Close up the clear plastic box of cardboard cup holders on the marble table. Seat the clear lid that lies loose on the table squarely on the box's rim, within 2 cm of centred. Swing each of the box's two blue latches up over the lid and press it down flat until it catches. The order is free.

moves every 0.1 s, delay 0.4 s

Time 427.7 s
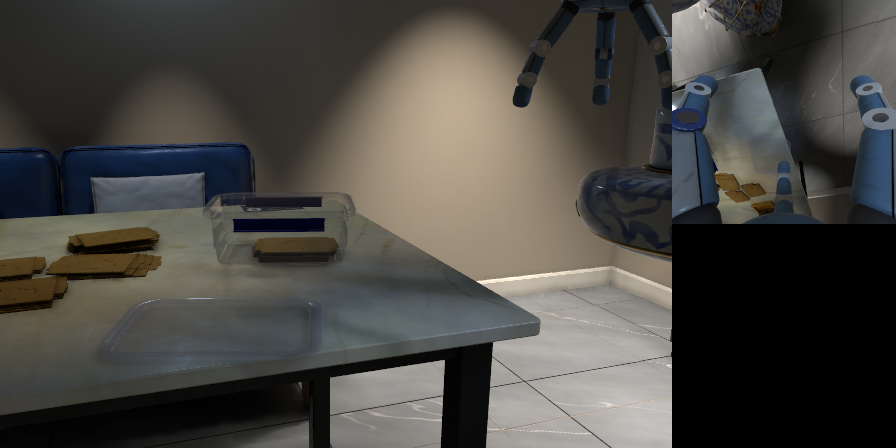C513 R574498414500600500457500410142t500418647i571541647m429541647e626405469

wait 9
R499500500500499500500
R495500501500496500500t500506500i495497500m505497500
R490501502500492501500t500512500i490494500m510494500
R485501502500488501500t500511500i490494500m510494500
R481501503500484501500t500509499i491495499m509495499
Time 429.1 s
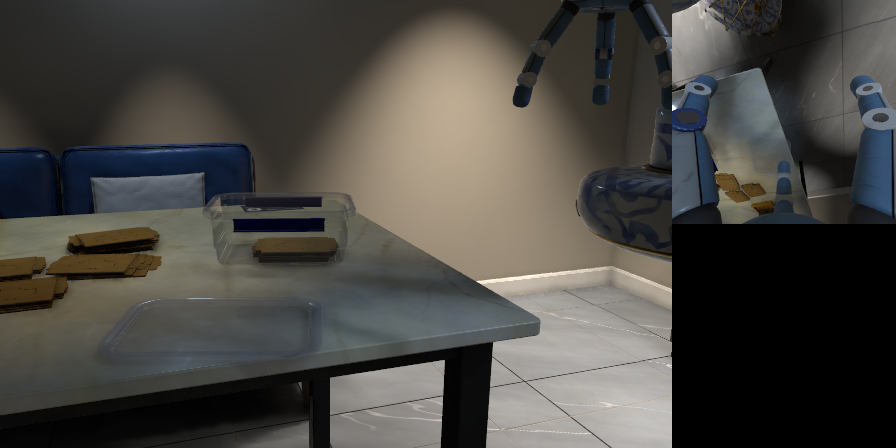C513 R574498414500600500458500409142t500418647i571541647m429541647e626405469

R478502503500482501500t500506500i491495500m509495500
R477502503501482502500t500505500i490495500m510495500
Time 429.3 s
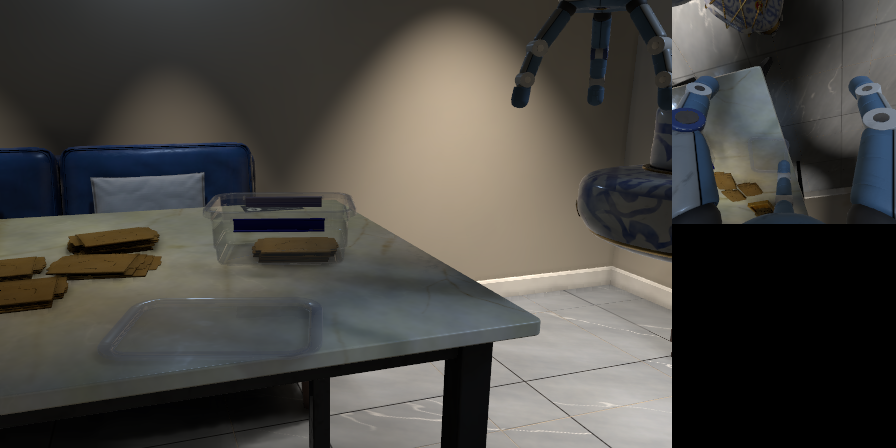C513 R572498414499600500463499407135t500424647i565538647m435538647e625405469

R478503503501482502500t500506500i490494500m510494500
R478504503500482501500t500507500i490494500m510494500
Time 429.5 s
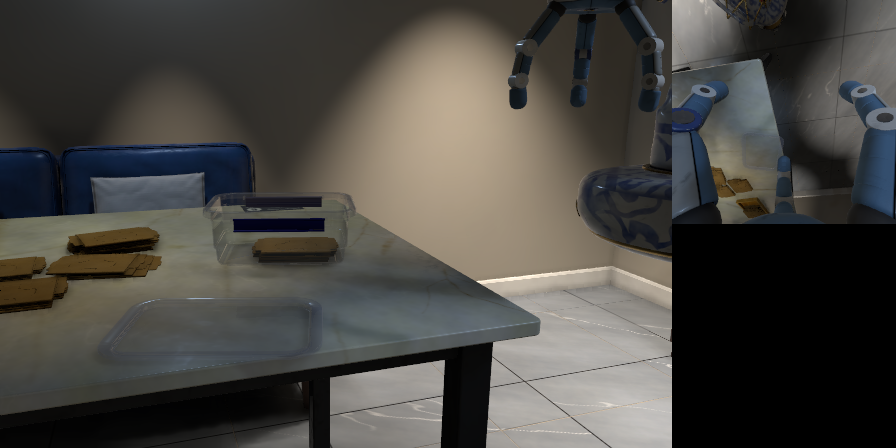C513 R568498415499600500474499403121t500431647i559534647m441534647e622406468

R478506504500482501500t500508500i490494500m510494500
R477507504501482502500t500508500i490494499m510494499
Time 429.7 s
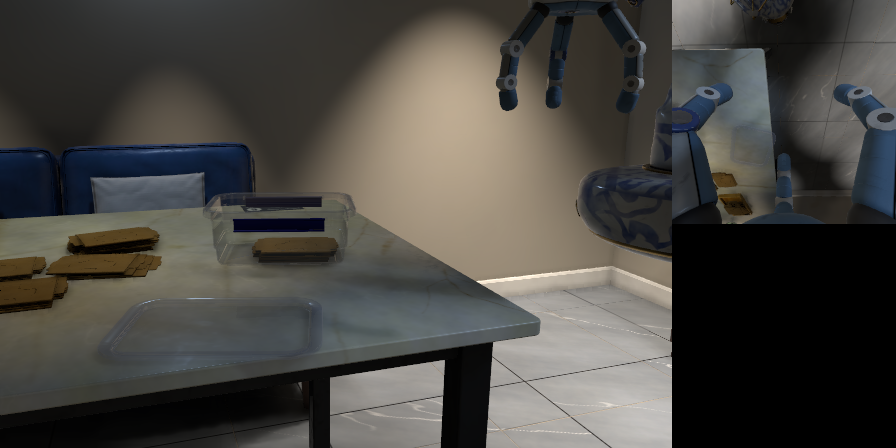C513 R563499415498600500487500401110t500435647i554531647m446531647e619407468

R478507503501482502500t500508500i490494495m510494495
R478508503501482502500t500508500i490494491m510494491
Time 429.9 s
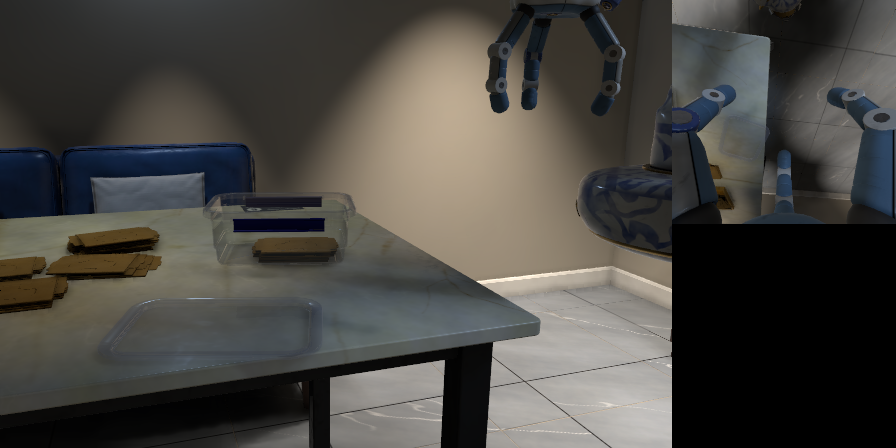C513 R558500416497600500501500400098t500439647i548527647m453527647e616408467

R478509503501482502500t500508500i489494487m511494487
R478511503501482502500t500510496i490494490m510494490
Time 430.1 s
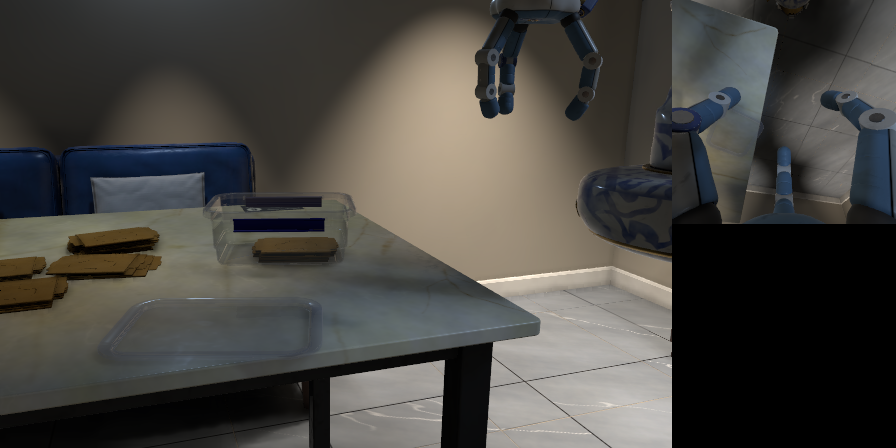C513 R553501416496600500515500401085t500444647i542524647m458524647e613410467

R478513503501482501500t500512492i497498495m503498495
R477514504501482501500t500512489i497498499m503498499
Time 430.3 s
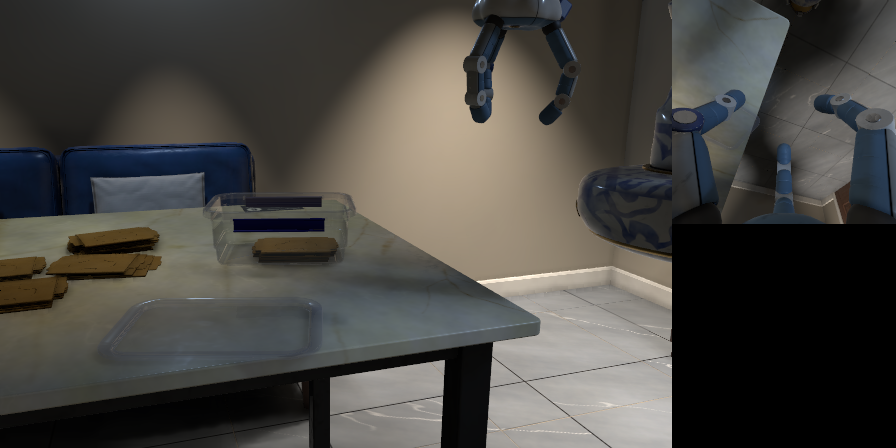C513 R548503417495600500528501404071t500449647i534520642m466520642e609411466

R478516503501482502500t500512490i498499500m502499500
R478517503501482502500t500509496i496498498m504498498
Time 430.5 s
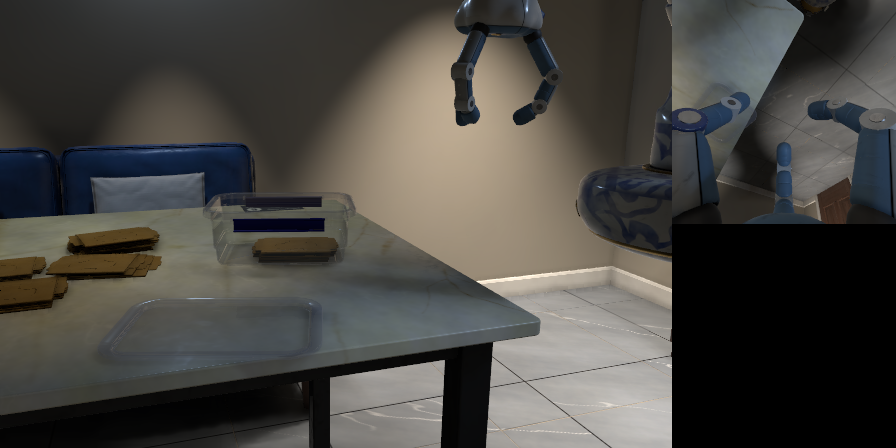C513 R543505417494600500541502409057t500454646i528516634m472516634e605413466

R478517503501482502500t500508500i486492493m514492493
R478519503501482502500t500496502i499500500m501500500
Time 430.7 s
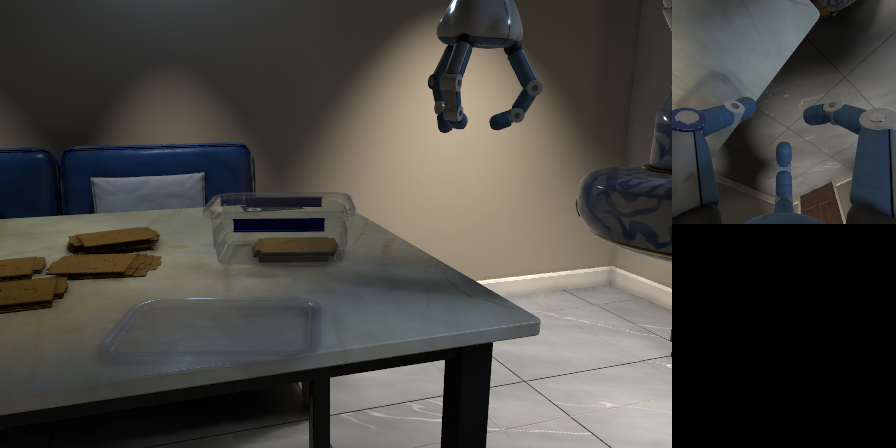C513 R538508418494600500553503415049t500463639i526515633m474515633e601416466

R478521503502482502500t500498498i503502502m497502502
R478523503502482501500t500499497
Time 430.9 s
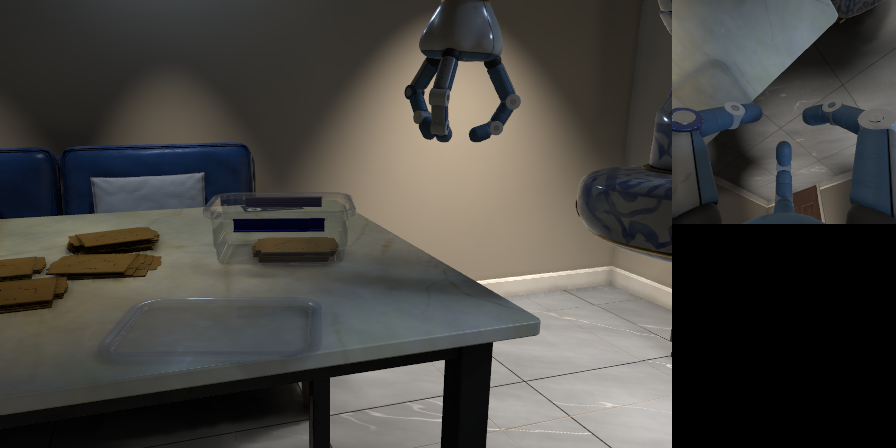C513 R533512418492600500564505424042t500470634i525514633m475514633e597419466

R478525503501482501500t500501498i502501501m498501501
R478526504501482502500t500506497i491494495m509494495
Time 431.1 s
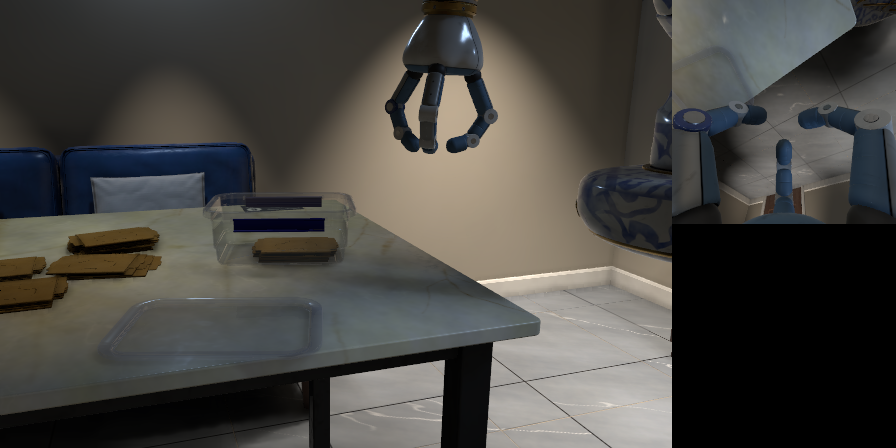C513 R528516419491600500574506433030t500472636i518510629m482510629e592422466

R478527504502482502500t500499499i501500500m499500500
R478528503502482502500t500501500
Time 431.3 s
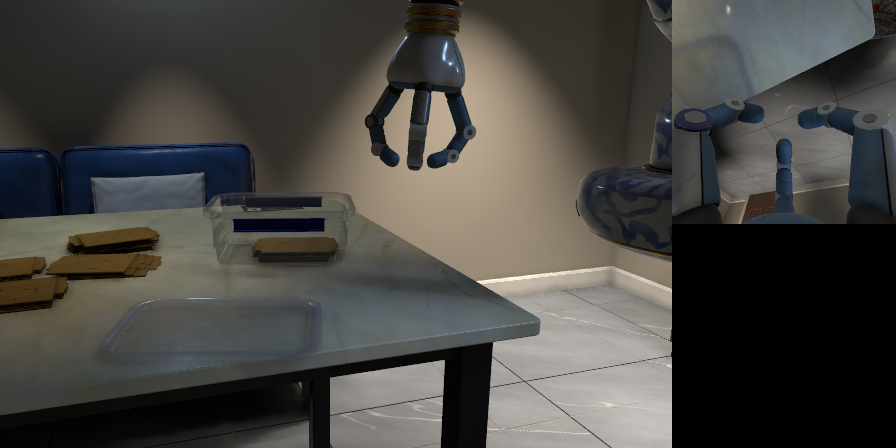C513 R523521419491600500583508444040t500470634i523513632m477513632e588426466

R478530503502482502500
R478532503502482502500
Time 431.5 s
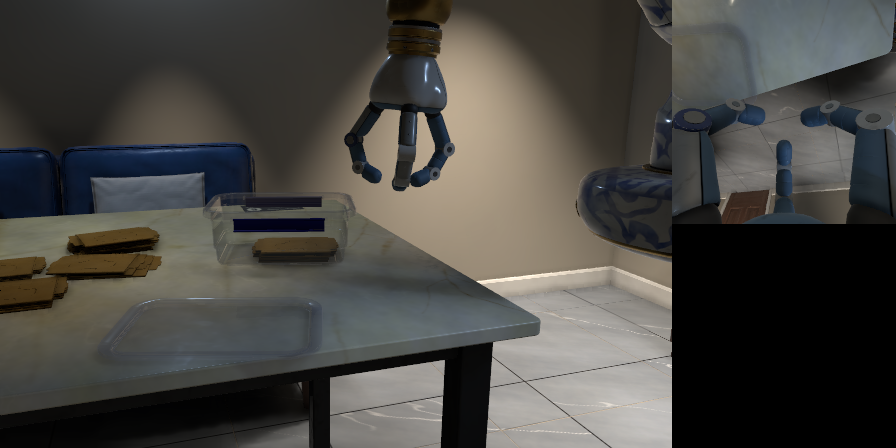C513 R518527420490599500589509456036t500471633i522512632m478512632e583431466

R478534503502483502500
R480535503502484502500
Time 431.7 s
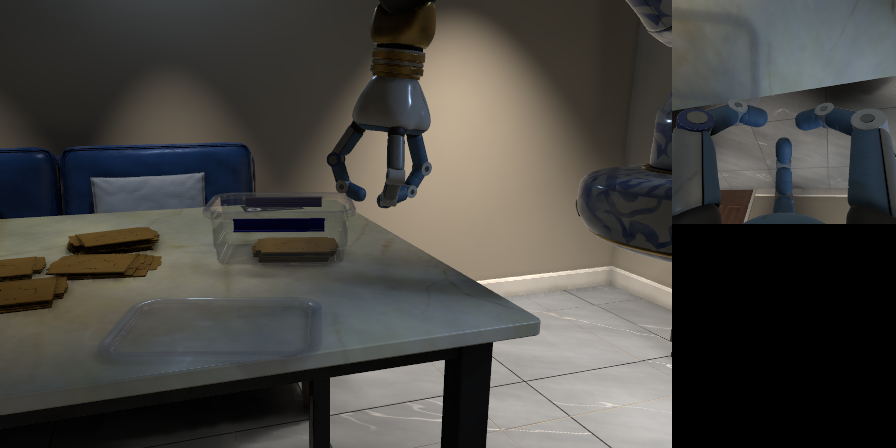C513 R514533421489599500594510469036t500471632i522512632m478512632e579436466

R484535502501487501500
R487533501501491501500
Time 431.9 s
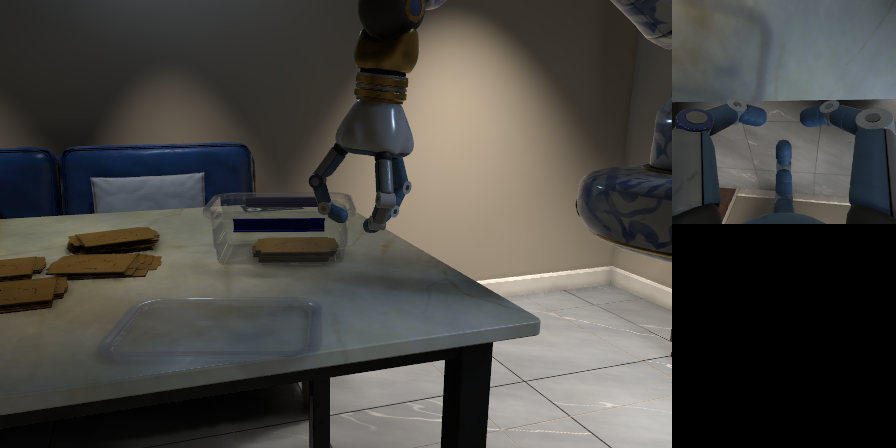C513 R509540421488599500598512482039t500472633i524513632m476513632e575443466

R491527501501495501500
R495519501500498501500
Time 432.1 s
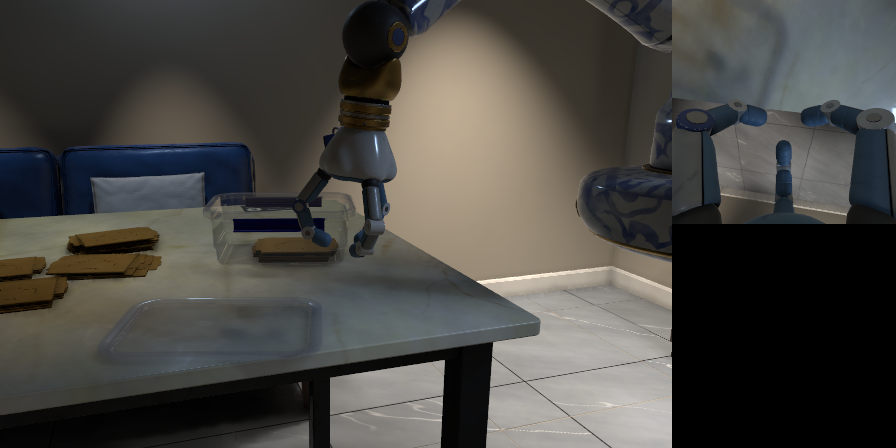C513 R504548422487599500599513494039t500472633i524514632m476514632e571449465

R497510500
hold
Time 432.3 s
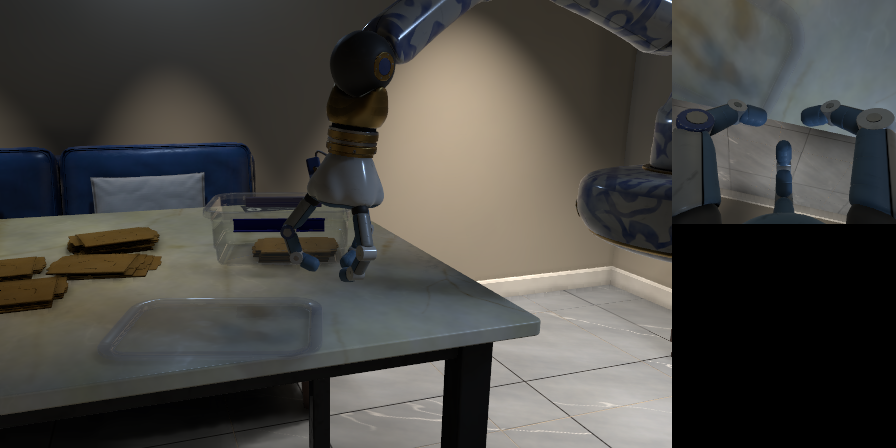C513 R501555422487599500599513502039t500472633i524514632m476514632e568456465

R500500500
hold
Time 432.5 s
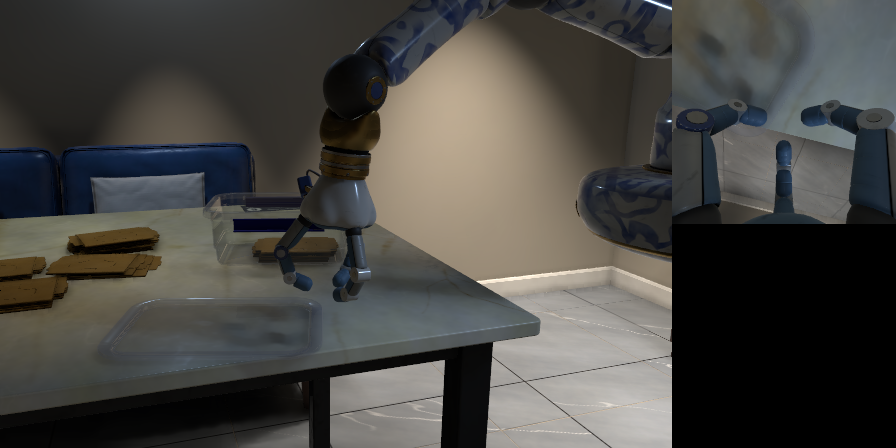C513 R500560422487599500599513504039t500472633i524514632m476514632e567460464

hold
R500501501
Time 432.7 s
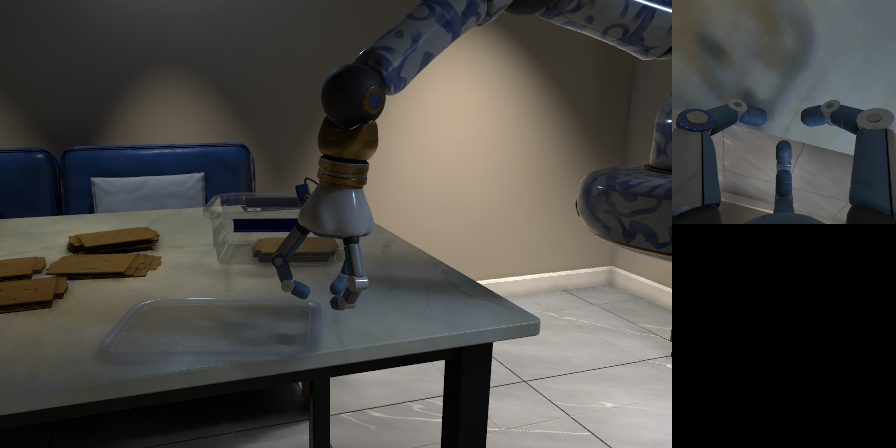C513 R499561422486599500599514503039t500472633i524514632m476514632e567461464

R499503502
R498505503
R498505503
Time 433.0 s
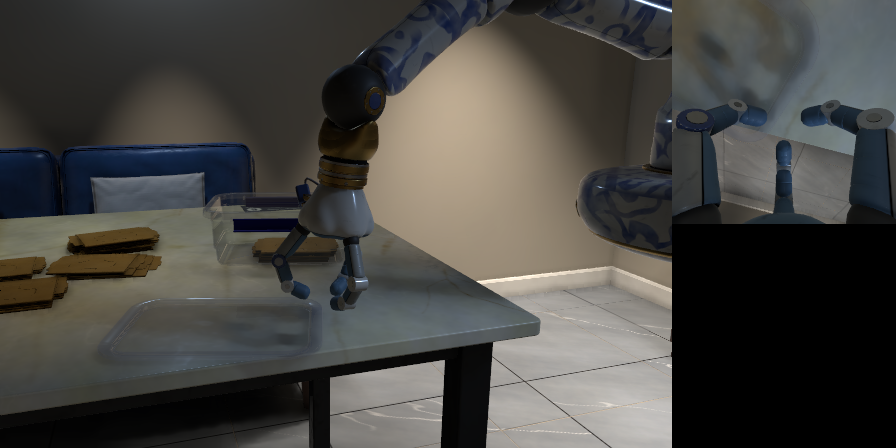C513 R499561422486599500599514503039t500472633i524514632m476514632e567460464

R498504503500499500500
R498504502
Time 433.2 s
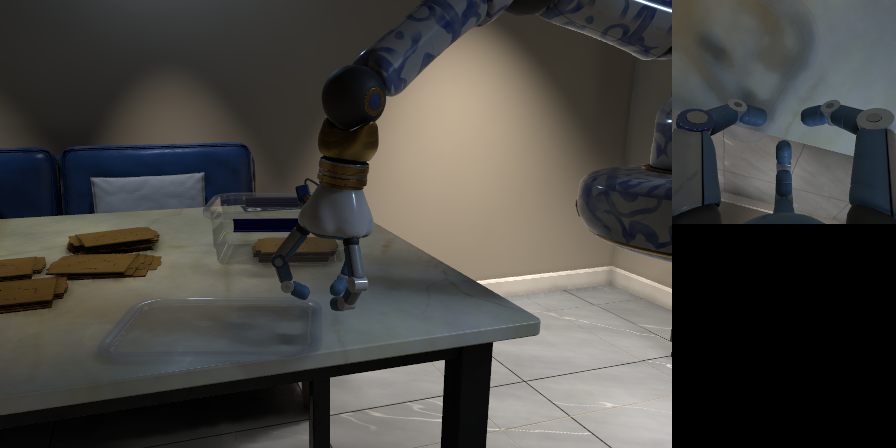C513 R499561423486599500599514503039t500472633i524514632m476514632e566461464

R499505501
R500505500
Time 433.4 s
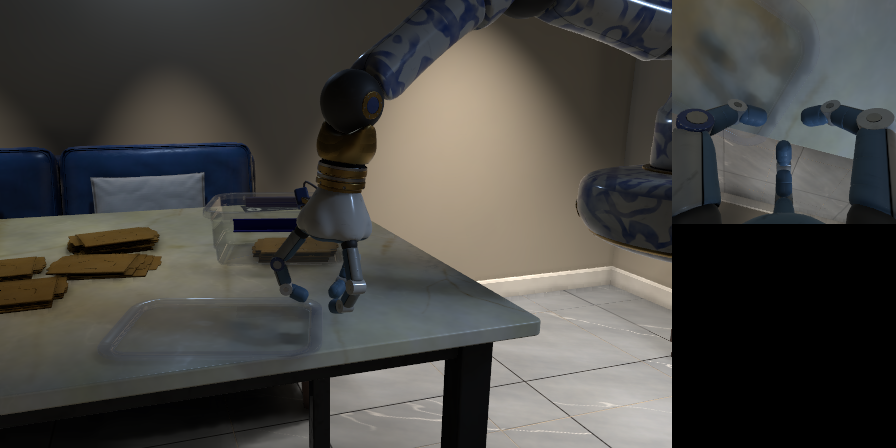C513 R499563423486599500599514503039t500472633i524514632m476514632e566462464

R500505500
R500505500
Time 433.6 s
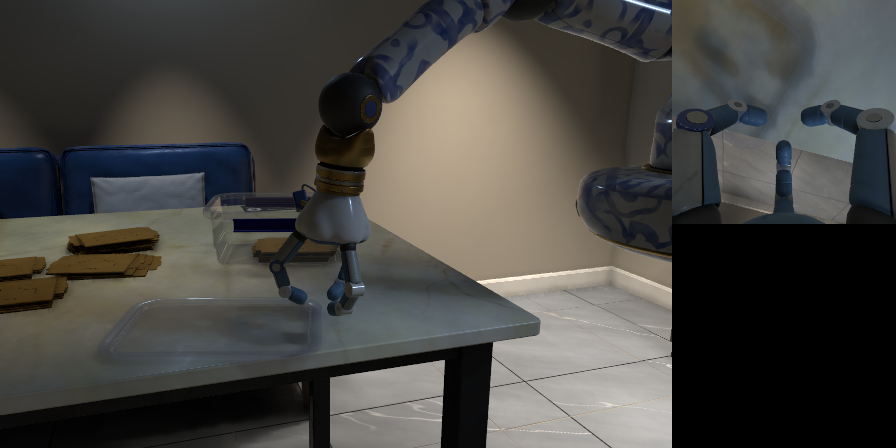C513 R498564424486599499599514504039t500472633i524514632m476514632e566463465

R500506500
R500506500
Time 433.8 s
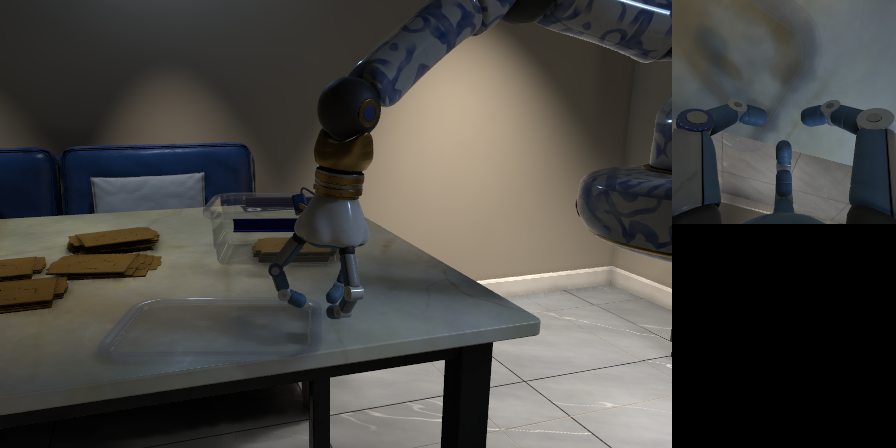C513 R498565424486599499599514504039t500472633i524514632m476514632e566463464

R500505500
R500505500
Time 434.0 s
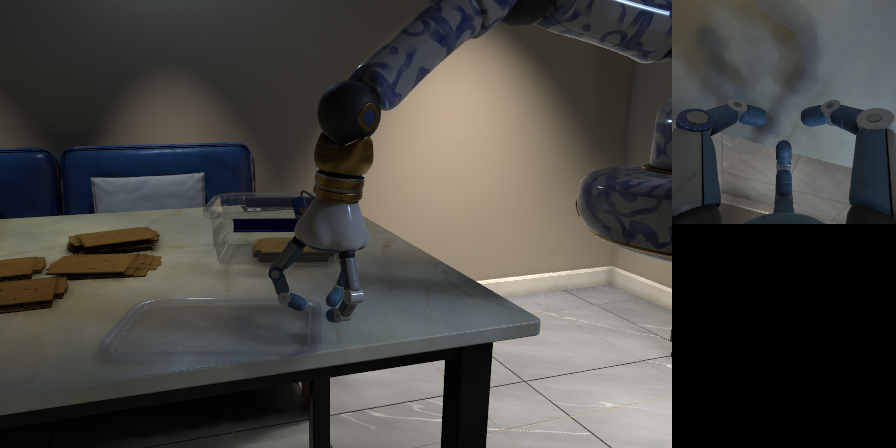C513 R498566424486599499599514504039t500472633i524514632m476514632e565464464

R501505501
R501505501
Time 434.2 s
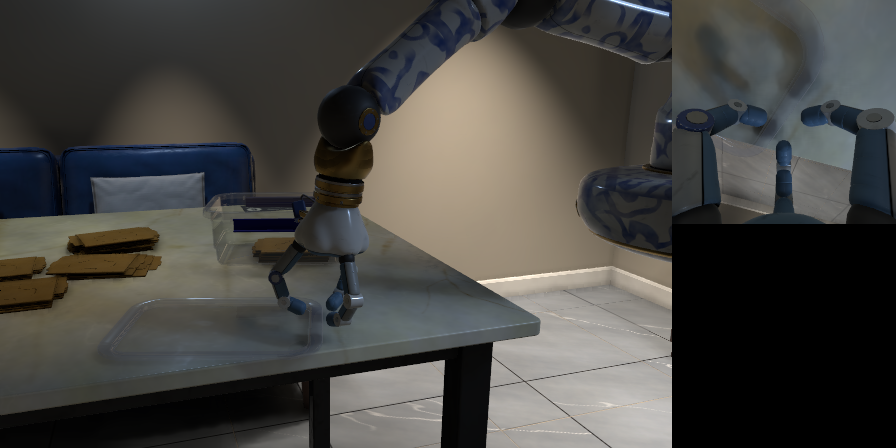C513 R498567424486599499599514504039t500472633i524514632m476514632e565465464

R500505500
R500505500
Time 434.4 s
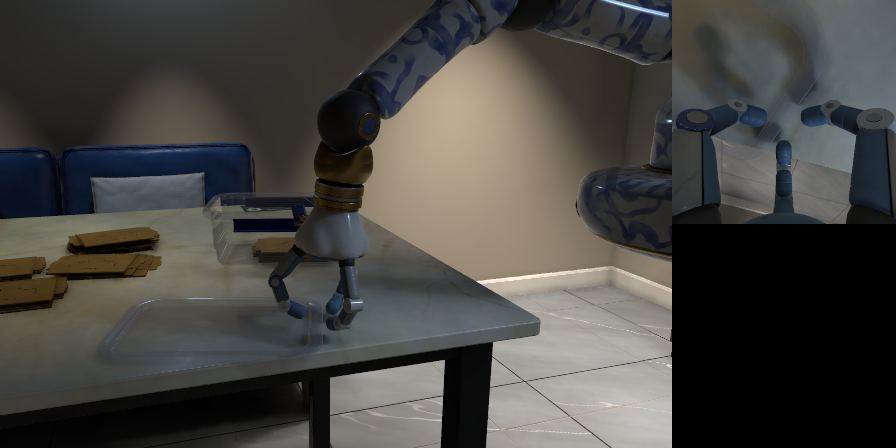C513 R498568424486599499599514504039t500472633i524514632m476514632e565466464

R500505500
R500505500
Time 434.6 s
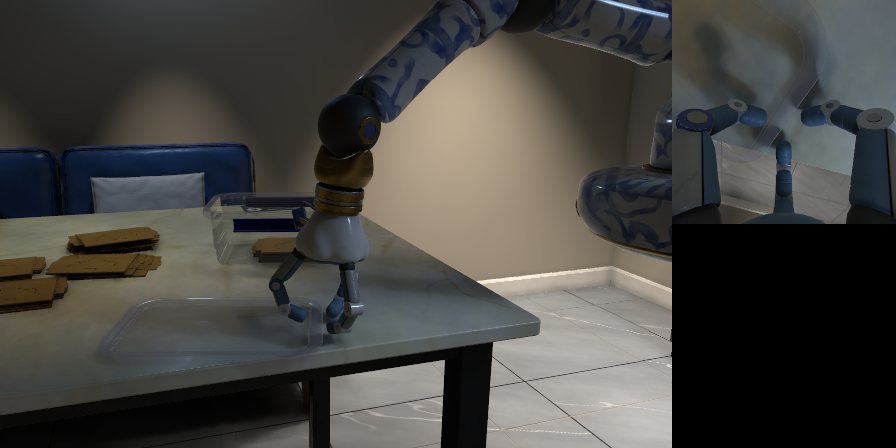C513 R498570424486599499599514504039t500472633i524514632m476514632e565467464

R500499500
Ri500501501
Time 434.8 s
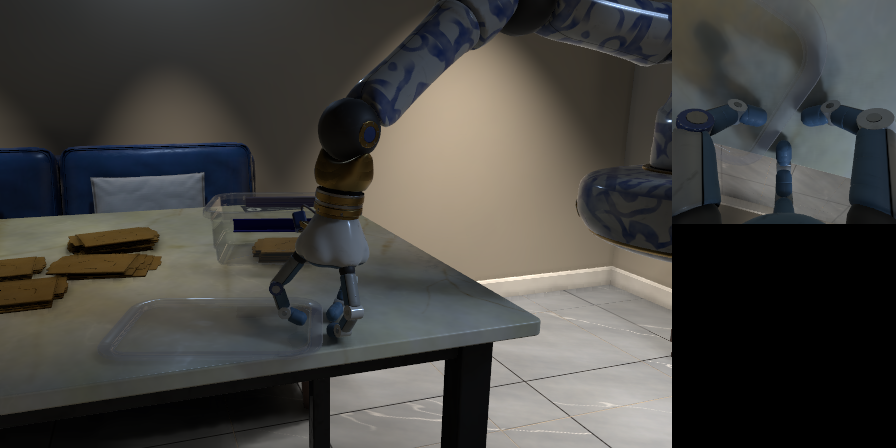C513 R498571424486599499599514504039t500472633i524514632m476514632e565467464

Rm500501501
hold
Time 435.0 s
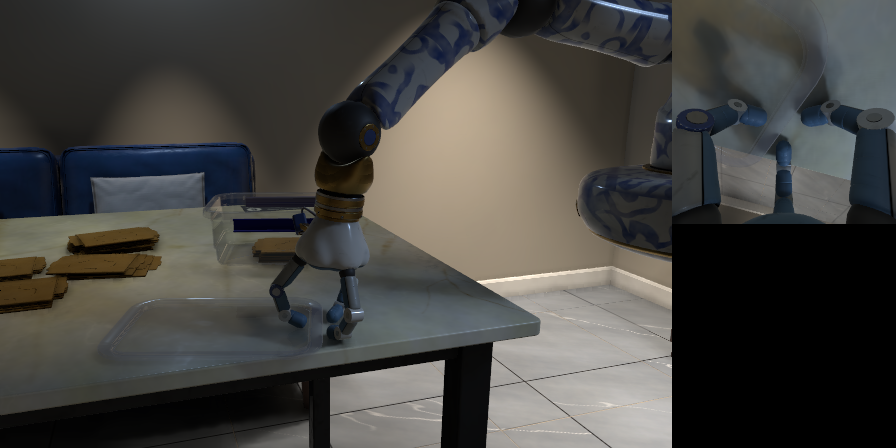C513 R498571424486599499599514504039t500472633i524513632m476513631e565468464

hold
hold
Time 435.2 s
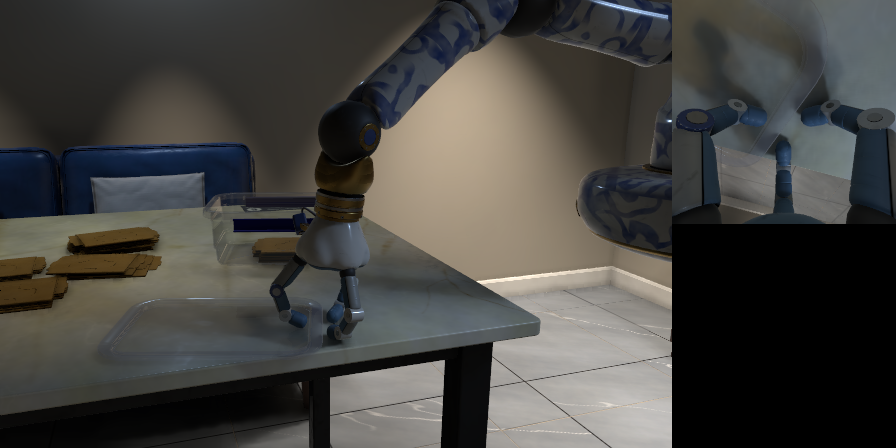C513 R498571424486599499599514504040t500472633i525514632m476513632e565468464

Rt500505500i496498500m504498500
R500500500500500501500
Rt500505500i496497500m504498500
Rt500503500i496497500m504498500
Rt500503500i496497500m504498500
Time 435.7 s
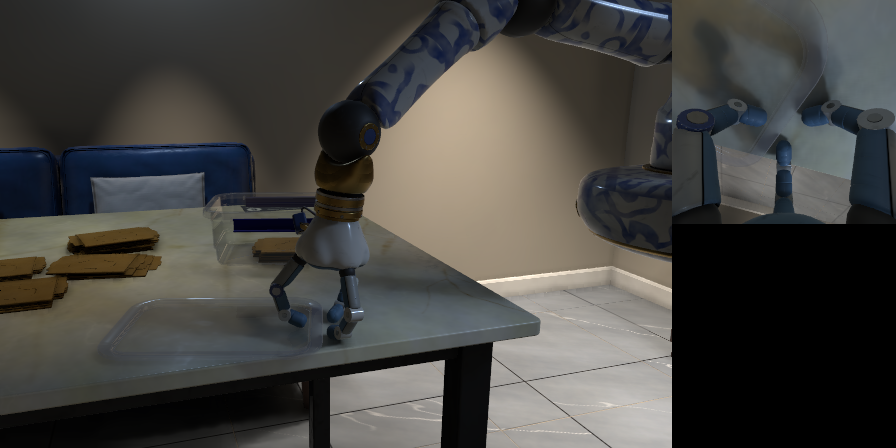C513 R498571424486599499599514504040t500472633i524514633m476514632e565467464

Rt500503500i496498500m504498500
Rt500503500i496498500m504498500
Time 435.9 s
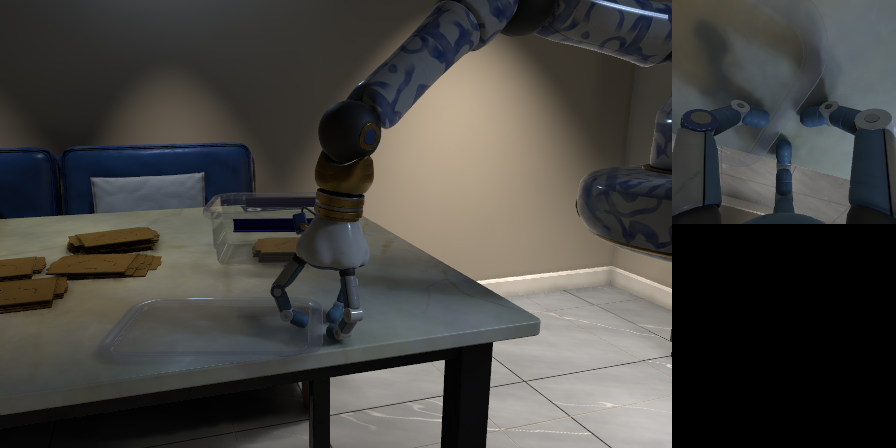C513 R498571424486599499599514504032t500476633i521513633m479512632e565467464

Rt500504500i496498500m504497500
Rt500499500i495497500m504497500
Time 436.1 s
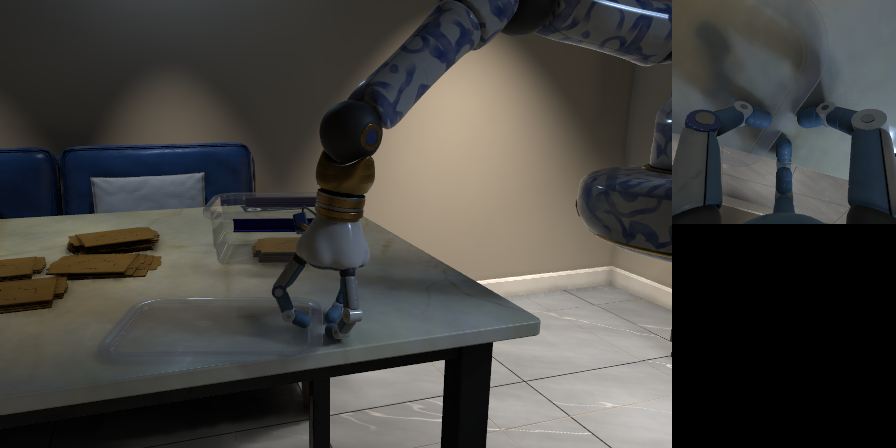C513 R498571424485599499599515504028t500478633i519511633m481511632e565467464

R500501501m504497500
Rt500498499i495497499m505497499
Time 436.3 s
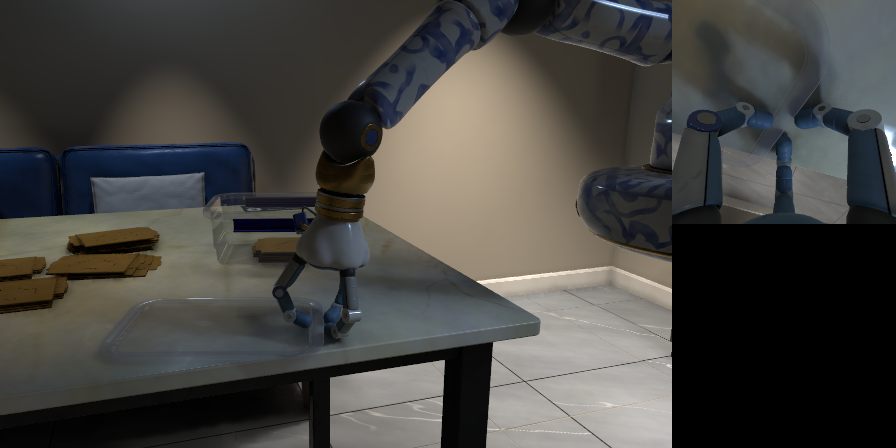C513 R498571424485599499599515504024t500480633i517510633m483510632e565467464

R500501500i495497499m505497499
R500501500i495497500m505497500
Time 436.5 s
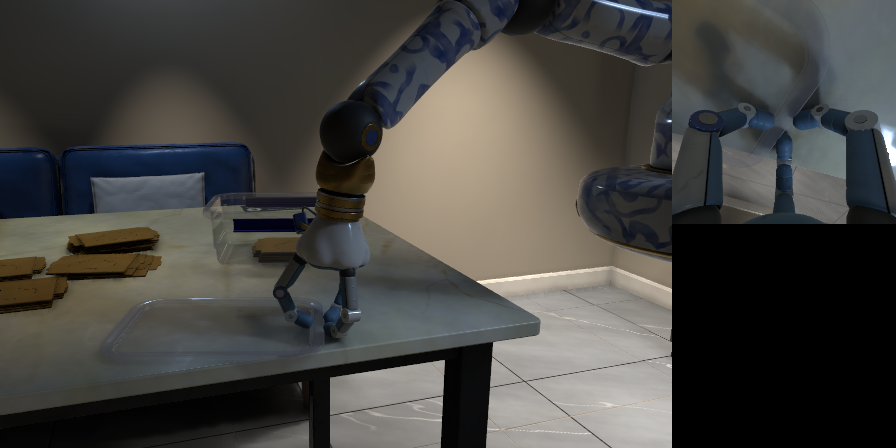C513 R498571424485599499599515504021t500481633i515509633m485509633e565467464

R500501500i496497500m504497500
Ri495497500m504497500
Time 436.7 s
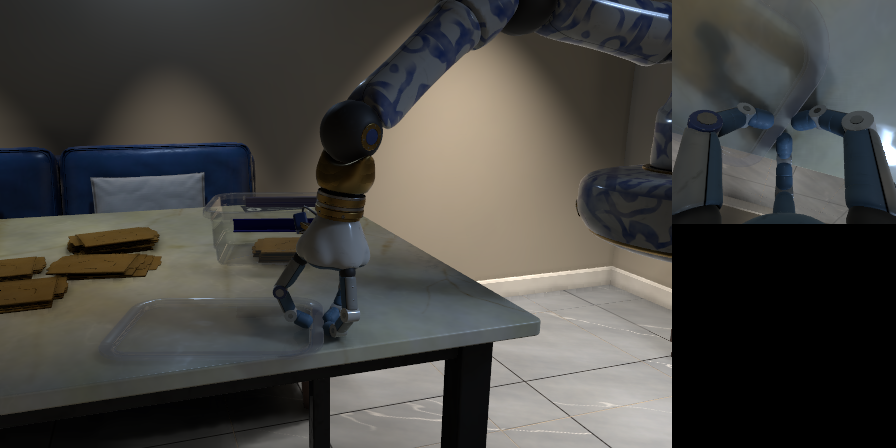C513 R498571424485599499599515504018t500479633i513508633m487508633e565467464

Ri495497499m505497499
Ri495497499m505497499
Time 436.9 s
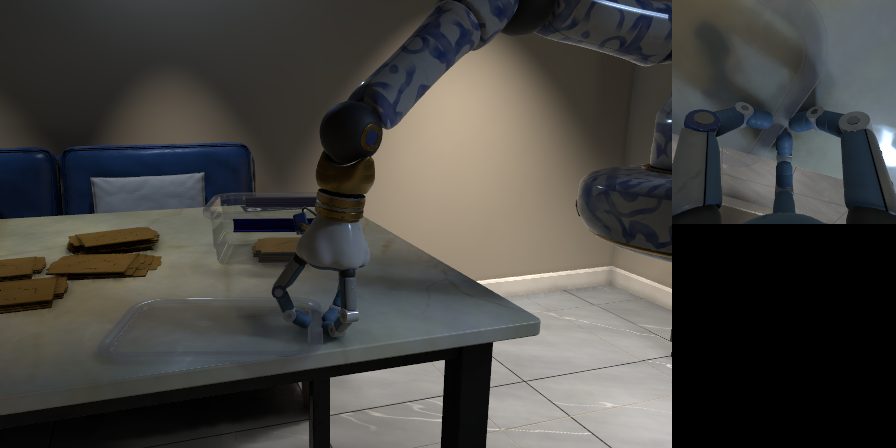C513 R498571424485599499599515504015t500478633i511507633m489507633e565467464

Rt500506498i495497496m505497496
hold
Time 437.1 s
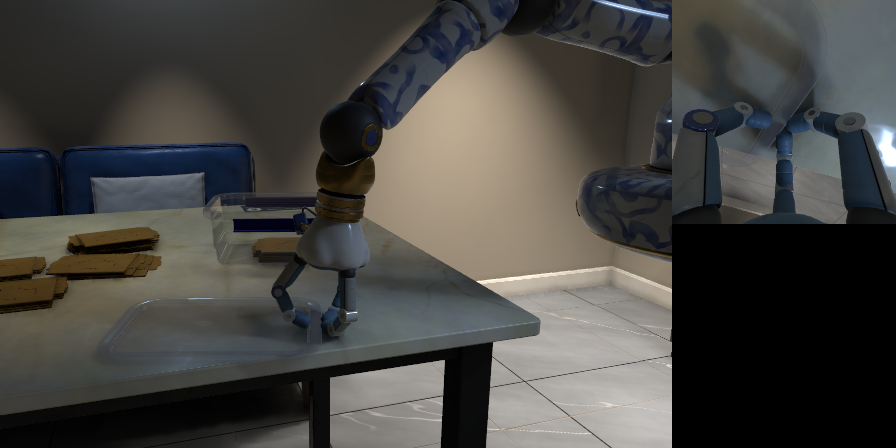C513 R498571424485599499599515504013t500477633i509506633m491506633e565467464

hold
Rt500506497i495496495m505497495
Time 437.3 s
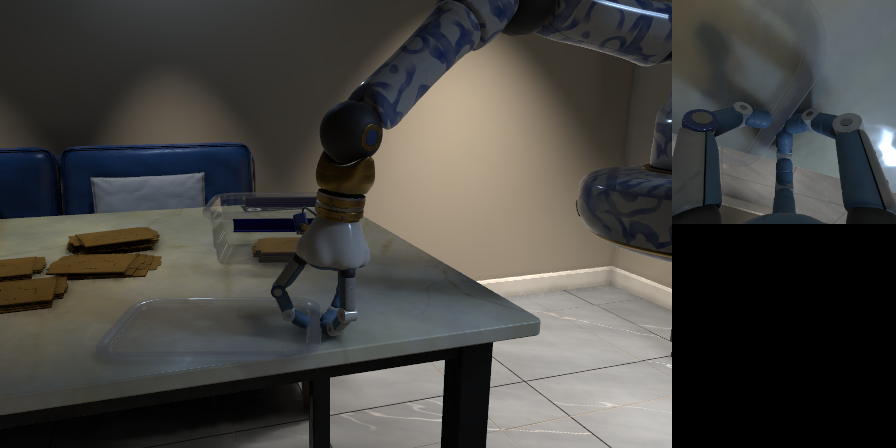C513 R498571424485599499599515504011t500477633i507505634m493505634e565467464

hold
Rt500507497i494495495m506496495
Rt500508497i493495494m507495494
hold
Rt500509496i492494493m508494494
hold
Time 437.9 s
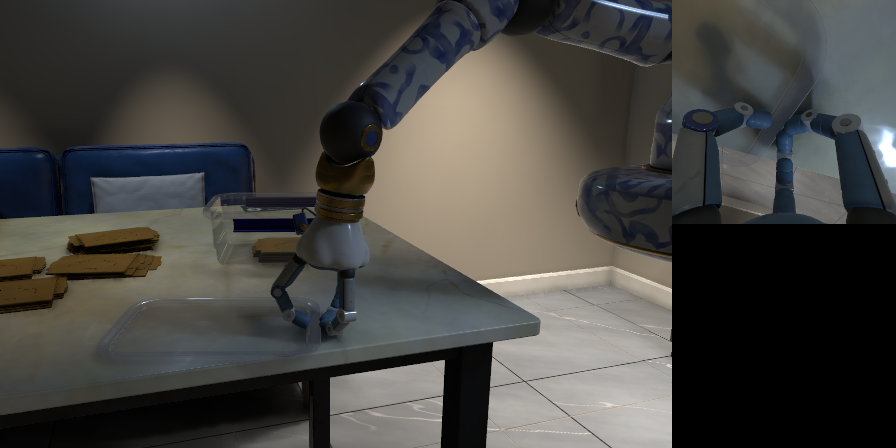C513 R498571424485599499599515504009t500479633i506505632m494505632e565467464

Rt500509495i491493492m509493492
hold
Rt500510495i490492491m510493492
Rt500511494i489492490m510492491
Rm511492490
Rt500512494i488491489
Rt500512493i488491488m512491489
hold
Rt500513492i486490487m513491488
Rt500514492m514490487
Ri485490486
Rt500515491i485489485m515490486
Ri484489485m516489485
hold
R500499500t500516490i483488483m517489484
R499495500500500500500
R497488500500500502500t500517489i482488482m518488483
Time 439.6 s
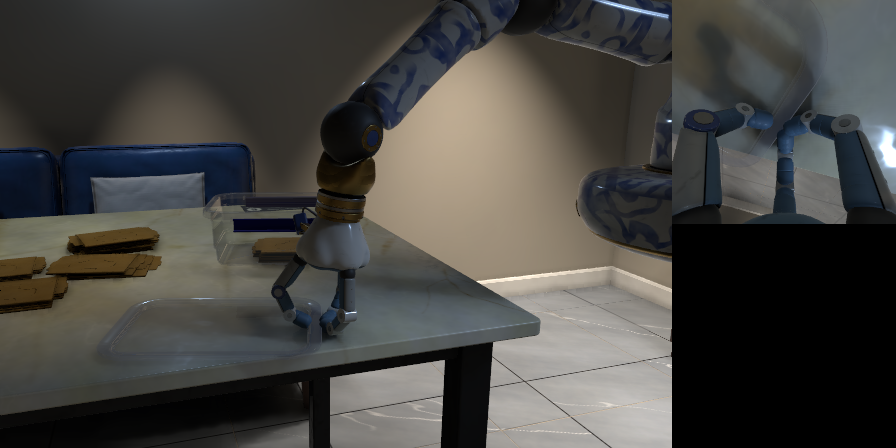C513 R498571424485599499599515504008t500479633i505505632m494505632e565467464

R496481501500500505500t500518488i482488481m518488482
R494474500500500509500
R493468500500500512500t500518487i481489480m518488481
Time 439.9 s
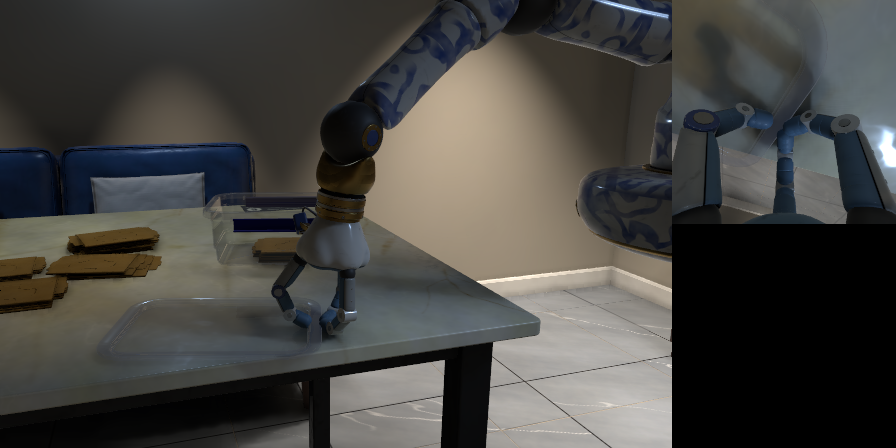C513 R498570424485599499599515504008t500479633i505505632m494505631e565466464

R491464500500500514500
R489462500499500516500t500519486i480490480m519488481
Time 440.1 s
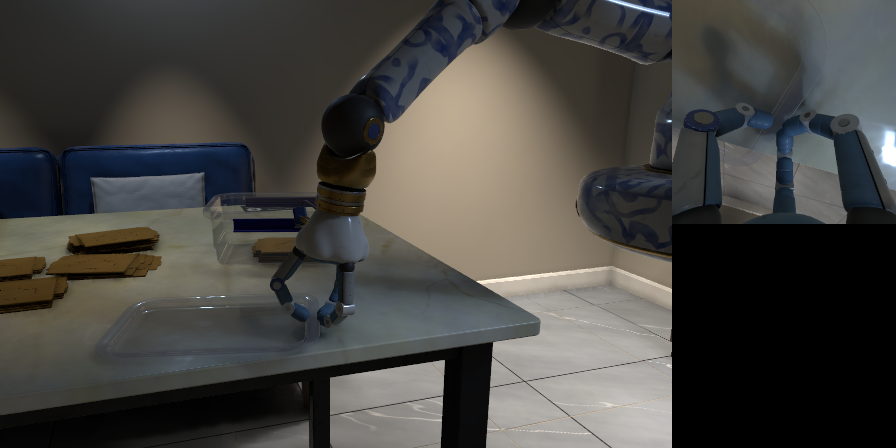C513 R497566424481598499598519504006t500479633i505503631m495504631e566463464

R486460500499500517500
R484458500500501517500t500520484i480491480m520489481
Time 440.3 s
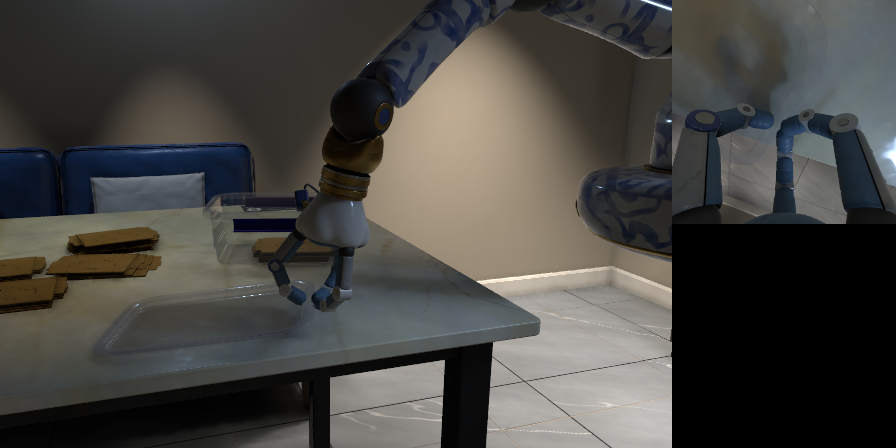C513 R495560424472596499596528504005t500480633i505502631m495503631e569455464

R482456500500501517500
R483455500500500516500t500524481i476490478m524489478
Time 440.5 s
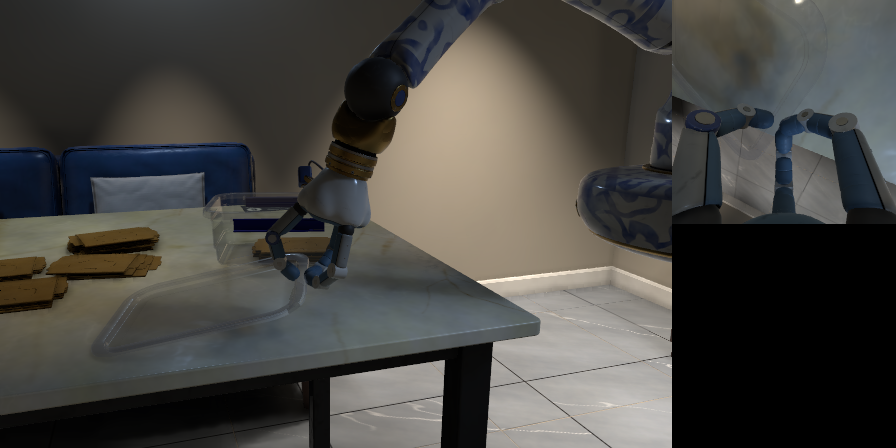C513 R492552423461592498592539504005t500479634i505500630m495502630e572448462

R487454500500500515500t500521484i475490477
R492454500501500513500t500519486i475489475m525488476
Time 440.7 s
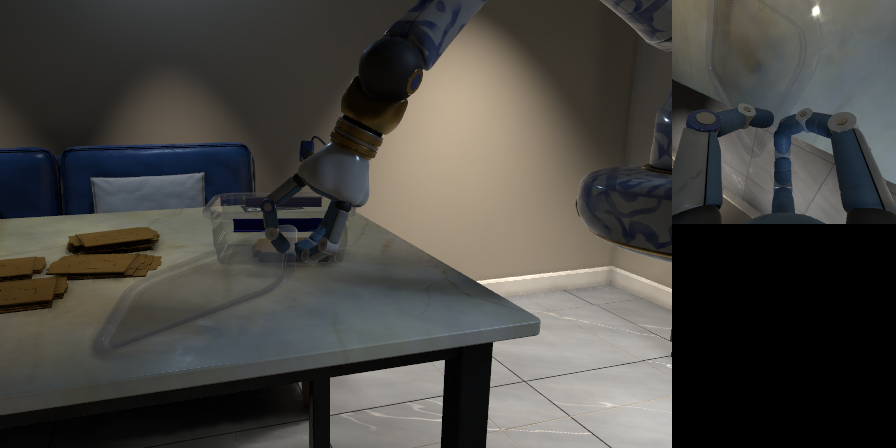C513 R488542423449586498586551503004t500480635i505499629m495500629e577441460

R497457500501500511500t500520485i474488473m525487474
R501465501500500508500i473488472m525487473
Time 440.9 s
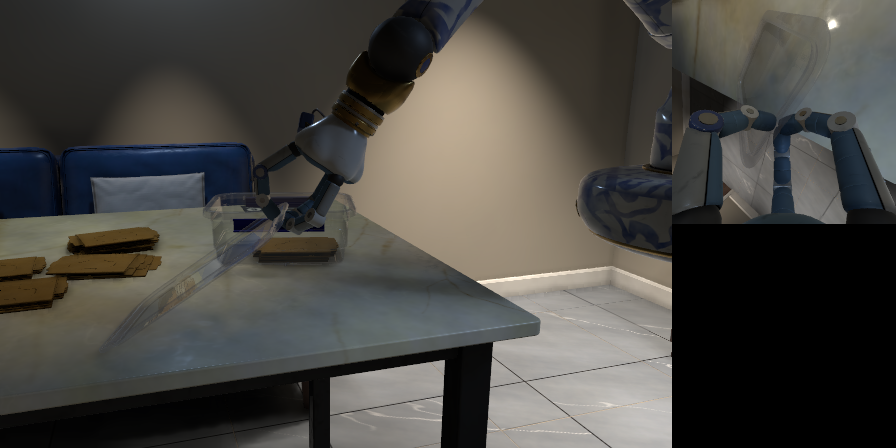C513 R484533423439580497579561503001t500485631i505499630m495501630e582437457

R502476500500500505500t500520484m525487473
R501489500
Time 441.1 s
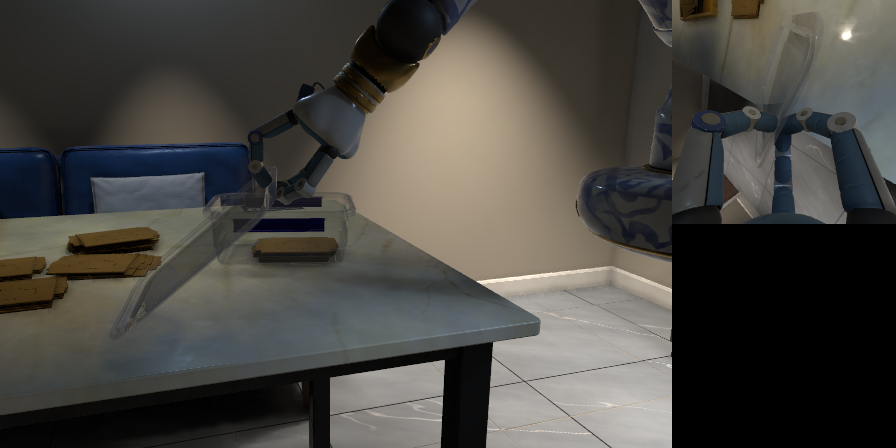C513 R483523423432573497573568503000t500485632i506500631m496501631e587432454

R500497500500501501500
hold
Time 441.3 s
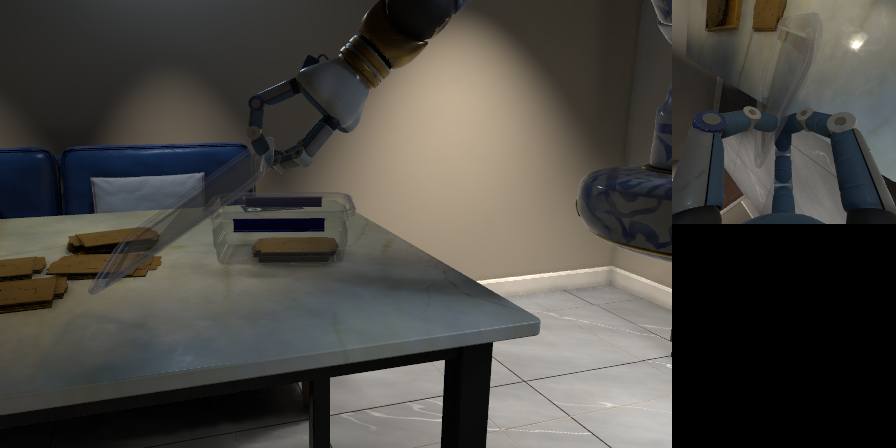C513 R483515423428569497569572503000t500486632i506500632m496501631e591428453

R500500500500500501500
R500500500
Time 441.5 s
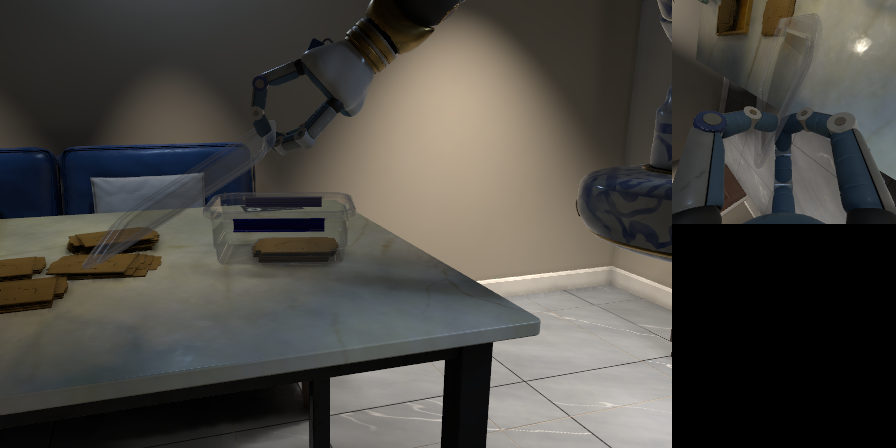C513 R483512423426568497568574503000t500486632i506500632m496501631e593427453

hold
hold
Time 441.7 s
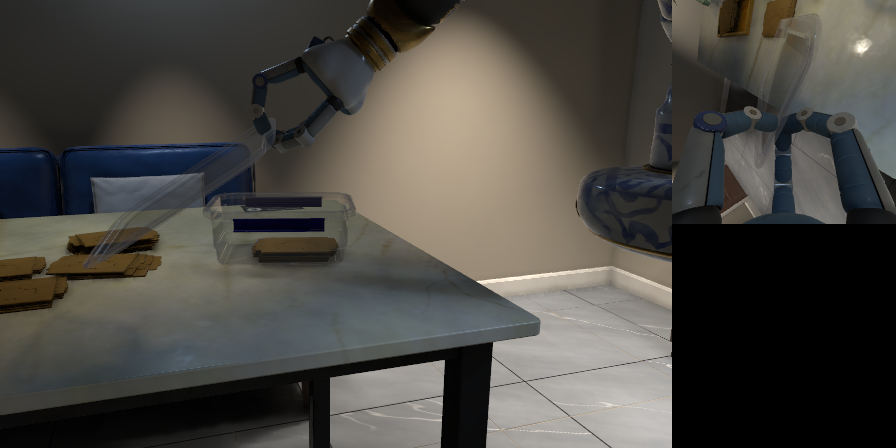C513 R483512423426567497567574502000t500486632i506500632m496501631e593427452

R501493512
R502487525
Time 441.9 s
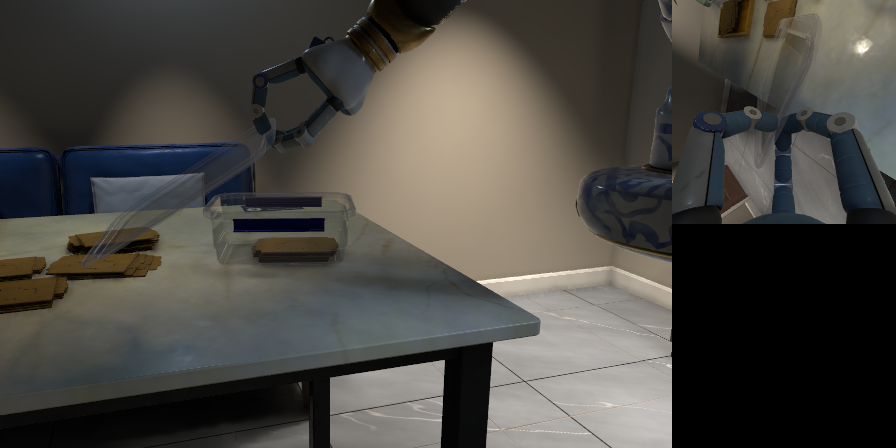C513 R483512423426567497567574503000t500486632i506500632m496501631e593427452

R504482539
R505481547
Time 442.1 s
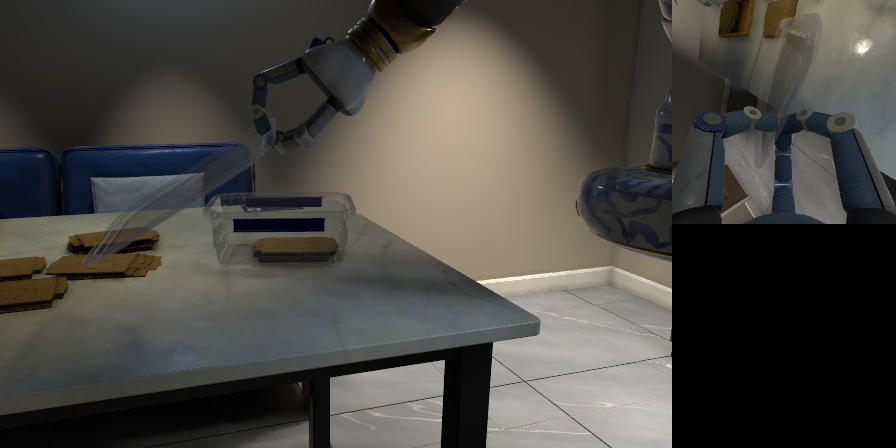C513 R483512423426567497567574502000t500486632i506500632m496501631e593427452

R505486543
R504492535
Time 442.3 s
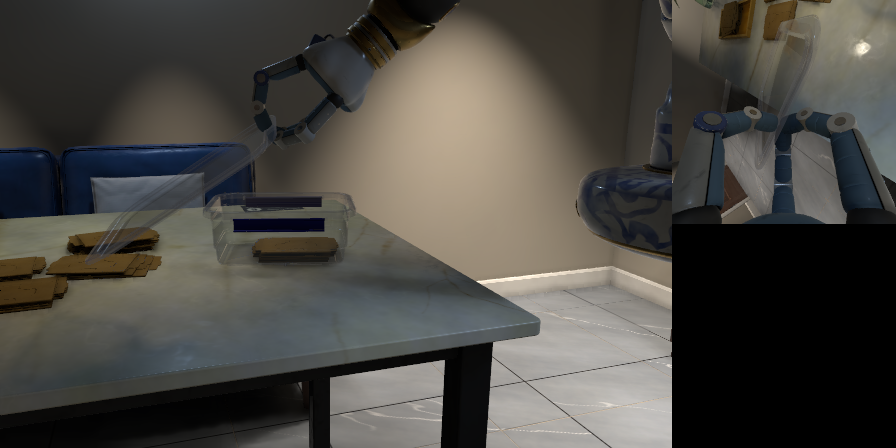C513 R483509428426567497567574502000t500486632i506500632m496501632e594424455

R503495529500499499500
R502495529
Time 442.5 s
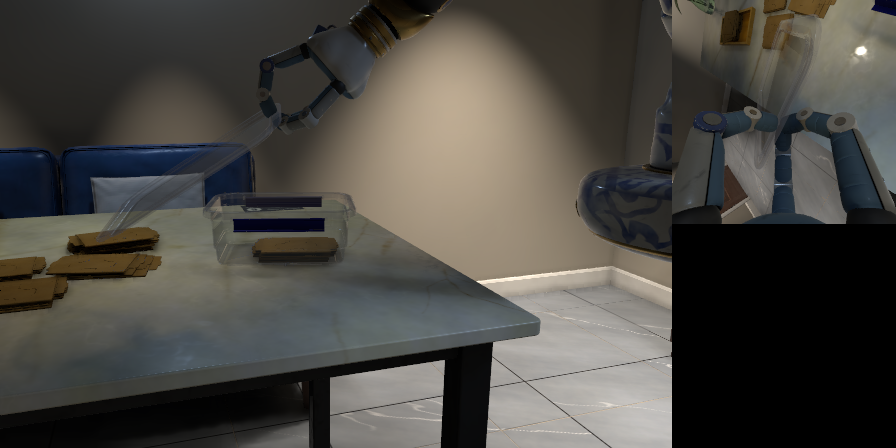C513 R484505438426567497567574503000t500486632i506500632m496501632e596420461

R503497531
R503498530
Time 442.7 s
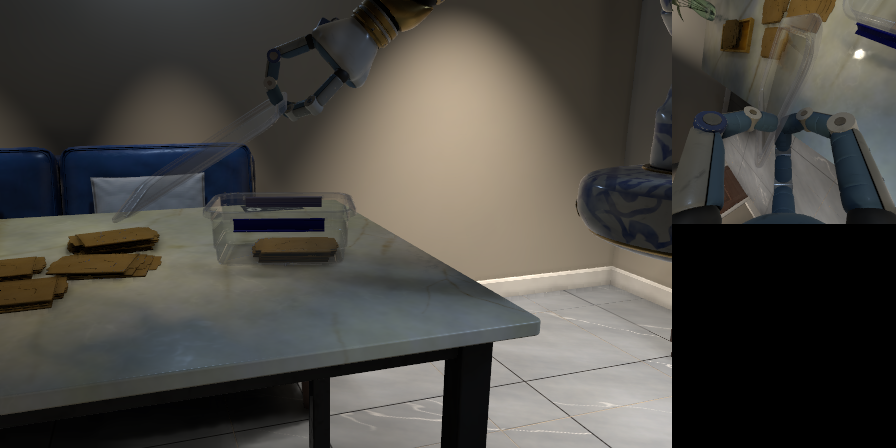C513 R484503446426567497567574503000t500486632i506500632m496501632e598418465

R503499529m525487472
R503499530
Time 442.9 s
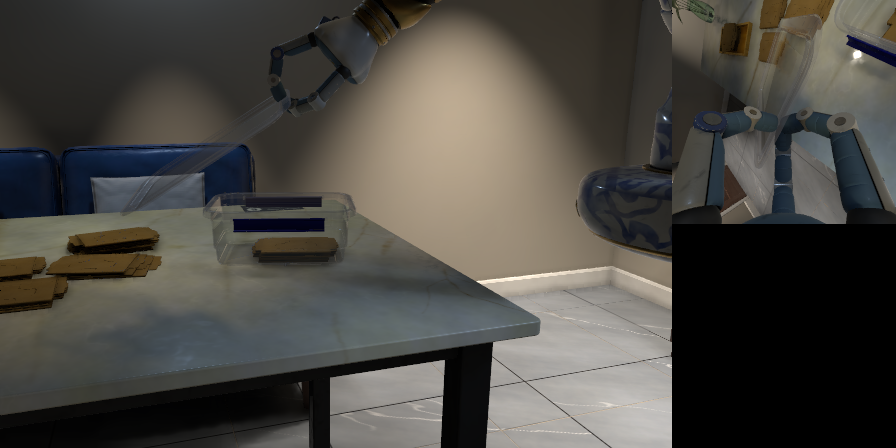C513 R485502452426567496567574503000t500486632i506500632m496501632e598417471

R503499530
R503499530
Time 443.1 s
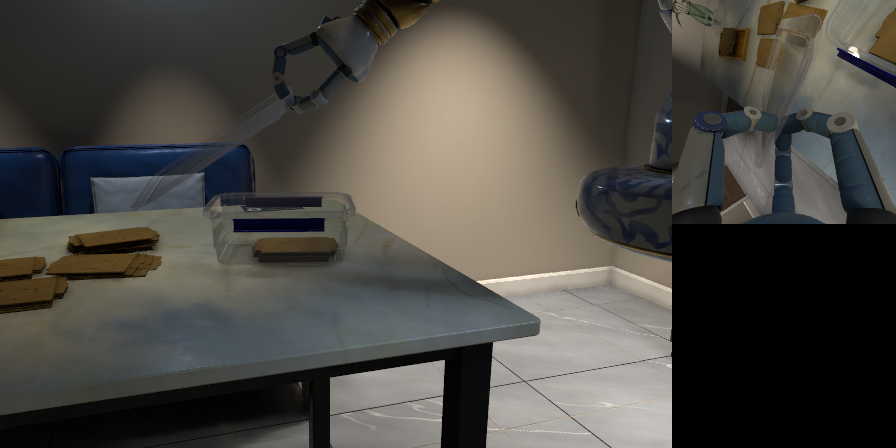C513 R485502459426567496567574503000t500486632i506500632m496501632e599416474

R503499530
R503499530500499500500
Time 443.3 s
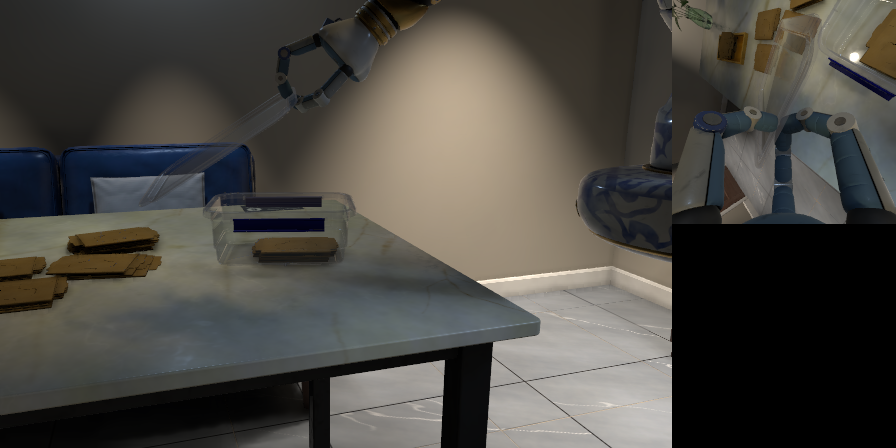C513 R486502465426567496567574503000t500486632i506500632m496501632e599415478

R503500530
R503500530
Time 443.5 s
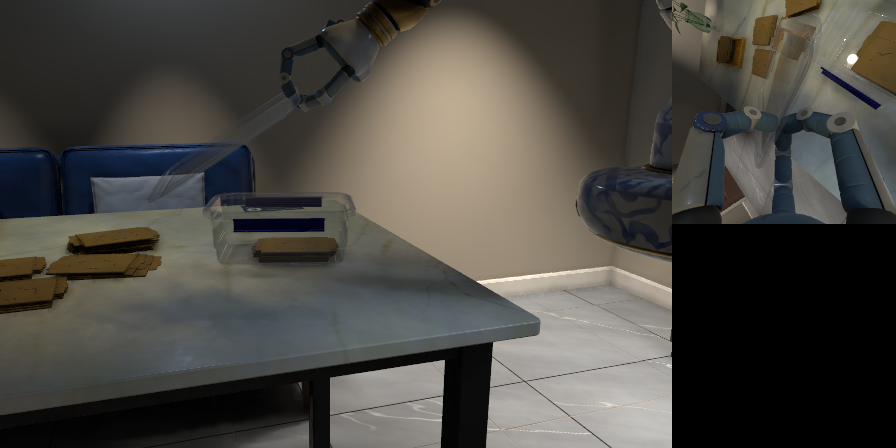C513 R486502472426567496567574503000t500486632i506500632m496501632e600415483

R503500529
R503500530
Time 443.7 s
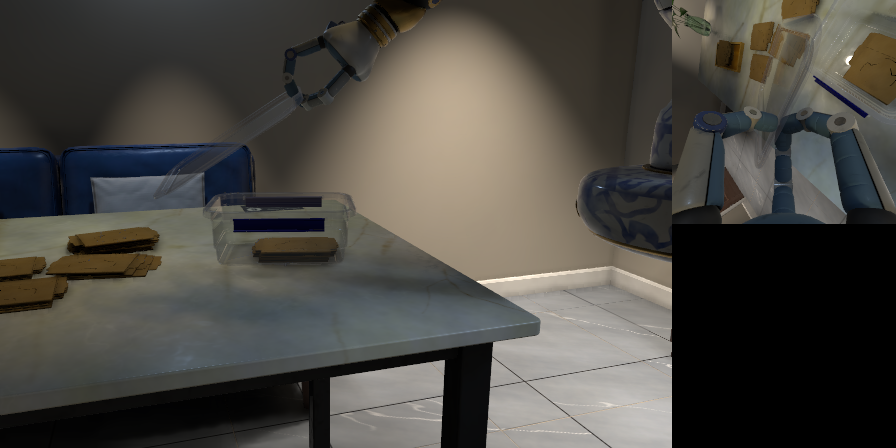C513 R487501478426567496567574504000t500486632i506500632m496501632e600415489

R504502537
R504504542499499500500
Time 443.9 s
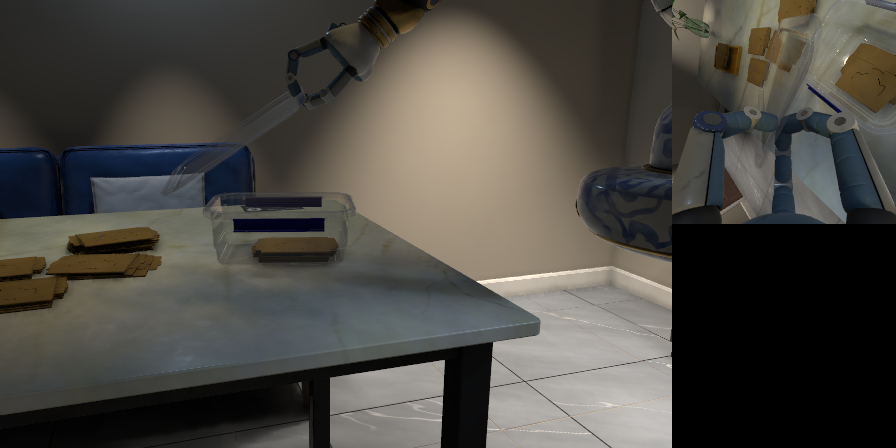C513 R487502485426567496567574504000t500486632i506500632m496501632e601415494

R503504537
R503504527
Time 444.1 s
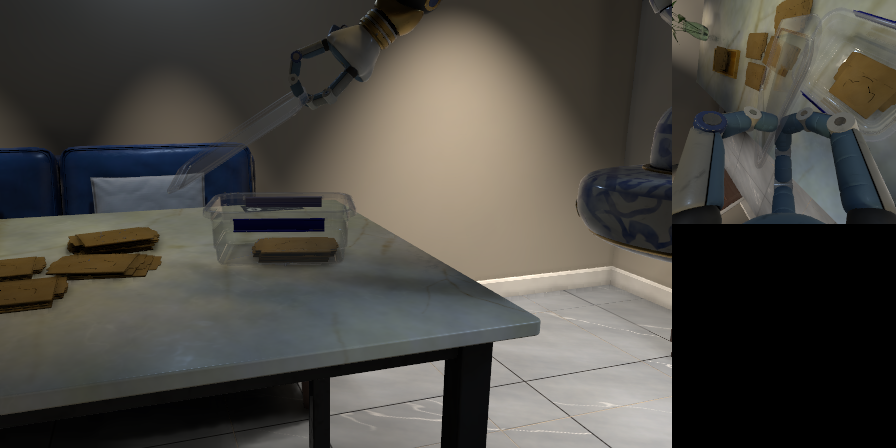C513 R487502491426567496567574504000t500486632i506500632m496501632e602416500

R502502513
hold
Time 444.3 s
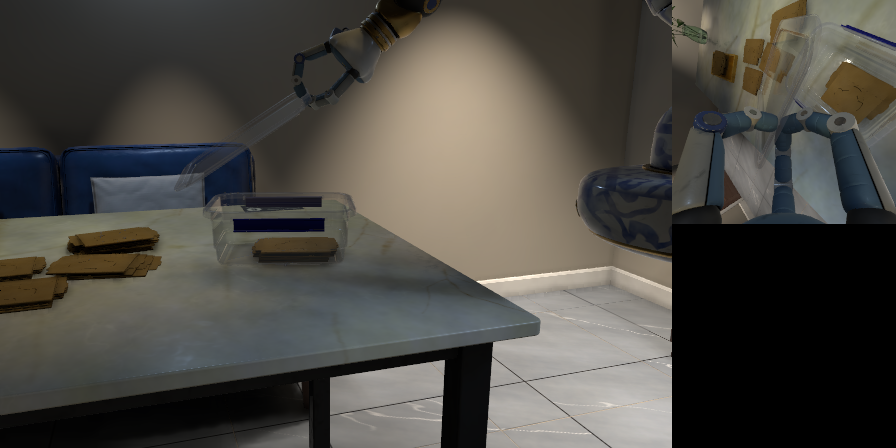C513 R488502500426567496567574504000t500486632i506500632m496501632e603418510

hold
hold
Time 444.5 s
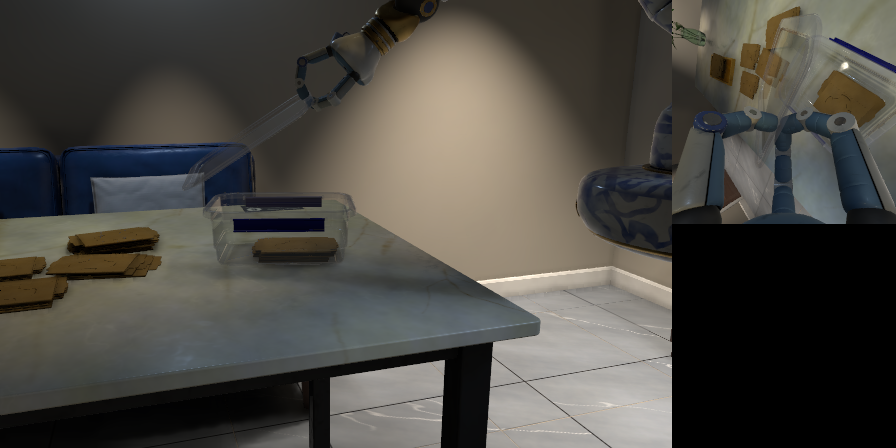C513 R488503507426567495567574504000t500486632i506500632m496501632e605420517

R506508502500500499500t500517487i476489477m522488478
R513518505501499496500t500514490i480491483m519491483
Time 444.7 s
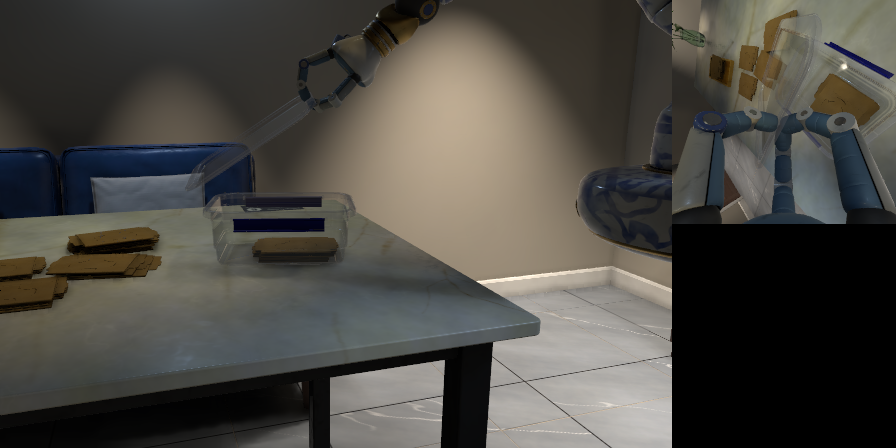C513 R489503508426567495567574504000t500486632i506500632m496501632e605420518

R517524506501499494500t500510493i484494489m514493489
R518526506500499493500t500507495i487496492m511495492
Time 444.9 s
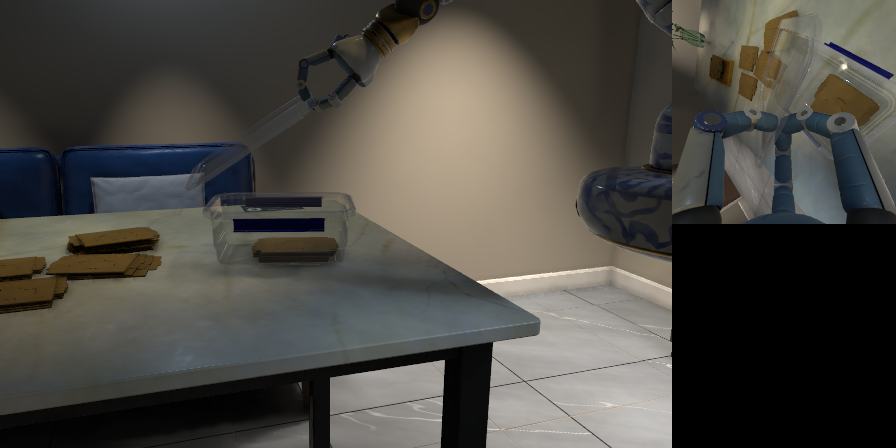C513 R489503508426567495567574504000t500486632i506500632m496501632e605420518

R518527503500500492500t500506496i489497494m509496494
R516527501500500492500t500505497i491498495m508497495
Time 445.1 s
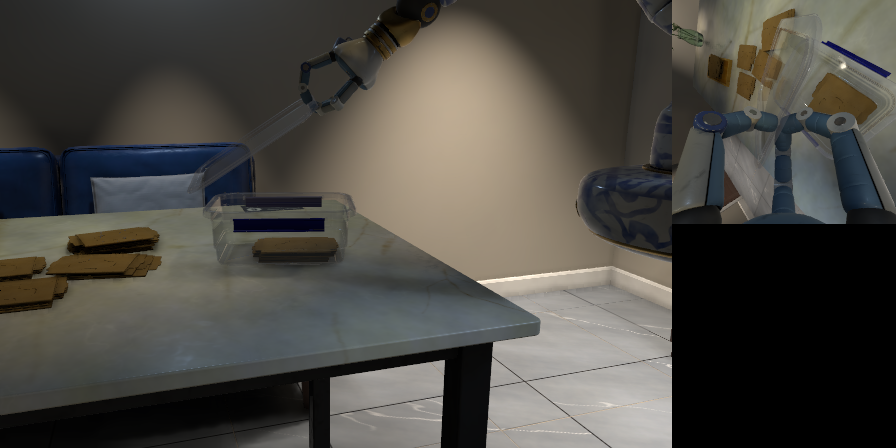C513 R491507509428569495569572505000t500486633i506500632m496501632e605421518

R515526500501500492500t500504497m507497495
R514526501501500491500i492497495m507497495e493507504
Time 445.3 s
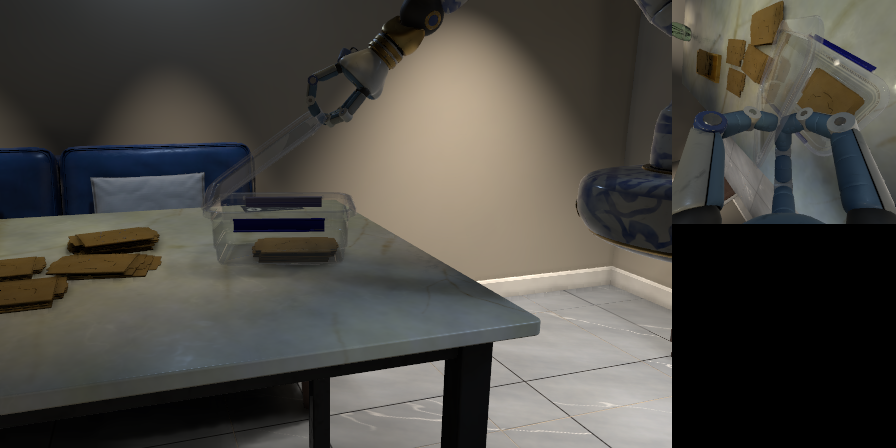C513 R495513510432573495573569505001t500485633i506500632m496501632e605422521

R511525500500500491500t500504497i493497495m506497495e492510506
R509524500500500491500t500504498i493497495m506497496
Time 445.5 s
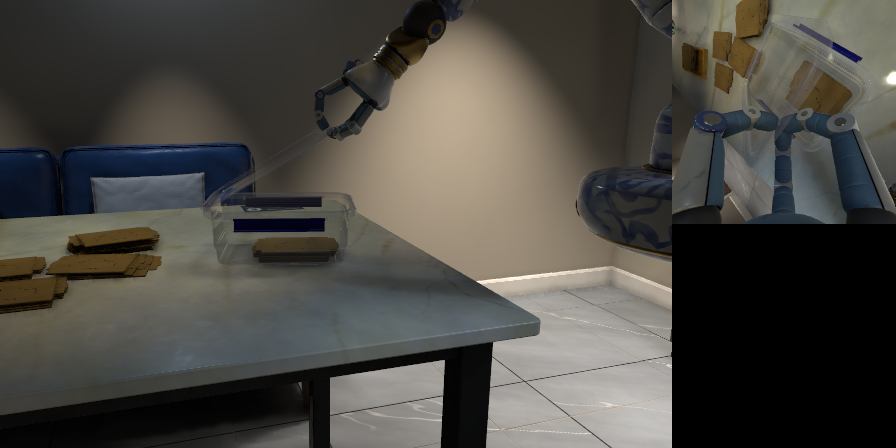C513 R499519511436577495576564505002t500485633i506501634m495502633e604423522

R508522500501500491500i494497495
R507521500501500491500
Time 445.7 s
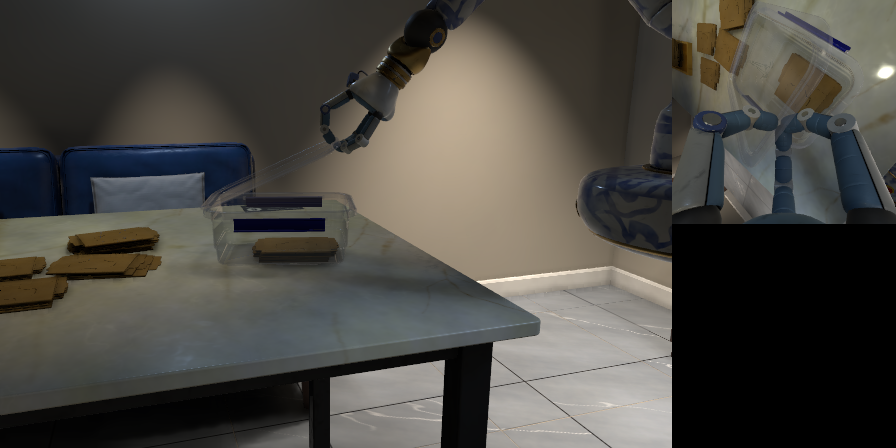C513 R502525511441580496580559506002t500484633i505502634m495503634e603425522

R504518500501500491500t500503499i494496495
R501516500500500491500
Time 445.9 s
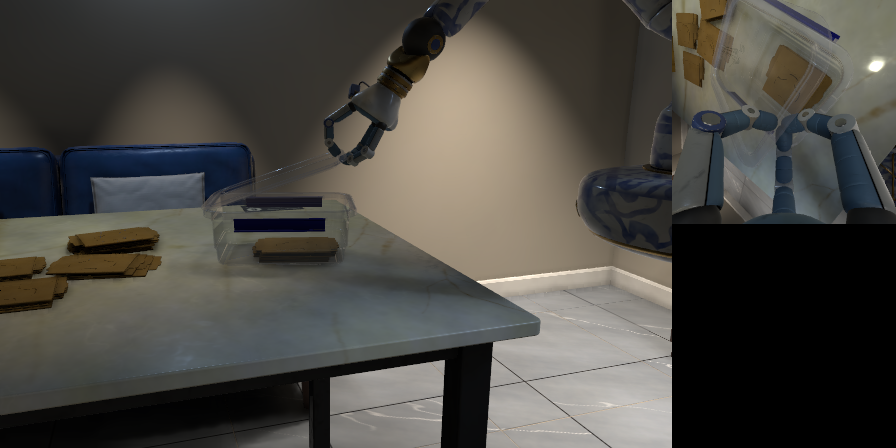C513 R504530511446584496584554506004t500484633i505503635m494504634e601427524

R500514499500500491500
R499512500501500492500
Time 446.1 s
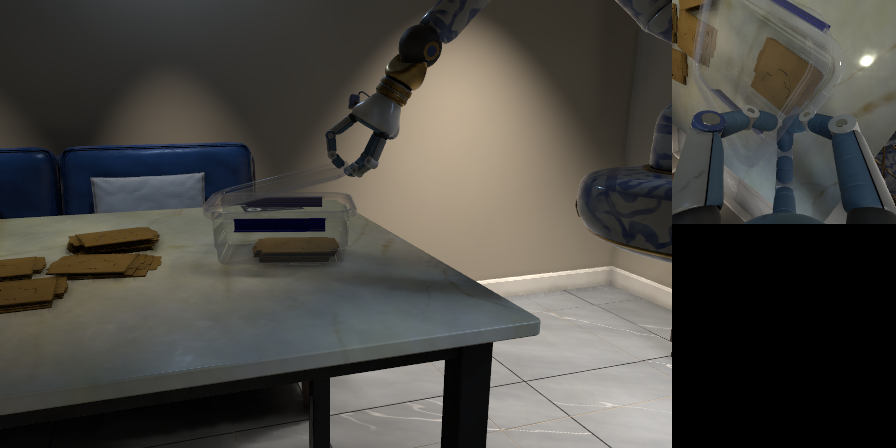C513 R505535511451587497587549506005t500484632i506504635m494505635e598430525

R499509500501499493500
R498507499500500494500m505494495
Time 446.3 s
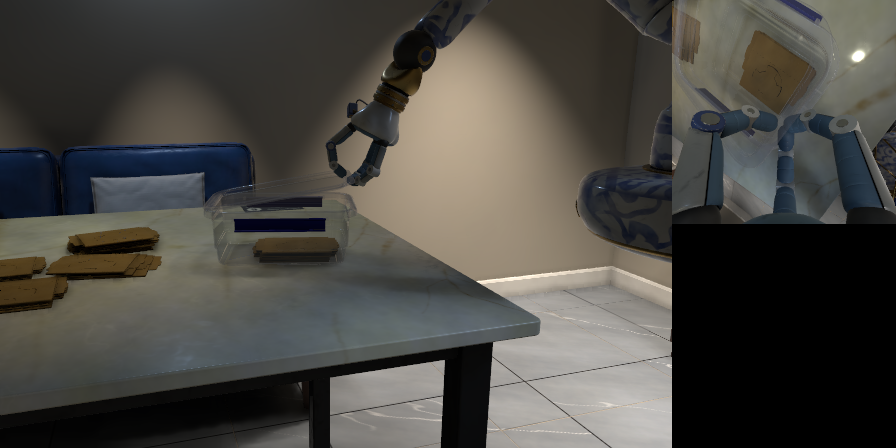C513 R506539511457590497590543506006t500484632i506505636m494506636e596433526

R498506499500500495500t500501501i499496495m501496495
R498504500501500496500t500503502i501498496m498498496
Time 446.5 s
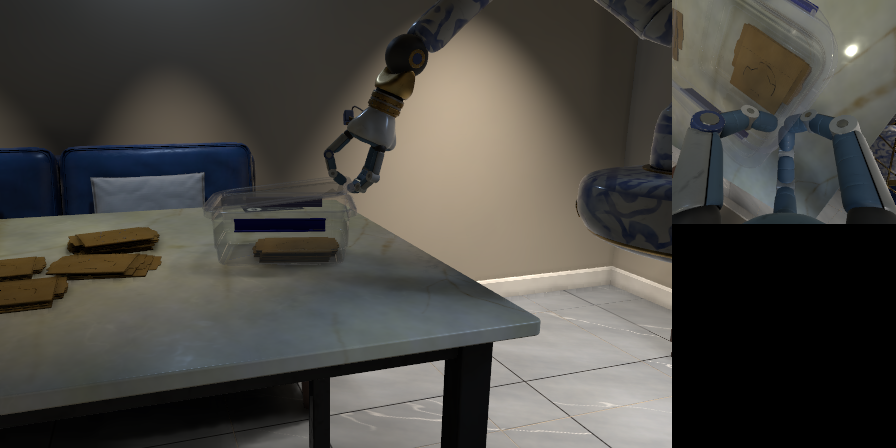C513 R506541511462592497592538507006t500484631i506506636m494507636e594436527

R499503500t500497502i509502496m491502496
R500501500t500490503i515505497m485505497
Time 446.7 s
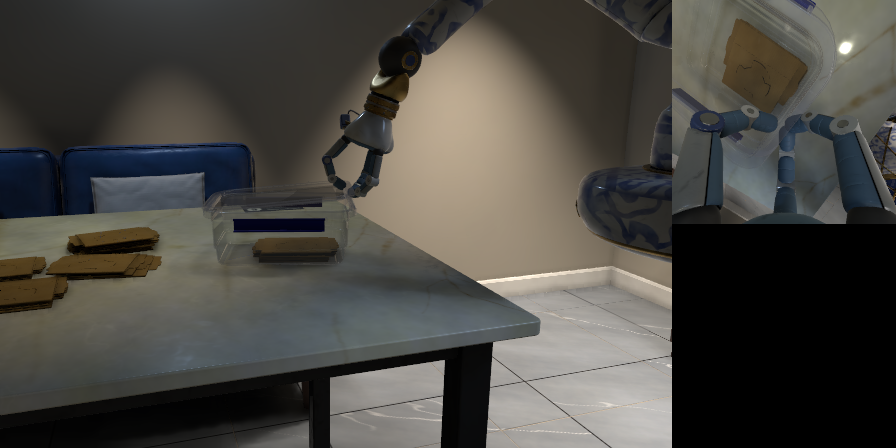C513 R506543511466594497594534507007t500484631i506507637m494508636e592438528

Rt500483501i522508496m479508497
Rt500481501i521508496m479507497
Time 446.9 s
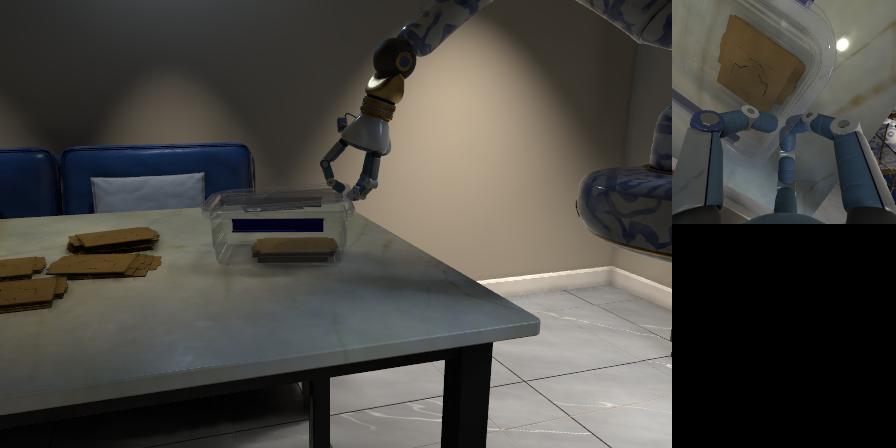C513 R505544511468595498595532507008t500484630i507508636m493509635e591439528

Rt500490501i512505499m489504500
Rt500499500i502501501m498501501
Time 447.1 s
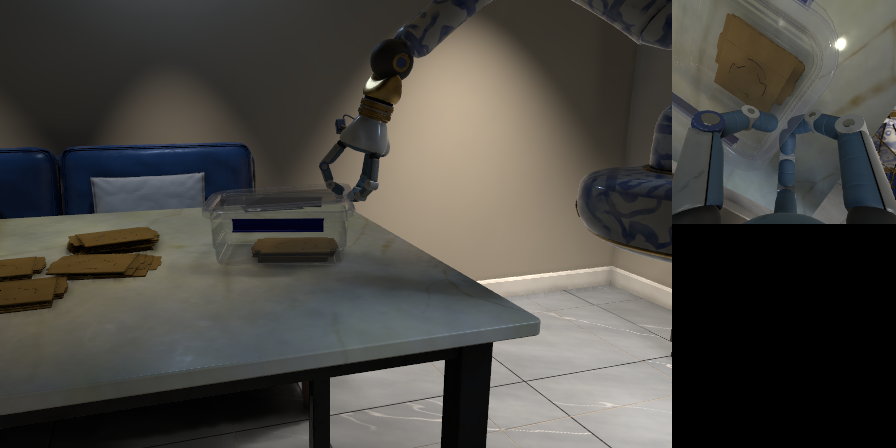C513 R505544511469595498595531507018t500482631i513510634m487511633e591440528

R504498500t500504500i497499502m503499502
R507496500t500501502i500501505m500501505
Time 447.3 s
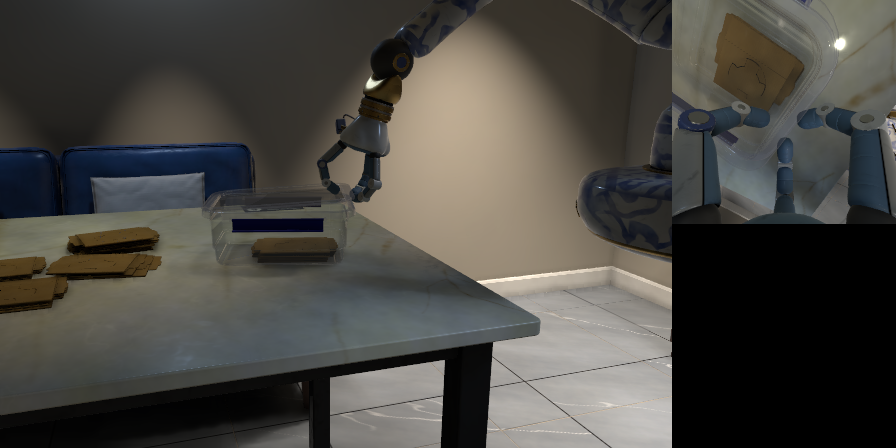C513 R505544511469595498595531507045t500469633i526515631m474515631e591439528

R506490496501498502500t500496507i506504511m493504511
R503485491503496504500t500487513i511507513m489507513
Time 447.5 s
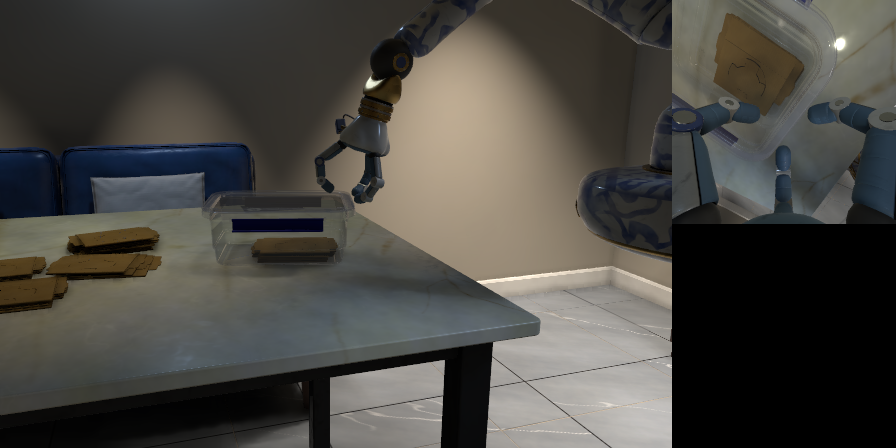C513 R505544511469595498595531507053t500465633i531517631m470517632e591440528

R499484484506494508500t500483511i514508510m486508510
R494486479508492510500t500485506i511507505m489507504
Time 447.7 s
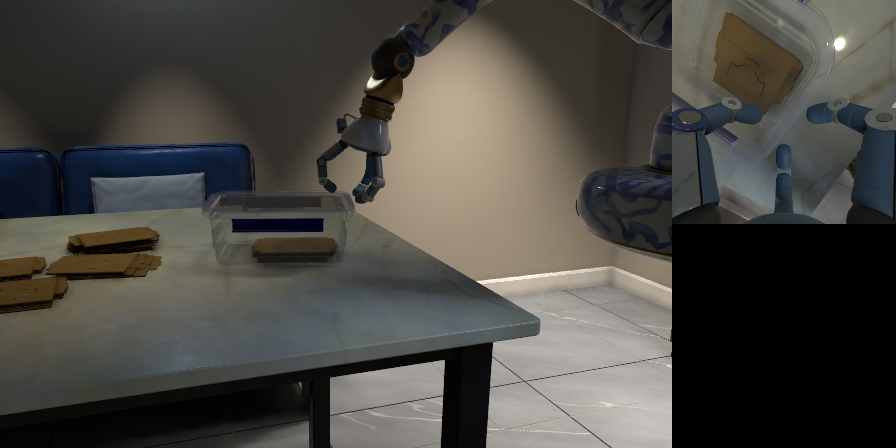C513 R507543511469595498595531507050t500468633i529516633m471516634e592438528

R492489476510491512500m493504501
R492493476511491512500i503502500
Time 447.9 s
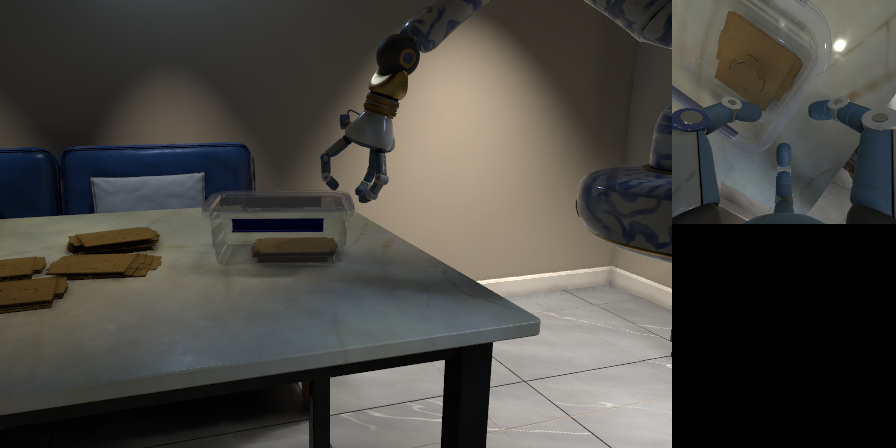C513 R507540509466594499594534511064t500462640i536520642m464520642e594435526

R492494477511491511500t500498500
R493496480510492510500e493491462
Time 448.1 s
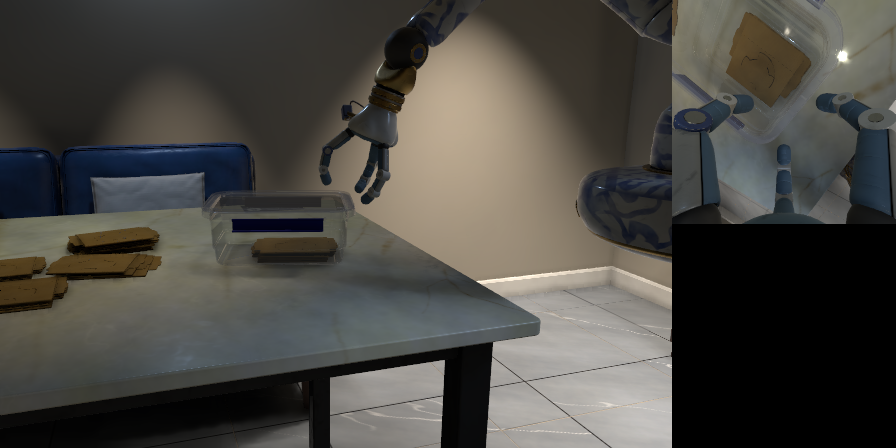C513 R506537505459591502590540518084t500451647i544525647m457525647e594430520

R493500481511492510500t500499500e493501486
R492502482512492511500
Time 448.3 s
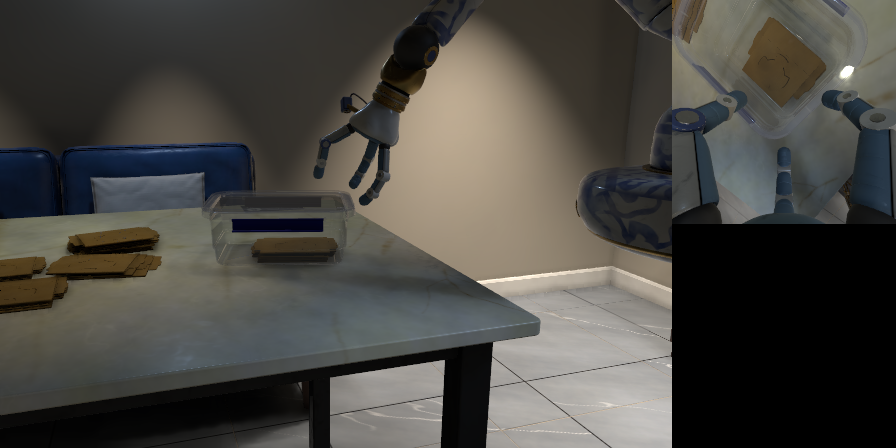C513 R504536500450587506584546528090t500448647i546527647m454527647e593425509

R490503482513492511500
R490504483513493511500
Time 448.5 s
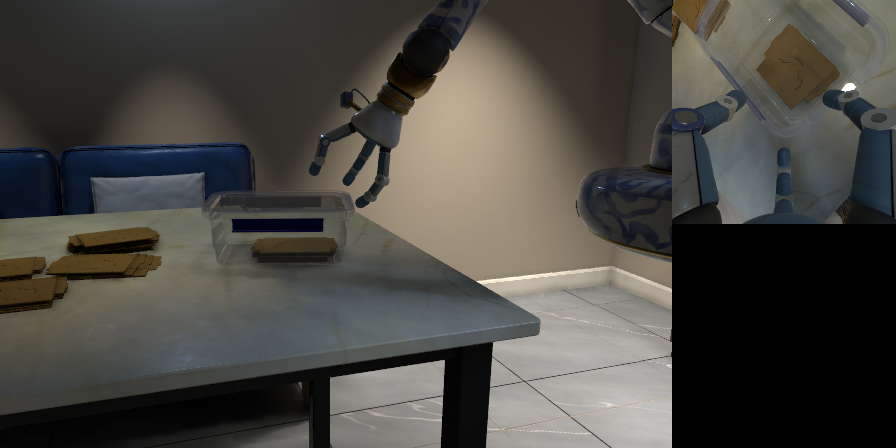C513 R503535495444582509579550536091t500447647i547527647m454527647e592423500

R490508485514493511500
R490509487514493511500
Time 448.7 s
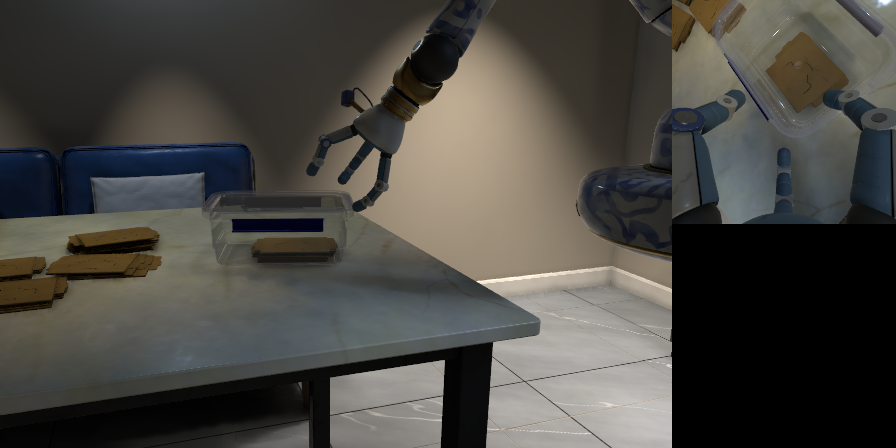C513 R501535491437576513572552545092t500446647i547527647m453527647e590425500

R490512489514494510500
R491515489514494510500
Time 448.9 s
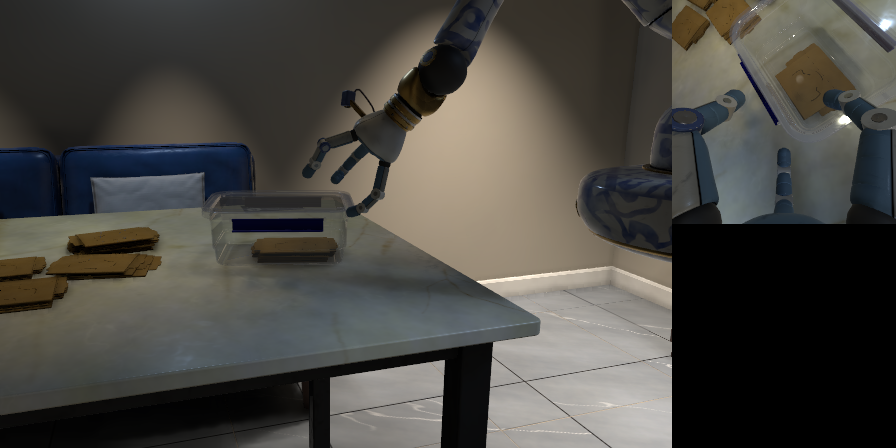C513 R499536488430569516565553554092t500446647i547527647m453527647e587428500

R492516490514495509500
R493515493512496508500
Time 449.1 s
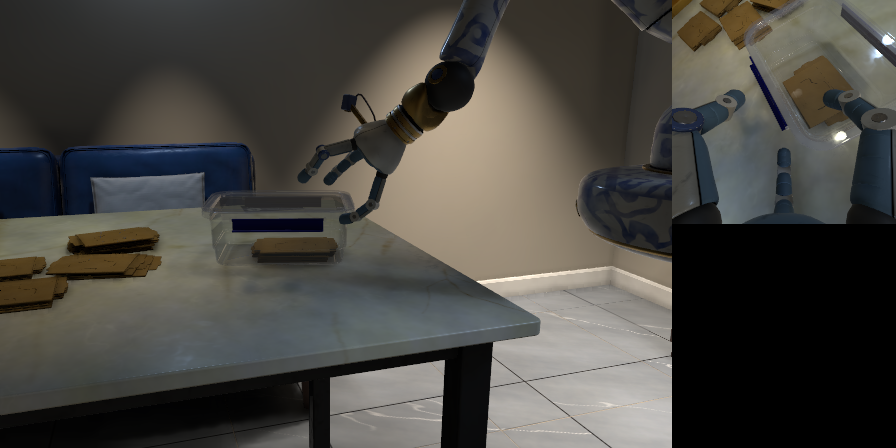C513 R496538485424562519558552563092t500446647i547527647m453527647e582432499

R496510496508498505500
R499504499
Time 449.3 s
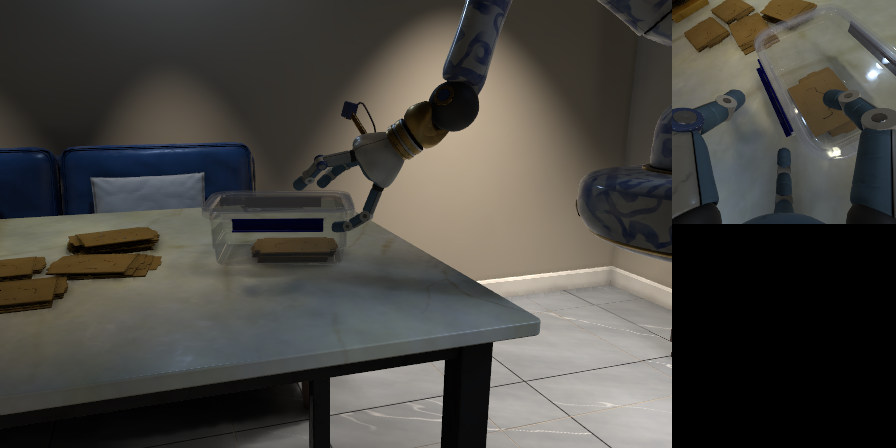C513 R494541482418554521551550570092t500446647i547527647m453527647e577438497

hold
hold
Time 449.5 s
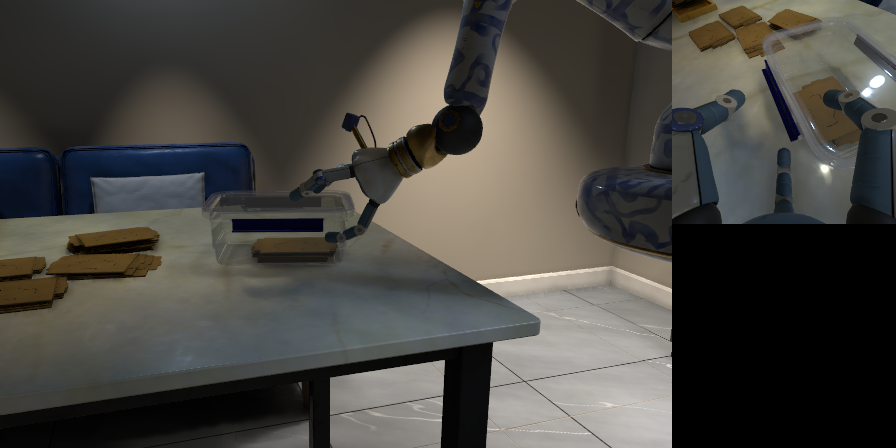C513 R493544481415546524546546576092t500446647i547527647m453527647e573443494

R497500508
R494500516500501500500
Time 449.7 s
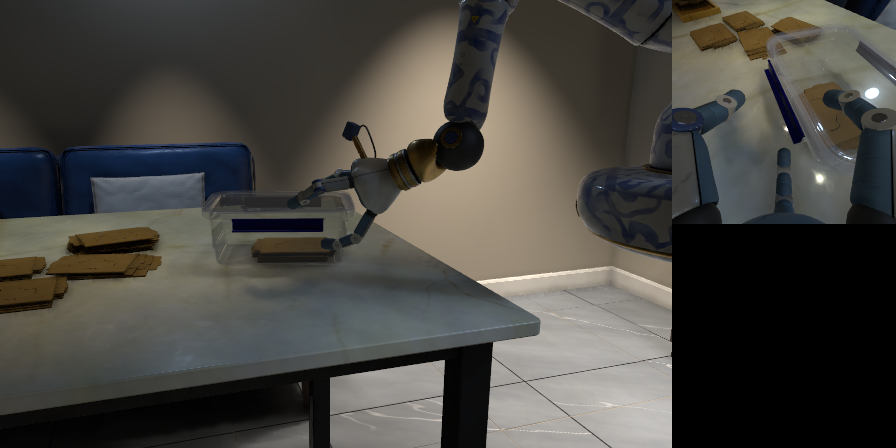C513 R492545480414544525545544578092t500446647i547527647m453527647e572445493

R495499519
R498498516500501500500
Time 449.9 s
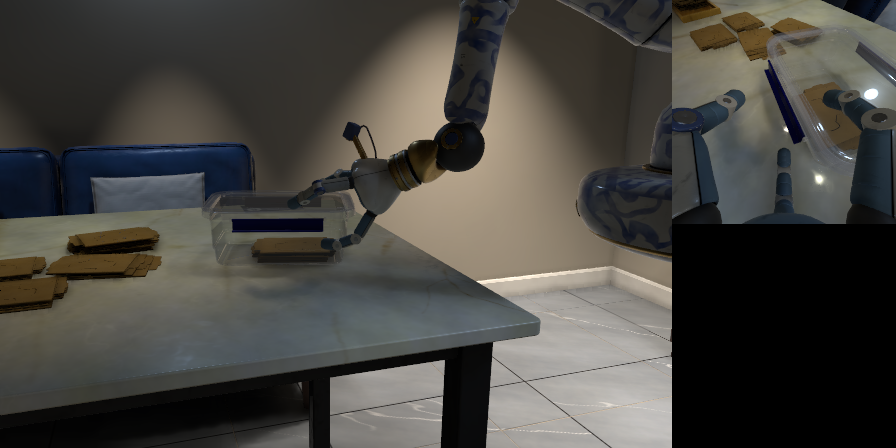C513 R492545480414544525545544577092t500446647i547527647m453527647e572445493

R500495510
R500493502
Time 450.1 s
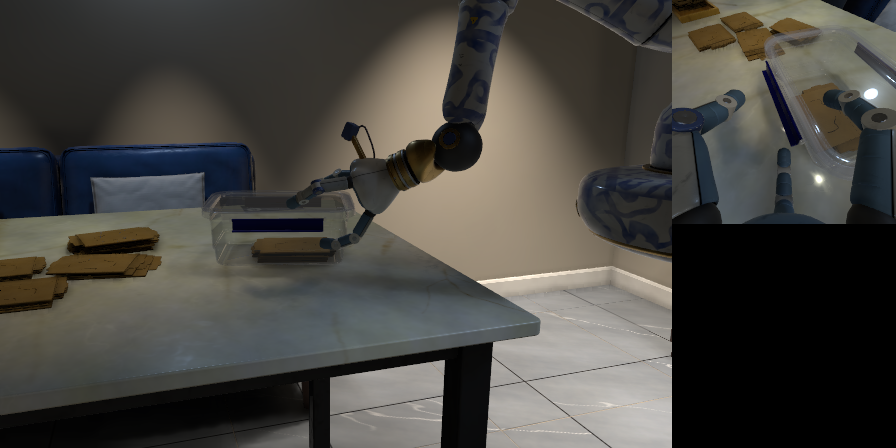C513 R491545484414544525545545577092t500446647i547527647m453527647e572445494

R500492495
R500492490
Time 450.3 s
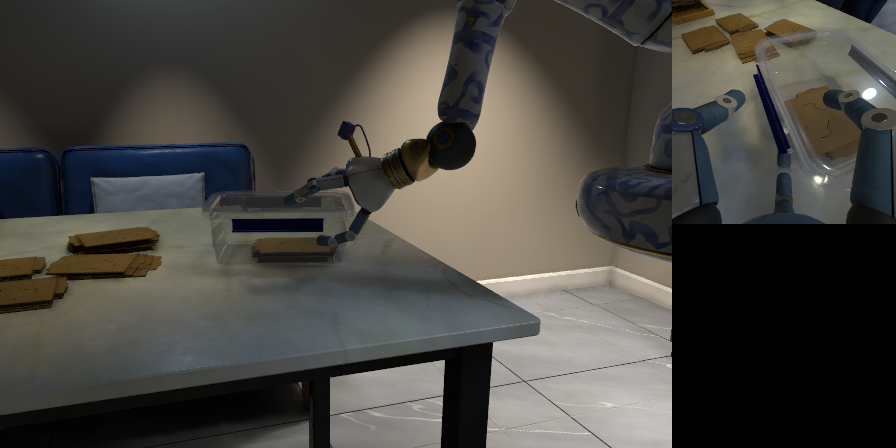C513 R490545487414544526546545577092t500446647i547527647m453527647e572445496

R499491488
R498489488m501499500e502495496
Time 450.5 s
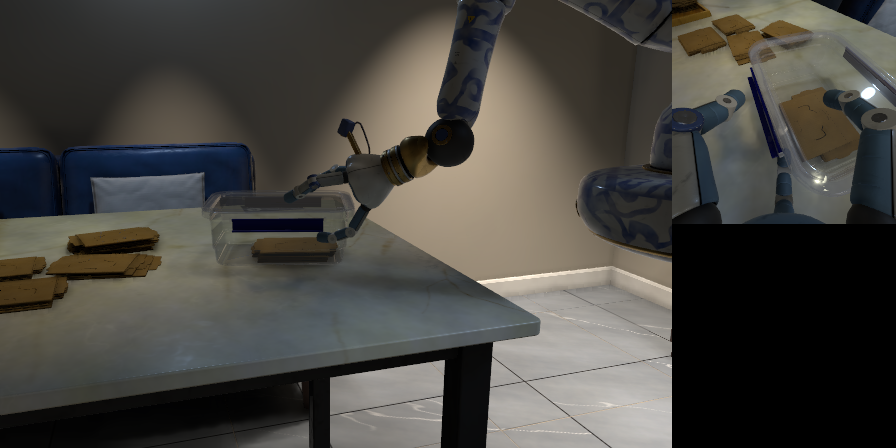C513 R490543488414544526546545577092t500446647i547527647m453527647e573443496

R497487491
R495485496
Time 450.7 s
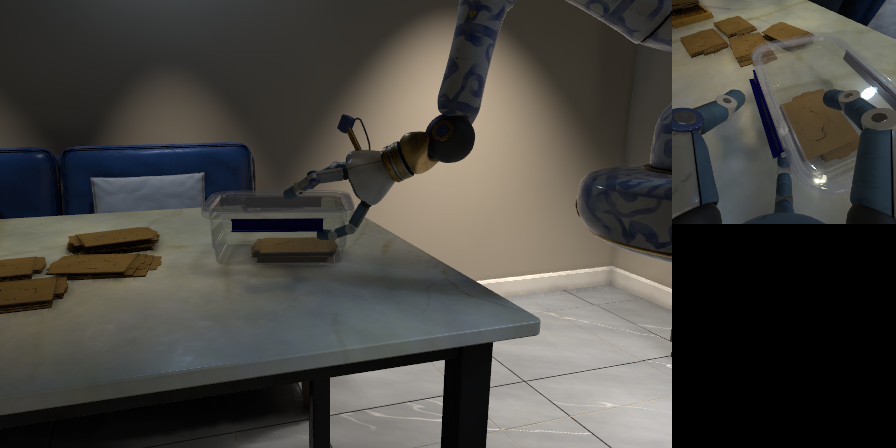C513 R490542486414544526546544577093t500446647i547527647m452528647e574442495

R495486500m502498500
R496488504
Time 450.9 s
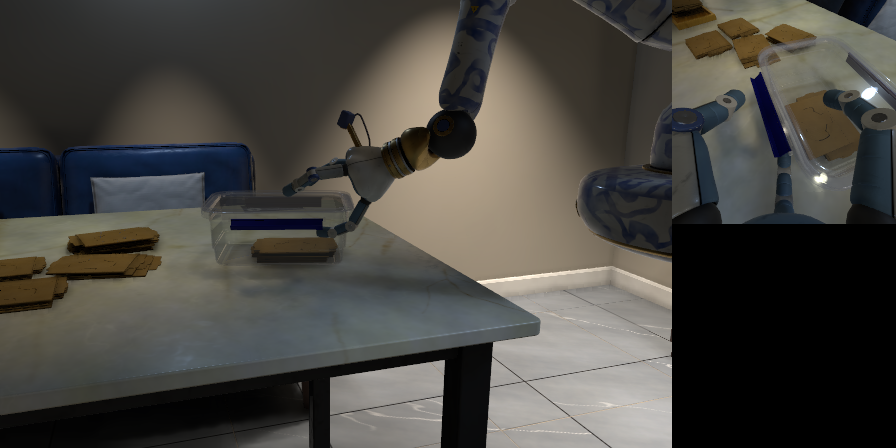C513 R490539483414544526546544577093t500446647i547527647m452528647e574441494

R498492507
R499495506
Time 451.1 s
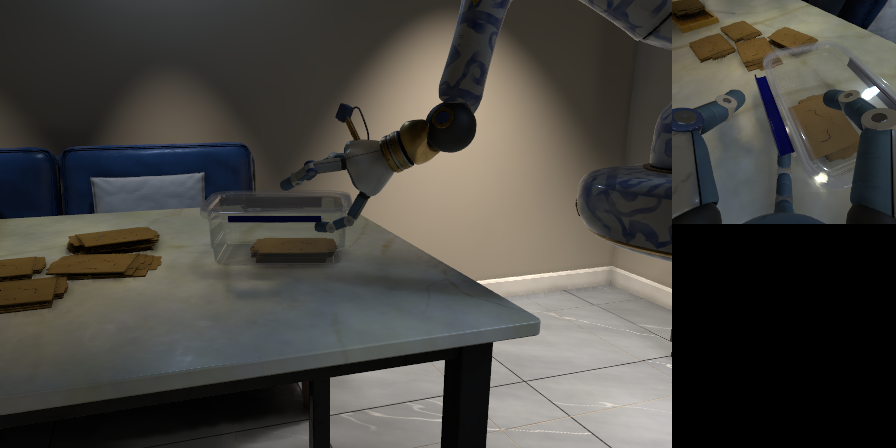C513 R489536482414544526546544577093t500446647i547527647m452528647e575439493

R500495503
R501492501m502501500
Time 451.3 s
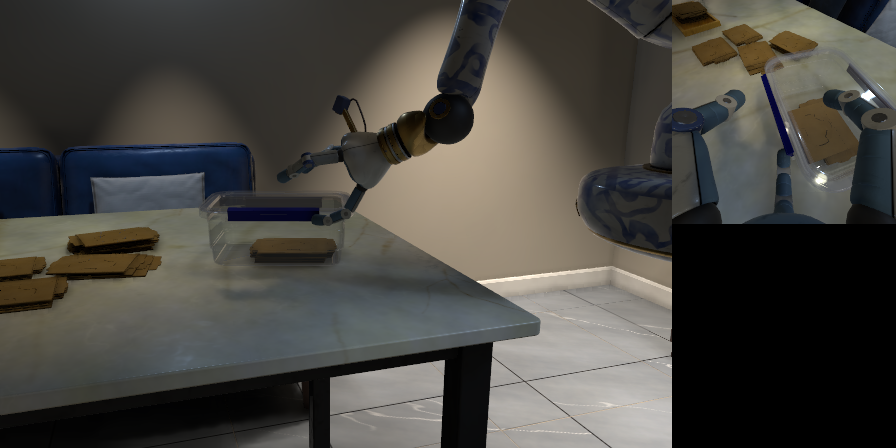C513 R488534483414544526546544577092t500446647i547527647m453527647e577437493

R502486507500497500500
R502482516499494500500
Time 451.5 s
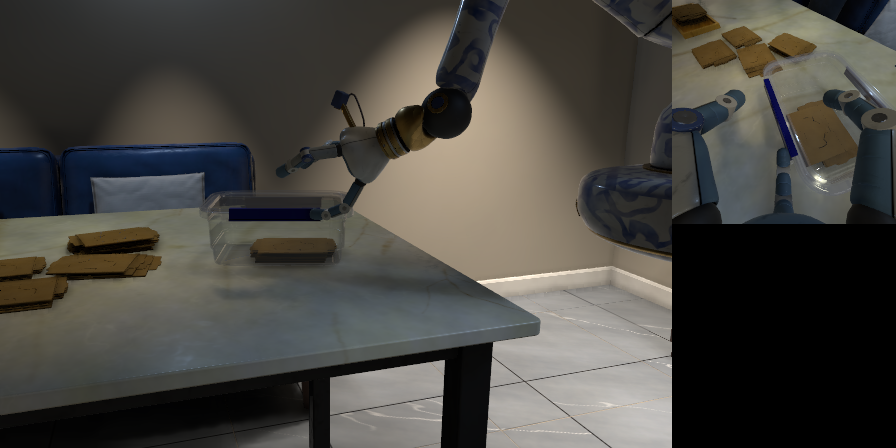C513 R488533484414544526546544577092t500446647i547527647m453526647e577436494

R502484525499493499500m500501500
R501490528500492499500m499500500
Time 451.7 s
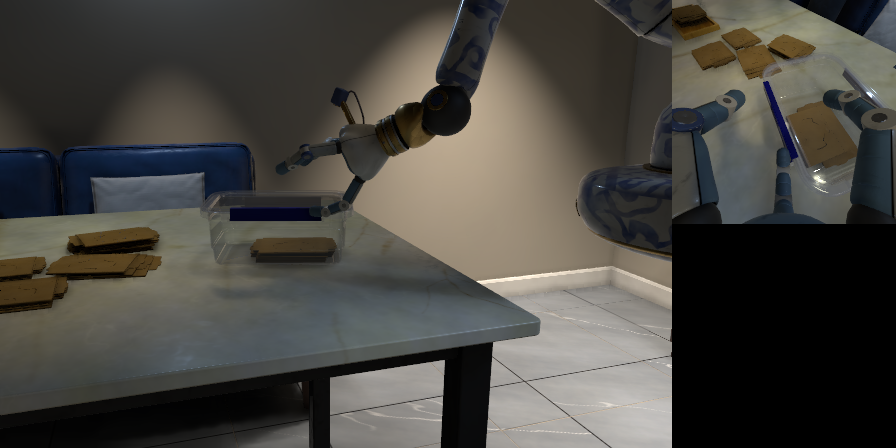C513 R488531484414544526546545577091t500446647i547527647m453526647e578435494

R501494527500492499500e516497534
R501497526499492498500e519511560
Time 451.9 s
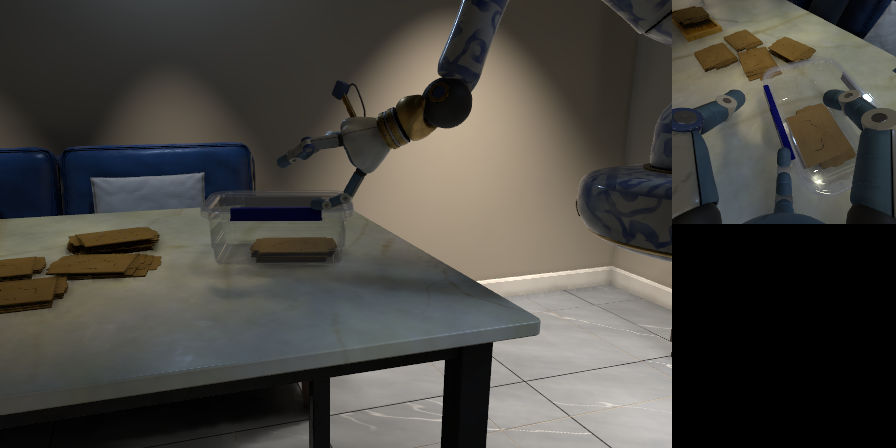C513 R488527487413544522543545579091t500446647i547527647m454527647e582432497

R501498526499492499500e526530585
R500497529499491500500e532542588
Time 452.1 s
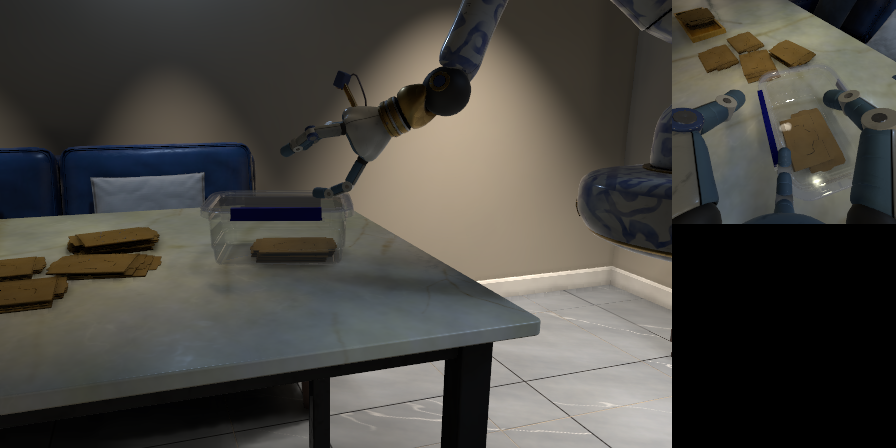C513 R488525493412545517538544581091t500446647i547527647m454527647e585429502

R499496530499491501500e535544574
R499496530499491501500e534539556
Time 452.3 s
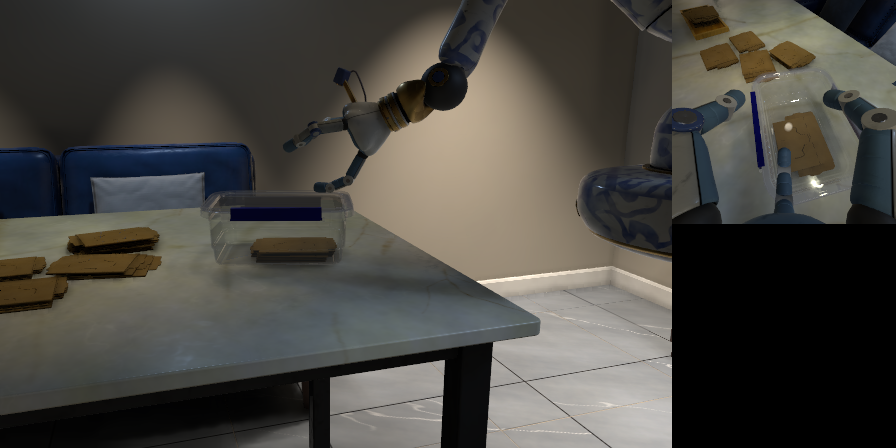C513 R488524498412547512535544583091t500446647i547527647m454527647e588431513

R500500529499491501500e530535542
R500503529499492501500e526532533
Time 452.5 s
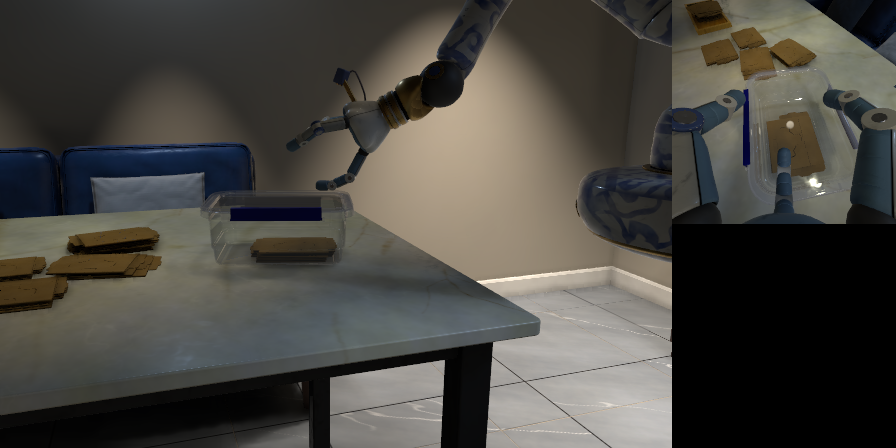C513 R488524505412547507530544585092t500446647i547527647m454527647e594439531

R500504529499492501500e523527525
R500505529499492501500e520522519
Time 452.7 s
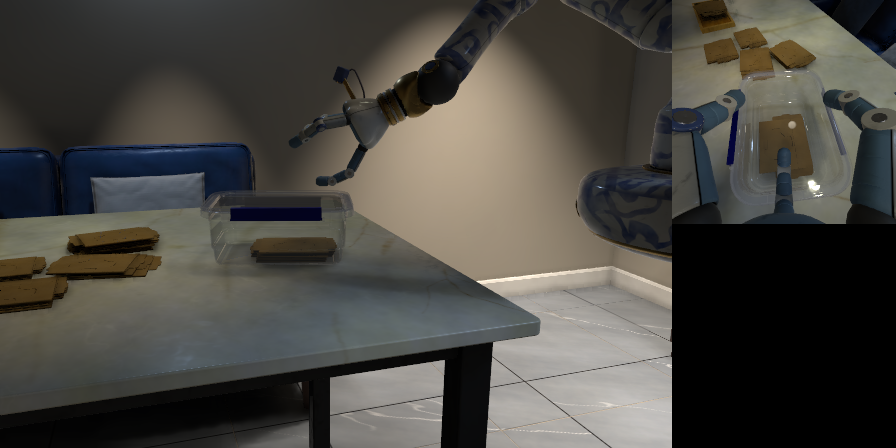C513 R488523511412547502525544586092t500446647i547527647m454527647e601447544

R501508528500492501500e516520515
R501511527500492500500e512520512
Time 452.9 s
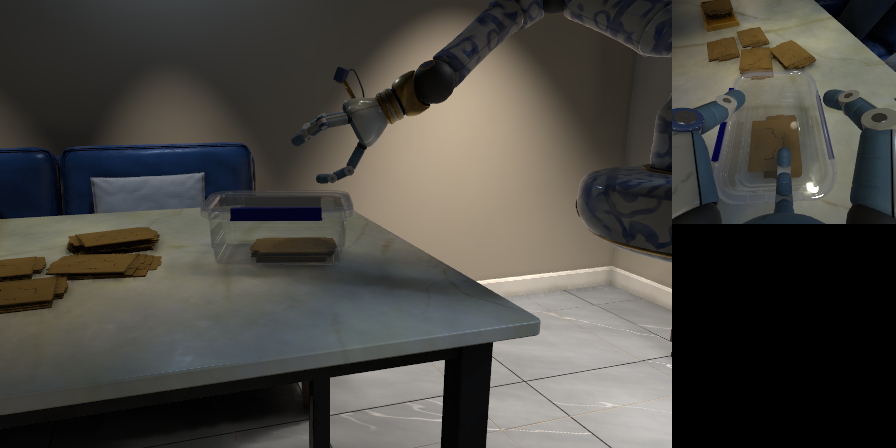C513 R488523518412547497520544588092t500446647i547527647m454527647e607453551

R500512527499492500500
R500513527499491501500
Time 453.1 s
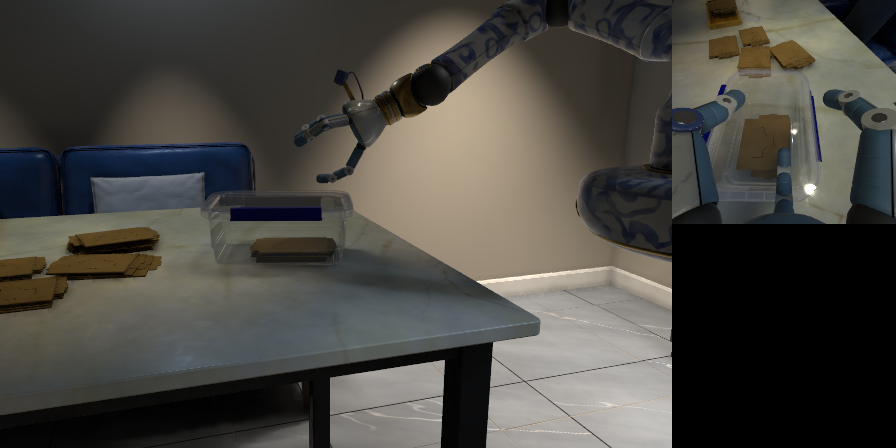C513 R488524524412546491514545588092t500446647i547527647m454527647e611458555

R501521525500490501500
R501530523500488501500e496529505
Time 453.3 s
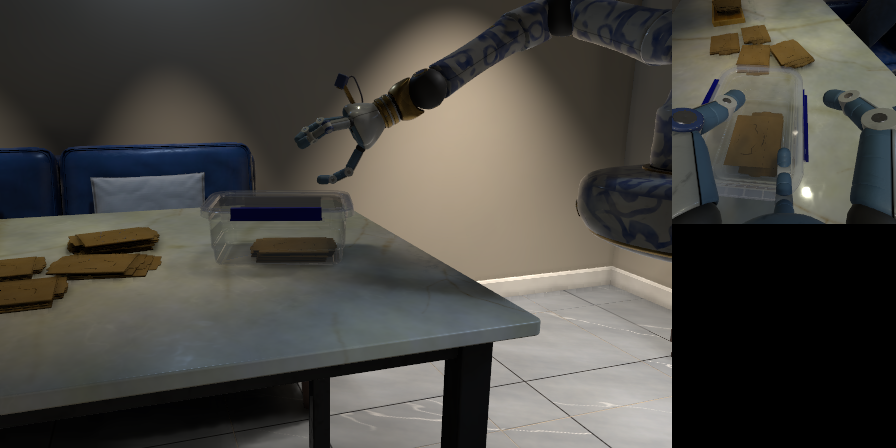C513 R488527530412546486509544589092t500446647i547527647m454527647e614462558

R500533512499488501500e492529502
R500530499499491501500e490525500
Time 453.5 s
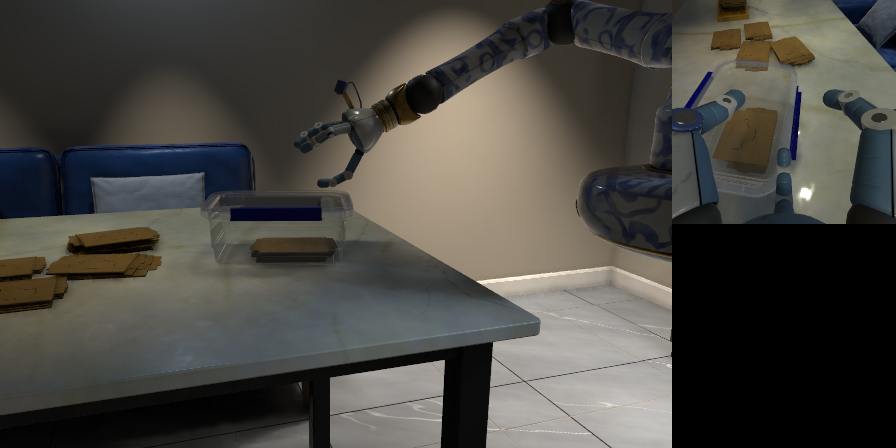C513 R488529536413546480503545589092t500446647i547527647m454527647e615466559

R501519494500495501500
hold
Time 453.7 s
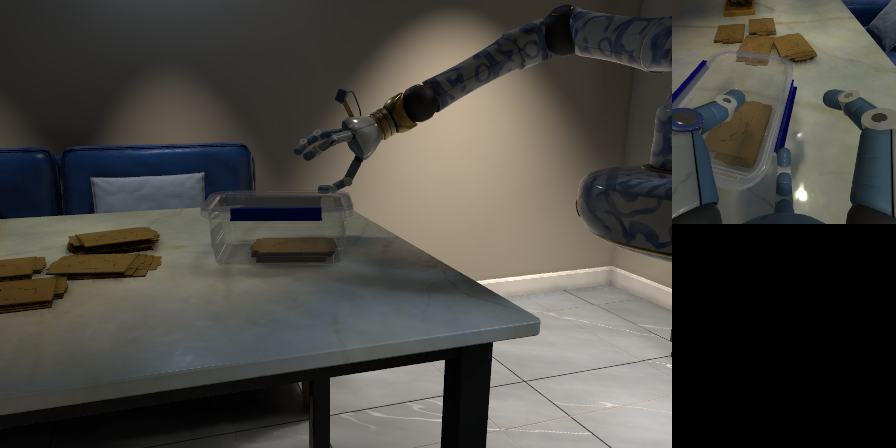C513 R488536541415545473495545589092t500446647i547527647m454527647e614472560

R500501499
hold
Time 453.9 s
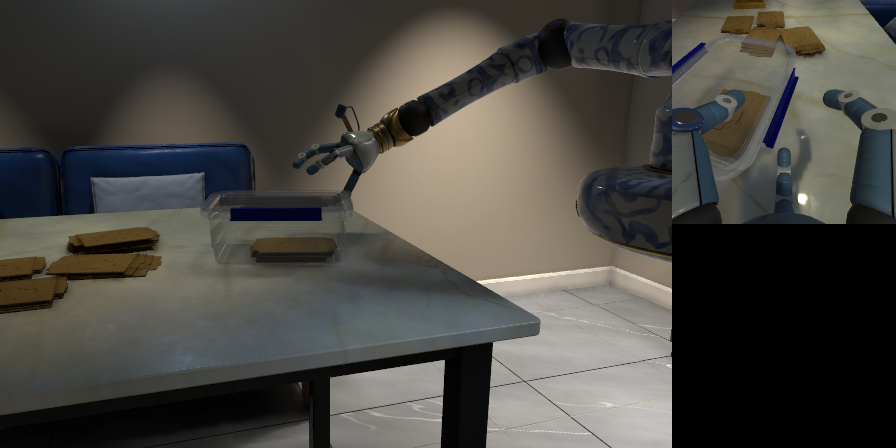C513 R488543541417544466488545588092t500446647i547527647m454527647e612478560

R500500500
hold
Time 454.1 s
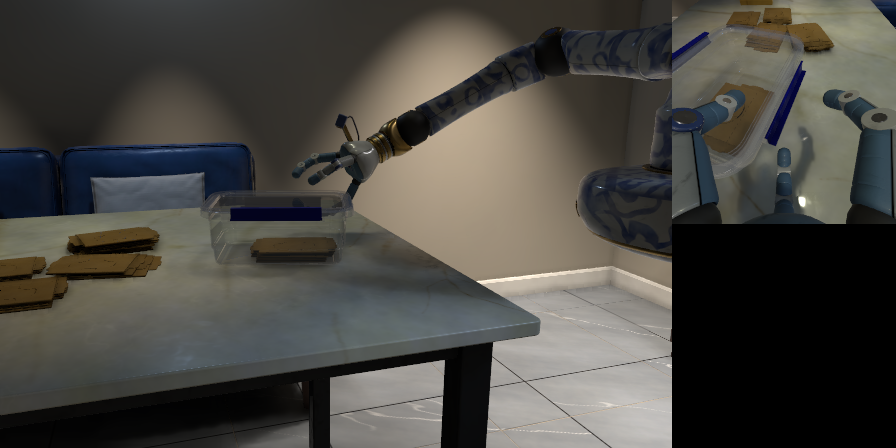C513 R488544540417544465486545588092t500446647i547527647m454527647e612480561

hold
R500499500
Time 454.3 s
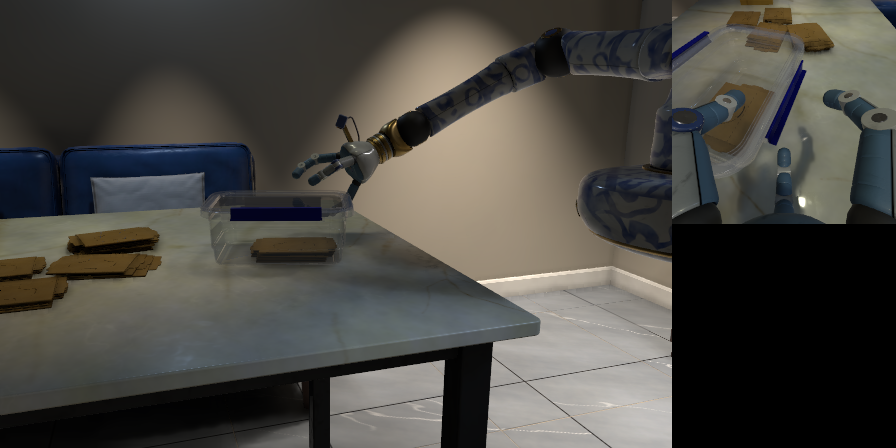C513 R488545540417544465486545588092t500446647i547527647m454527647e612480560

hold
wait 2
R498500493
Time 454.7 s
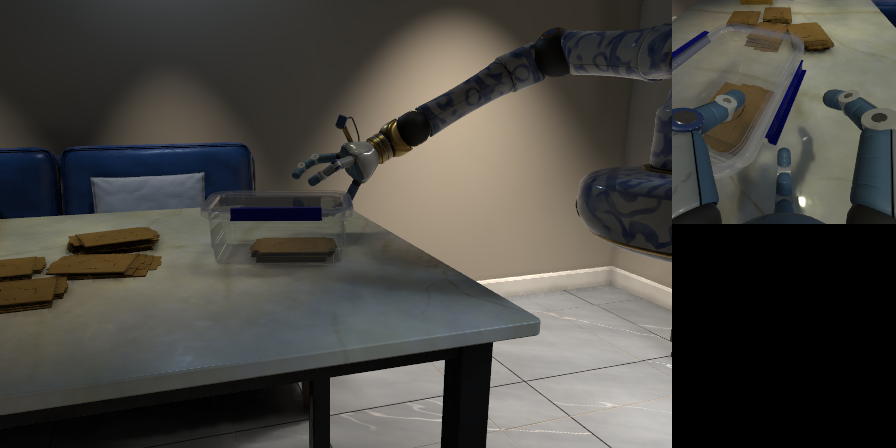C513 R488544540417544465486545588092t500446647i547527647m454527647e612479560

R495501486500501500500
R496500483
R499498485
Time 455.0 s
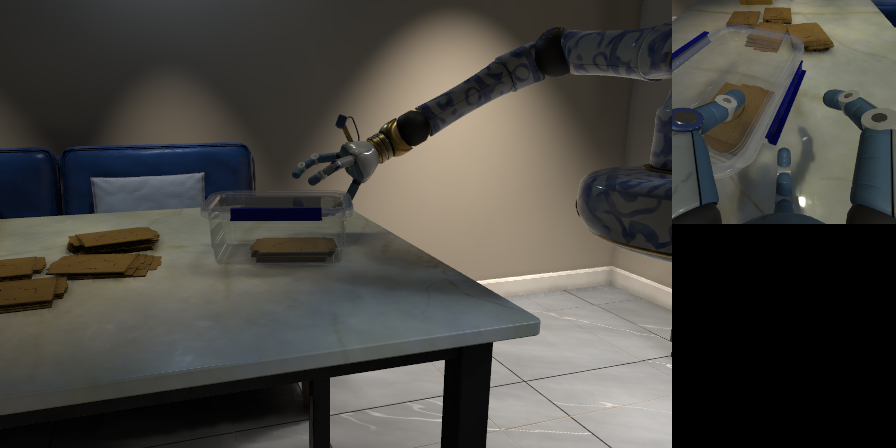C513 R488544540417544465486545588092t500446647i547527647m454527647e612479560

R500495493
R500493501
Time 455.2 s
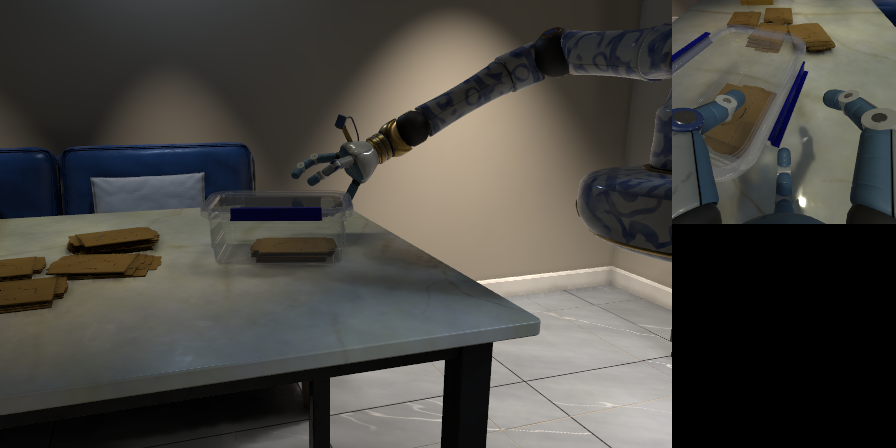C513 R487545537417544465487545588092t500446647i547527647m454527647e611480560

R500492506
R500492510
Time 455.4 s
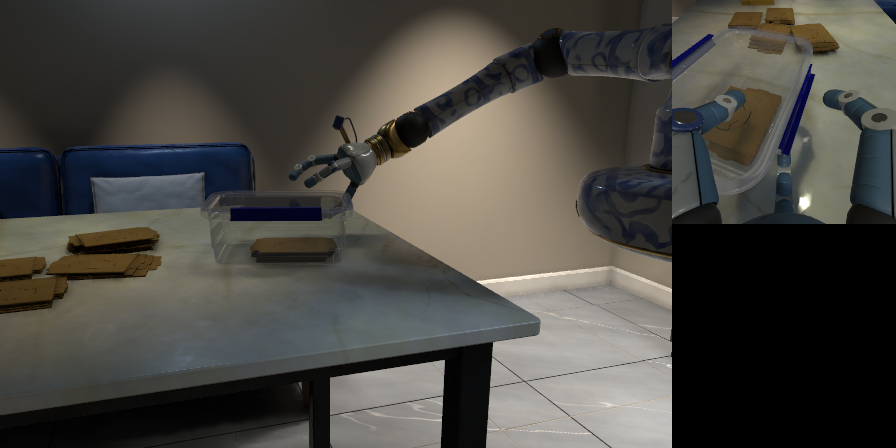C513 R487544534417544466487545588092t500446647i547527647m454527647e611480560

R498490513
R497488512
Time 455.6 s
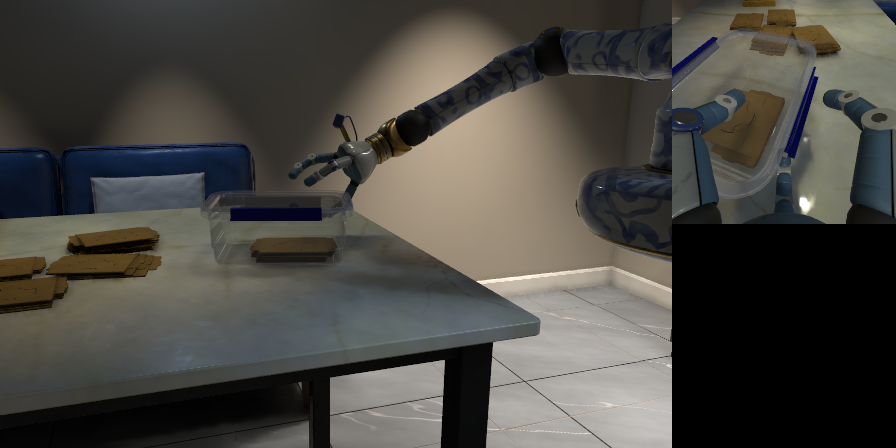C513 R487543534417544466487545588092t500446647i547527647m454527647e611478560

R496487507
R495486503
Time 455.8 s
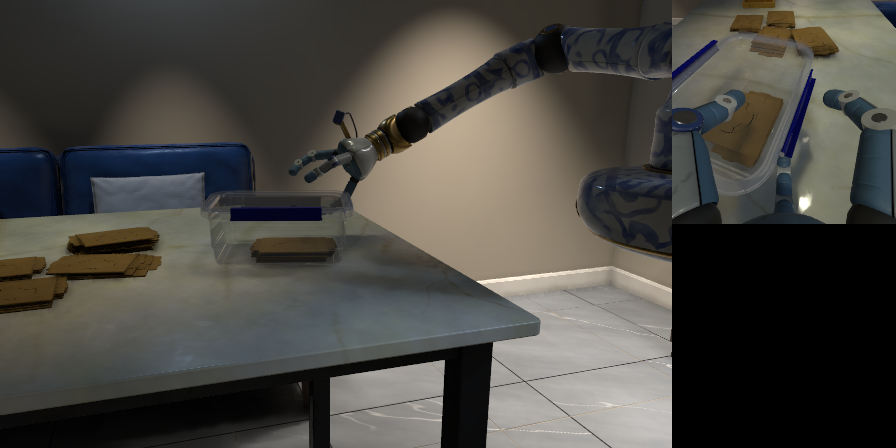C513 R487541536417544466487545588093t500446647i547527647m452527647e611477560

R496487499
R497489495m502499500
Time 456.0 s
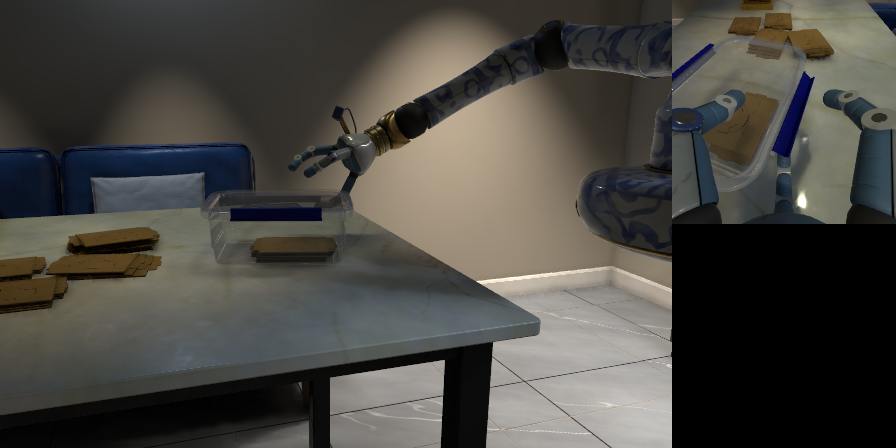C513 R486539538417544465487545588093t500446647i547527647m452528647e611475559

R498492494
R499495494
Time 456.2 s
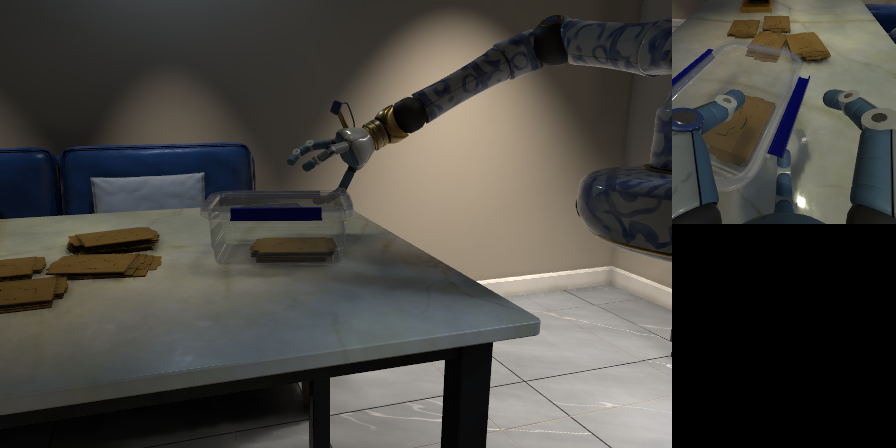C513 R485536539417544465487545588092t500446647i547527647m452527647e610472559

R500495498
R501491502t500497500i503501500m498501500
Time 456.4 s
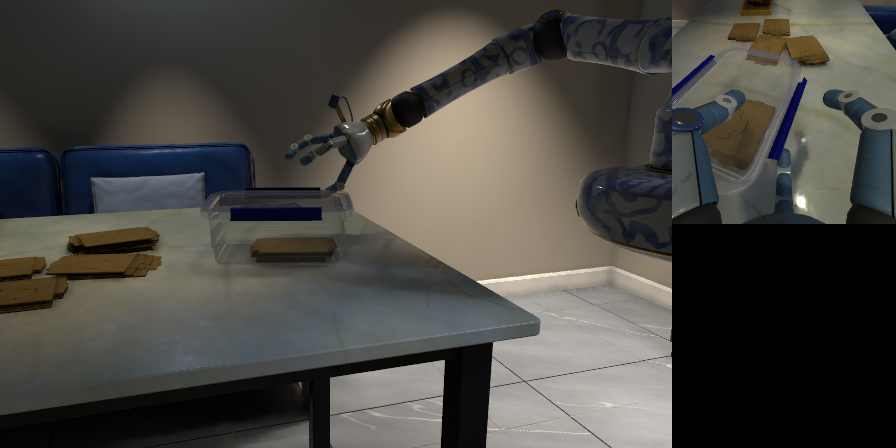C513 R484534538417544466487545588092t500446647i547527647m452528647e610471558

R503482506t500491500i508504500m492504500
R505473507t500486500i512507500m487507500
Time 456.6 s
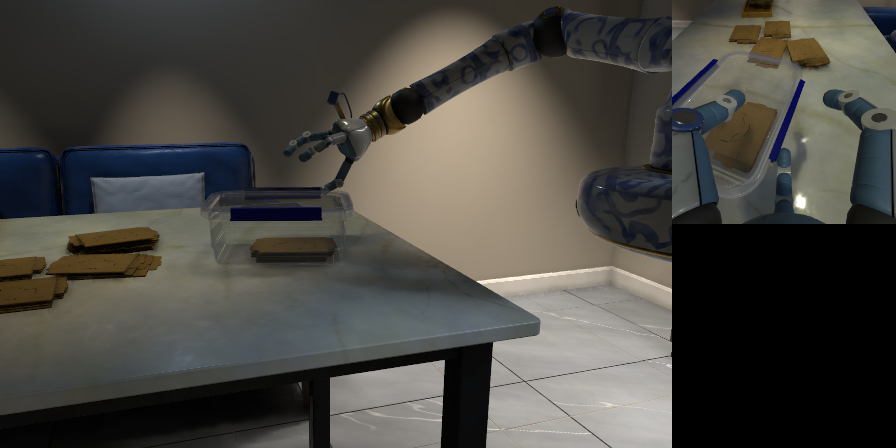C513 R484532537417544465487545588092t500446647i547527647m453527647e609470558

R509464506t500483500i514509500m485509500
R512458505t500485500i515509500m484509500
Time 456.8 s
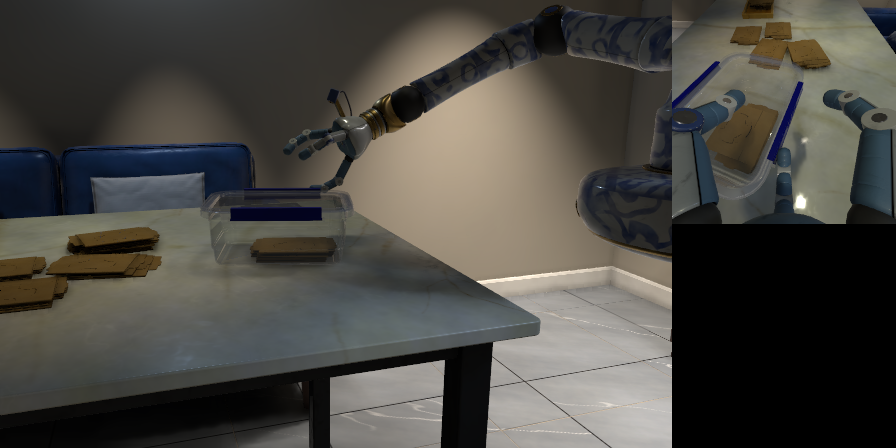C513 R484531537417544466487545588092t500446647i547527647m454527647e610468558

R514458506t500487500i513507500m487508500
R513463506t500492500
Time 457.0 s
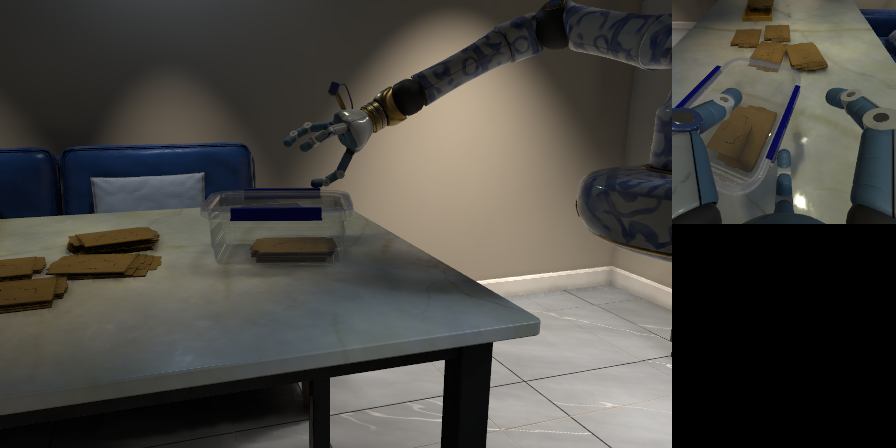C513 R485525539417544466487545588107t500438647i554531647m447530647e611463557

R508478504t500495500
R502492500
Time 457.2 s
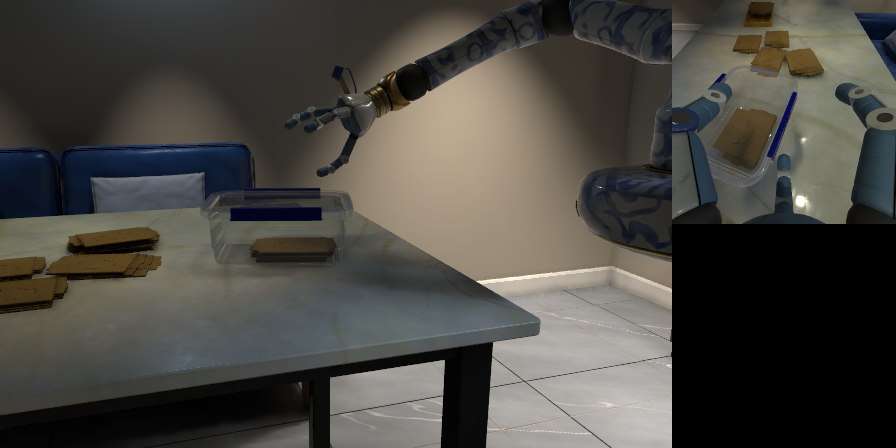C513 R488516540417544466487545588130t500427647i563537647m437536647e614456556

hold
hold
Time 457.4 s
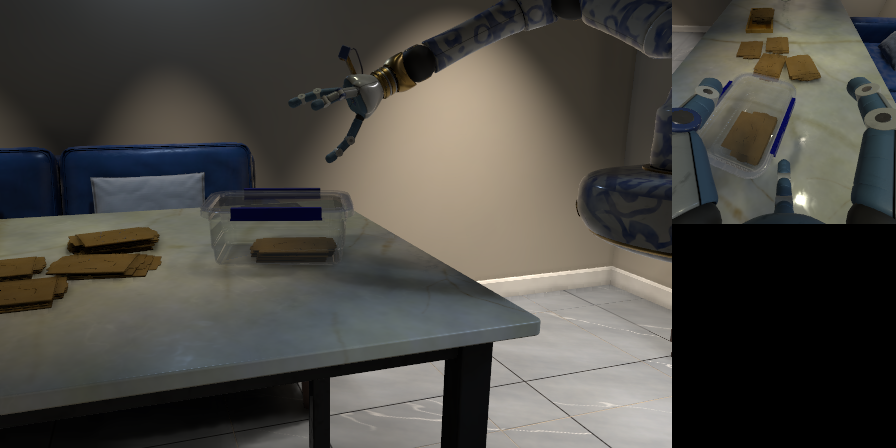C513 R491508541417544466487545589142t500420647i571541647m429541647e618449554

hold
hold
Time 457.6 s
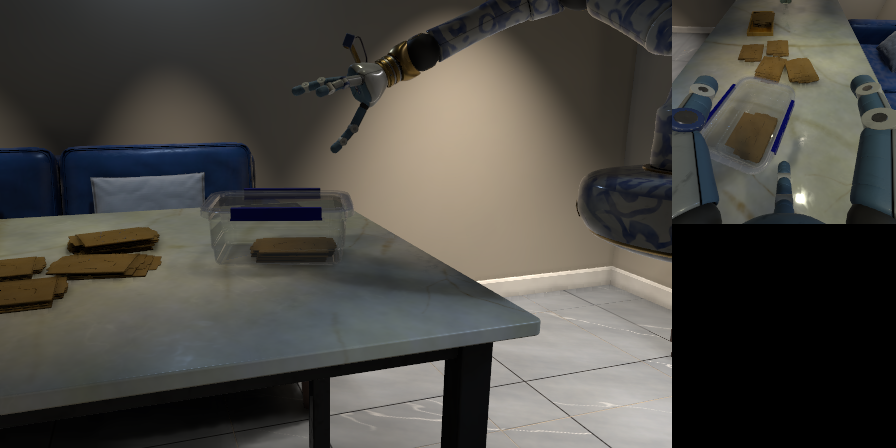C513 R492506541417544465487545588142t500418647i571541647m429541647e618448553

hold
hold
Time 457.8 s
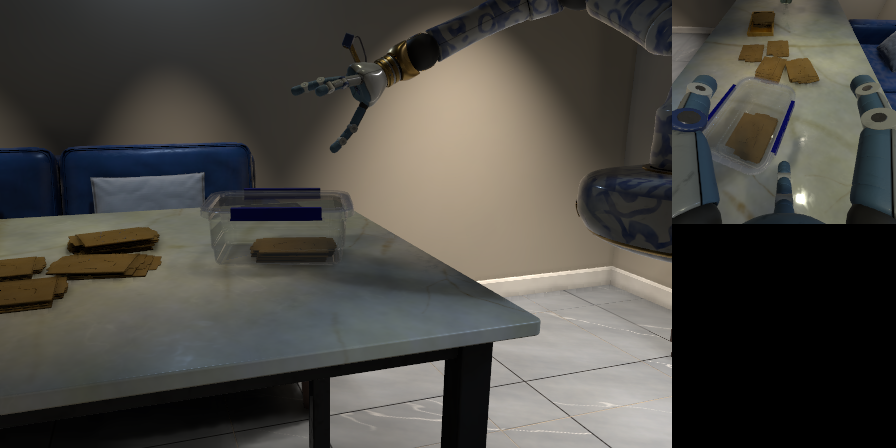C513 R491506541417544465487545588142t500418647i571541647m429541647e618448553

hold
hold
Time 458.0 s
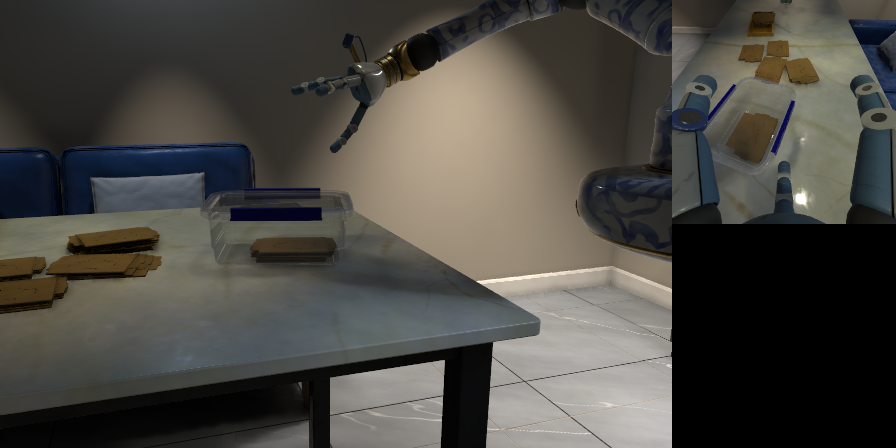C513 R491506541417544465487545588142t500418647i571541647m429541647e618448553

R500500500
hold
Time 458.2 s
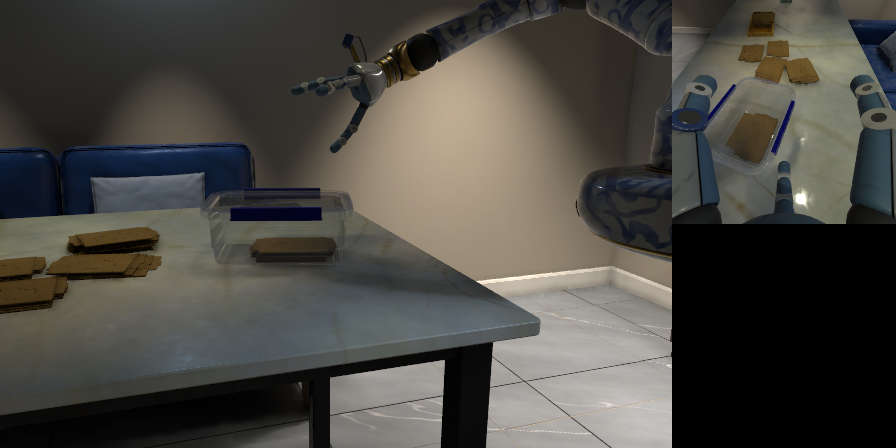C513 R491506541417544465487545588142t500418647i571541647m429541647e618448553

hold
hold
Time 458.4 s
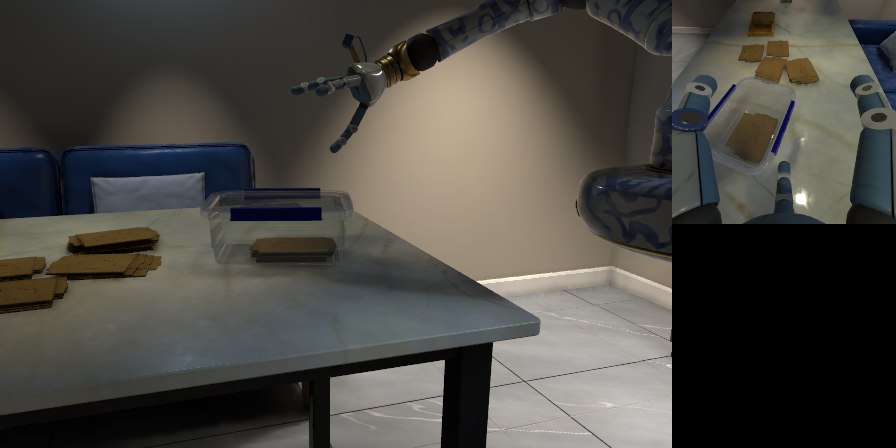C513 R491506541417544465487545588142t500418647i571541647m429541647e618448553

done
